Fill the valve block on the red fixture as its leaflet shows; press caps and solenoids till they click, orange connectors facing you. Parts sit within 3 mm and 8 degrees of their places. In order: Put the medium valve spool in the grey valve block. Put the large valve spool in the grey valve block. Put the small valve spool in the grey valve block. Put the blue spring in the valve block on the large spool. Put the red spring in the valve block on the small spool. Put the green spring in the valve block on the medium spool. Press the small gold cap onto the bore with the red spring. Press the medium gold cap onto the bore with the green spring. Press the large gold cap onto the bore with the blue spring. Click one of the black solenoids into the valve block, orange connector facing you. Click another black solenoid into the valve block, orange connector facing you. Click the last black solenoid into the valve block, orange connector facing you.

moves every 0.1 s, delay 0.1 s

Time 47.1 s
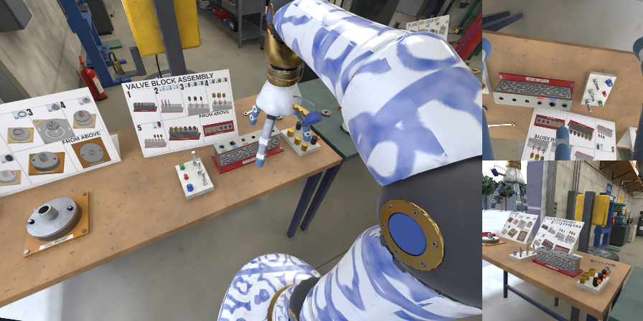C548 R513586344500600500400500492142t500418647i571541647m429541647e530532265

hold
B503499500
B510497500
B518494500
B527491500
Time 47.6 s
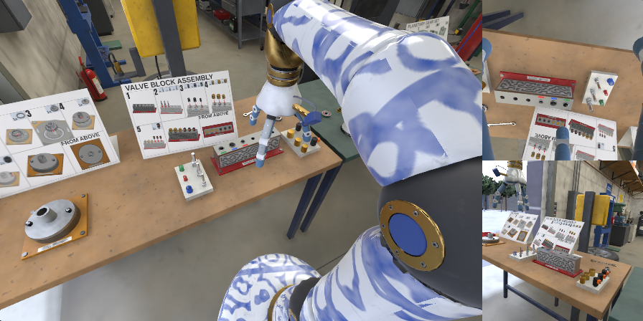C548 R513586344500600500400500492142t500418647i571541647m429541647e530532264

B534488500
B538487500
B540486500
B541486500
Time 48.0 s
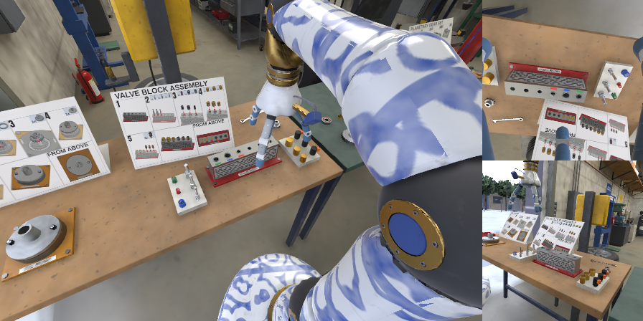C548 R513587344500600500400500492142t500418647i571541647m429541647e530532262

B539487500
B534489500
B527491500
B519493500
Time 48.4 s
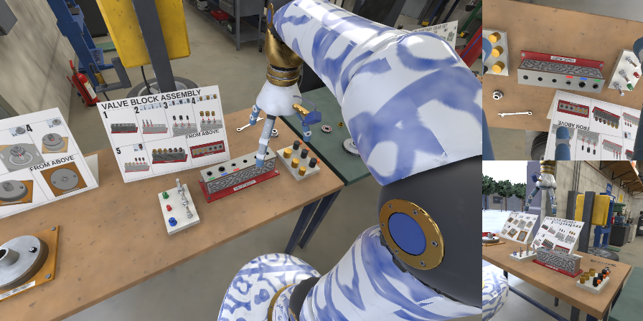C548 R513587344500600500400500492142t500418647i571541647m429541647e530532263

B510496500
hold
hold
hold
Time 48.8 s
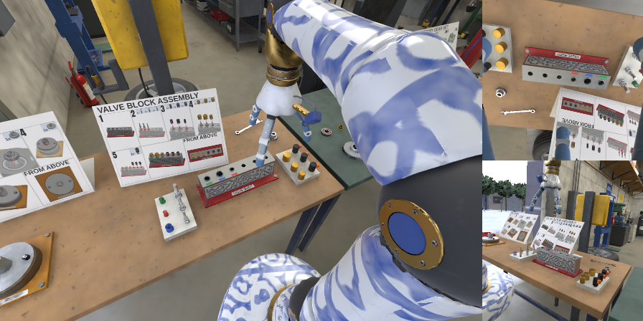C548 R513586344500600500400500492142t500418647i571541647m429541647e530532265

hold
hold
R491501497t500501500i499500500m501500500
R481504495t500507500i494497500m506497500
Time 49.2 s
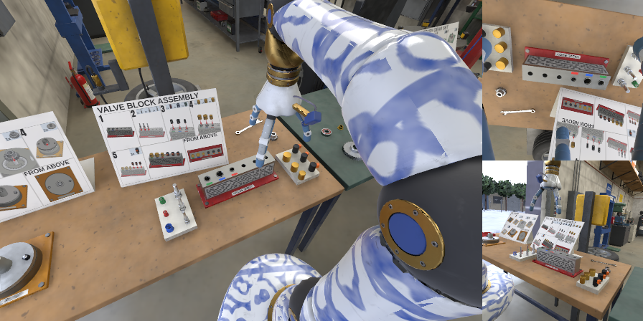C548 R512587344500600500400500492142t500418647i571541647m429541647e530532265

R468510492500501500500t500512500i490494500m510494500
R459516490500502500500t500511500i491494500m509494500
R456522489500503500500t500509499i491495499m509495499
R456526489500503500500t500506500i491495500m509495500
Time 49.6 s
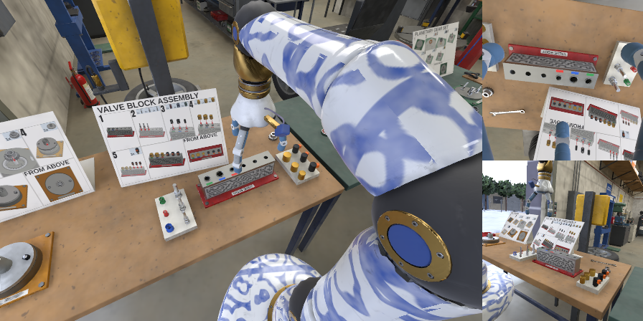C548 R497592340500600500400501494123t500430647i560535647m440535647e529532265

R457528489500503501500t500505500i490495500m510495500
R458530489500503501500t500505500i490494500m510494500
R460532489500503501500t500507500i490494500m510494500
R460533490500503501500t500508500i490494500m510494500
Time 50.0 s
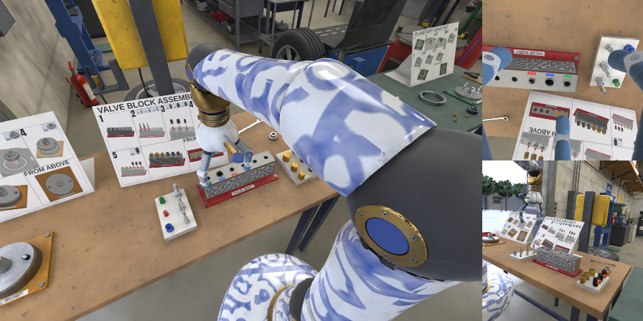C548 R479605335501600500400501499101t500438647i549528647m451528647e526532268

R461534490500503501500t500508500i490494500m510494500
R462535490500503501500t500508500i490494500m510494500
R464536491501503501500t500508500i490494500m510494500
R465537492501502501500t500508500i489494500m511494500
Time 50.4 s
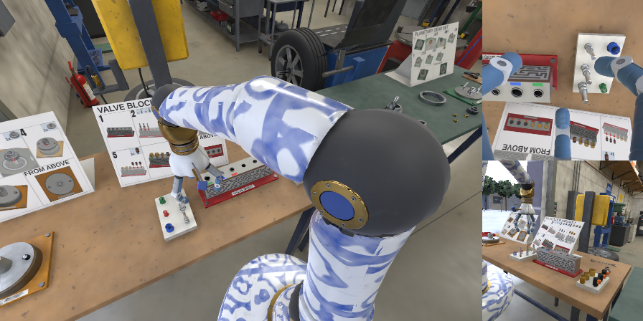C548 R462620330501600500400501504076t500448647i537521647m463521647e519534276

R470537493500502501500t500511500i489494500m511494500
R475534494t500512500i489494500m511494500
R485527496t500512500i495497500m505497500
R495518499t500512500i495497500m505497500
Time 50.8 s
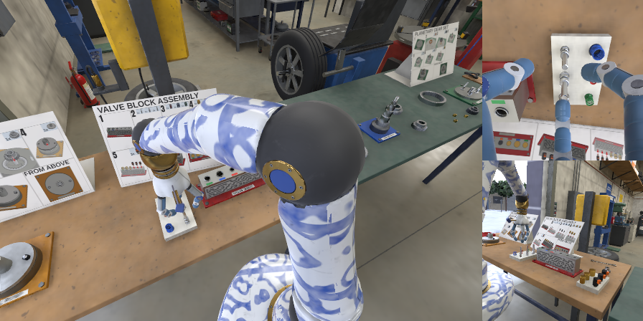C548 R450636327501600500400501506048t500461647i525514647m475514647e510537284

R499509500t500512500
Rt500503499i493496498m507496498
Rt500511496i483490492m517490492
Rt500504500i501500500m499500500
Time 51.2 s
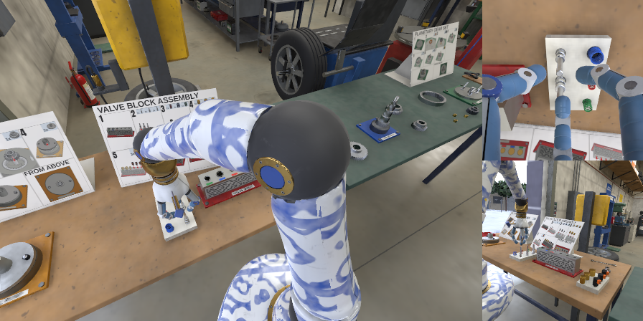C548 R449639327500600500400500506032t500472646i519511646m481511646e508538286

R501500500500501500500t500508498i494497497m506496497
Rt500498502i509505504m491505504
R501505500t500501501i500500502m500500502
R502513501t500501502
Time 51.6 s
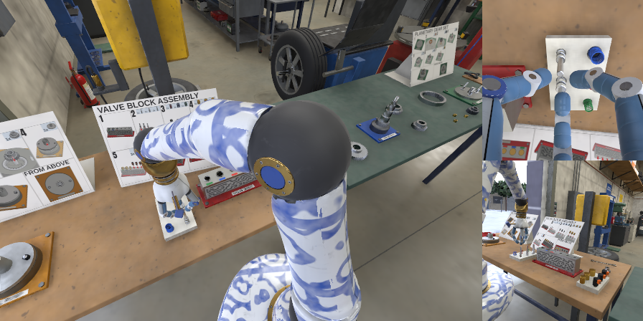C548 R449639327500600500400500507024t500478646i516509645m484509645e508538286

R502517502t500504501i497498501m503499501
R502516501t500505500i496498500m504498500
R501511500t500506500i496498500m504498500
Rt500506500i496497500m504497500
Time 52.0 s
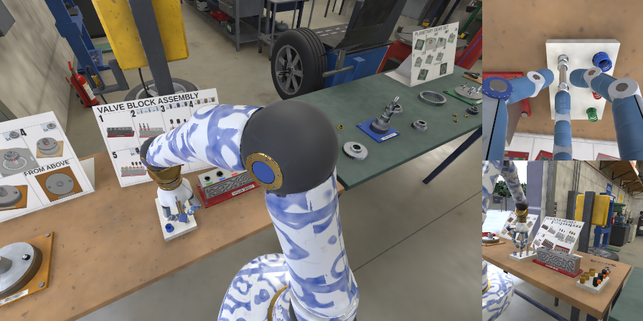C548 R450646327500600500400500507018t500482647i514508647m486508647e507540288

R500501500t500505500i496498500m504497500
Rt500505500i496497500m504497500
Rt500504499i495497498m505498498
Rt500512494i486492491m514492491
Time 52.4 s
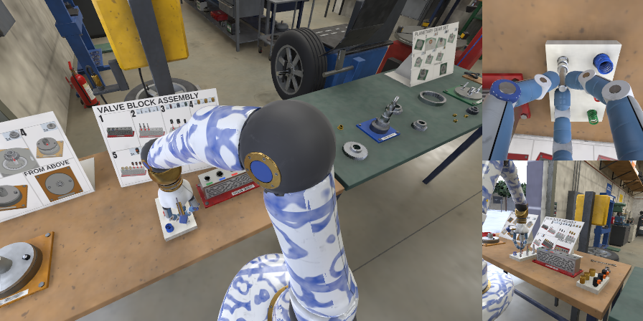C548 R450647327500600500400500507007t500488647i510506647m490505647e506540289

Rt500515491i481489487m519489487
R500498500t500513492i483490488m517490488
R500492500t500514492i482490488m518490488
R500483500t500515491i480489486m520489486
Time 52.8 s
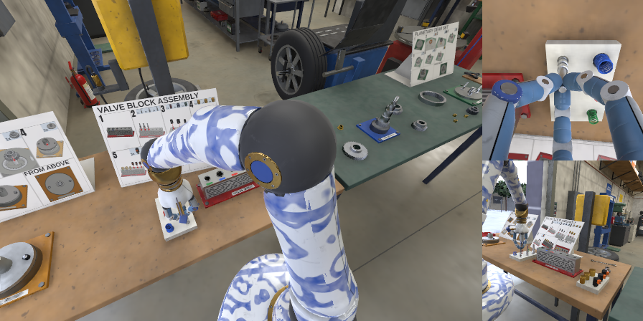C548 R450646327500600500400500507003t500491645i508504645m491504645e506540289

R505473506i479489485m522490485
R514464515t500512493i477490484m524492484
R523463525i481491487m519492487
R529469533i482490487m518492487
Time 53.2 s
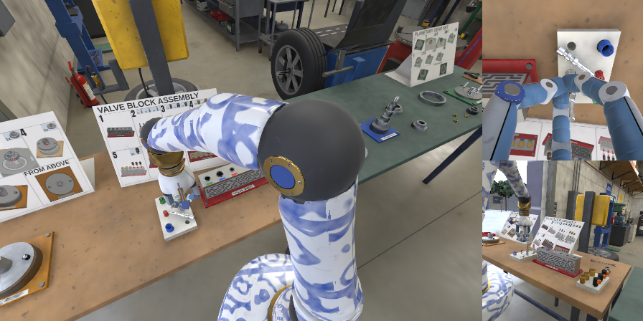C548 R454634332500600500400500507000t500496642i506503644m493502644e511537285

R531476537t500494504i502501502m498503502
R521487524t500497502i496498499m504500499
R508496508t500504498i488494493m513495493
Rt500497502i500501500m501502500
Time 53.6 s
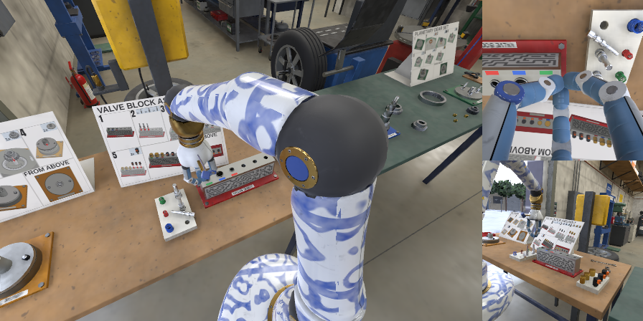C548 R464625343500600500400500507000t500493645i508504646m491503646e515537286

R500500500500500500500t500495502i503502501m498503501
R497495500t500490502i508505501m493505501
R491489498t500486501i511507500m489507500
R476497495t500488500i510506500m490506500
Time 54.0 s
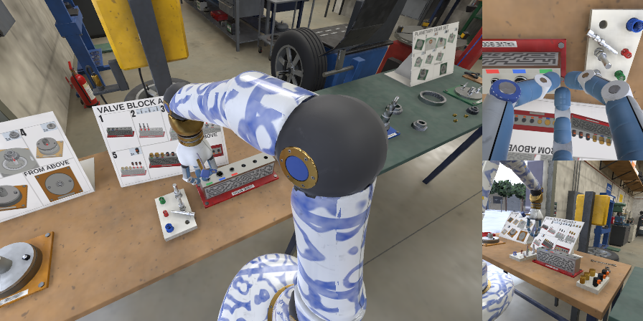C548 R463624343500600500400500507010t500486646i511506647m489506646e515537286

R462513493t500493500
R458527493
R464533493
R477530495
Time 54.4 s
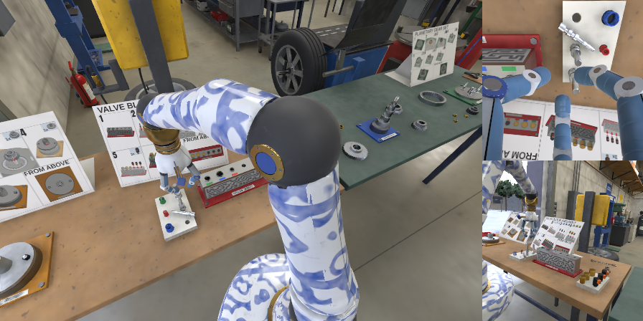C548 R448630340500600499400500507029t500477646i520511647m480511646e508540291

R490523498
R498514499
hold
hold
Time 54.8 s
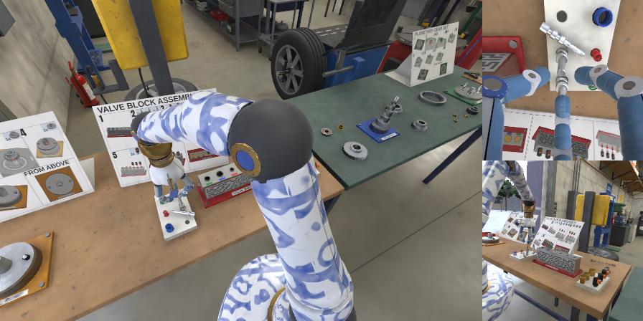C548 R444639339500600500400500507030t500477646i520511647m480511646e503543295

R501509501t500501500i499499500m501500500
R501518501t500505500i495497500m504498500
R501518501
R501513500t500505500i495497500m504497500
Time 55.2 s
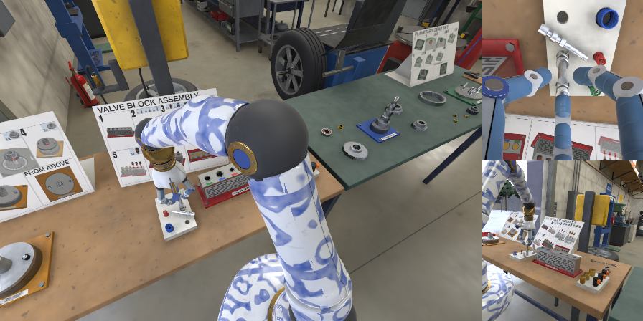C548 R444644340500600500400500507025t500480647i518510647m482511647e502544296

R501507500t500505500i495497500m504497500
R500503500t500505500i495497500m504497500
Rt500505500i495497500m504498500
Rt500505500m505498500
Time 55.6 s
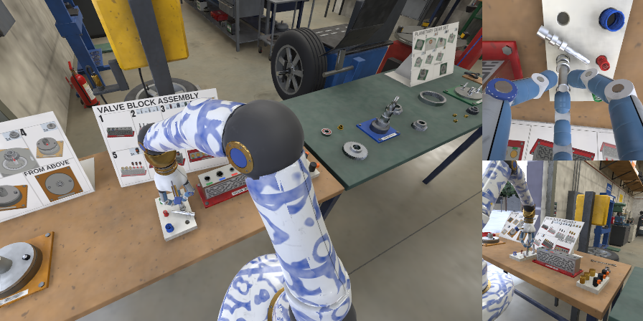C548 R444647340500600500400500507013t500486647i512507647m487507647e501545297

R500498500t500501500i498499499m502499500
R500496500t500508496i489494493m510494494
R500491500t500513493i482490488m517490489
R501483500t500513493
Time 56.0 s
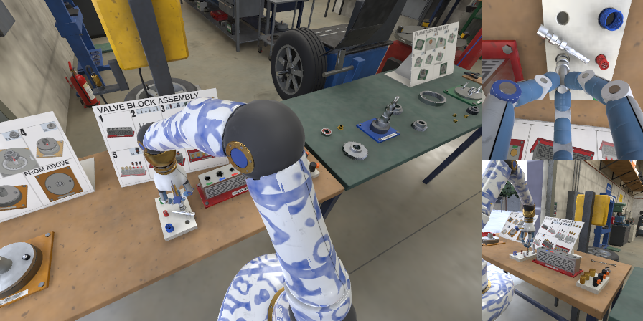C548 R444646340500600500400500507006t500489646i509505646m490506646e501545297

R506472504i485491490m515491490
R511464509t500513493i483490489m517490489
R518464516t500515491i481489487m519489487
R524467521501500499500t500516491i480488486m521488486
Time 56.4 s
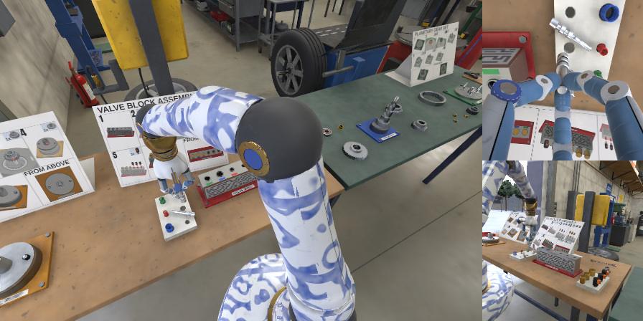C548 R446635342499600500400499507005t500489646i508505646m490506646e505542294

R528470524
R529474525t500516491
R527482525
R523492521
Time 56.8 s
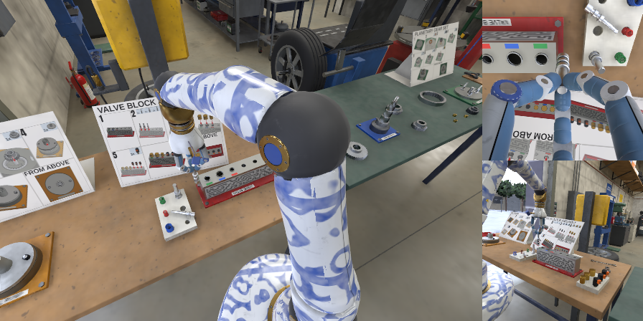C548 R458622352500600501400500507005t500490646i508504646m490506646e511540293

R514502513m520488486
R506509505
R501507500500499500500
R500502499
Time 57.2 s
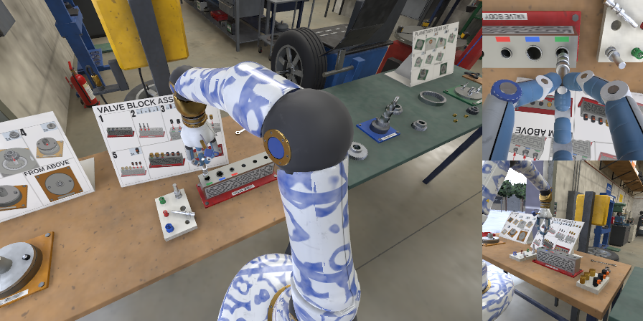C548 R464622358500600501400500507005t500490646i508504646m490506646e513540295

hold
R500500500
hold
R501504501i481489487
R502508501
R501509501
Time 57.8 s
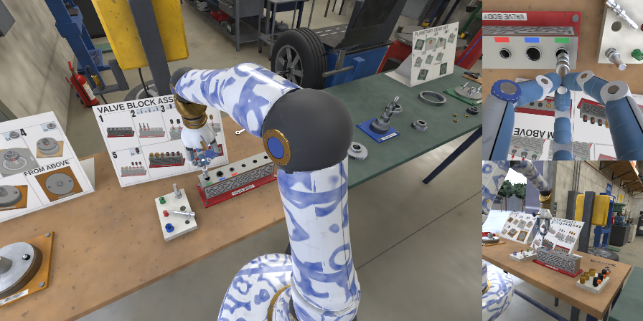C548 R464623358500600500400500506005t500490646i508504646m490506646e513541295

R500509500
R500511499
R500513500
R500517500
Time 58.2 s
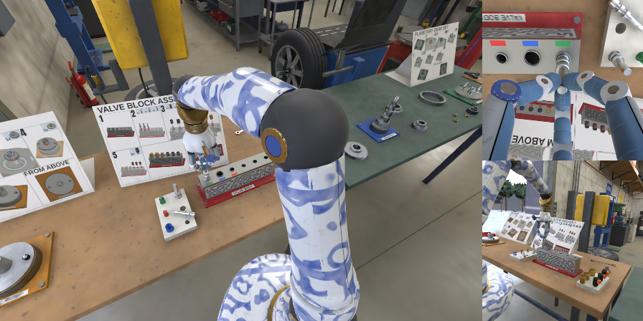C548 R464628358500600500400500506005t500490646i508504646m490506646e512541296

R500521500
R500521499
R500518499
R500512500
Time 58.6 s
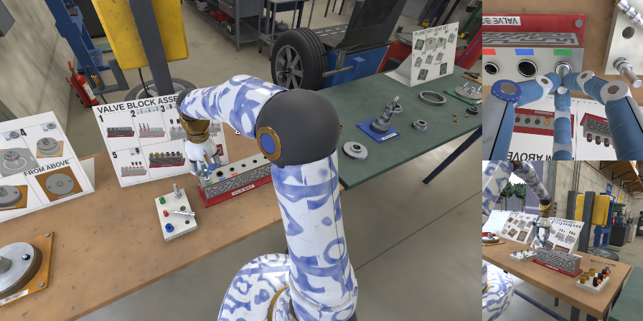C548 R464637358500600500400500506005t500490646i508504646m490506646e511543299

R500507500
hold
hold
hold
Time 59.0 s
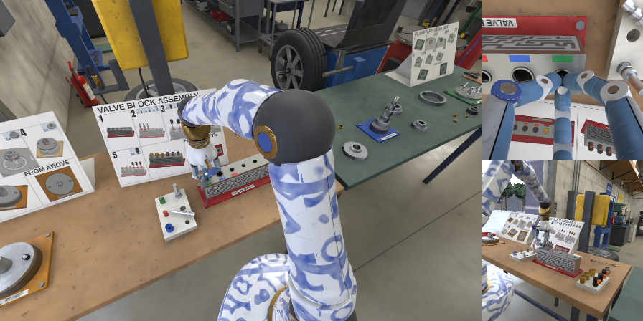C548 R464640358500600501400500506005t500490646i508504646m490506646e510543300

Rt500512493i486491491m515491490
R500500500t500504498i495497497m505497497
Rt500499500i501500500m499500500
R500498500t500499500i501501500m499501500
R500491500t500498500i501501500m499501500
R498483500t500498500i501501500m499501500
R485477497t500494500i506503500m495503500
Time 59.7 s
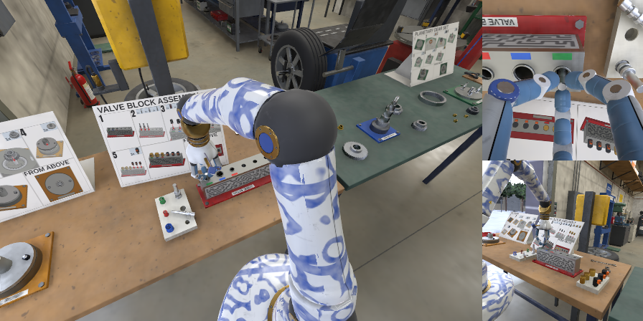C548 R464638358500600500400500506010t500487646i510506646m488507646e511543299

R470477494t500490500i510506500m491505500
R458488491t500491500
R453501490500501500500
R456512491
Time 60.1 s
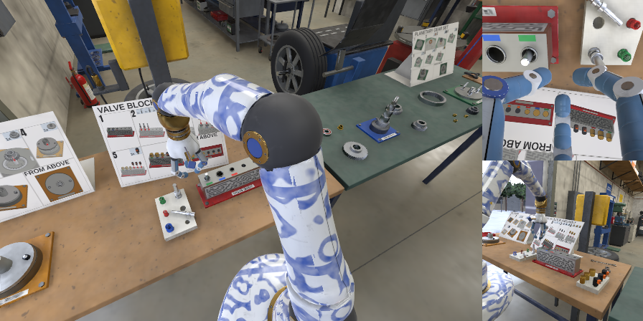C548 R450631355500600500400500506028t500477646i519511646m481511646e507544299

R464517492500500500500
R480518495i501501500
R493516499
R499509500
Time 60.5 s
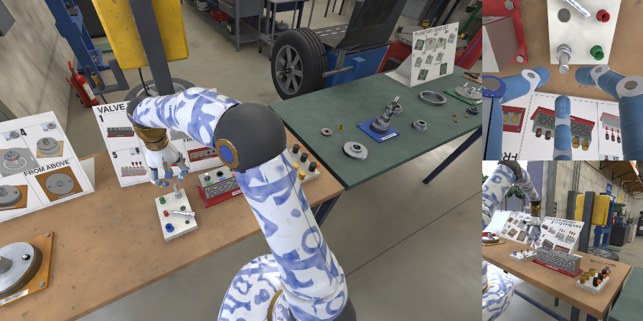C548 R438638352501600500400501507032t500476646i520512646m479512646e498550303

hold
hold
hold
R501508499t500502500i499499500m502499500
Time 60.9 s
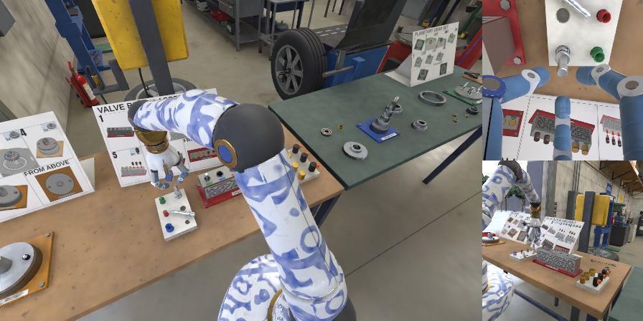C548 R438639352500600500400500507032t500476646i521512646m479512646e497550303

R501517499t500508500i494496500m506496500
R501517500t500511500i491494500m510494500
R501513500t500510500i491494500m509495500
R500507500t500503499i496498498m504498498
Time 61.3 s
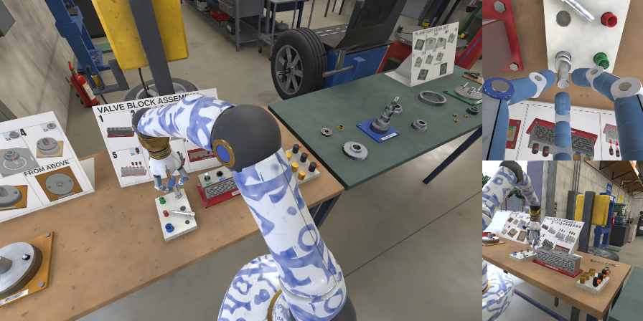C548 R438645352501600500400501507017t500485646i515508646m486508647e496551304

R500503500t500512494i485492491m515492491
Rt500521488i475486482m525486482
Rt500526484i470483476m531482475
R500498499t500524484
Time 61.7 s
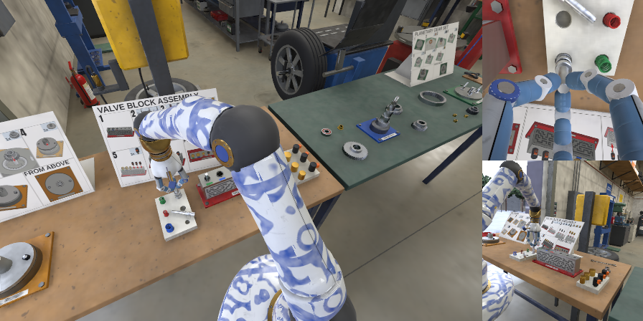C548 R438647352500600500400500507007t500490645i511506644m490506645e496552305

R500496499
R500489500i470483476
R501480500
R504467501
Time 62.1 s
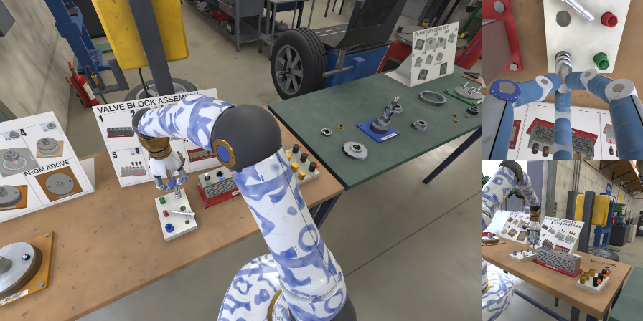C548 R438645352500600500400500507006t500490645i511506644m490506645e496551304

R510458503
R520456506
R529460509
R537468511499500500500
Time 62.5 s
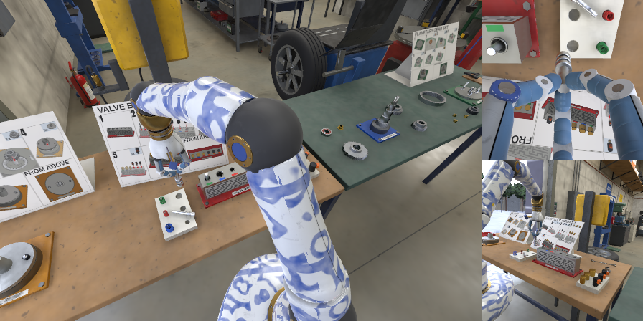C548 R444626354500600501400500506006t500490645i511506645m490506645e502547300

R543475513
R546482514
R547489513
R542501512
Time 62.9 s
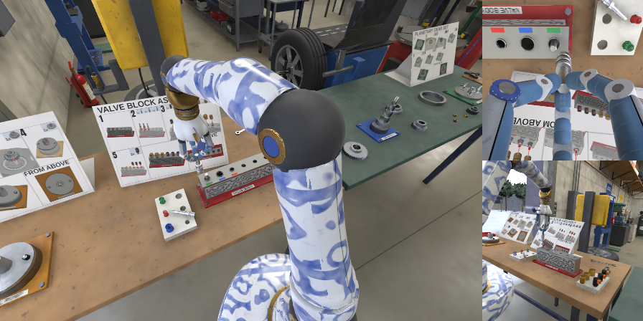C548 R463617359499600500400499506006t500490645i511506645m490506645e511541297

R535511510
R520515506
R507514502
R501509500
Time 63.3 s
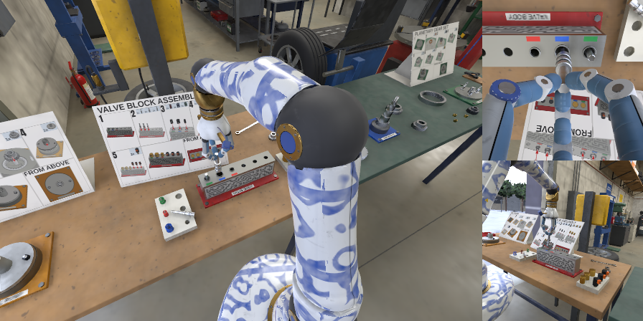C548 R475621363500600500400500506006t500490645i511506645m490506645e516540296

hold
hold
hold
R500503501
R500506501
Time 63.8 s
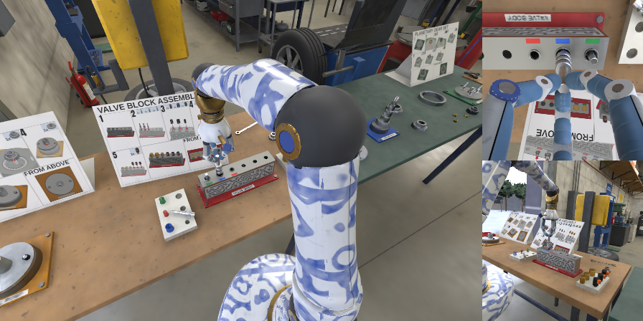C548 R475623363500600500400500506006t500490645i511506645m490506645e516540296

R500508501
R500508500
R500510500
R500513500
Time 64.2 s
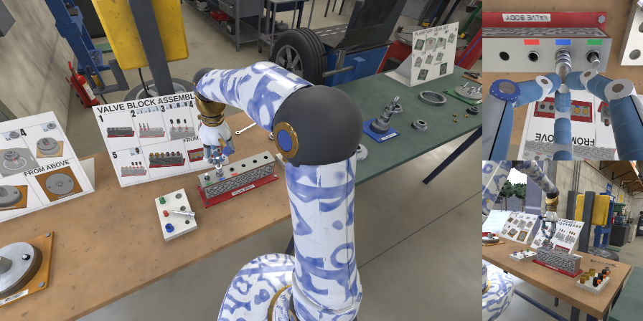C548 R475626364500600500400500506006t500490645i511506645m490506645e516541297

R500518500
R500522499
R500521499
R500518499
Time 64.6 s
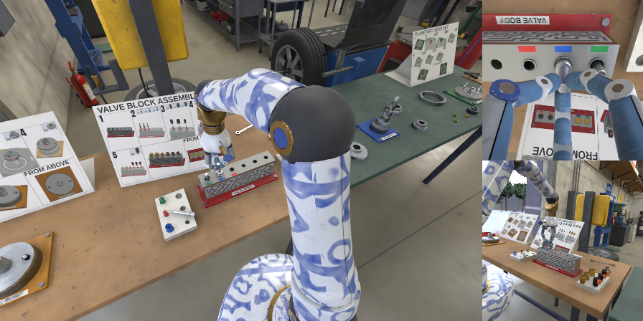C548 R475634363500600500400500506006t500490645i511505645m490506645e515542299

R500512500
R500506500
R500502500
hold
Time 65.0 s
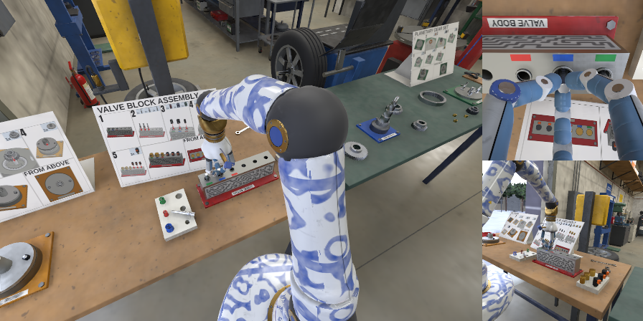C548 R475640363500600500400500506006t500490645i511505645m490506645e514543301

Ri470485476
hold
Rt500518488i476488483m523486483
Rt500506497i491495496m509495496
R500500500t500499500i501500500m499500500
Rt500499500m499501500
R500499500t500499499i501501499m499501499
R500493500t500498500i501501500m499501500
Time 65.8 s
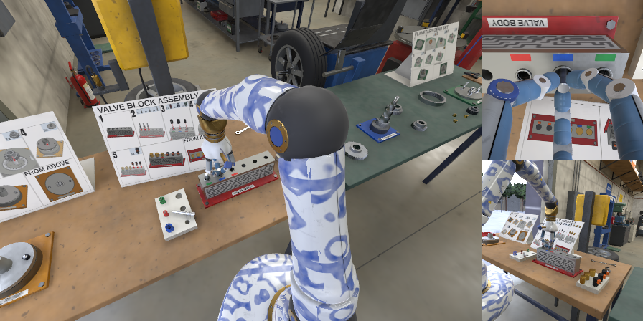C548 R475640363500600500400500506010t500488645i512506645m489506645e514543301

R500486500500501500500t500494500i505503500m495503500
R500484499500504501500t500491501i507505501m493504501
R499485498500509502500i505504501
R497489497501516503500
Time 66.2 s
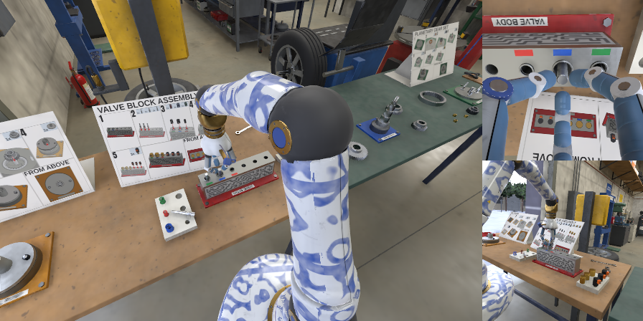C548 R475635363499600500400499509020t500482645i516509645m485509645e515542299

R495493495501521503500i501501501
R494496492501524503500
R492496491502525504500
R490496490502527504500
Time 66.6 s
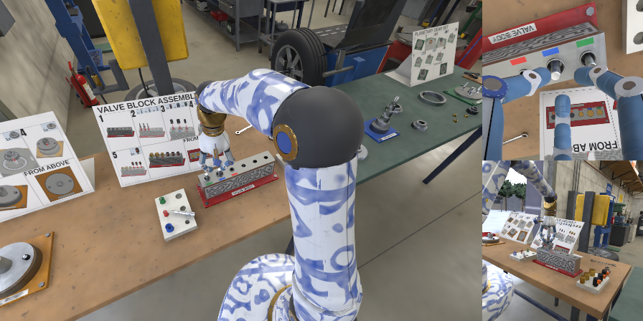C548 R473632361495600502407495538028t500478646i519511646m481511646e516540295

R490498489502529504500
R489499488503530504500
R487498487504531504500
R486499487505532503500
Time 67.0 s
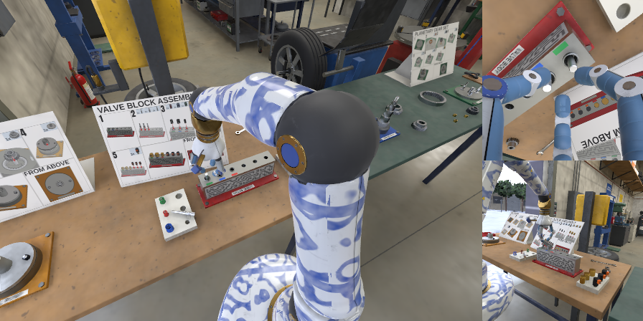C548 R468631356492599509432488573029t500478646i520511647m481511646e516537289

R485500487505533502500
R485501487505533502500
R484501487506534502500
R483502487506535501500
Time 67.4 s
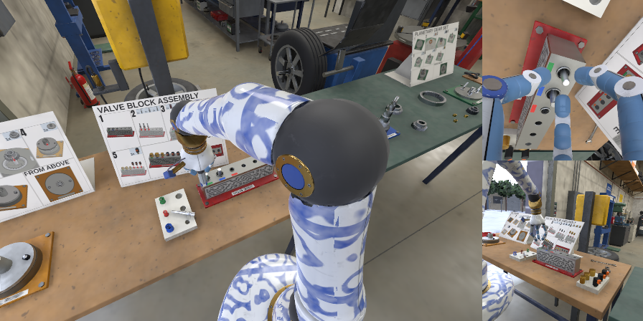C548 R462631351495598520475480595029t500478646i519511647m481511646e514536283

R483503487506535500500
R483504488506535499500
R483505488505534499500
R483505490505534498500e470511501
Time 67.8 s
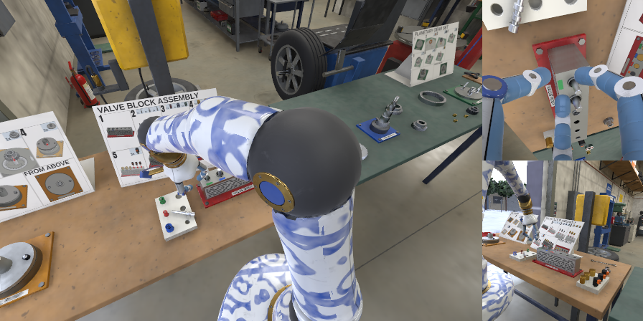C548 R456632346506596527519472594029t500478646i519511647m481511646e507537281

R484506490505534497500
R484507490505533497500
R485508492504532496500
R486509492503530496500
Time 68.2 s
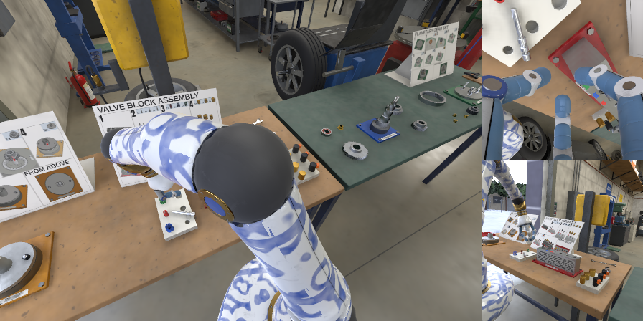C548 R448635341525593526566464566029t500478646i519511647m481511646e494543283

R487510493503529496500
R489511494502528496500
R490513495501527496500
R491514496501525496500
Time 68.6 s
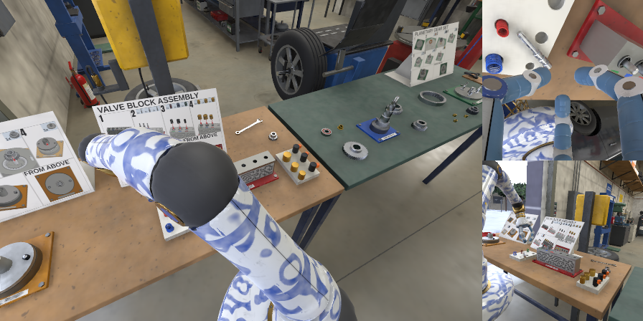C548 R443639337541590515585457530029t500478646i519511647m481511646e480552286

R493515497501523496500
R495516498500520497500
R497518499500517498500
R501517500500512499500
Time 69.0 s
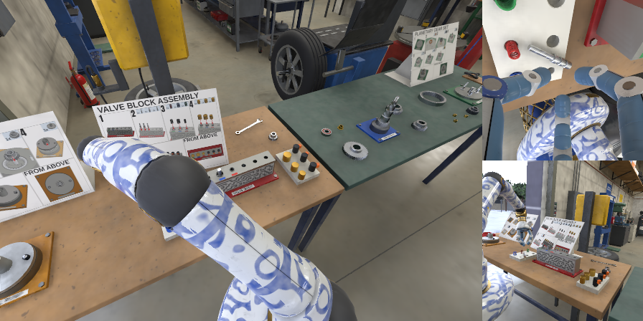C548 R440645335548587500587452499029t500478646i519511647m481511646e472563291

R503515500500507499500
R503508500
hold
hold
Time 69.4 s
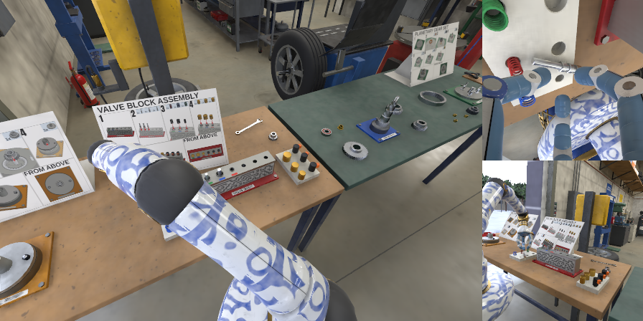C548 R441651335550587494586450488029t500478646i519511647m481511646e469567293

hold
R500500500
Rt500514499i502501500m498501500
Rt500522491
Rt500528482
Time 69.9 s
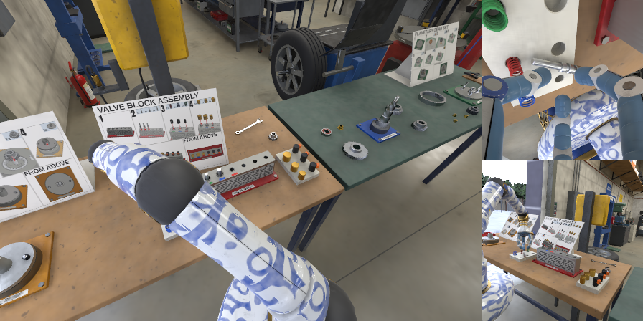C548 R441651335550587494586450488027t500480646i520512647m481511646e469567293

Rt500526479
Rt500521480
Rt500516483
Rt500514484
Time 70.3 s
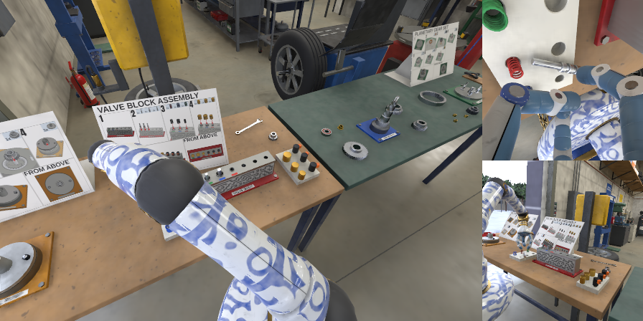C548 R441651335550587494586450488024t500511627i521512647m479512646e469567293

Rt500509485
hold
Rt500501495
Rt500499497
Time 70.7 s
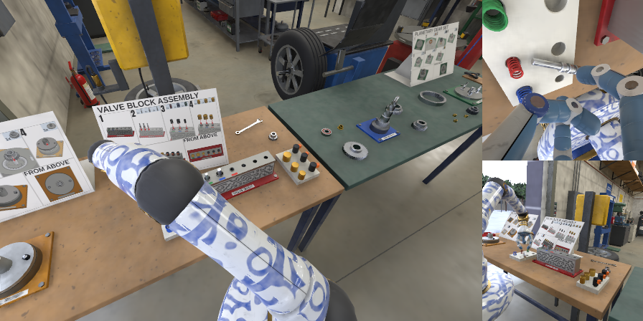C548 R441651335550587494586450488035t500528606i521512647m479512646e469567293

Rt500499497
Rt500499496
R502502499t500500496
R504506498
R507511497t500500499
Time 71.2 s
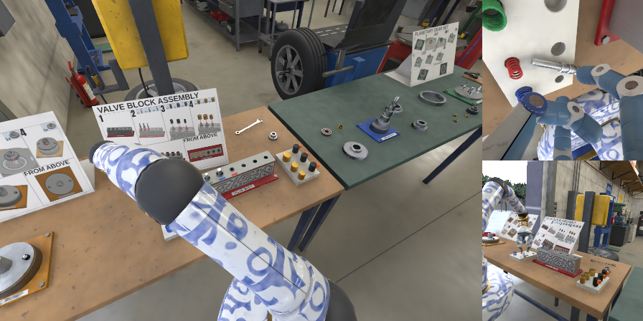C548 R441652335550587494586450488035t500527599i521512647m479512646e469566293

R509515498
R509515498t500500501
R507512499t500500502
R505508499t500501502
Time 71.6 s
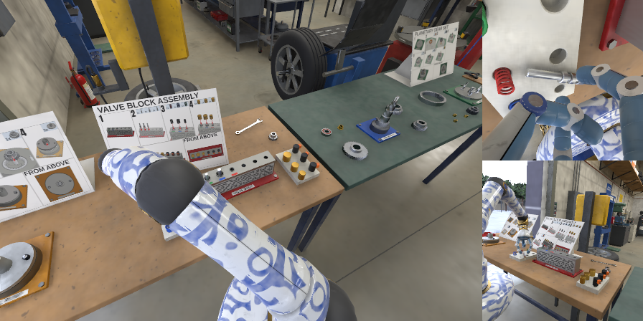C548 R445658334550587494586450488035t500527599i521512647m479512646e469566293

R504506500t500501502
R502503500t500501502
R501501500499500500500
hold
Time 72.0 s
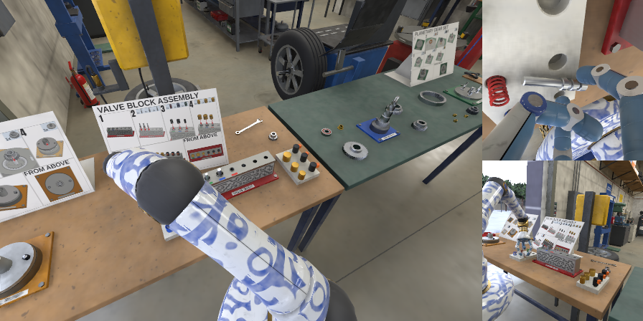C548 R446660334550587494586450488036t500529602i521512647m479512646e469566293

hold
hold
R500501500
R500503500
R500503500
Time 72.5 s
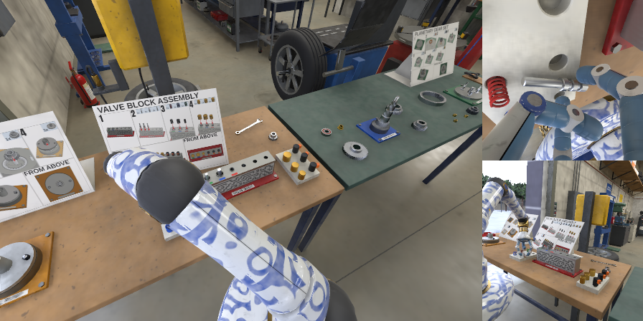C548 R446661334550587493586450489036t500529602i521512647m479512646e469567293

R500503500
R500502500
R500499500
Ri500499500
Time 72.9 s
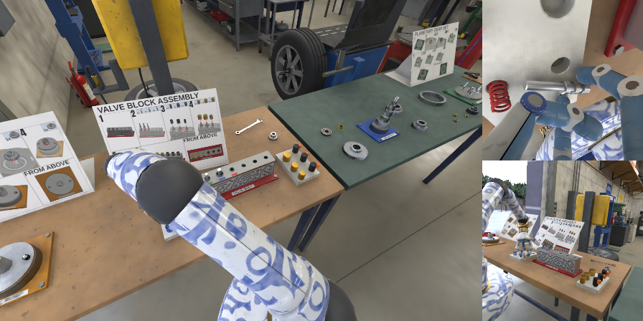C548 R446662334550586493586450488036t500529602i521513646m479512646e469567293

hold
hold
hold
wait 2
R501499499501499501500
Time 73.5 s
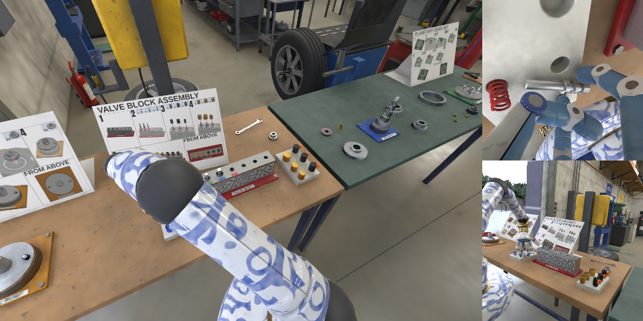C548 R446661334550587493586450489036t500529602i521512646m479512646e469567293

hold
R500499500
hold
hold
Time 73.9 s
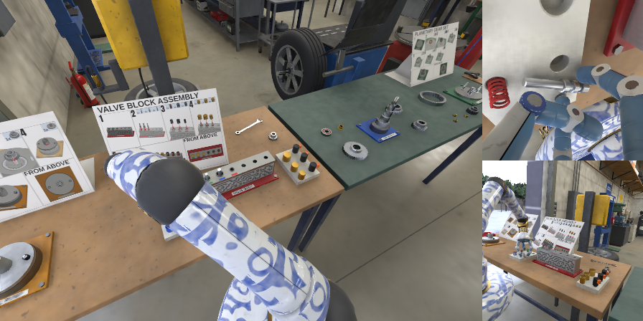C548 R446661334549587494586451489036t500529602i521512646m479512646e470566293

Ri492495500m508495501
Ri489494498m511494498
Ri489493497m512493497
Ri488493496m514491494
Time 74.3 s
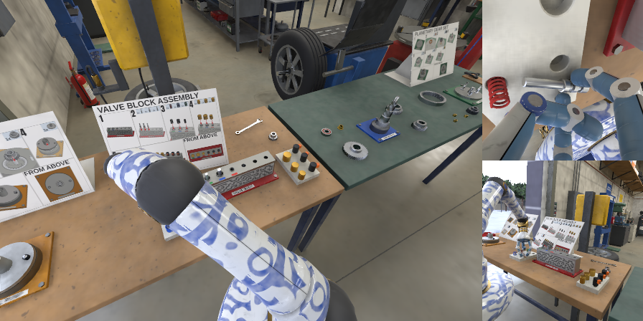C548 R446661334549587494586451489026t500529602i514508646m484510647e469566293

Ri488493495m510493495
Ri487494495
Rm509496496
Rm509497496
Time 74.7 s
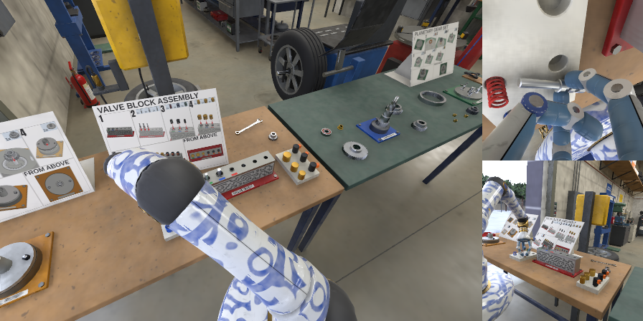C548 R446661334549587494586451489020t500529603i511505645m488505645e469566293

Rm510498496
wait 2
R500500499
hold
R500498500t500499498
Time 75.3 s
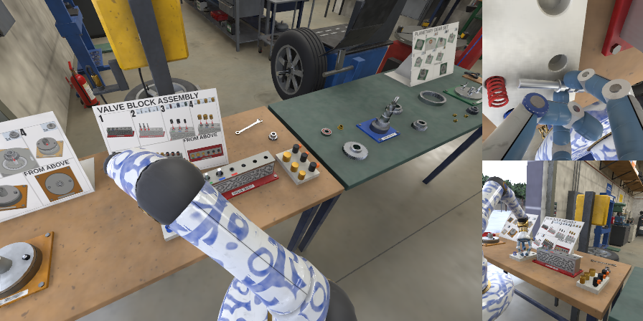C548 R446661334549587494586451489019t500529603i510504646m488505646e470566293

R500497500
R500496500i490499495
R500495500
hold
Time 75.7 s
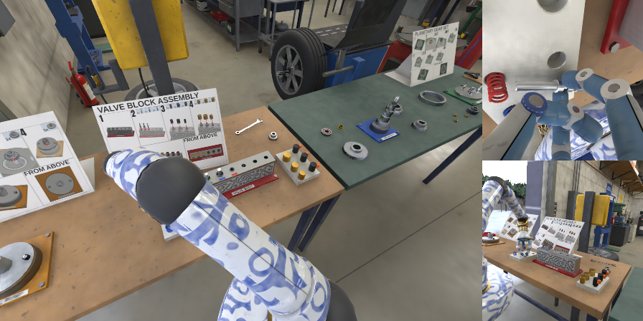C548 R446659334549587494586451489018t500528601i510502645m488504646e470565292

hold
hold
hold
R500492500499500500500
R500486500499499502500
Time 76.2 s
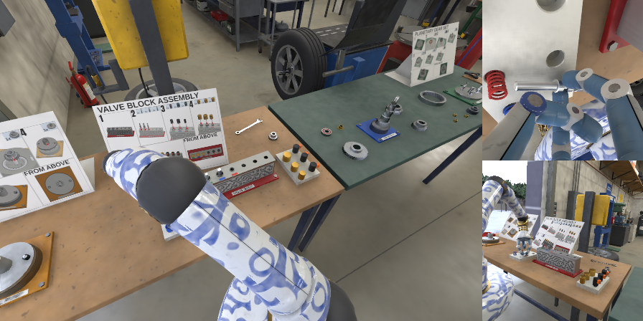C548 R446659334549587494586451489018t500528601i510502645m488504646e470565292

R502488498500498510500
R504493497501496519500
R505494496501495524500
R505494495501495527500
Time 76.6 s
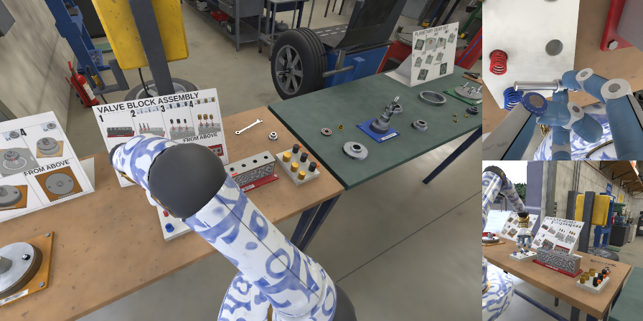C548 R446655333531595496595468493018t500528601i510502645m488504645e478556290

R505493495500494530500
R506493494499494532500
R507494494498494534500
R508494495498494534500
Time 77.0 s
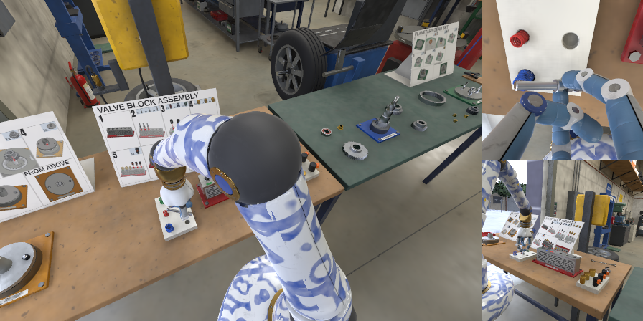C548 R447652331487599496599513502018t500528601i510502645m488504646e498542287

R508495496497494533500
R508496496496494532500
R506497497495495531500
R505497498494495531500
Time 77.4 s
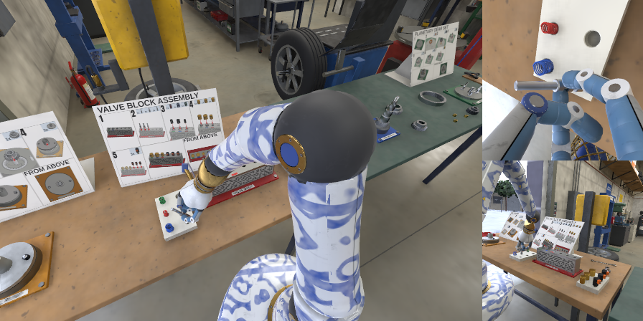C548 R449650329449585490585552508018t500528601i510503645m488504646e515538290

R504498499494496528500
R503500500495496524500
R501505500496498516500
R500509501498499507500
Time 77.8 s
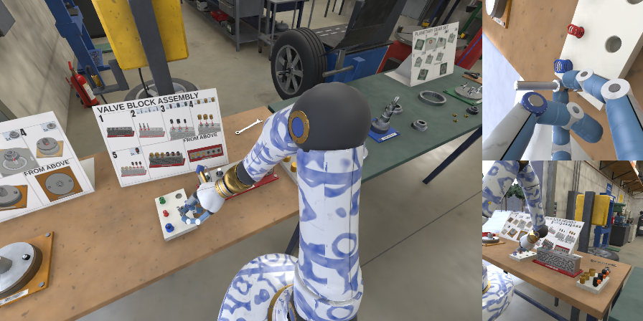C548 R450650328419556480556583507018t500528600i510503645m488504646e522543304

R500508500
R500506500499500501500
hold
hold
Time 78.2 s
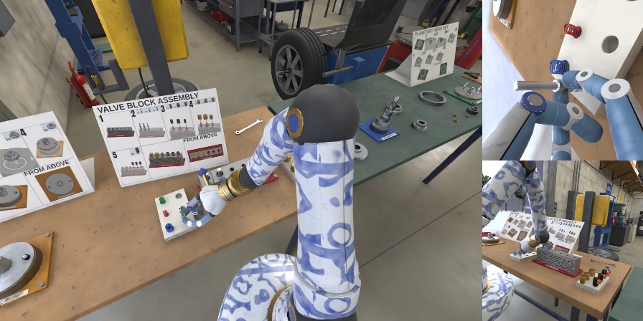C548 R450653328417552479552585506018t500528601i510503645m488504646e523547310

hold
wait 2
R502502500500500501500
R503504500
R503505501500500501500
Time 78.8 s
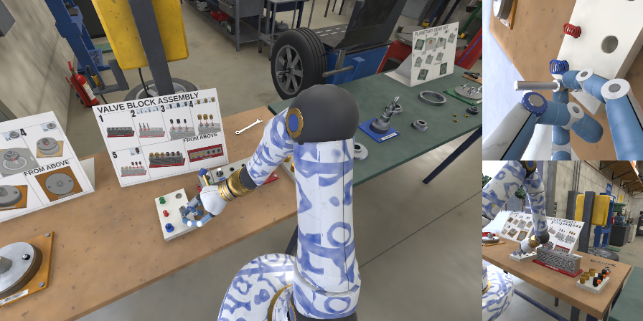C548 R450653328417552479552585506018t500528600i510503645m488504646e523548311

R502504501500500501500
R501504500
R500504500
R500504500
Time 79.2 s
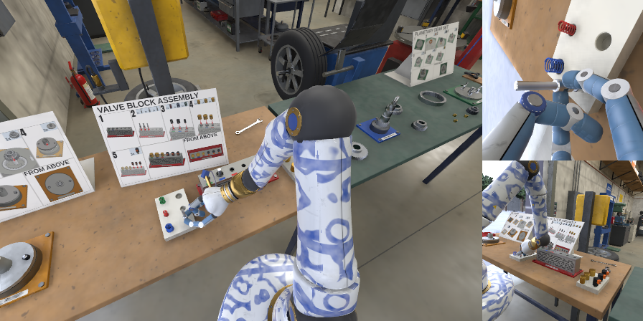C548 R451655328416551479551586506018t500528601i510503645m488504646e523549313

R500504500
R500505500
R500505500
R500504500
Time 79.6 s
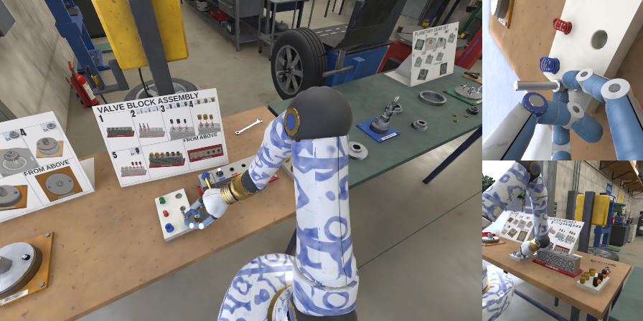C548 R451657328416551479551586506018t500528601i510503645m488504646e523551315

hold
hold
Rt500500501i502502499m499502499
Rt500501502i507504499m493504499
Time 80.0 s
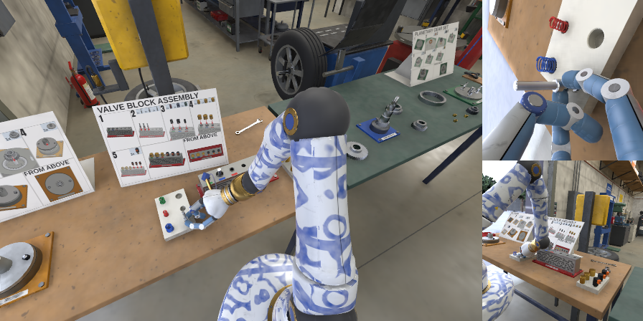C548 R451658328416551479551586506018t500528600i510502645m488504645e523552316

Ri507504499
Ri507505499m493504499
R500500500t500500498i508506501m494505501
Rt500499498i504505503m497504502
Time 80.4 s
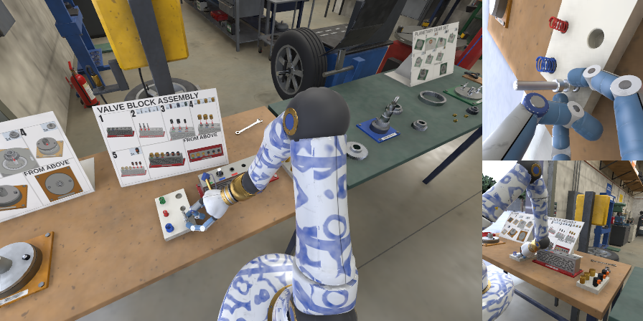C548 R451658328416551479551586506028t500529603i517506644m482508644e523552316

Rt500499498m500502502
hold
Ri498502501
Rt500500501i498503502
Ri497504501
Rt500501502i498505501
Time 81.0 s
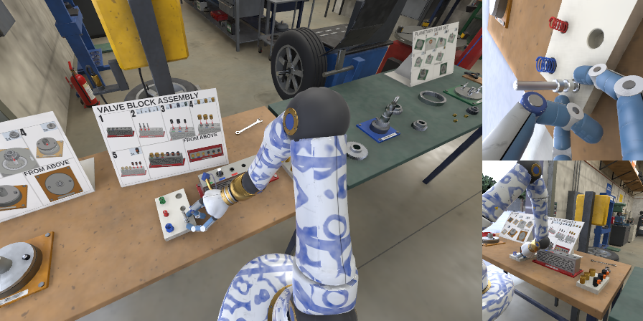C548 R451658328416551479551586506033t500528600i520510646m480511646e523552316

R501500500i499506500
R504499500i500507500
R507497501i502507499
R512493503i504506499
R516491504i506502499
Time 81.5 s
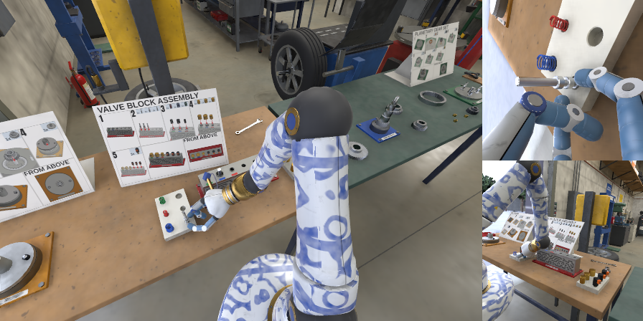C548 R453657328416551479551586506033t500529602i518514646m480511646e524551315

R517489504i503497500
R516490504i500495501
R510494503i498496501m500501500
hold
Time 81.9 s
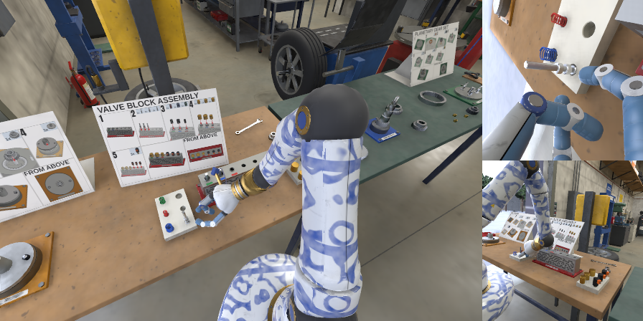C548 R460653330416551479551586506036t500529602i522514646m480511646e527548312

Ri498499500
hold
R500498500t500488520i496498500m503498500
R500492500503500501500t500452543i499499500m501499500
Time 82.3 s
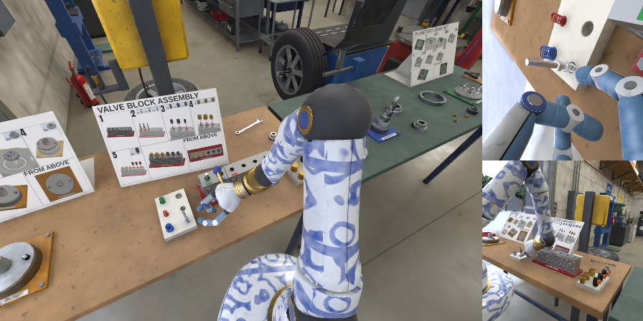C548 R460653330417551479551586506034t500529602i520512646m480512646e527548311

R500485499506499501500t500460536
R499480499505496500500t500466522
R498478500503492498500t500484507
R497478501502485495500
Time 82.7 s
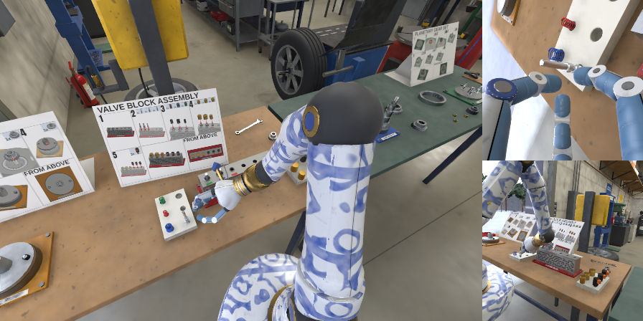C548 R460647330417551480550586512021t500487643i519511647m481510646e527544306

R496480501502480493500
R496483501503476492500
R495485501504474492500
R494487501506473492500
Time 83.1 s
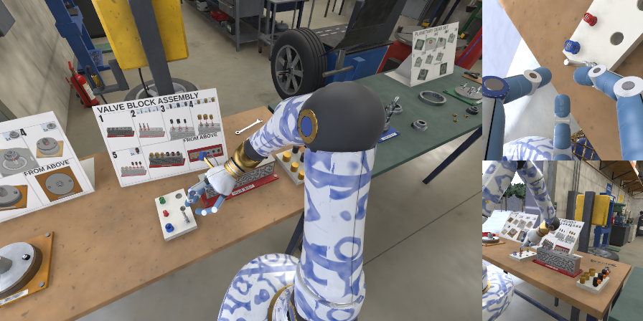C548 R459639330431560461552580530027t500478647i519511647m481511646e524542302

R494489500507472493500
R494490500508470493500
R494491500509469493500
R493492499509468494500
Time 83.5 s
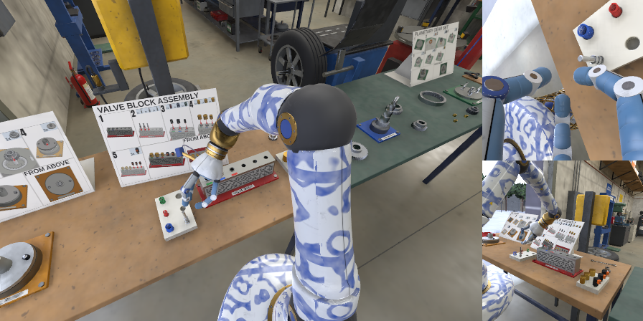C548 R458634330459572444542569559028t500478647i519511647m481511646e518545305

R493493498510468496500
R493494498511467497500
R493495497512467498500
R493496497512467500500
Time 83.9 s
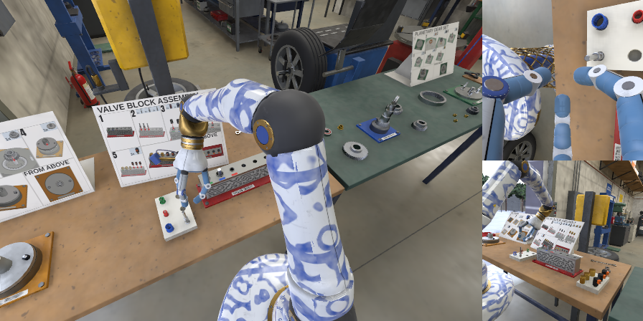C548 R456631329492583444511556582028t500478647i519511647m481511646e509548307

R494497497512467502500
R495498497512467503500
R495498497511467504500
R496499497510468505500
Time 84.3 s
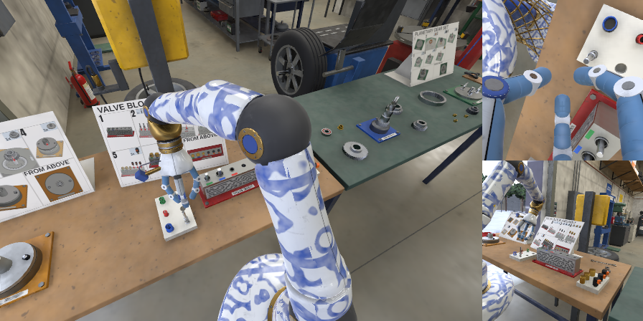C548 R454630328514592463467540585028t500478647i519511647m481511646e505547303

R496500497509469506500
R496501497508470508500
R497502498507471508500
R498502498506473508500
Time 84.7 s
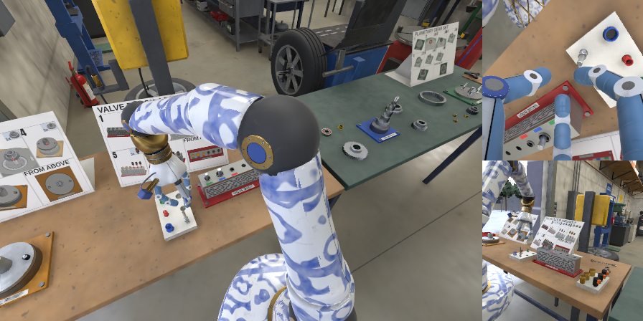C548 R452630328518597484427524564028t500478647i519511647m481511646e506543296

R497503498505474509500
R498504498504476508500
R499506499503478508500
R498508499502480508500
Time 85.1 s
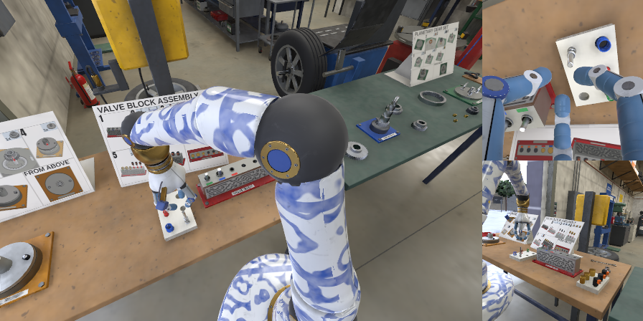C548 R451632328509600497406510531028t500478647i519511647m481511646e510539291

R498509499501483506500
R499513499500489504500
R499515500500496502500
R500509500
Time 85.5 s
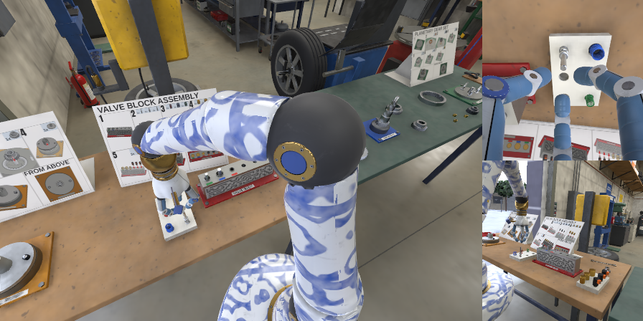C548 R450636327501600500400501508028t500478647i519511647m481511646e513538290

hold
R500500500
hold
R500501500t500503500i498499500m502499500
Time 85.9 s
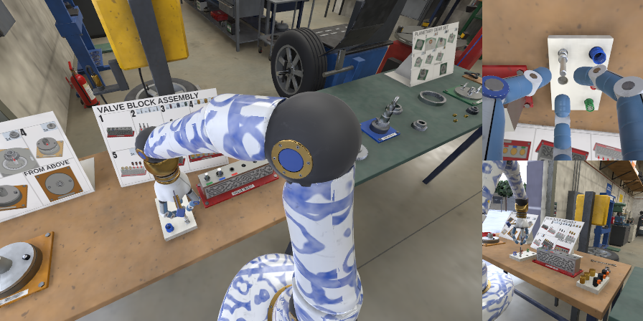C548 R450639327500600500400500507028t500478647i519511647m481511646e512539291

R500509500t500505500i496498500m504498500
R500517500t500505500i496498500
R499517500t500505500i496498500m504498500
R500513500t500505500i496498500m504498500
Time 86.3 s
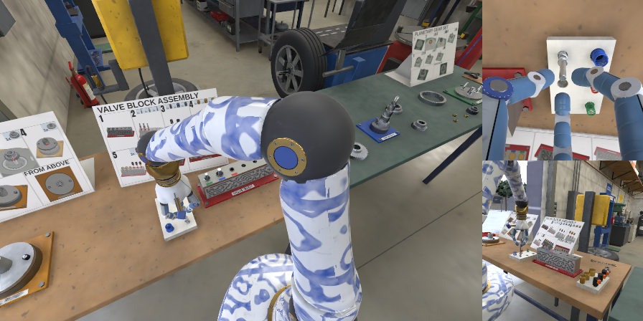C548 R450643327500600500400500507021t500482647i516509647m484509646e511540292

R501508500t500505500i496498500m504498500
Rt500505500i496497500m504498500
R500500500i496497500m504498500
Rt500501500i499499500m501500500
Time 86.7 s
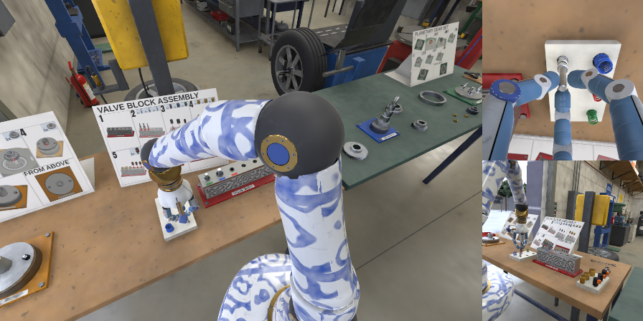C548 R450647327500600500400500507010t500488647i512507647m488507646e510541294

R500499500t500507497i491495496m508495496
R500497500t500513493i484491490m515491490
R500490500t500513493i483491489m516491490
R501481502t500511494i486492490m514492491
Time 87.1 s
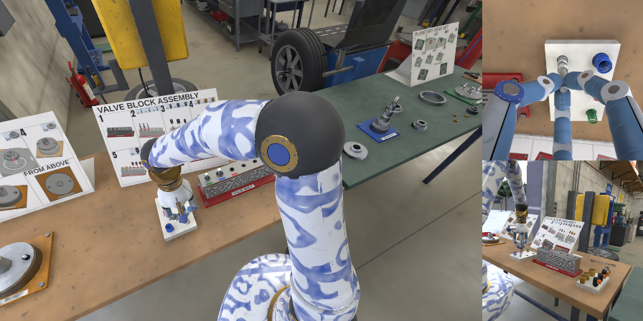C548 R450646327500600500400500507003t500492646i509505646m491505646e510541294

R508472509t500510494i487493491m513493492
R515467516t500510495i487493492
R522468524t500510494i486492491m514493491
R526471530t500511493i485491490m516492490
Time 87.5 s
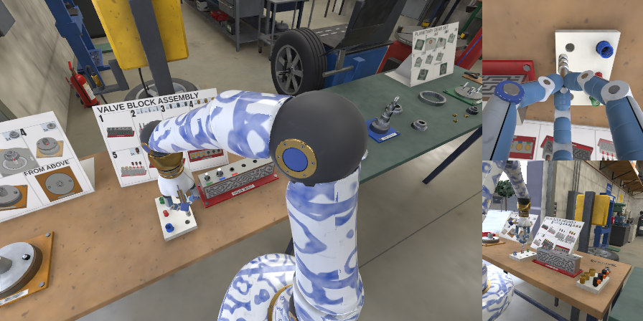C548 R453635331500600500400500507003t500492646i509505646m491505645e514538290

R529474534
R530477535t500512494i484491490
R531479535t500513493i482490488m518491488
R531481535t500514492i481489487m519490487
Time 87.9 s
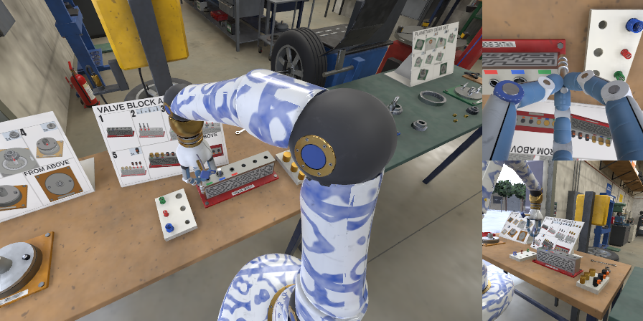C548 R465624345499600500400499507003t500492645i509505646m491505645e519537289

R532485536i482490488m518490488
R532490536t500513492i483490488m518491488
R528499532t500512493i483490489m517491489
R523509526
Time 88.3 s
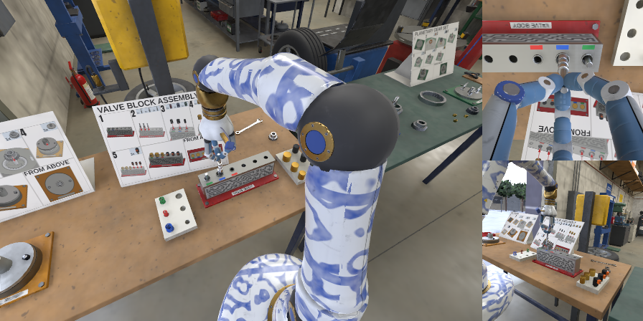C548 R479617361500600500400500507002t500492645i509505646m491505645e523539294

R513514515
R505514505
R500508500
Rm517492489
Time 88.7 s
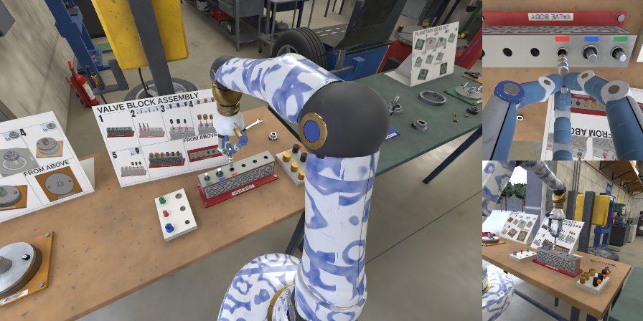C548 R485622368500600500400500507002t500492645i509505646m491505645e524541299

Ri484491489
hold
R500500499
R501504499
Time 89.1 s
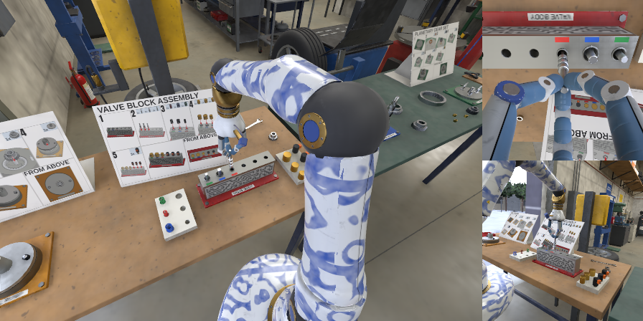C548 R485623368500600500400500507002t500492645i509505646m491505645e524541299

R501508499
R501509500
R500509500
R500511500
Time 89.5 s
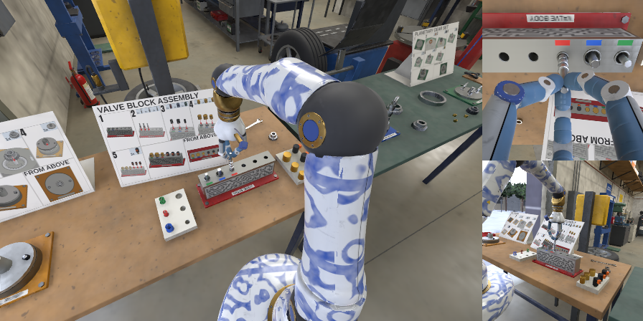C548 R485626368500600500400500507002t500492645i509505646m491505645e524541300

R500513500
R501518500
R501522500
R500521500
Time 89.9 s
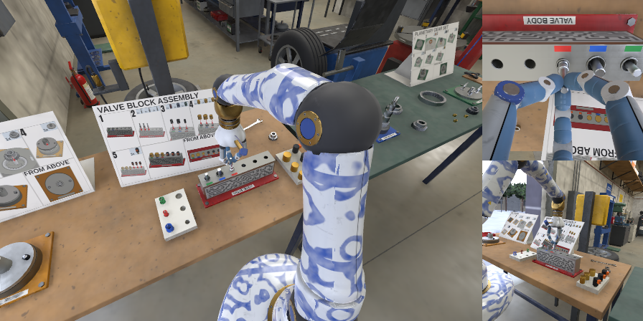C548 R485633368500600500400500507002t500492645i509505646m491505645e524542302

R500518499
R500512499
R500507500
R500503500
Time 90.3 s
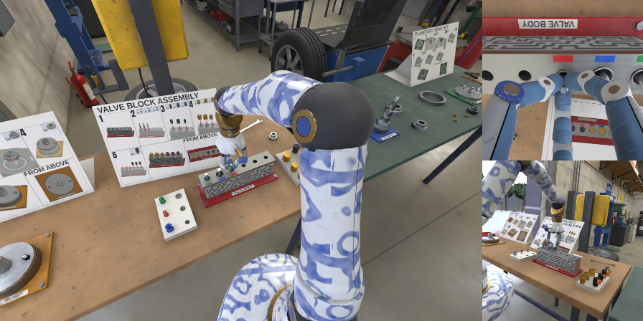C548 R485640368500600500400500507002t500492645i509505646m491505645e523543304

hold
Ri483491489m518492489
hold
Rt500509495i487493492m514493492
Rt500503499i495497498m505498498
R500499500t500499500i501500500m499500500
Rt500499500i501501500m499501500
R500499500t500498499i501501499m499501499
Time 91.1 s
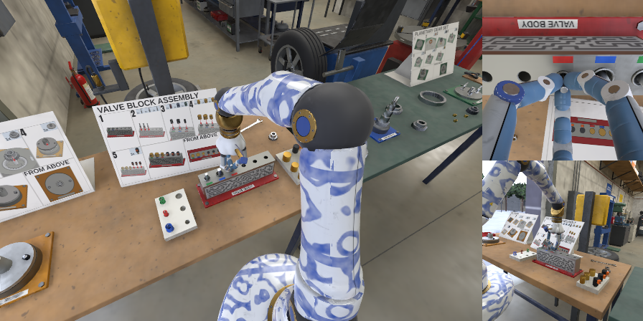C548 R485640368500600500400500507005t500491646i509505646m490505646e523544304

R500492500t500498499i502501499m499501499
R498483498t500493500i505503500m495503500
R490477490t500488501i510506501m490506501
R480477481t500484501i513507501m487508501
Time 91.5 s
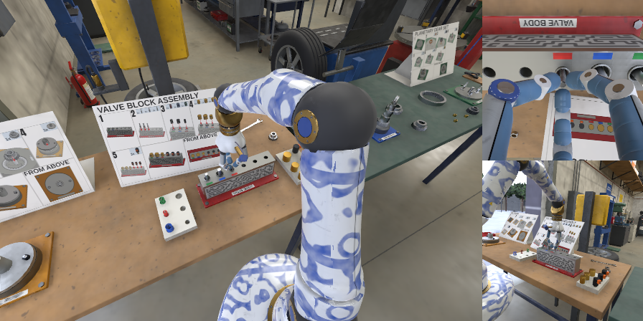C548 R485636368500600500400500507010t500488645i512507645m488507645e523543303

R471486472i510506501m490506501
R466496467
R464503466
R464506465
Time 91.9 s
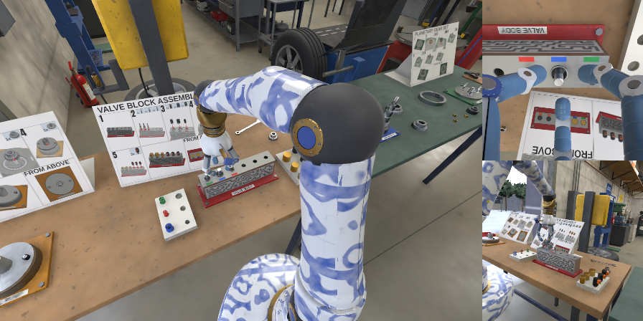C548 R474630357500600501400500507039t500472646i524514647m476514646e520540296

R464509465
R465510466
R465513467
R465514467
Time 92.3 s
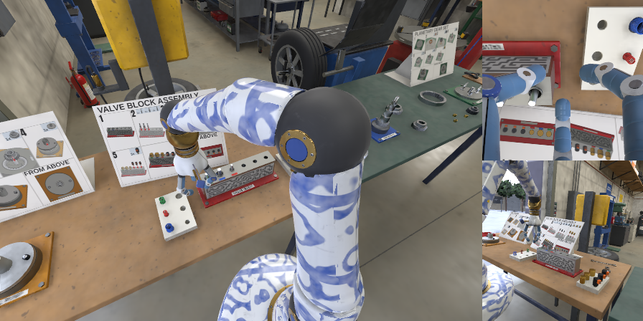C548 R458634341500600500400500507041t500472646i524514647m476514646e515539293

R466517467
R468519469
R472522473
R478523479
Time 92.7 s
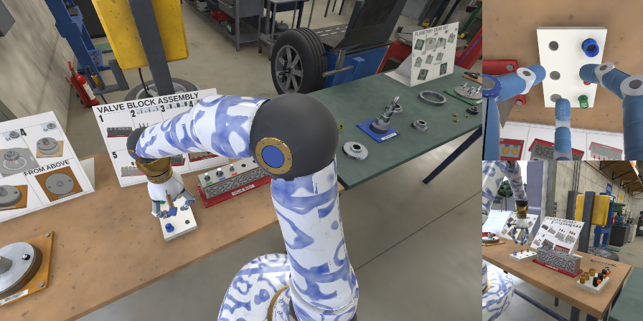C548 R443641327501600500400501507041t500472646i524514647m476514646e507541294

R488520488
R496515496
R500508499
hold
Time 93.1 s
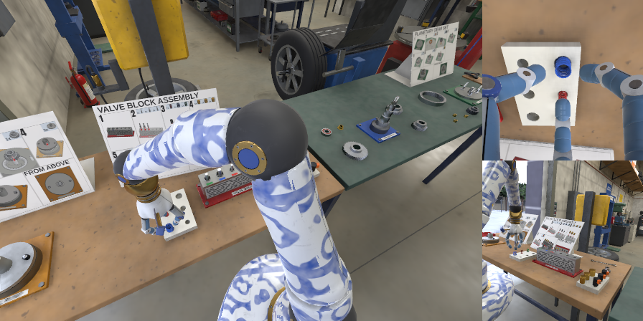C548 R437650321501600500400501507041t500472646i525514647m476514646e502544296

R500500500
hold
R500501501t500502500i497498500m502499500
R500508501t500508500i492496500m507496500
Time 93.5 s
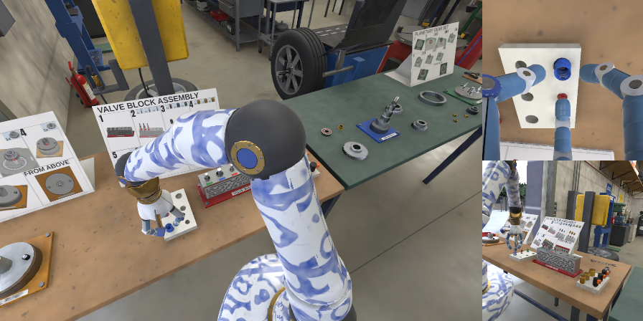C548 R437651321500600500400500507041t500472646i524514647m476514646e502545297

R500516501t500511500i489494500m510494500
R500516501t500504500i498499499m502498500
R501513500t500507497i489493495m510494495
R500507500t500502500i498498500m502499500
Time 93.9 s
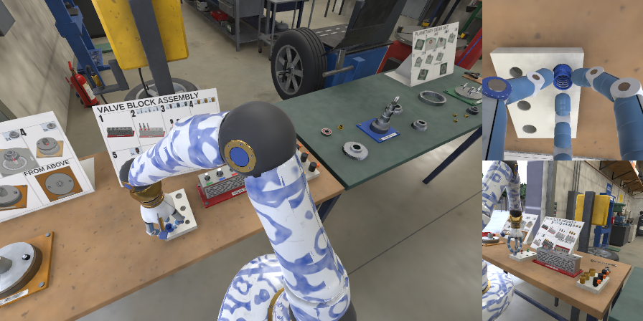C548 R437657321500600500400500507024t500480646i517510646m482510646e500547299

R500503500t500504499i495497498m506497498
Rt500513494i484491490m516491491
R500500500t500523486i472484478m527484479
R500499500t500524485i471483476m529483477
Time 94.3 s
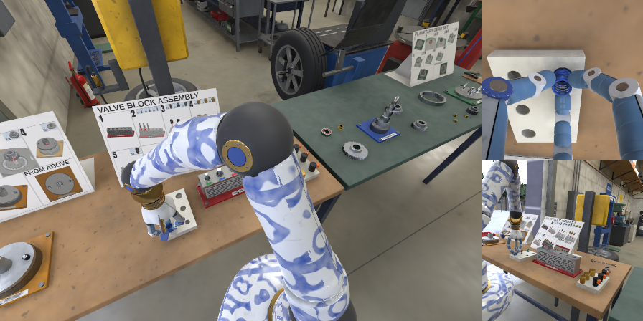C548 R437658321500600500400500507016t500483645i513508645m486508645e499547299

R500496500t500518490i477487485m523487485
R500489500t500515492i481489488m520489488
R501482501
R509473509m520489487
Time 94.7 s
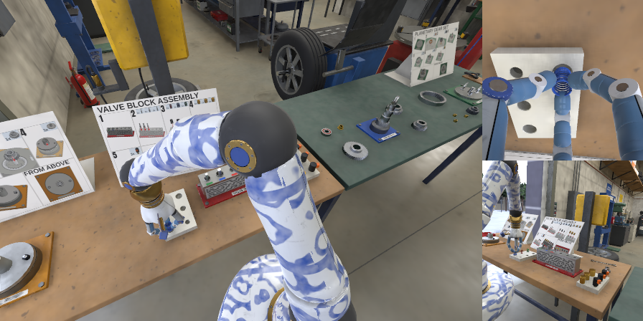C548 R437655321500600500400500507015t500484645i513508644m486508645e500546299

R517468519
R524469527t500517491i479487486m522488485
R528472531t500519489i476485483m525486482
R530474533t500522487i474484479m528485479
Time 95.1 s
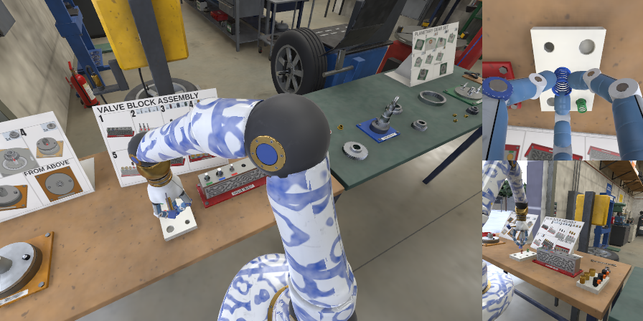C548 R445642330499600500400499507015t500484645i513508644m486508644e507542295

R531476534500499499500t500523486i472483478m529484478
R530478534
R531479534
R532481535
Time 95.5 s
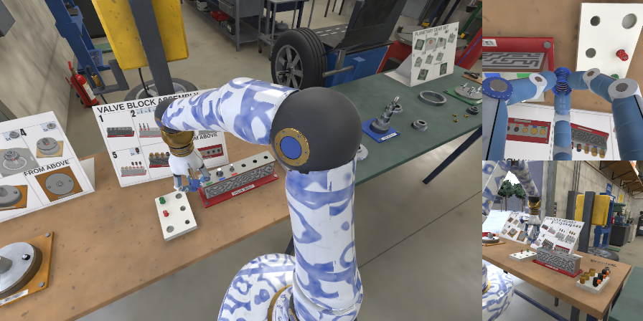C548 R458632345500600500400500506014t500484645i512507644m487507644e515540295

R532483535
R530488533
R526494529
R516503518t500521488i475485481m526486481
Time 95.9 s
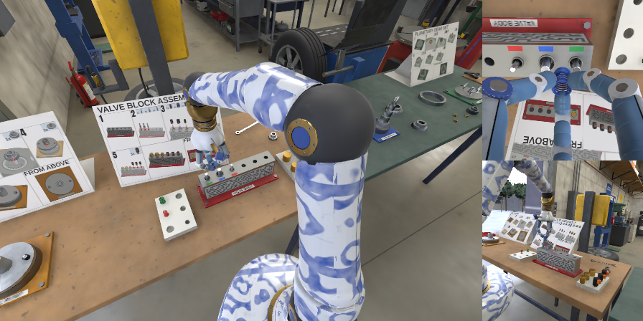C548 R472625360500600500400500506014t500484645i512507644m487507644e519540298

R507509507t500515492i481488488m520489487
R502507502
hold
Ri481488487
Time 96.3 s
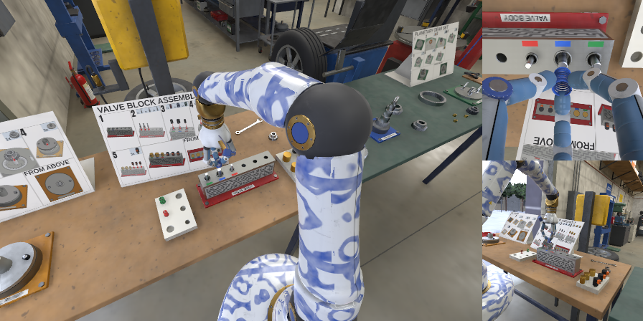C548 R475628364500600500400500506015t500484645i513507645m487507644e520542300

R499500499
R499501499
R500506499
R500512499
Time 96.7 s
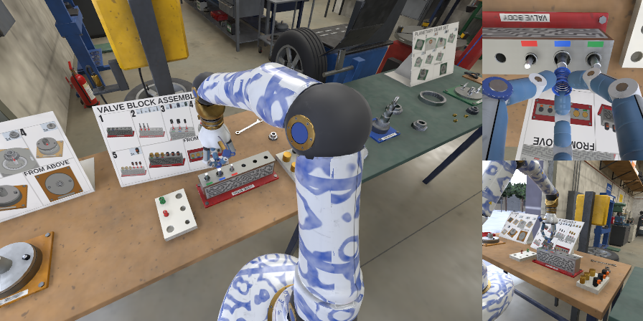C548 R474628363500600500400500506015t500484645i513507645m487508644e520542300

R500515499
R500516499
R500515499
R500513500
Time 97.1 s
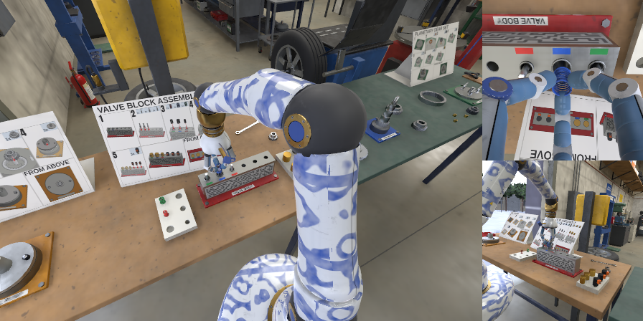C548 R474635363500600500400500506015t500484645i513507645m487508644e520543302

R500511500
R500510500
R500510500t500518491i479488486m522489486
R499511499t500521488i478487485m525488484
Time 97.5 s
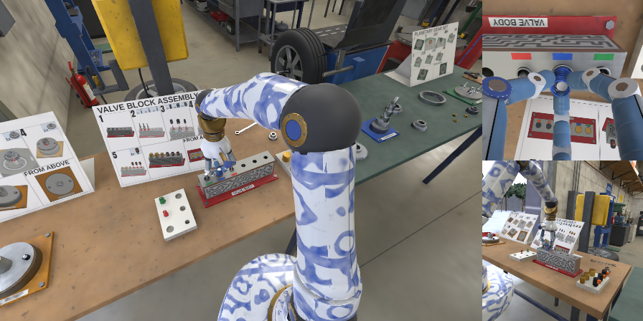C548 R474640363500600500400500506015t500483645i512506644m486507644e519544304

Rt500517491i482489488m520491488
hold
Ri481489488m520490487
hold
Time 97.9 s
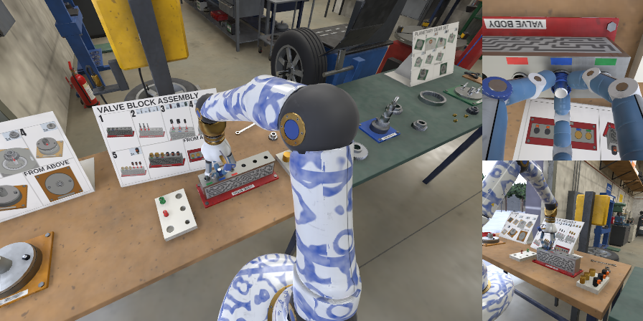C548 R474642363500600500400500506015t500483645i513507644m487507644e519544304

Rt500513493i485491491m515492491
Rt500504498i495497497m505497497
R500499500t500499500i501500500m499500500
Rt500499500m499501500
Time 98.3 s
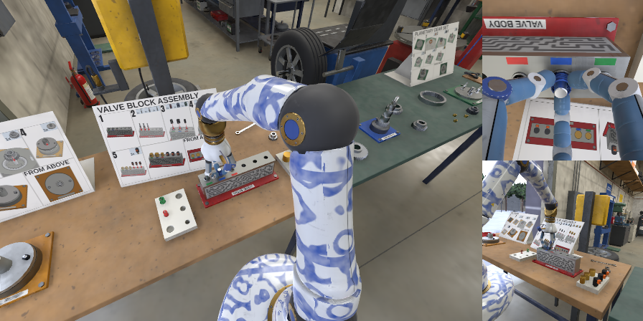C548 R474641363500600500400500506017t500482645i513507645m486507645e519544304

R500498500t500498500i501501500m499501500
R500490500t500498500i501501500m499501500
R498481498t500498500i502501500m498501500
R486477490m499501500
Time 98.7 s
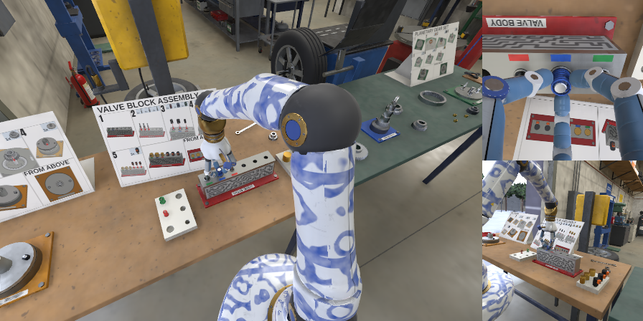C548 R474638363500600500400500506021t500480645i515508645m484509645e519544304

R471480481t500498501i504502501m497502501
R461492475t500497501i504503501m497502501
R457504472i504503501m496503501
R456512471i503502501m497502501
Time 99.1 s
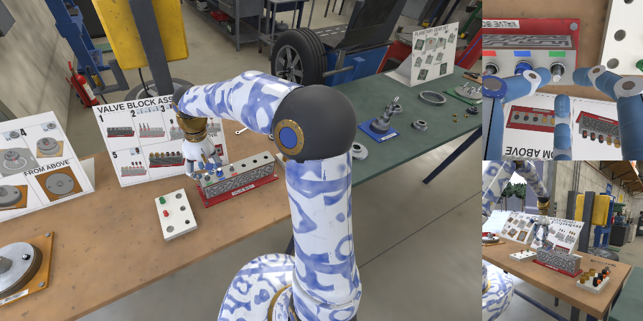C548 R461633354501600500400500506028t500477646i519511646m481510645e516542300

R456515471500501501500t500499500
R457518471
R458520472
R462523475
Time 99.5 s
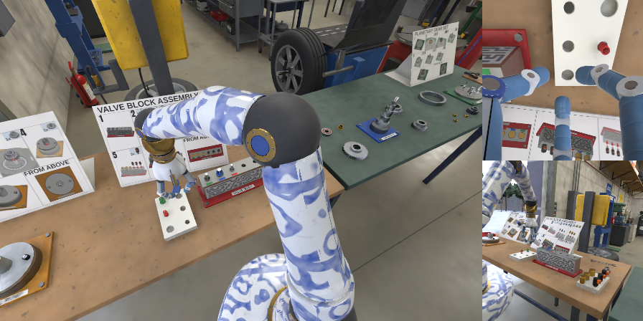C548 R442640341500600500400500507032t500476646i521512646m479512646e507545301

R469524479
R481521487
R493517494
R499509499
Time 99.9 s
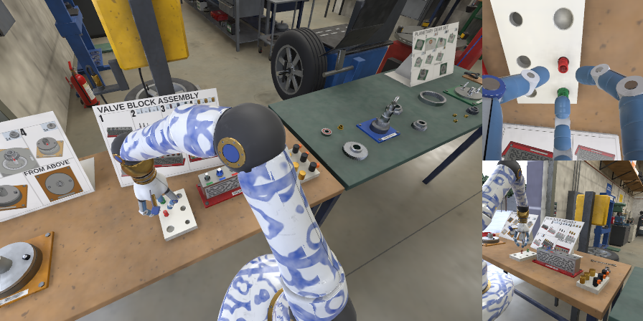C548 R431649334500600500400500507032t500476646i521512646m479512646e498550303

R500503500
hold
hold
R501508501t500502500i498499500m502499500
R502516501t500507500i493496500m507496500
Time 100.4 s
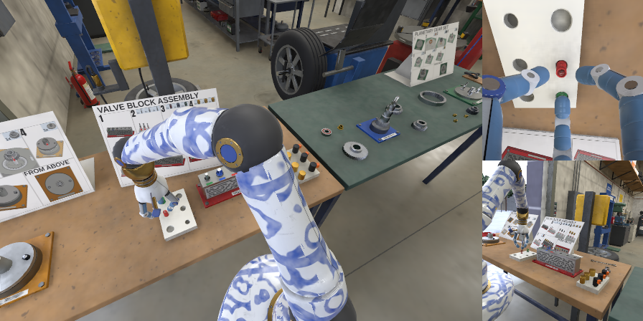C548 R431651333500600500400500507032t500476646i521512646m479512646e497551303

R501516500t500511500i490495500m510495500
R500512499t500506497i491495496m509495496
R500507500t500500501i499499500m501500500
Rt500502501i498499501m502499501
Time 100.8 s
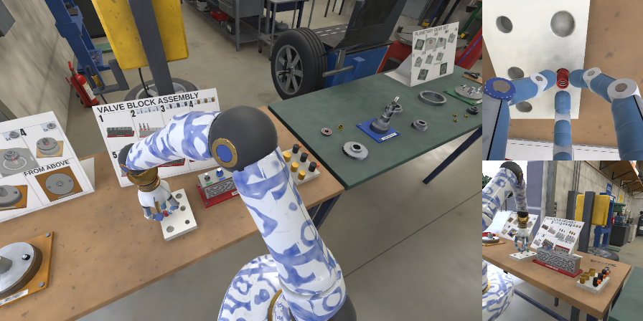C548 R431657334500600500400500507014t500485646i513508646m487508646e495553305

R501500500t500509497i489494495m511494495
Rt500520489i476486483m524486483
R500499500t500524485i471483476m529483476
R500496500t500521487i475485481m525485481
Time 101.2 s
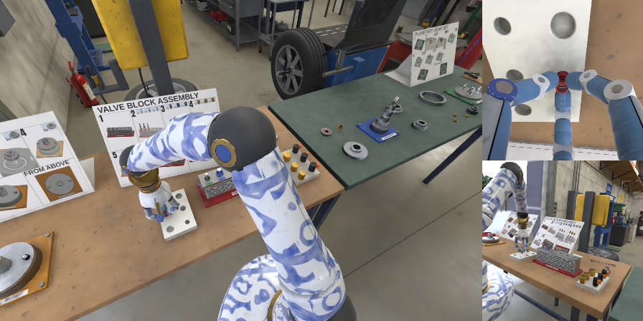C548 R431658334500600500400500507008t500487645i510506645m490506645e495553305

R500487500i477486483m523485483
R502478501t500520488i478486484
R511467506i479487484m522484483
R521460513m521484483
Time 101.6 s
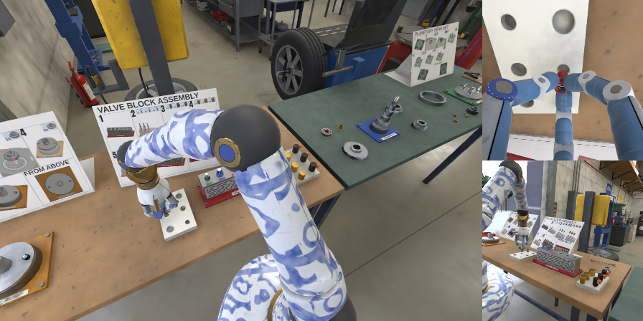C548 R432653334500600500400500507007t500487645i508505644m491507644e497551304

R531462520t500519489i480487485m520485484
R538468525m520485485
R542473527i481488486m519485485
R544477527
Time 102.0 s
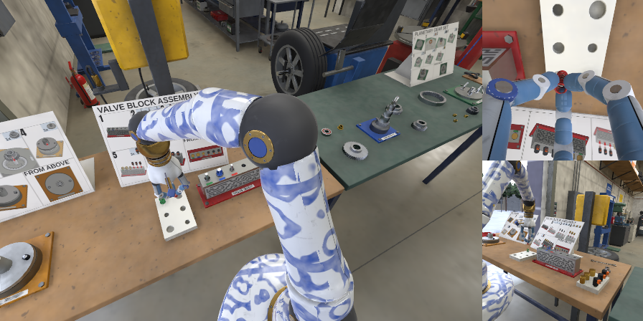C548 R444637342499600501400499507007t500487645i509505644m491507644e507544300

R545481528
R546483529
R546485529t500518490i481488487m518485486
R546488529
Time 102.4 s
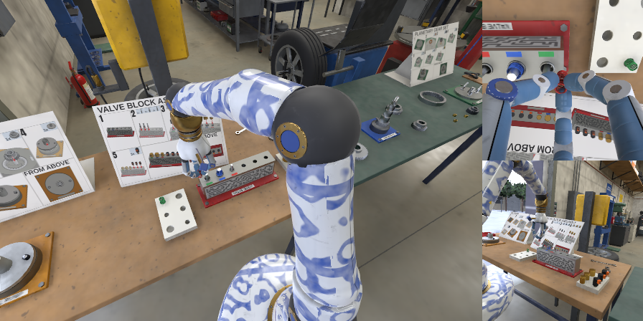C548 R463628354499600500400499507007t500487645i509505644m491506644e517541297

R544493528m518484486
R539498525i482488487
R525506516m517485487
R511512507t500518490i483489488
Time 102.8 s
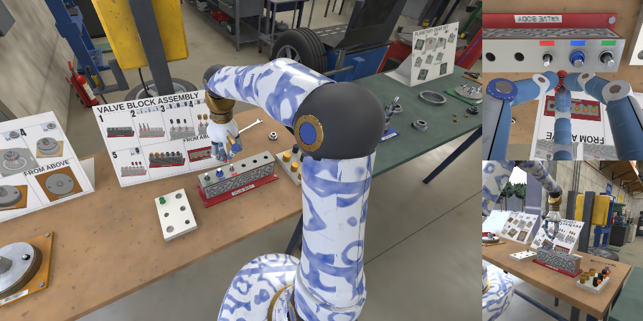C548 R482625367499600500400499507007t500487646i508505645m490506645e523541299

R504509502
Rt500517491i484489489m516486488
hold
Ri485490489
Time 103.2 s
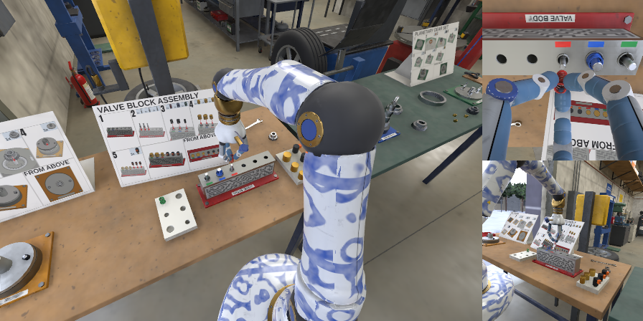C548 R485628369500600500400500507007t500486646i508505645m490506645e524541301

R499501500t500517491i485490490m515486489
R499506499i486490490m514486489
R499511499
R499514500t500516491i487491491
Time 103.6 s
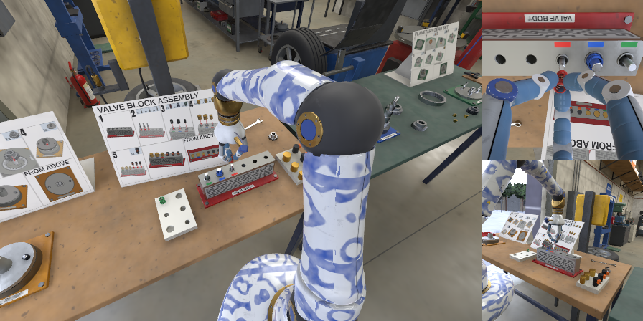C548 R485629368500600500400500507007t500486646i508505645m490505645e523542301

R500516500m514487490
R500515500
R500513500
R500511500i488491492
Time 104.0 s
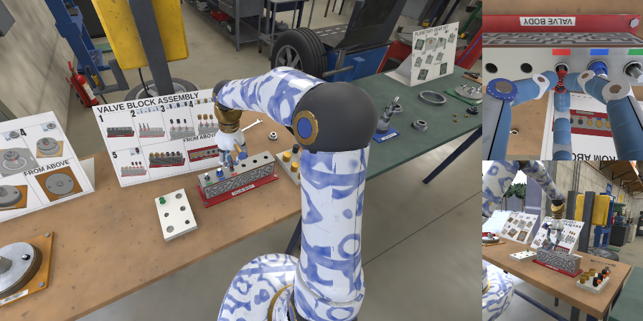C548 R485636368500600500400500507007t500486646i508505645m490505645e523543303

R500511499
R500509499
R500506500
R500503500
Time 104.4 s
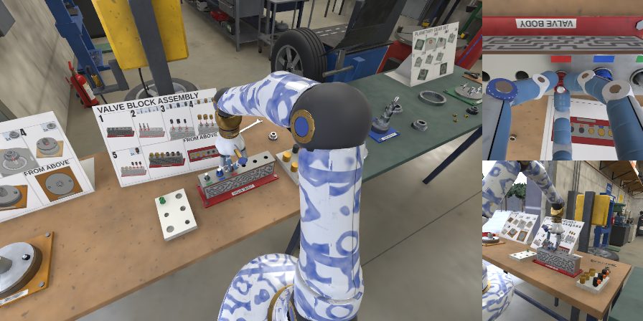C548 R485641368500600500400500507007t500486646i509505645m490505645e523544305

Rm513487490
hold
hold
Rt500508496i494495497m507493496
R500499500t500501500i499500500m501500500
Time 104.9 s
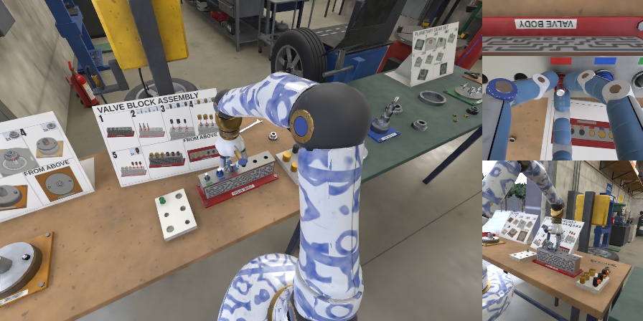C548 R485641368500600500400500507008t500486646i509505645m490505645e523544305

Rt500499500i501500500m499500500
R500497500t500499499i501501499m499501499
R500489500t500498499i502501499m498501499
R497480499t500498500m498501500
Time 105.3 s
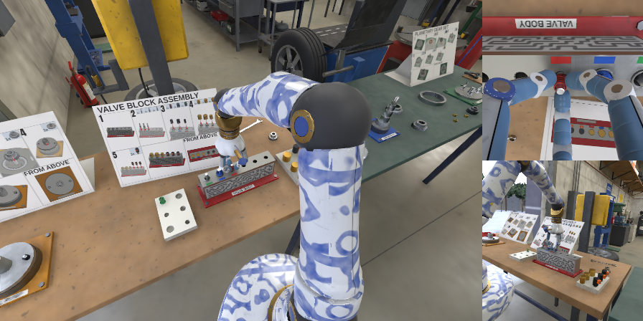C548 R485640368500600500400500507012t500484646i510506645m488506645e523544305

R483476494t500491500i509505501m491505501
R467477488t500491500i511506501m490506501
R456486484t500493500i510506501
R451496482
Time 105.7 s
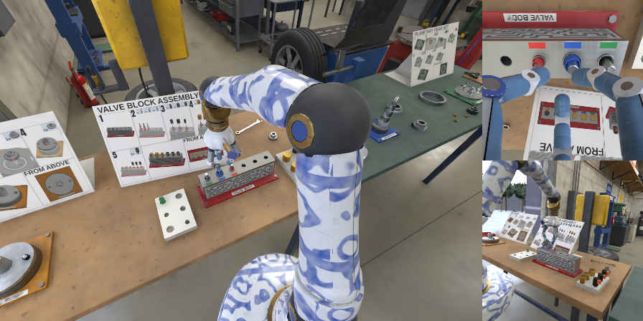C548 R475631365500600501400500507030t500475646i519511646m480511646e521542302

R449504482i503502501
R448508481500499500500
R449511481
R449513481
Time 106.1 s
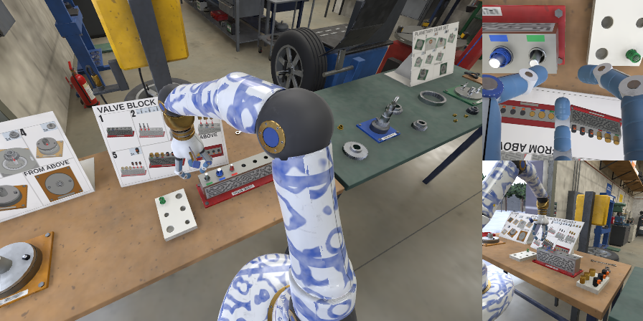C548 R453633356501600500400501506036t500474646i523513647m477513646e511545303

R451517482
R453521483
R460526485
R469529488
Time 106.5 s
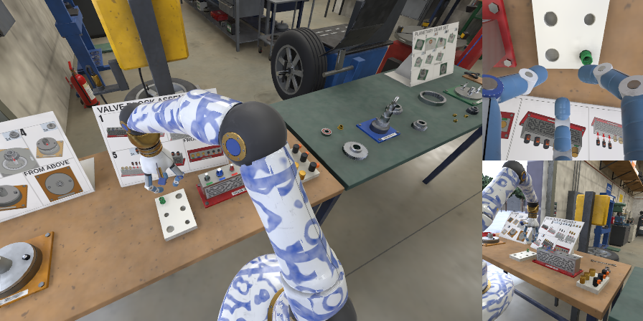C548 R432641348501600500400501506037t500474646i523513647m477513646e499552307

R482526493
R493519498
R499510500
hold
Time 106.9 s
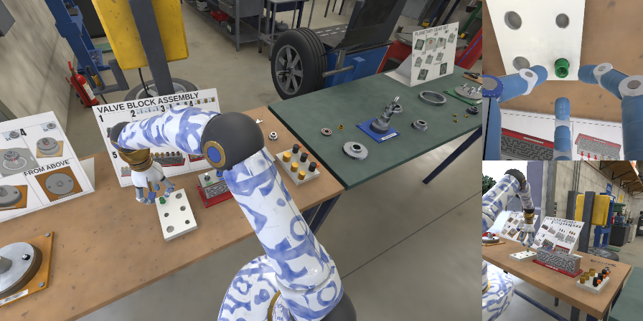C548 R425651346501600500400501506037t500474646i523513647m477513646e491558309

hold
R501499500
R501501500t500502500i498499500m501499500
R501508500t500508500i493496500m506497500
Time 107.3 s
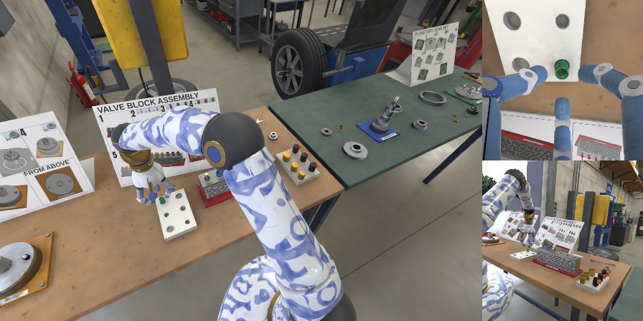C548 R425651346500600500400500506037t500474646i523513647m477513646e491558310

R501514501t500511500i490494500m509495500
R501515501t500505500i495497499m505498500
R500512500t500507497i490494495m510495496
R500507500t500501500i498499500m501499500
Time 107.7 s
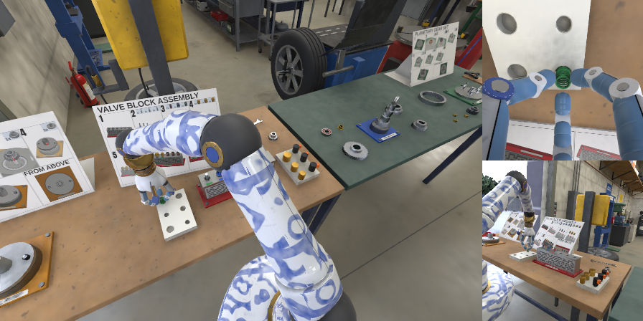C548 R425657346500600500400500506019t500483646i515509646m484509646e491560311

Rt500501500i498499500m502499500
R501501500t500511495i486492493m513492493
Rt500521487i474485480m526485481
R500499500t500524485i471483476m529483477
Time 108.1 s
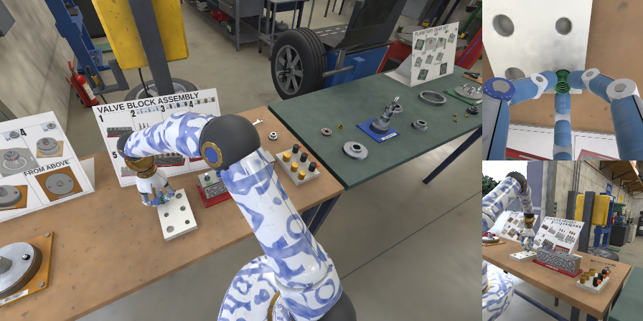C548 R425658346500600500400500506012t500485645i512507645m487507645e490560311

R500496500t500522486i473485478m528484478
R500490500t500522486m528484477
R502482501m529483477
R510472503i473484478
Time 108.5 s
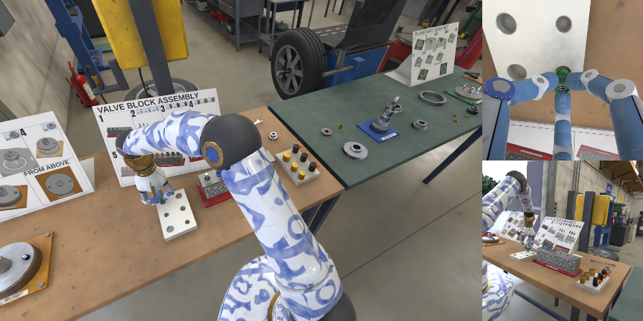C548 R425655346500600500400500506011t500487644i510506644m488507645e491560311

R520465506
R529465508
R535468511
R538470512
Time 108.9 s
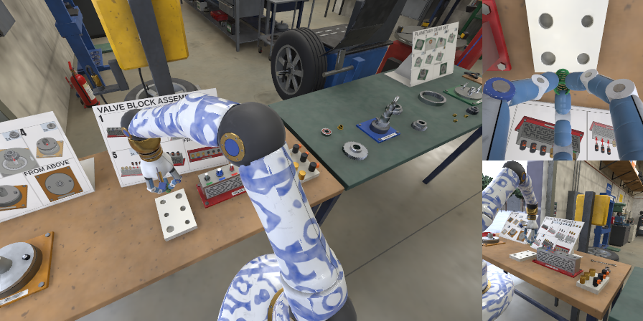C548 R435641349500600501400500506011t500486644i510506644m488507645e498552307

R540472512499501499500
R541474512
R542476512
R540482511
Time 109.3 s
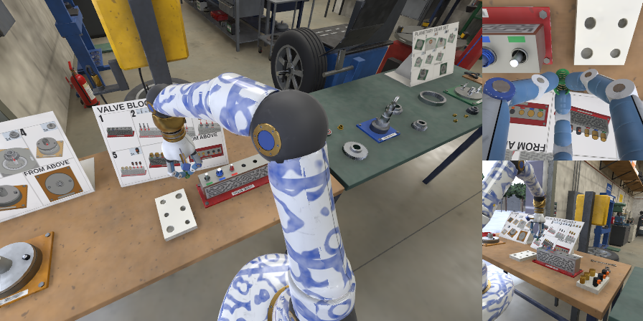C548 R452629354500600500400500507011t500486644i510506644m488507645e510545302

R534490510
R521501507
R509509503
R502508501
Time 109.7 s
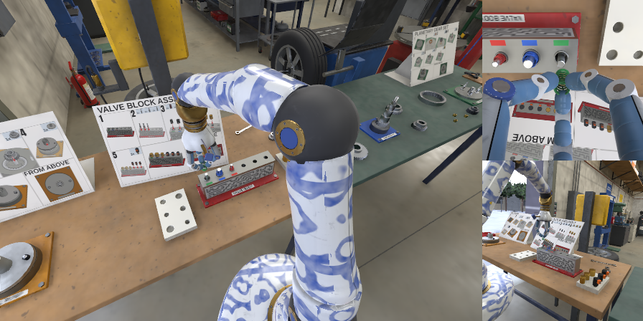C548 R464626358500600500400500507011t500486644i510506644m488507645e516542299

hold
hold
hold
R500506500
R499512500
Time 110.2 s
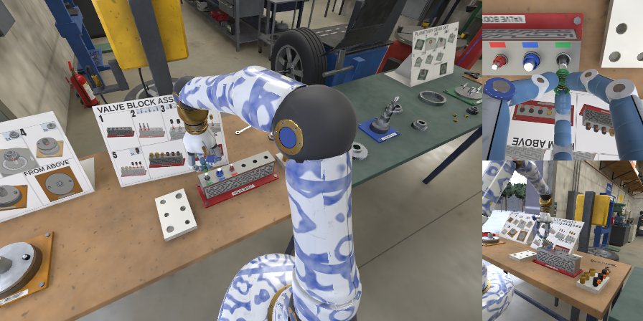C548 R465628358500600500400500507011t500486644i510506644m488507645e516542300

R499515500
R500516499i473485479m529482476
R501515499
R500513500
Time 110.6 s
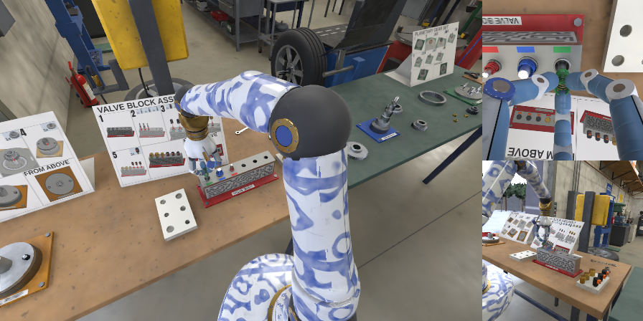C548 R464634358501600500400501507011t500486644i510506644m488507645e515543302

R500512500
R500510500
R500508500
R500506500t499517490i481486485m526489482
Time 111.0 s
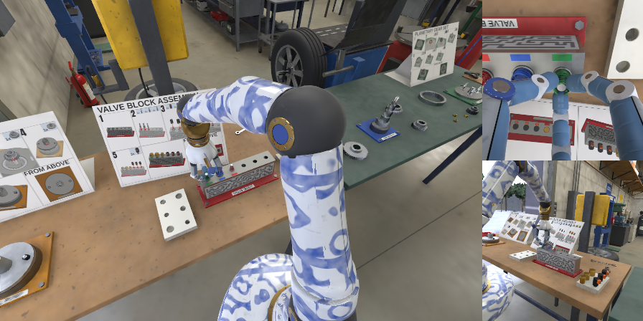C548 R464640358501600500400501507011t500486644i509508644m486505645e515544303

R500504500t499515492i485487488m523491485
Rt499515492m523492485
Rt499515492m523491485
hold
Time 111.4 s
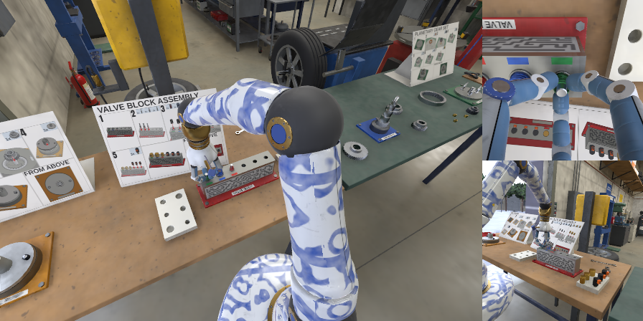C548 R464641358500600500400500507011t500486645i510507644m487506645e514545304

Rt499512494i487490491m517493490
R500499500t500504498i495497497m506497497
Rt500499500i500501500m499500500
R500499500t500499500i500501500m499500500
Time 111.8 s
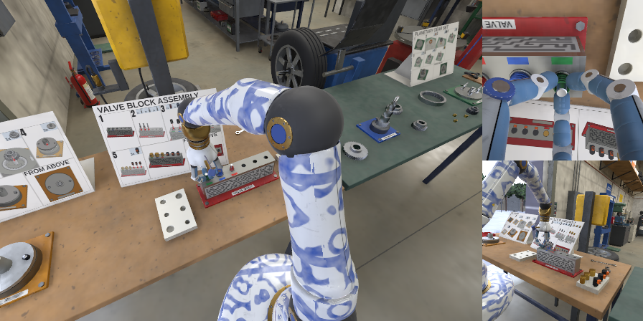C548 R464641358500600500400500507012t500485645i511507644m487506645e514545304

R500498500t500498500i501501500m499501500
R500490500t500498500i502501500m499501500
R503482500t500494500i506503500m495503500
R517477503500502500500t500488501i512506501m490507501
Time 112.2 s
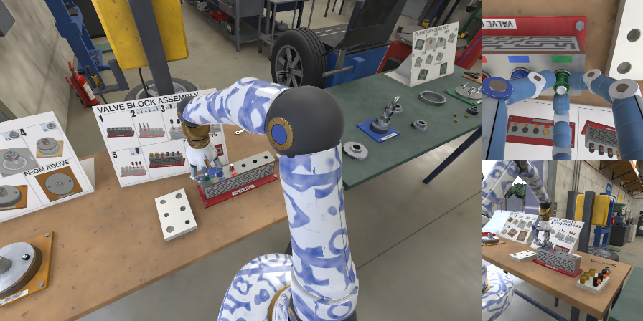C548 R464640358500600500400500507017t500483645i512509645m485507645e515544303

R532477506500505500500
R544486507500508501500t500493501i508504502m493505501
R550495508500510500500i505502501
R552500508499512500500
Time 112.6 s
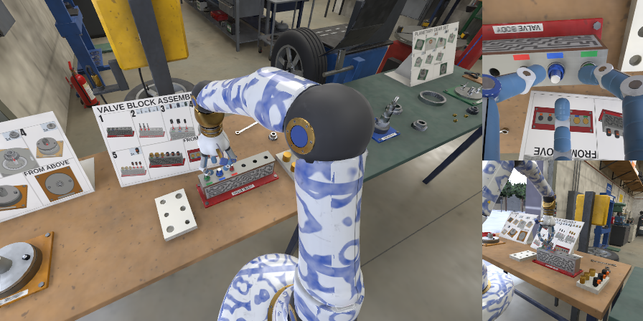C548 R476631360500600500401499514040t500471646i523514646m476514646e521540298

R552502508499513500500t500499500
R552504509500514499500
R552506509500515499500
R552507508500515499500
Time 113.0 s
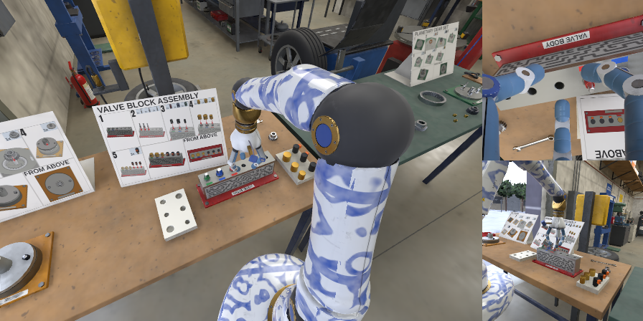C548 R499632364499600500405499533044t500470646i526515646m474515646e527538294

R552507508500515500500
R552509508500515500500
R551510508500514499500
R550511509500512499500
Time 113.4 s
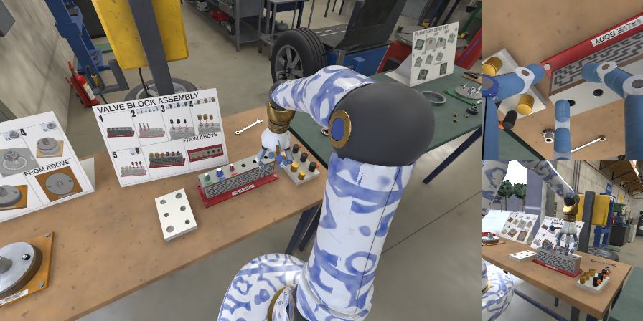C548 R522635368499600500415499553044t500470646i526515646m474515646e532539295

R549513508500511499500
R546515507500509499500
R539516506501506499500
R523517504501504500500
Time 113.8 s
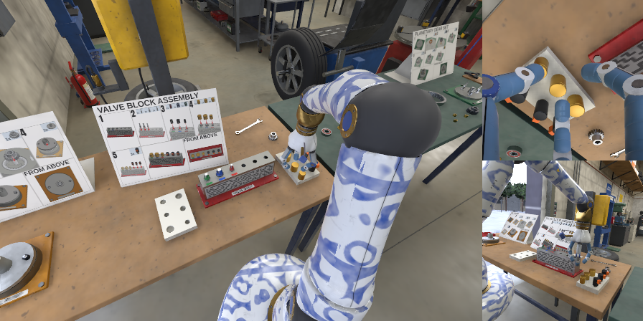C548 R543641372499600499425500567044t500470646i526515646m474515646e538541300

R510514502
R503508501
R500503499500500499500
R499500499
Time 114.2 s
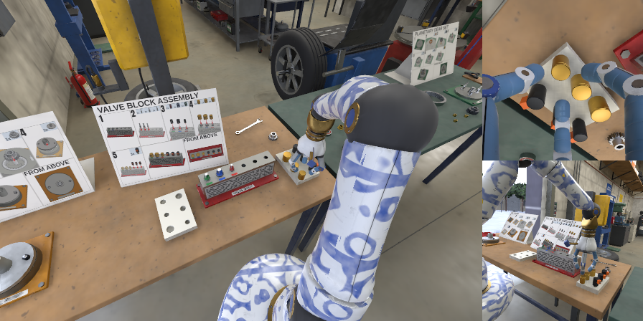C548 R550647373499600500428499569044t500470646i526515646m474515646e541543303

hold
hold
hold
R501510501t500505500i495497500m504498500
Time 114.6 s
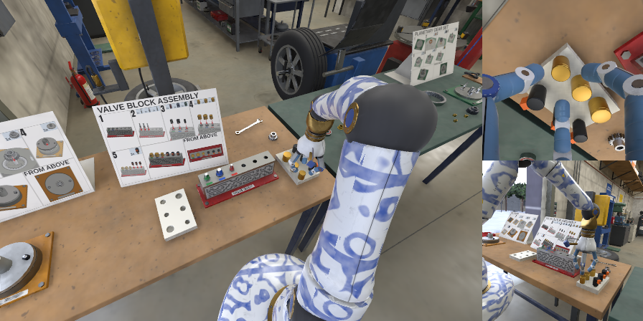C548 R550647373500600500428500569044t500470646i526515646m474515646e541543303

R502520502t500511500i491495500m509495500
R502521502t500511500i490494500m510495500
R501516501t500502499i496498499m504498499
R500508500t500511495i485491493m515492493
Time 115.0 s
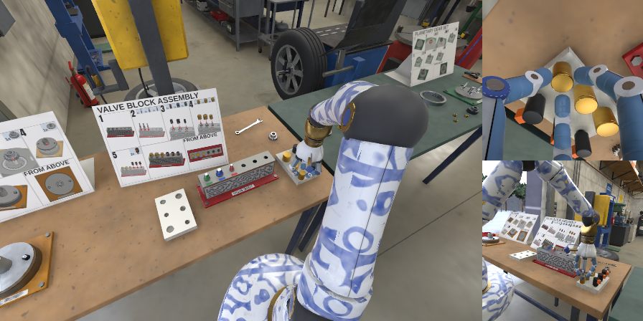C548 R550654374500600500428500569028t500479646i519511647m481511647e542546307

R500503500t500499500i497498500m503498500
Rt500508497i490494495m510494495
Rt500518492i478488486m522487487
R500499500t500526485i469482475m531482475
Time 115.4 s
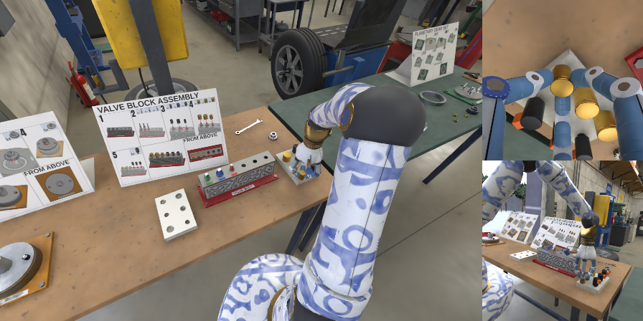C548 R550656374500600500428500569020t500481645i515508646m484509645e542546308

R500497500i470483476m530483476
R498489500i470483477m530483477
R494481499500498500500i471484478
R479474499500495500500
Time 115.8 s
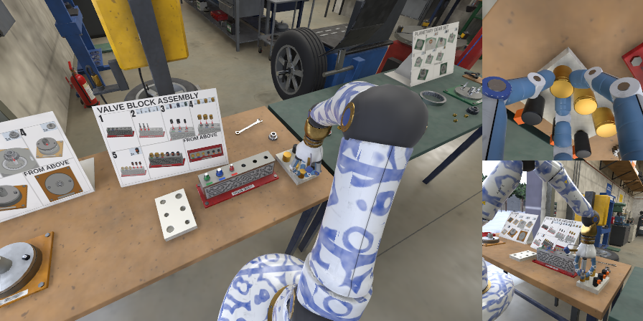C548 R550653374500600500428500569018t500483645i514508644m486509645e541546307

R464471498500491500500
R456472497500487500500
R453475496500484500500
R451477497500483500500
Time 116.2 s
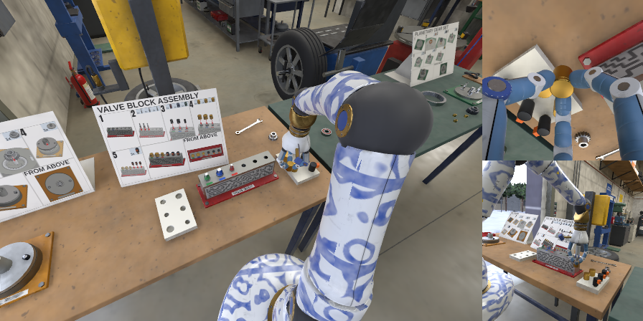C548 R534641372500600501418500557018t500483645i514508644m486509645e536541301

R450478497499482500500
R449479496499481501500
R449481497500481501500m529481477
R449483497500482500500
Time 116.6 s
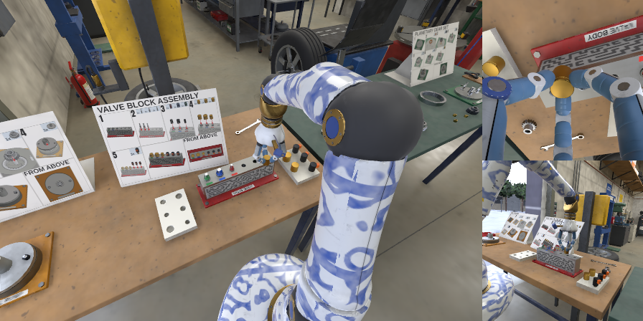C548 R512632371500600500405500532018t500483645i514508644m486509645e531539297

R449484497499484500500
R451488497499488501500
R457494497500491501500
R472503498501494501500
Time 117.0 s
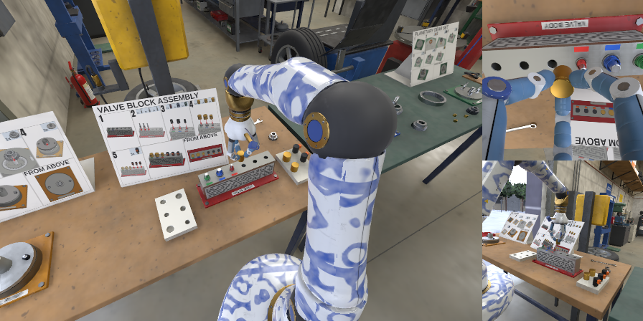C548 R490626369500600500401500511018t500483645i514508644m485509645e525540298

R488510499
R497508500
R500502500500500500500
hold
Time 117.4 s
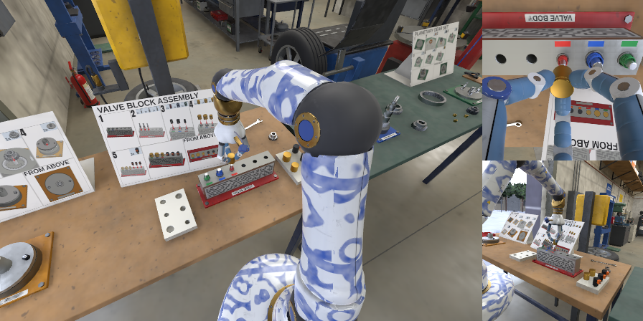C548 R485628369500600500400500507018t500483645i514508644m485509645e523541300

hold
R500506499
R500512498
R500516499
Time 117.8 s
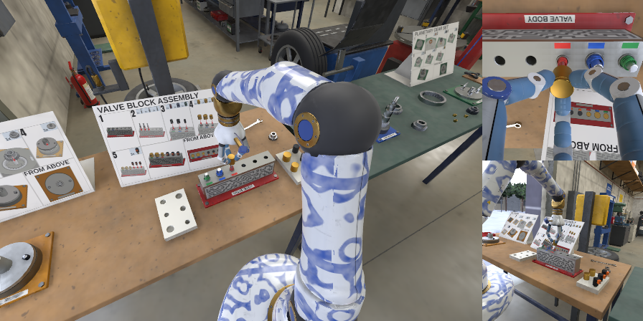C548 R485630368500600500400500507018t500483645i514508644m485509645e523542301

R501517500
R501515500
R500511500
R500508500i471485479m529481477
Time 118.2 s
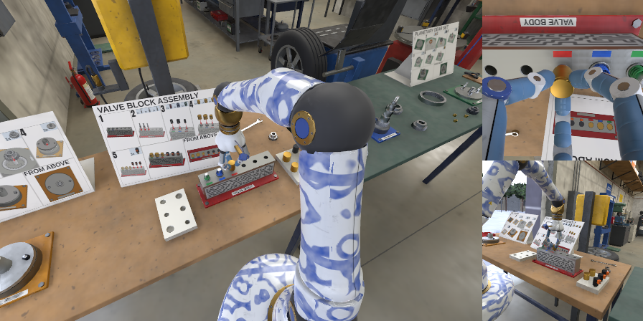C548 R485637368500600500400500507018t500483645i514508644m485509645e522543303

R500507500
R500505500
R500506500
R500506500
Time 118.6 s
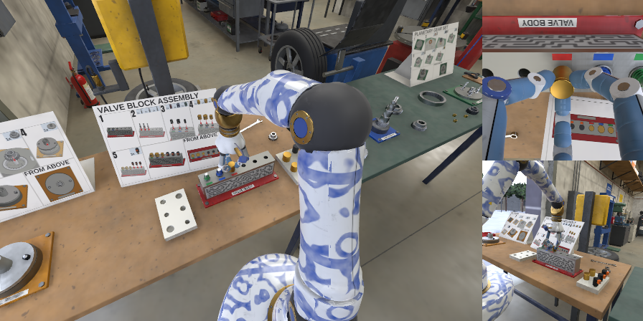C548 R485639368500600501400500507018t500483645i514508644m485509645e522543304

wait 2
R500504500t500513494i484492492m516489491
R500502500t500500501i499500500m501500500
R500501500t500499500i501500500m499500500
R500498500t500499500i501501500m499500500
R500491500t500499499i501501500m499500500
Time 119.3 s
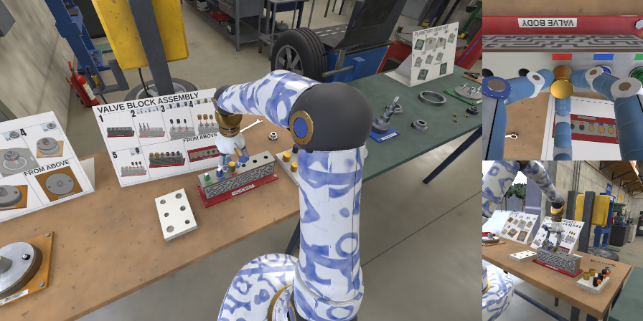C548 R485639368500600501400500507021t500481646i515509645m484510645e522543304

R503483501t500498499i502501499m499501499
R517481504500498500500t500490500i509505500m491505500
R533484508499495500500t500489501i510506501m490506501
R544493511499492500500i509505502
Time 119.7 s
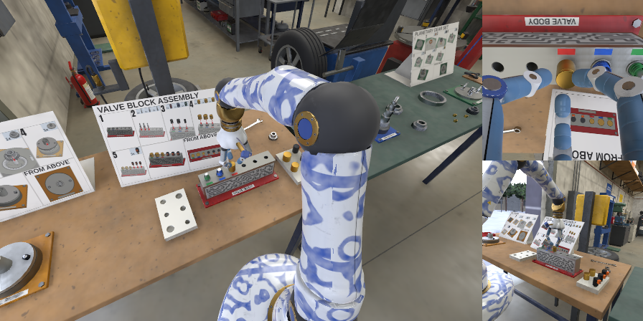C548 R486634369500600501400500506025t500479645i517510645m483510645e524542301

R549501512500490500500t500496501
R550505511500489500500m498501501
R550507512500488500500
R550510512500487500500i501501500
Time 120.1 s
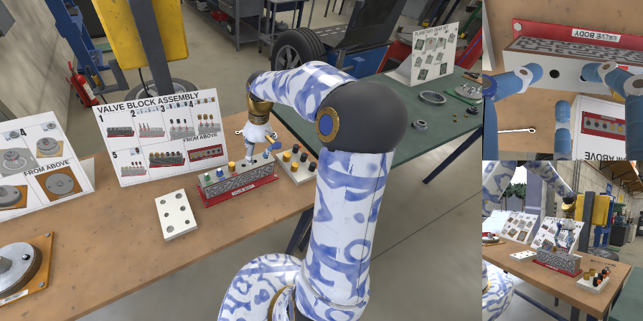C548 R508632374499600500400499492046t500468646i527515646m473516646e531541301

R549511512500488499500
R549513511500489499500
R548515511500489500500
R543517510500491500500
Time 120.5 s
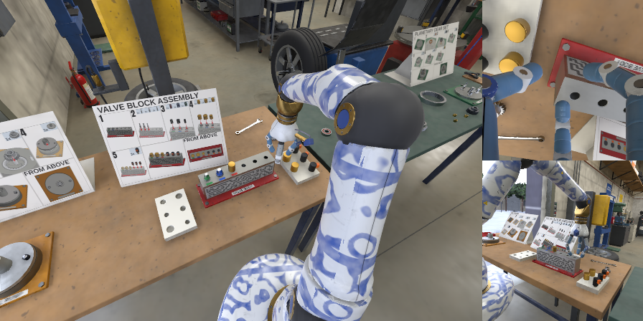C548 R530637380500600499404499473048t500468646i528516646m472516647e539544305

R535518508501494499500
R521517505501497499500
R509514502
R502509500
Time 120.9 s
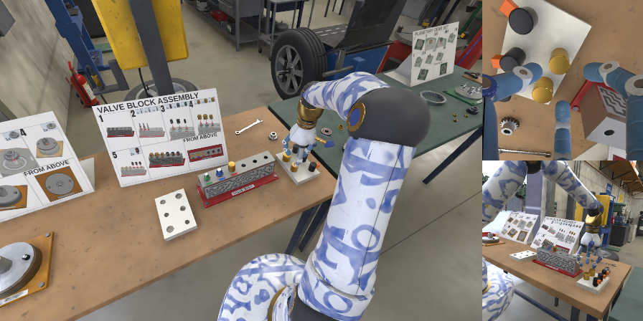C548 R545645383500600500407499464048t500468646i528516646m472516647e545548310

hold
R499500500
hold
R499501500t500503500i498499500m503498500
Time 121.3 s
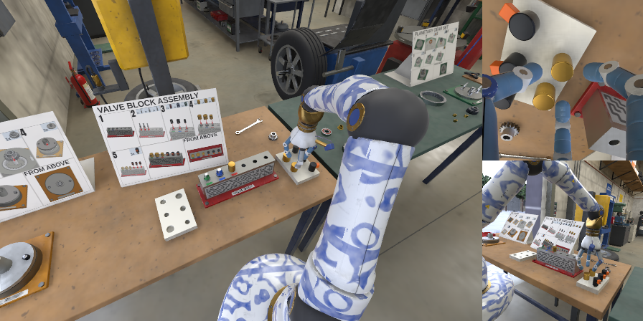C548 R545647383500600500407500464048t500468646i528516646m472516647e546549310

R499510501t500508500i493496500m508495500
R499519501t500512500i490494500m511494500
R500520501t500511500i490494500m507496500
R500516500t500505500i496497500m505497499
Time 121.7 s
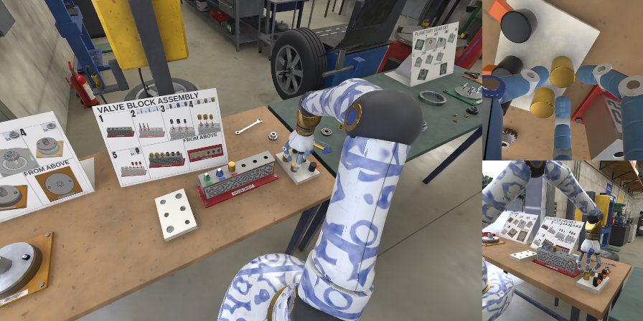C548 R545653384500600500407500464030t500477647i521512647m480511647e546550312

R500509500t500501500m502499499
R500504500t500506497i493495496m508495496
Rt500507497i491495496m509495496
Rt500509496i490494495m510494496
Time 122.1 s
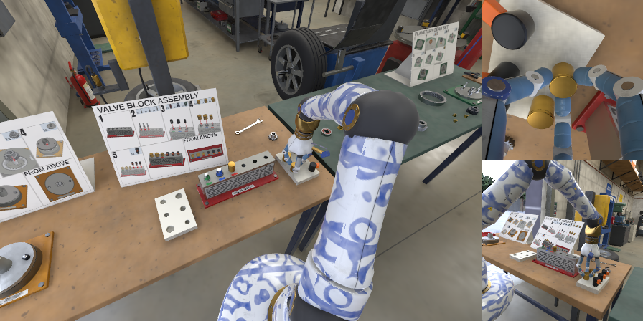C548 R545656384500600500407500464025t500480646i518511646m483510646e546552314

R500499500t500509496i489494495m511494495
R500496500t500510496i488493495m511493495
R500489500t500511496i487492494m512492494
R497480499t500511495i486491493m513492493
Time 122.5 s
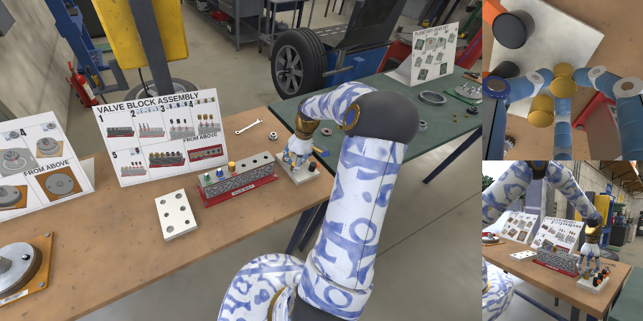C548 R545655384500600500407500464024t500481646i518511646m483510646e546551314

R487469495500502500500t500512495m515491493
R475462492500504500500t500513494i485490492m516491492
R465464489500506500500t500514494i484489491
R458470488499506500500t500515493i483489490m517490490
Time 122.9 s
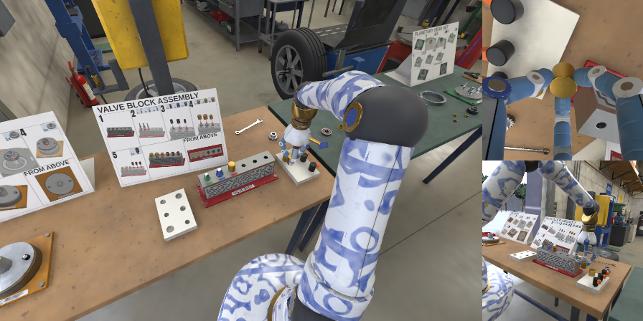C548 R537641381500600501405500468023t500481646i518510646m484509646e543546308

R454475487499507500500i481488490m518489490
R452478486500508500500t500516492i481488489m519489489
R451481485500509500500t500517492i480487488m520489489
R451483485499509501500m519489489
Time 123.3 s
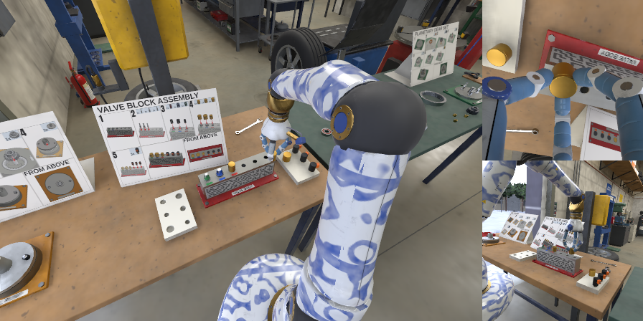C548 R518630375501600501402501479023t500481646i517510646m484509646e535541301

R450486485499509501500
R449488485500509500500
R449490484500508500500t500516492i481488489
R449491485500508501500m518489490
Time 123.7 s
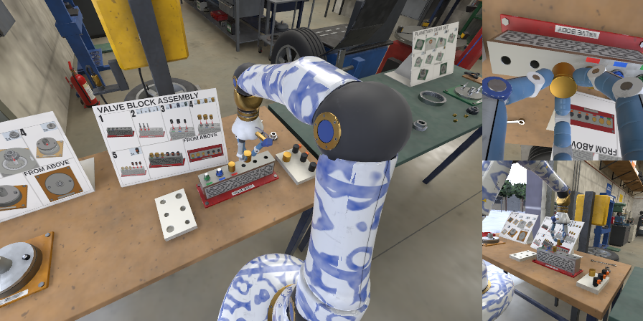C548 R498625369501600500400501491023t500481646i518510646m484509646e527539297

R449493485500507501500
R450497485500506500500
R453503486500505500500
R459508488500504501500
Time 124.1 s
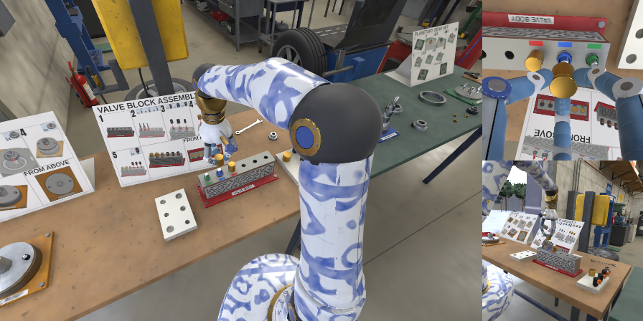C548 R473623361501600500400501503023t500481646i517510646m484509646e521540297

R475512492
R490513497500501501500
R499509499i482487489
hold
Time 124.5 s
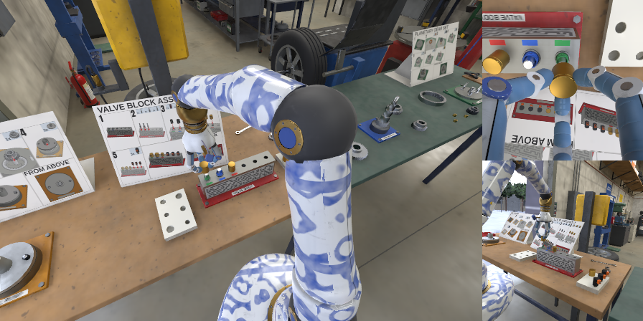C548 R464628358500600500400500506023t500481646i517510646m484509646e516542300

hold
R500499500
R500500500
R500505501
R501512501
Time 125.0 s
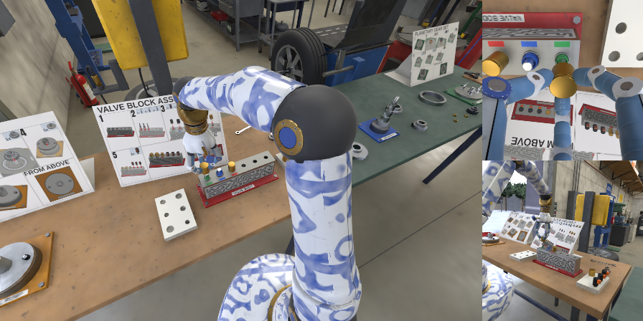C548 R464628358500600500400500506023t500481646i518510646m484509646e516542300

R501516501
R500517500
R500515499
R500511500
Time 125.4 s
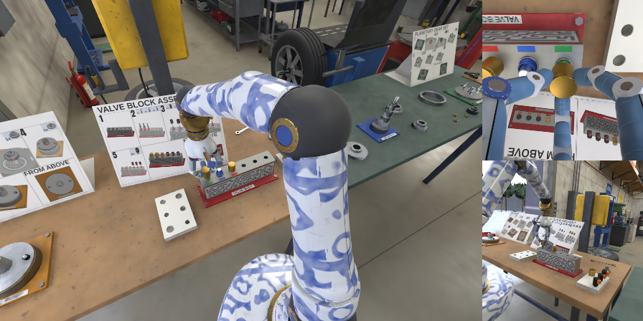C548 R464635359500600500400500506023t500481646i518510646m484509646e515543302

R500508500
R500506500
R500505500
R500506500i482486489
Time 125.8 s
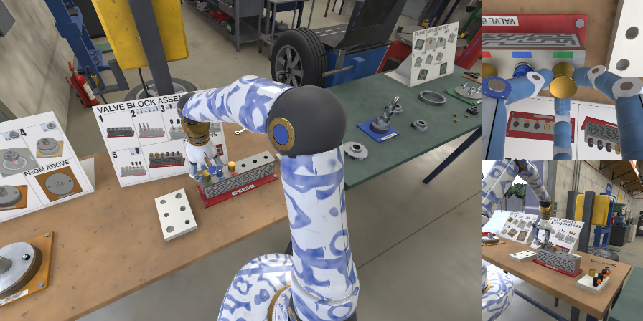C548 R464638359500600500400500506023t500481646i518510646m484509646e515544303

R500506500
Rt500518491i480486488m520489489
Rt500519490i479485487m521489488
hold
Rt500515493i484488490m516491491
R500503500t500505498i494496497m506497497
R500502500t500499500i500500501m499500500
R500500500t500499500i501500500m499500500
R500497500t500498500i501501500m499501500
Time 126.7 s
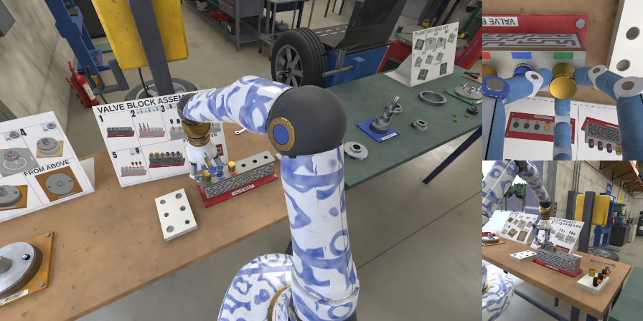C548 R464639359500600500400500506025t500479646i519511646m483509646e515544303

R500490500t500498500i502501499m498501500
R502482501t500495500i505503500m494504500
R516480508t500489500i510506500m489506500
R531484515m490506500
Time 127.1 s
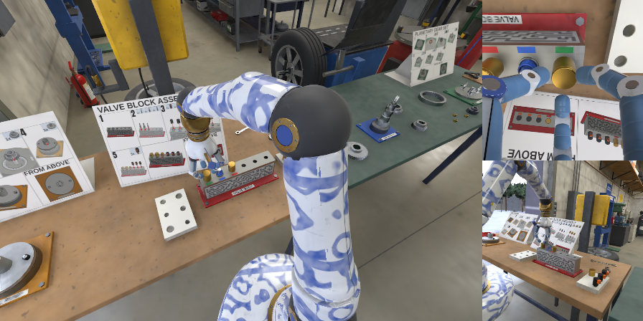C548 R466633359500600501400500506034t500475646i522513646m479512646e516543302

R540490520t500493500
R544496522
R546501524
R547503524
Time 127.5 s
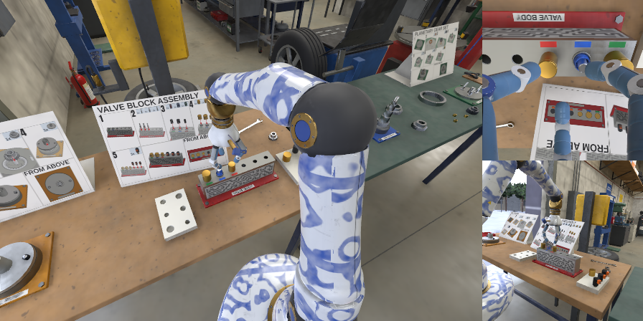C548 R483630368500600500400500506052t500466646i530517646m471517646e522542301

R546504523
R546505522
R546506523e518507513
R546507523
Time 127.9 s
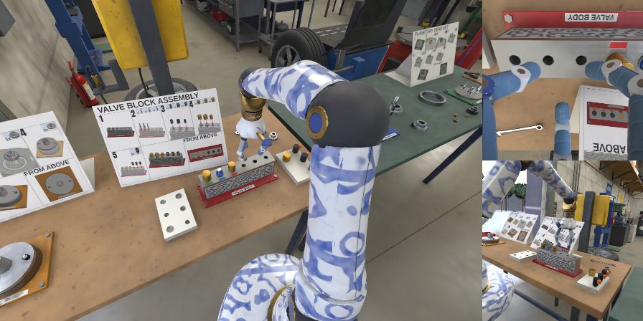C548 R503632379500600500400500506052t500466646i530517646m471517646e528543305

R546508523
R545510522
R545512522
R544514522
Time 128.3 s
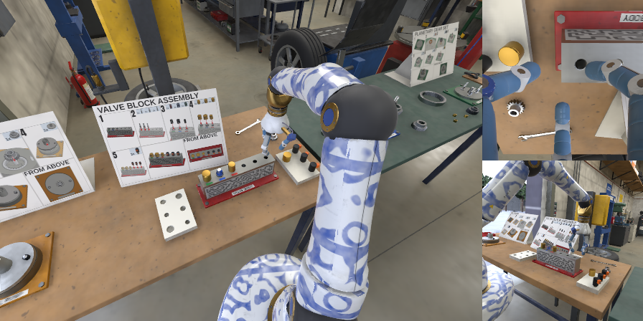C548 R523636389500600500400500506052t500466646i530517646m471517646e536548312

R539517519
R532519515
R518518509500500499500
R507516504
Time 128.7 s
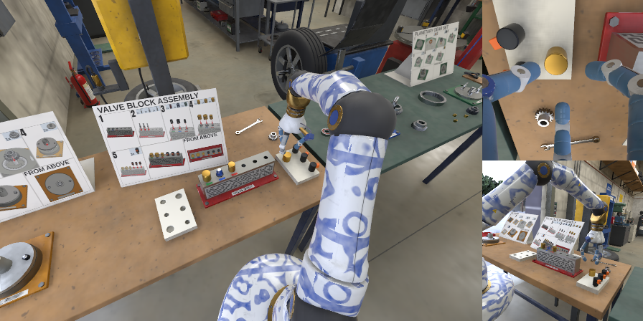C548 R537643396499600500400500506052t500466646i530517646m471517646e543555319

R501509501
hold
hold
hold
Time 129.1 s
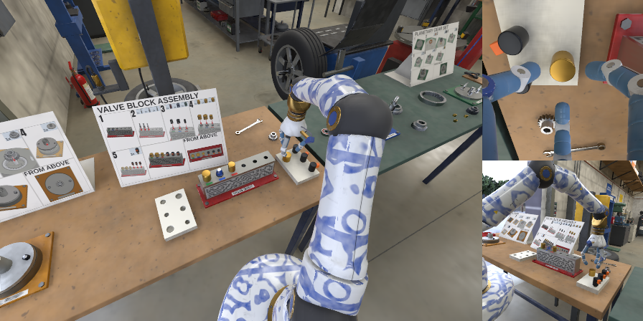C548 R539647397500600500400500506052t500466646i530517646m471517646e543557321

R500511500t500502500i498499500m502499500
R500521500t500508500i493496500m506497500
R499521500t500511500i490495500m509495500
R499516500t500511500i490495500m509495500
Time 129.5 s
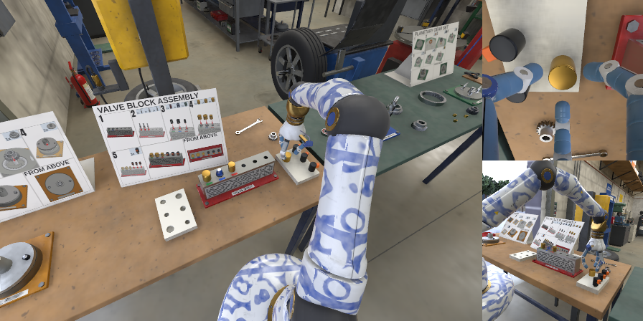C548 R539653397500600500400500506044t500471646i527515646m474515646e544558322

R500509500t500503499i496498499m503498499
Rt500510496i487492494m513492494
Rt500519490i476486485m524486485
Rt500525486i470482479m530483479
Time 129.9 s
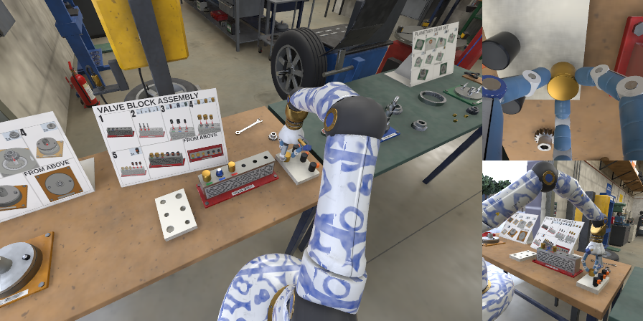C548 R539656397500600500400500506028t500478645i519511645m481511645e544560323

Rt500522488i474485483m527485483
R500496499t500516492i481489489m520489489
R500488499m520488489
R498479499
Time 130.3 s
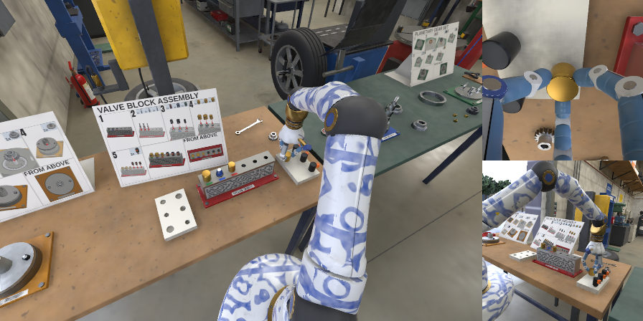C548 R539655397500600500400500506026t500479645i518510644m481511645e544559323

R489469495
R478462489500499501500t500519491i478487487m523486486
R468463483t500521489i475486484m526484483
R462469480500498500500t500524487i472484481m529482480
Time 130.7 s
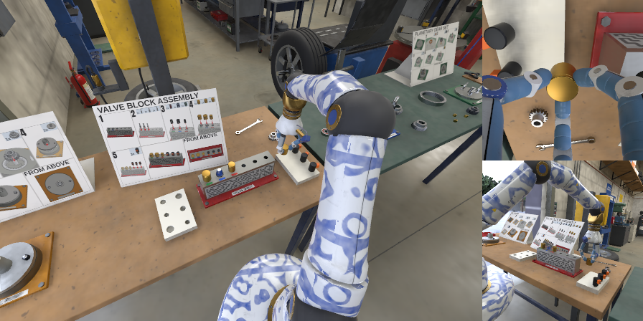C548 R533641394500600501400500506026t500479645i518510644m481511645e541554318

R457475479
R455478477499498500500
R454482476499498500500
R454484477499498501500
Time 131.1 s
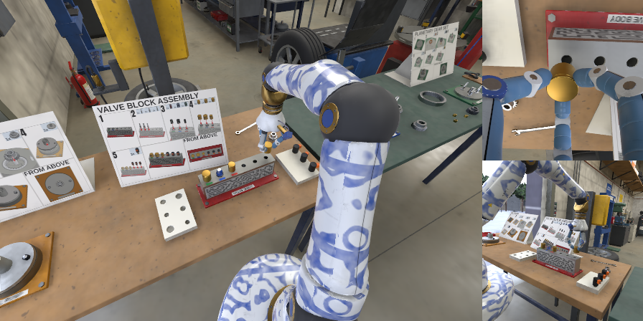C548 R517632385500600501400500503026t500479645i518510644m481511645e534546309

R453486477500498501500
R453489476500498500500
R453492475499498500500
R453494476
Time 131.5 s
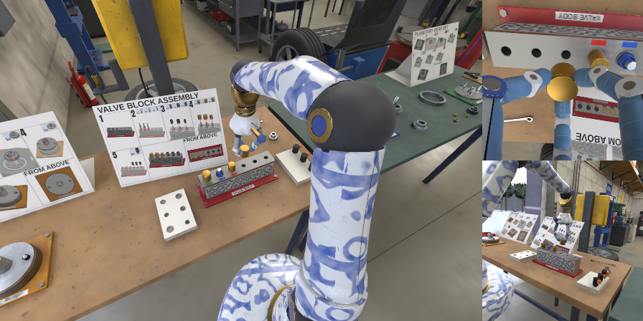C548 R494625373500600501400500500026t500479645i518510644m481511645e528542302

R456498478500499501500
R462503481500499500500
R476508488
R489511495
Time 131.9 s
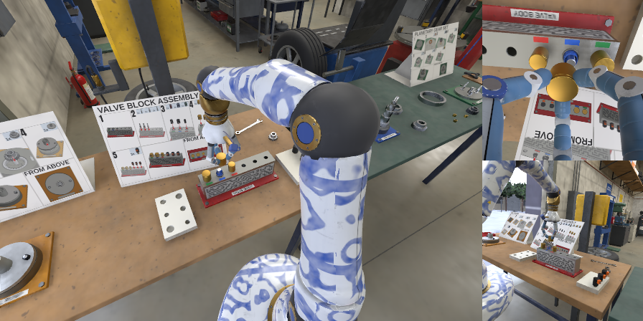C548 R476626364501600501400501498026t500479645i518510644m481511645e522541300

R497508499
R500503500
R501500500500499501500
hold
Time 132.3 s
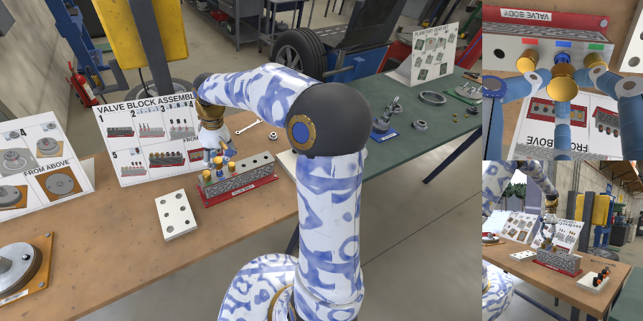C548 R474628363500600500400500498026t500479645i518510644m481511645e520542301

hold
R501506499
R502513499i473484481m528481480
R501517500
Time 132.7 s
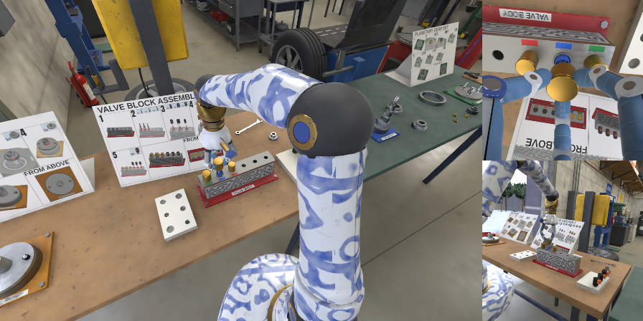C548 R475630363500600500400500498026t500479645i518510644m481511645e521542301

R500517500
R500514499
R501511499
R500508500
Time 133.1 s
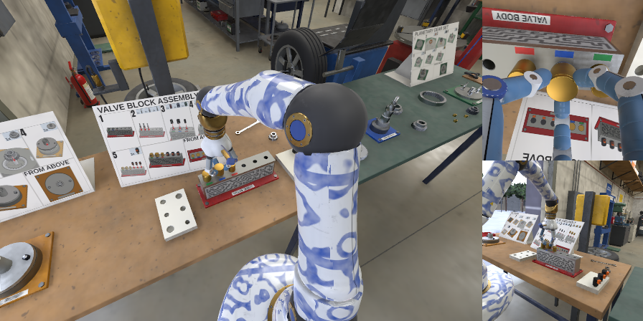C548 R475637363500600500400500498026t500479645i518510644m481510645e520543303

R499506501
R500505500
R500507500
hold
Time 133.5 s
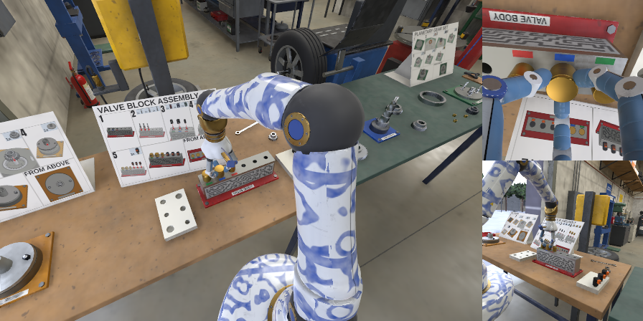C548 R475639363500600501400500497026t500479645i517510644m481510644e520543304

hold
R500504500t500518491i480487488m522486486
R500502500t500506498i493495497m508495497
R500501500t500499500i500500501m500500501
R500498500t500499500i501501500m499500500
R500490500t500499500m499501500
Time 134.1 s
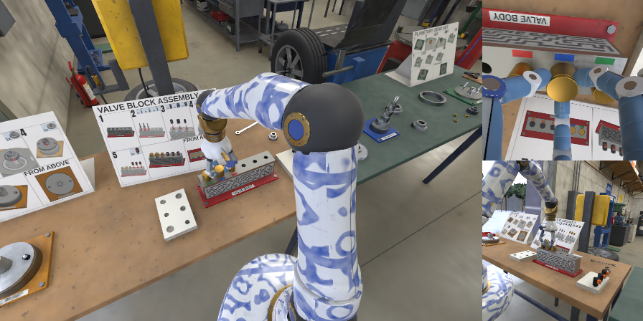C548 R475639363500600501400500497028t500478645i519511645m480511645e520543304

R503483501500501500500t500498500i501501499m499501499
R519480504500504500500t500497499i502501499m498501499
R536483508500508500500t500496500i504502500m497502500
R547491510499511500500t500496501i505502501m496503501
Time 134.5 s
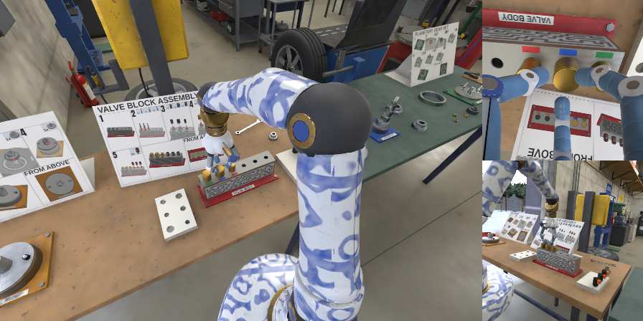C548 R478633364500600501400500500032t500475645i520512644m479512645e522542301

R551497510499514500500t500496502i505502502m497502502
R552501511500516500500m497502502
R553502511500518499500i502501501m498501501
R552503510500520499500t500499500i501501501
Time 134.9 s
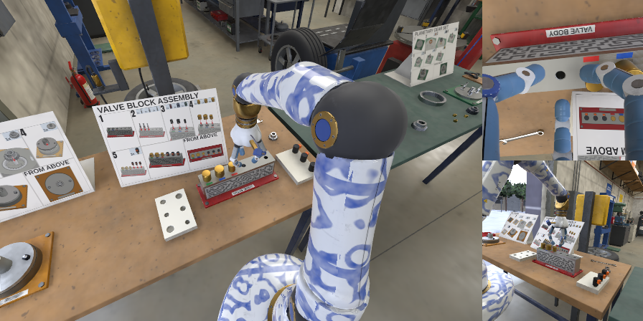C548 R500631369499600500402499520043t500471646i525514646m474514646e528540298

R552504511500520499500
R552505511500520499500
R552506511500521499500
R551507510500520500500
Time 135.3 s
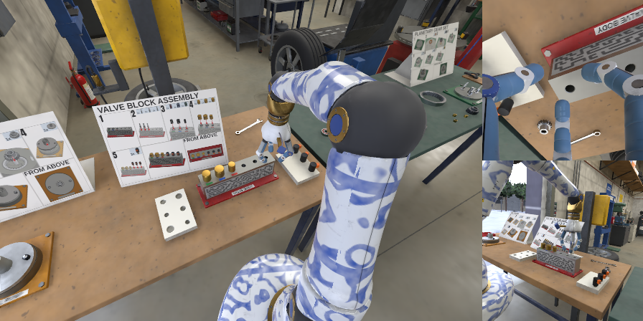C548 R520632373500600500411500545045t500470646i526515647m474515647e533540299

R551508510500519500500
R552509511500517499500
R551510511500515499500
R546512510501512499500
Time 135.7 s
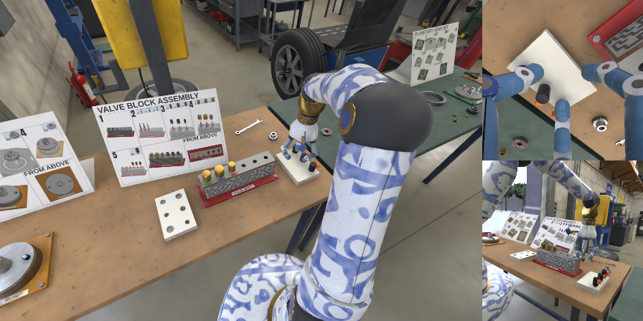C548 R545636379500600499430500572045t500470646i526515647m474515647e539543304

R539514508501509499500
R525515505501506499500
R510514502
R502508500
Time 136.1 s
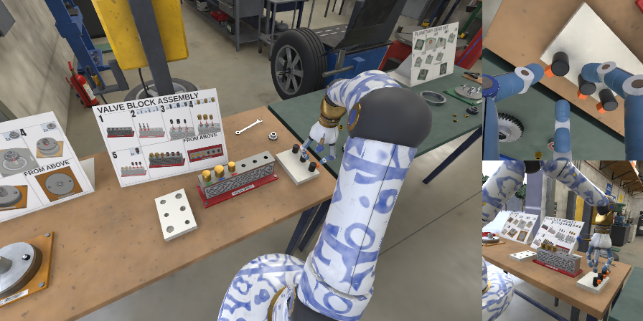C548 R561642382500600500441500581045t500470646i526515647m473515647e545548309

R500503500500500500500
R500500500
hold
hold
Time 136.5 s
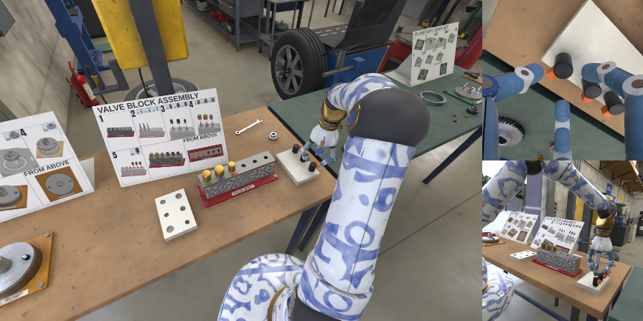C548 R562644382500600500442500581045t500470646i526515647m473515647e546549310

hold
R500512500t500505500i495497500m505497500
R499524501t500511500i490494500m510495500
R499524501t500511500i490494500m511494500
R500517500t500504499i494497498m506497498
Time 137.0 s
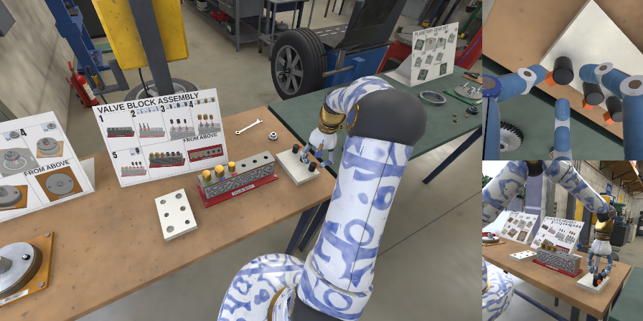C548 R562649383500600500442500581036t500474646i523513647m477513647e546550312

R500509499t500512494i483490491m516490491
Rt500521489i474485483m525485483
Rt500525487i471483480m529483480
Rt500526486i470482478m530483478
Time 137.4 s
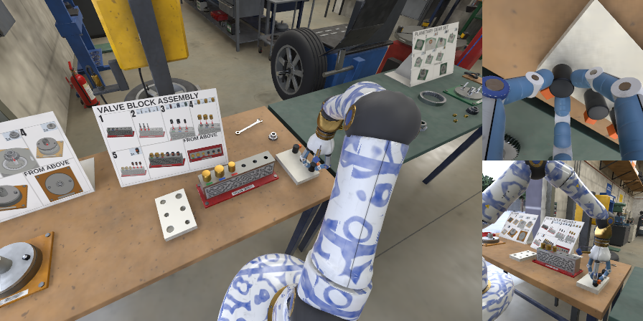C548 R562654383500600500442500581019t500481645i515509645m485509645e547551314

R501499500t500526485
R500497500i470482477m530482477
R500490500
R498481500500501500500
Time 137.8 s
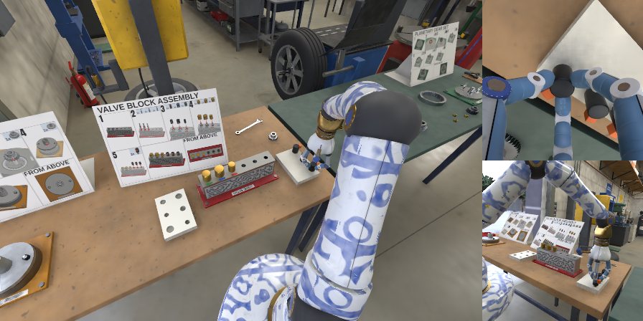C548 R562653383500600500442500581019t500482645i515509645m485509645e547551313

R489473498500504500500i470481477
R478468497500509500500
R466470496500515500500
R458475495500521500500
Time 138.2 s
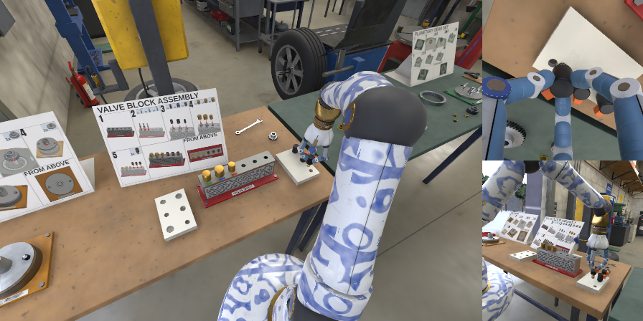C548 R555641382500600500450500587019t500482645i515509645m485509645e543547309

R454479494500525500500
R453480494500528500500
R453481494500530501500
R453483494500530501500
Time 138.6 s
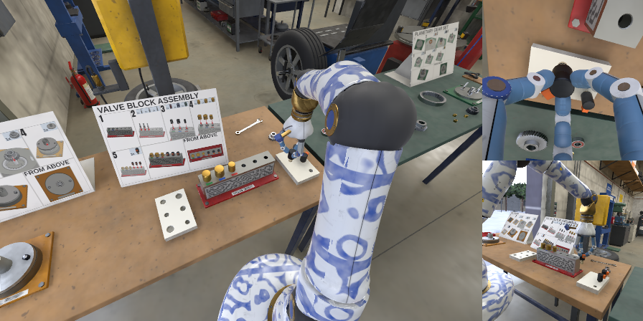C548 R535632379501600501487499599019t500482645i515509645m485509645e534542303

R453484494500530500500
R452485494499530500500
R452487494500528501500m529481478
R453489494500524501500
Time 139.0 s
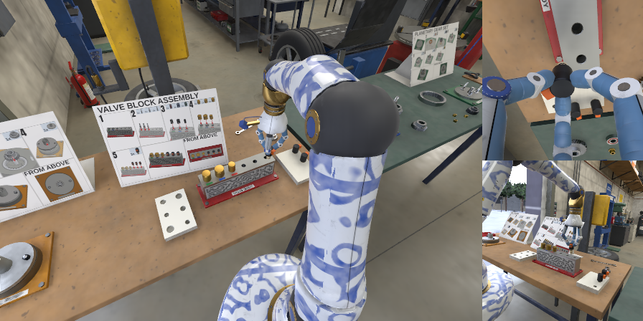C548 R517626376501600500527500596019t500482645i515509645m485509645e526540299

R456492494500519501500
R461498495500514500500
R476505497500508500500
R491510499500503501500
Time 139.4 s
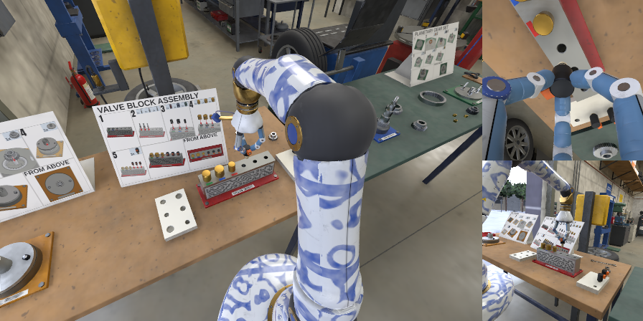C548 R496623374501600500555499584019t500482645i514509645m485509645e520541298

R498507500500501501500
R500502500i471481477
hold
hold
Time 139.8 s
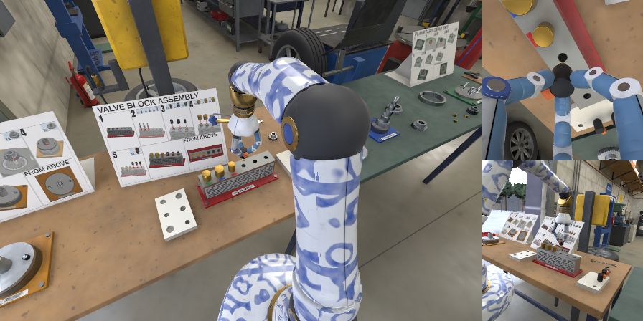C548 R495626373500600500556500583019t500482645i514509645m485509645e519541299

R501508500
R501516500
R501516500
R501512500
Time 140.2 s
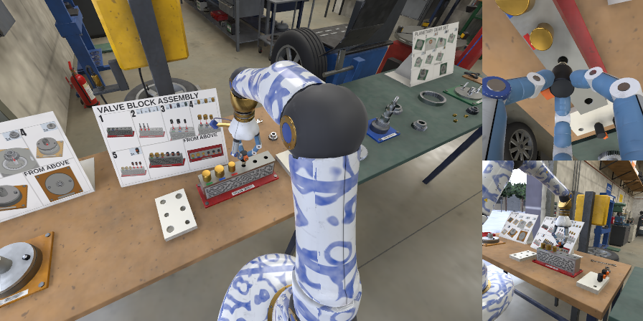C548 R495631373500600500556500583019t500482645i514509645m485509645e519542300

R500510500
R500511500
R500512500
R501512500i472480478m528481479
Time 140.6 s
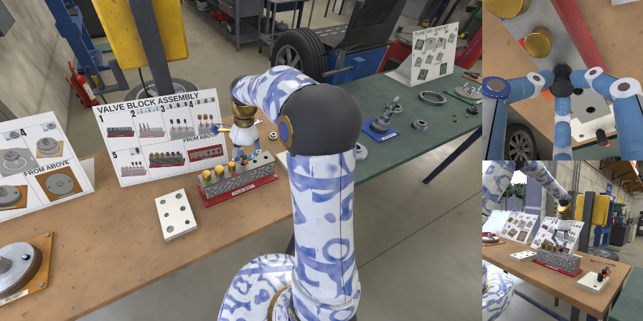C548 R495636373500600500556500583019t500482645i515509645m485509645e518542301

R501511500
R500508500
R500507500
hold
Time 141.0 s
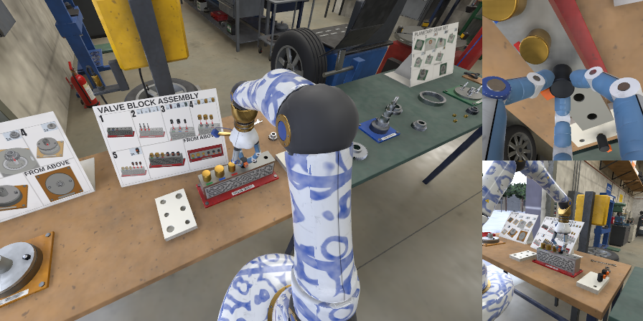C548 R495639374500600500556500583019t500482645i515508645m485509645e518543303

Rt500525486i469482477m530483477
hold
Rt500519490i476486484m524486484
R501505500t500507497i491494496m509494496
R501503500t500499500i500499500m500499500
R500502500t500499500i501500500m499500500
R500499500t500499500i501501500m498501500
R500490500t500498500i501501500m498501500
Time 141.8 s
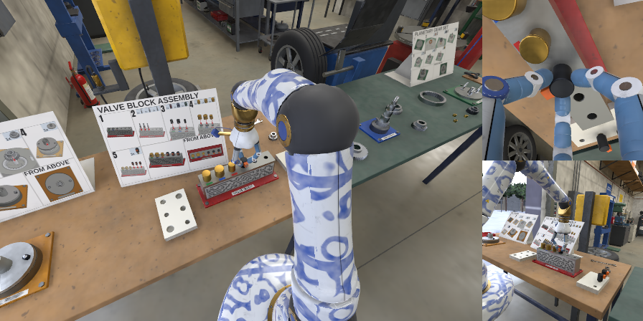C548 R496639374500600500556500583023t500480645i516509646m484509645e518543303

R503481501500498500500t500494500i506503500m495503500
R519480506500489500500t500489500i509505500m492505500
R535484512500479500500t500492501m492504501
R543492515500472500500t500496501i505503501
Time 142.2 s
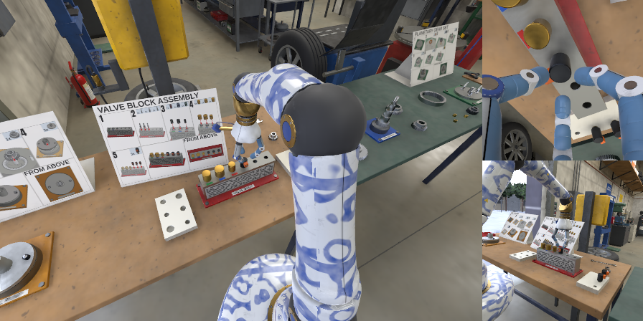C548 R499632375500600500550500586034t500474646i521512646m479512645e520542301

R543499515500467500500
R540503514499465499500m499501501
R538504513500464499500
R536505512500464500500
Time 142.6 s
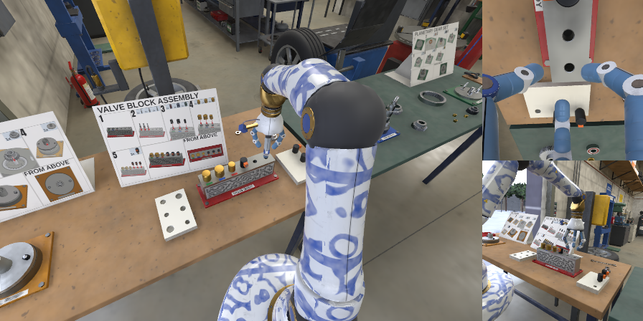C548 R517631381500600500505500600044t500470646i526515647m474515646e527543305

R535505512500464500500
R535506512500464500500
R535507512500464500500
R538509513500464500500
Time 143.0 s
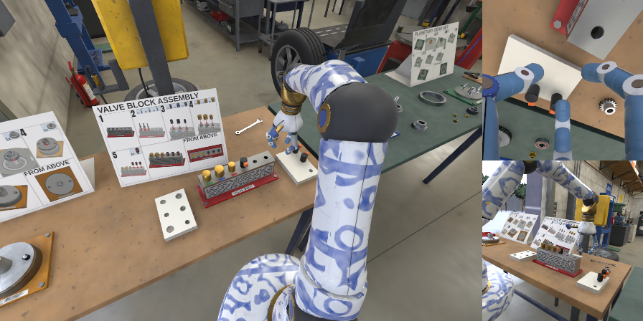C548 R533633387500600500453500588045t500470646i526515647m474515647e535546309

R540511514501465500500
R540514513501469500500
R537517512501475499500
R523517508500485499500
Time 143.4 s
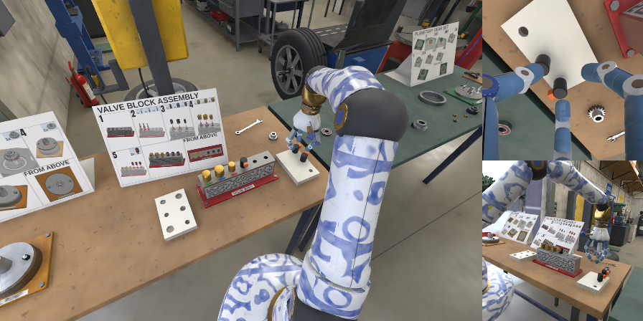C548 R550638393499600500415499553045t500470646i526515647m474515647e544552315

R510515504500493499500e510508505
R502509501
hold
hold
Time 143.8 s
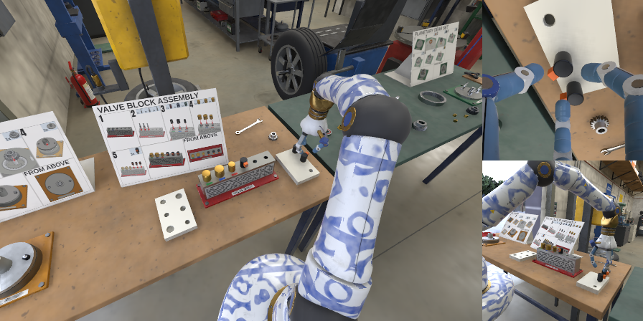C548 R556644395500600500408500540045t500470646i526515647m474515647e549556318

hold
R500512500t500502500i498499500m503498500
R499524499t500508500i493496500m508495500
R499523499t500512500i490494500m511494500
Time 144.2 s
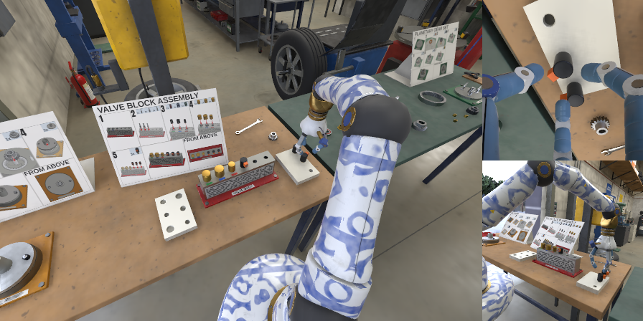C548 R556646395500600500408500540044t500470646i526515647m474515647e549557319

R500516500t500503500i496498499m504498499
R500509500t500511495i485491493m515491492
R500503500t500504500i497498500m503498500
Rt500508497i491495496m509495496
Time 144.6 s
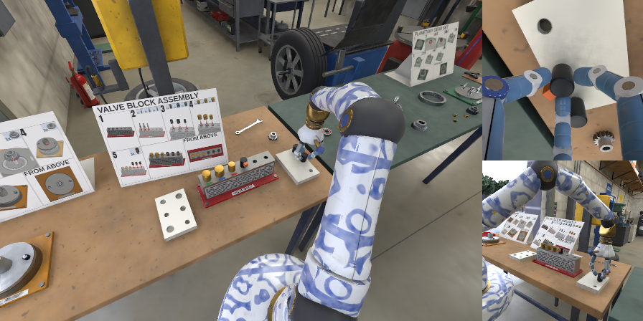C548 R556654395500600500408500540024t500479646i517510645m484510645e550559321

Rt500517492i480489488m521488488
Rt500526484i470482476m531482475
R500497500t500523487i472483479m529483478
R500489500
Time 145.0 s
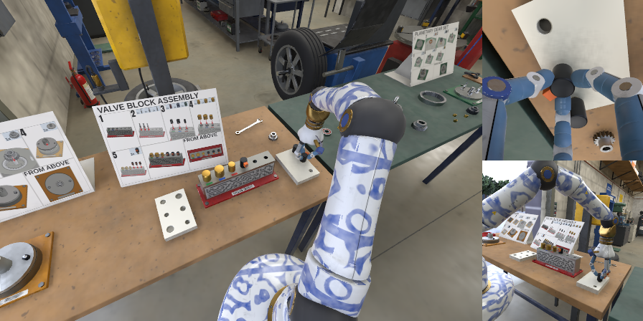C548 R556654395500600500408500540019t500482645i515509645m486509645e550559321

R499480499500502500500t500523487i471483479m529483478
R490471496500509500500t500524486i471483478m529483477
R480466494500518500500
R474470491500526500500
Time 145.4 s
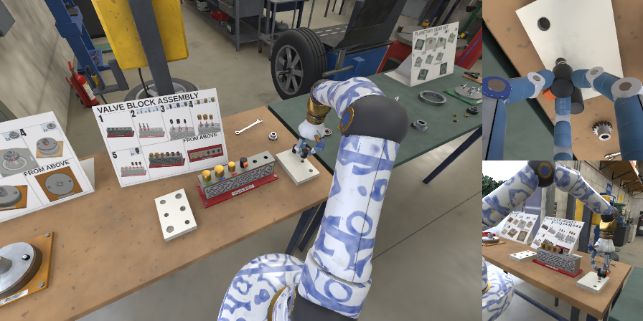C548 R554646394500600500411500546019t500482645i515509645m486509645e548556318

R471477491500531501500
R472482491500533501500
R473485491500534500500
R475486492500534500500
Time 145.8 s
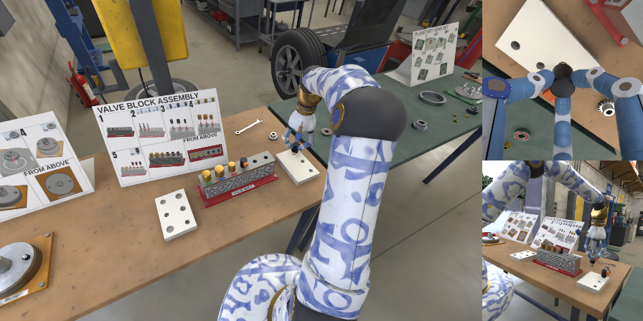C548 R544636391500600501434499575019t500482645i515509645m486509645e540549312

R475487492499534500500
R475488492499534501500
R475488492500534501500
R475488492500534500500
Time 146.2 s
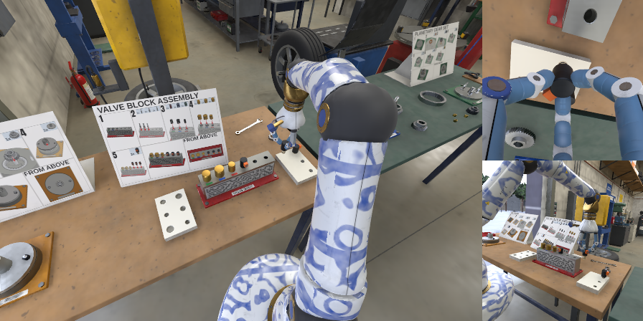C548 R531630387500600500486500599019t500482645i515509645m486509645e533546308

R473488491500534500500
R470489491500533500500
R469489490500533500500
R466492489500530501500
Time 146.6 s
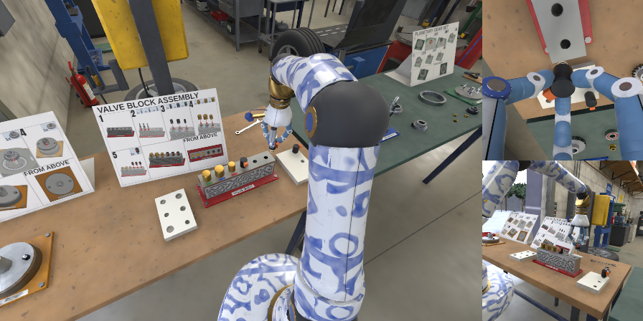C548 R519625383500600501537499593019t500482645i515509645m486509645e527543304

R467496489500525501500
R478504493500516500500
R490509497500507500500
R498507500
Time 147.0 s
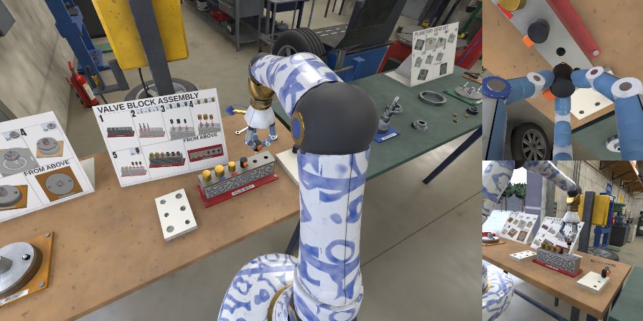C548 R507623379500600501566500575019t500482645i515509645m486508645e522542301

R500502500
R500500500500500500500
hold
R501501500
R501509499m530484477
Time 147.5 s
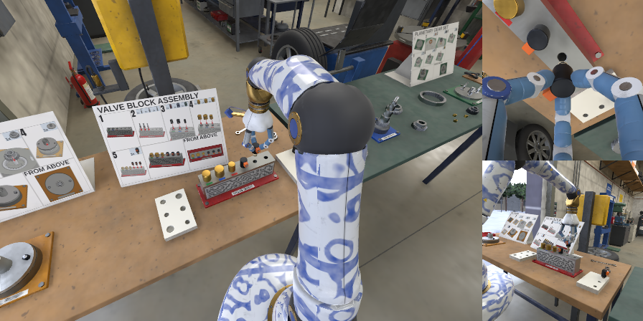C548 R506626379500600501569500572019t500482645i515509645m486509645e521542301

R501516499
R501516500
R500513500
R500511499
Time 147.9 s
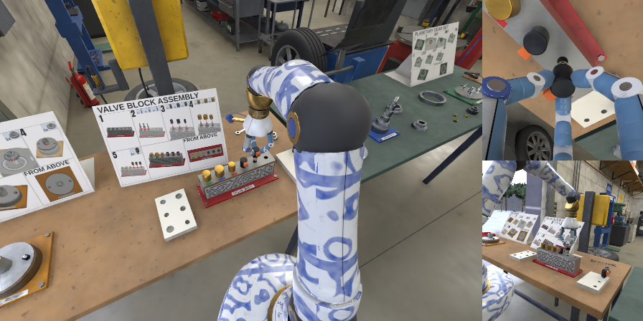C548 R506631378500600500569500572019t500482645i515509645m486509645e521543303

R500511500
R500512500
R501512500
R501511500
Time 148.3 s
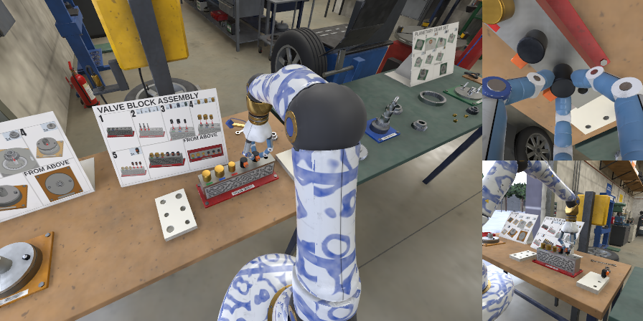C548 R506637378500600500569500572019t500482645i515509645m486509645e521544304

R500508500
R500506500
Ri470482478m530483477
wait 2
R501505500t500512494i483490490m517491490
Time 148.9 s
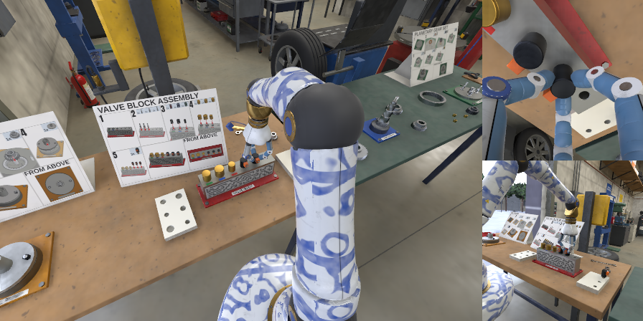C548 R506639379500600501569500572019t500482645i516509645m486509645e521544305

R501503500t500501500i499500500m501500500
R500501500t500499500i501500500m499500500
R500499500t500499500i501501500m499501500
R500490501t500498500i501501500m499501500
R503481502500498500500t500498500i501501500m498501500
R517480510500489500500t500491500i507504500m491505500
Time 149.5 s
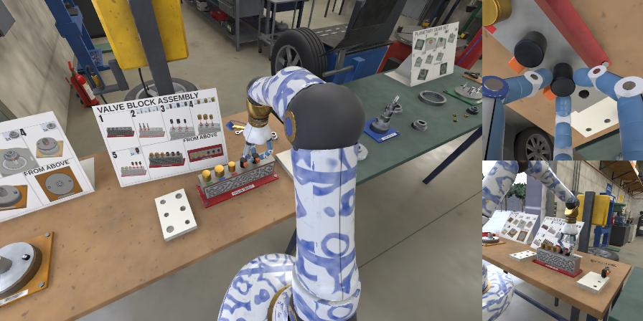C548 R506637379500600501569500572025t500479646i518511645m484511645e521544304

R531485520499478500500t500491501i507504501m491504501
R536493524499469500500i507503501m492504501
R535500523500465500500i504502501
R533504520500464500500
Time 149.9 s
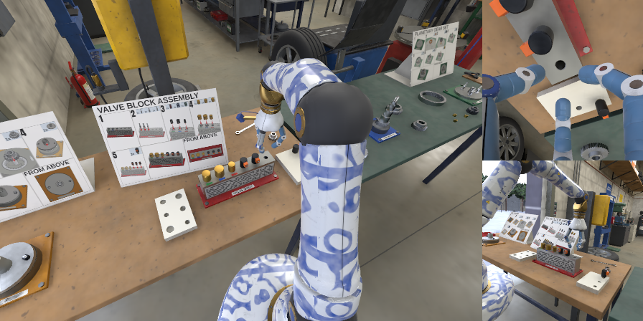C548 R517631386499600500544500590041t500471646i524514646m476514646e525546308

R531505519500464500500t500499500
R530506519500464499500
R529508519500464499500
R530509520501464500500
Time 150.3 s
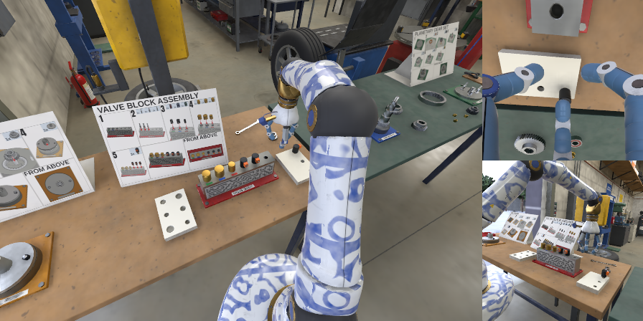C548 R531633395500600499491501600044t500470646i526515646m474515646e533551316

R532511521501465501500
R533515521500468500500
R531519520500473500500
R520519512501482500500
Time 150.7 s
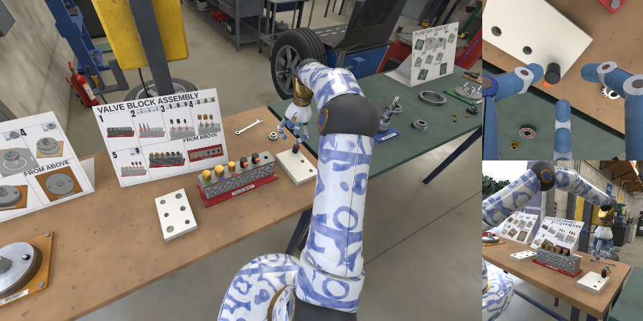C548 R544638404500600499443500582045t500469646i526515646m474515646e541560324

R509516505501492499500
R502509501
hold
hold
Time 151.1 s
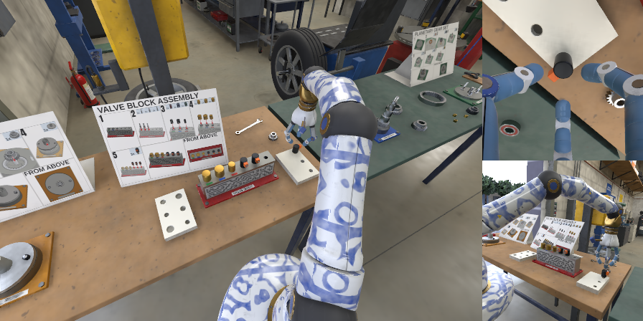C548 R550644407500600499430501571045t500469646i526515646m474515646e545566328

hold
hold
R499512500500489500500t500502500i498499500m501499500
R499523500500480500500t500508500i493496500m506496500
R499523501500486500500t500511500i490494500m509494500
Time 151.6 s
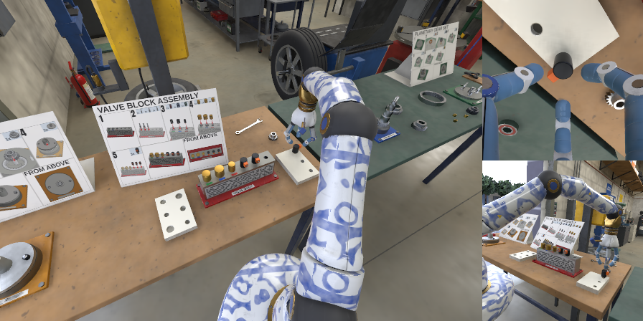C548 R550646407500600500426500567044t500470646i526515646m474515646e545566328

R500517500t500511500i491495500m509494500
R500508500t500506498i491495497m509495497
R500503499t500501500i499499500m501500500
Rt500506497i492495496m508496496
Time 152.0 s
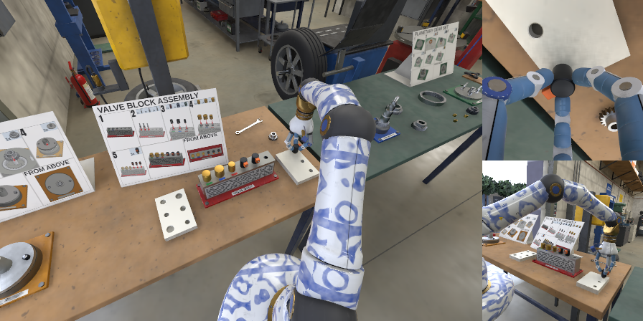C548 R550654408500600500418501557023t500481646i517510646m483510646e546568330

R500500500t500516493i481490490m518490490
Rt500525486i471484479m529483479
R500497500t500525486i470483478m530483478
R500488500t500523487i472484479m529483480
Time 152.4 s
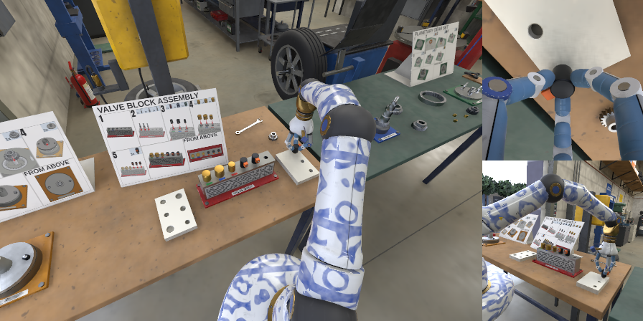C548 R550654407500600500418501557020t500483645i515509646m484509645e546568330

R498478499500501500500t500521488i473484481m527484481
R491468494500511500500i474485482m526484482
R483463488500522500500t500520489i475485483m525485483
R478467484500530500500
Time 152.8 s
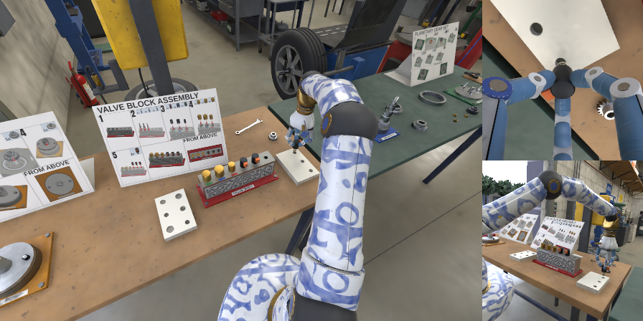C548 R548646406500600500422500563019t500483645i515509645m484509645e544564327

R476474483500534501500
R477479483500536501500t500519490i476486484m525485484
R477482484500536500500
R477483484500536500500m524485484
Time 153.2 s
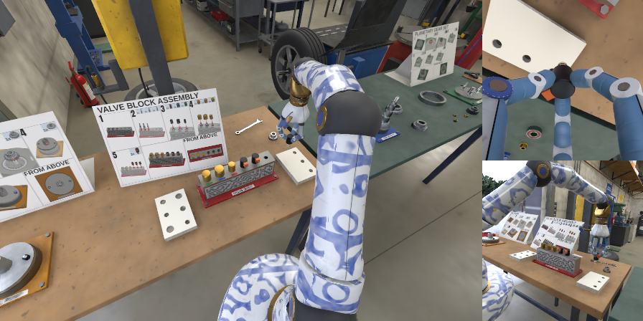C548 R538634399500600500461499592019t500483645i515509645m484509645e537554319

R477484484499536500500
R476484483499536500500
R474485482500536500500
R471487480500534500500
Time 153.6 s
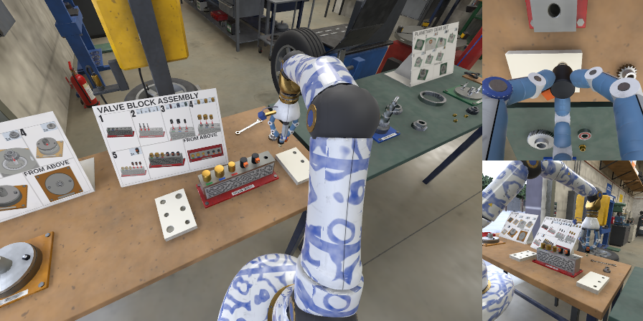C548 R528627392500600500515500599019t500483645i515509645m484509645e530548312

R471490479500529501500
R480500486500519501500
R490509493499509500500
R497509499i477487485m524486485
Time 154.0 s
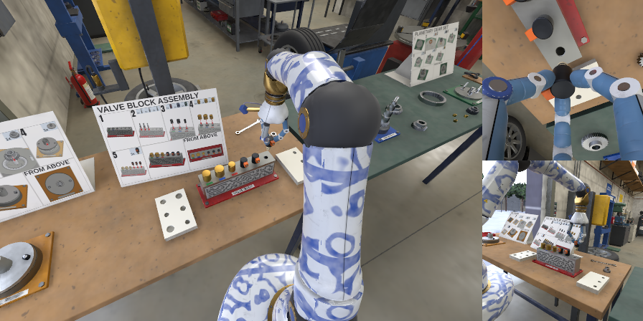C548 R517623384500600501554499584019t500483645i515509645m484509645e525543305

hold
hold
hold
R501508500
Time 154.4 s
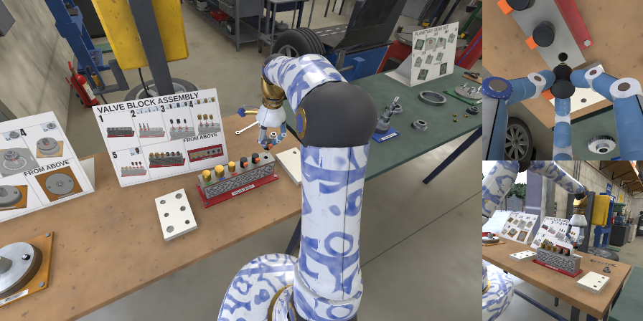C548 R516626384500600500556500583019t500483645i515509645m484509645e525544305

R501517500
R501517501
R500512500
R500510500
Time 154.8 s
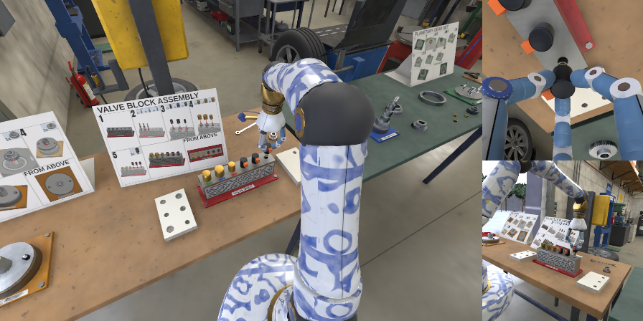C548 R516631384500600500556500583019t500483645i515509645m484509646e524545307

R500511499
R500513500
R500512500
R500510500
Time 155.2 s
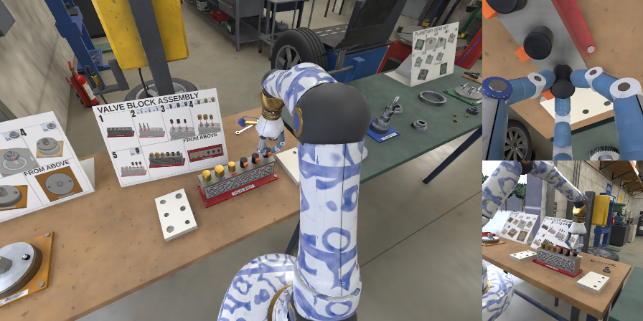C548 R516637384500600500556500583019t500483645i515509645m484509646e524546308

R501508499
R501507500
R501506500500500500500
hold
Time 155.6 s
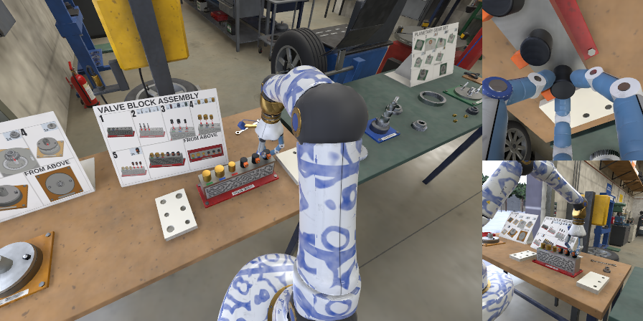C548 R516639384500600500556500583019t500483645i515509645m484509645e524546309

Ri476486484m524485484
Rt500514493i482489489m519488489
R501505500t500505498i493496497m507496497
R501503500t500499500i500501500m500500501
R501501500t500499500i501501500m499501500
R501499500t500499500i501501500m499501500
R501492500t500498500i501501500m498501500
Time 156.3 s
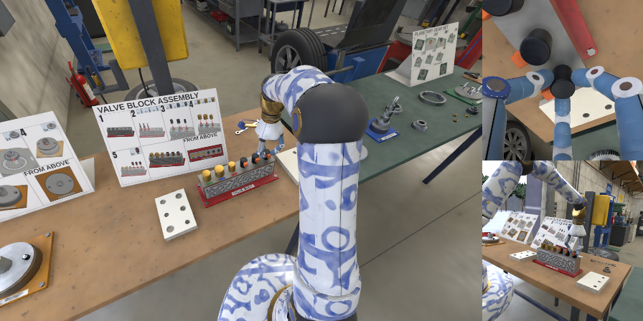C548 R516639384500600500556500583023t500481646i517510646m483510646e524546308

R501484499t500494500i505503500m495503500
R502473495t500492500i506504500m495503500
R505465490m495503501
R509464482t500497501i503502501
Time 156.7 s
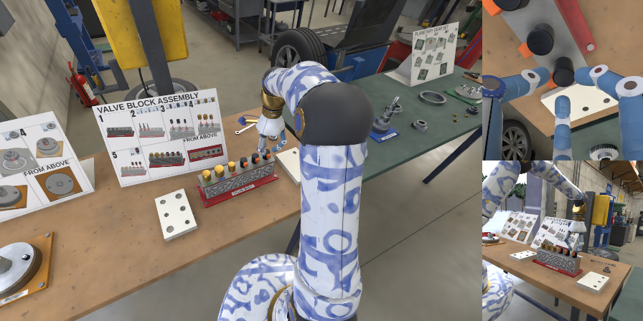C548 R517632383500600500556500583033t500475646i521512646m479512646e525544306

R512467475
R513472474
R512477476
R509485483
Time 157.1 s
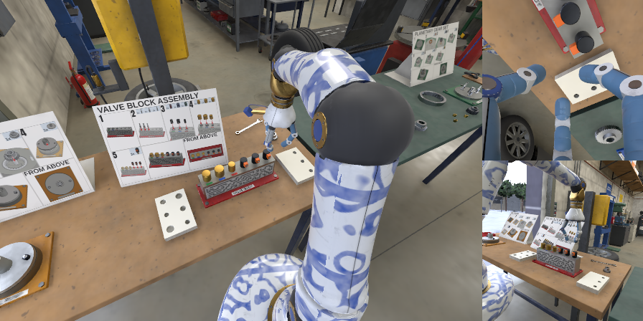C548 R521618374500600501556499583039t500472647i524514647m476514647e527538294

R505491489
R502496495
R501499498
hold
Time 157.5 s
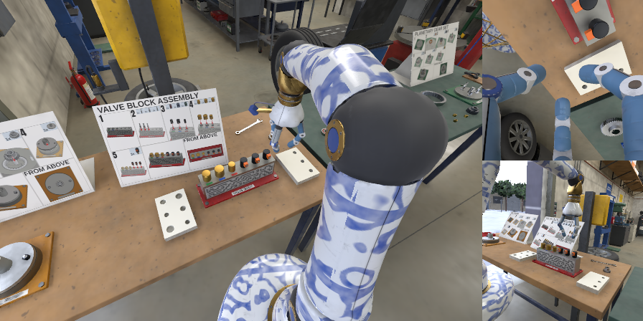C548 R524613368500600501556500583039t500472647i524514647m476514647e528536288

R500500500
hold
hold
hold
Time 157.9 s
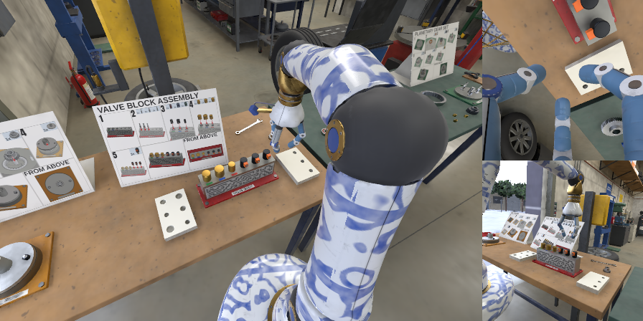C548 R524613368500600500556500583039t500472647i524514647m476514647e528536288

hold
hold
hold
hold
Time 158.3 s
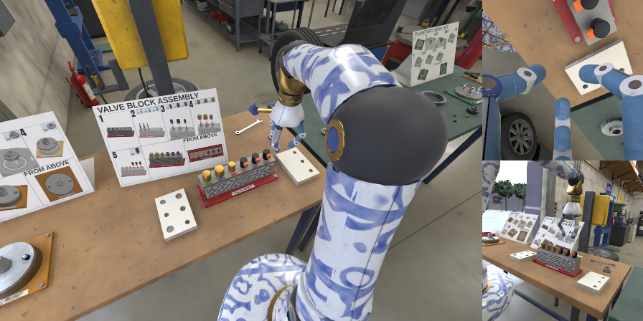C548 R524613368500600500556500583039t500472647i524514647m476514647e528536288

done
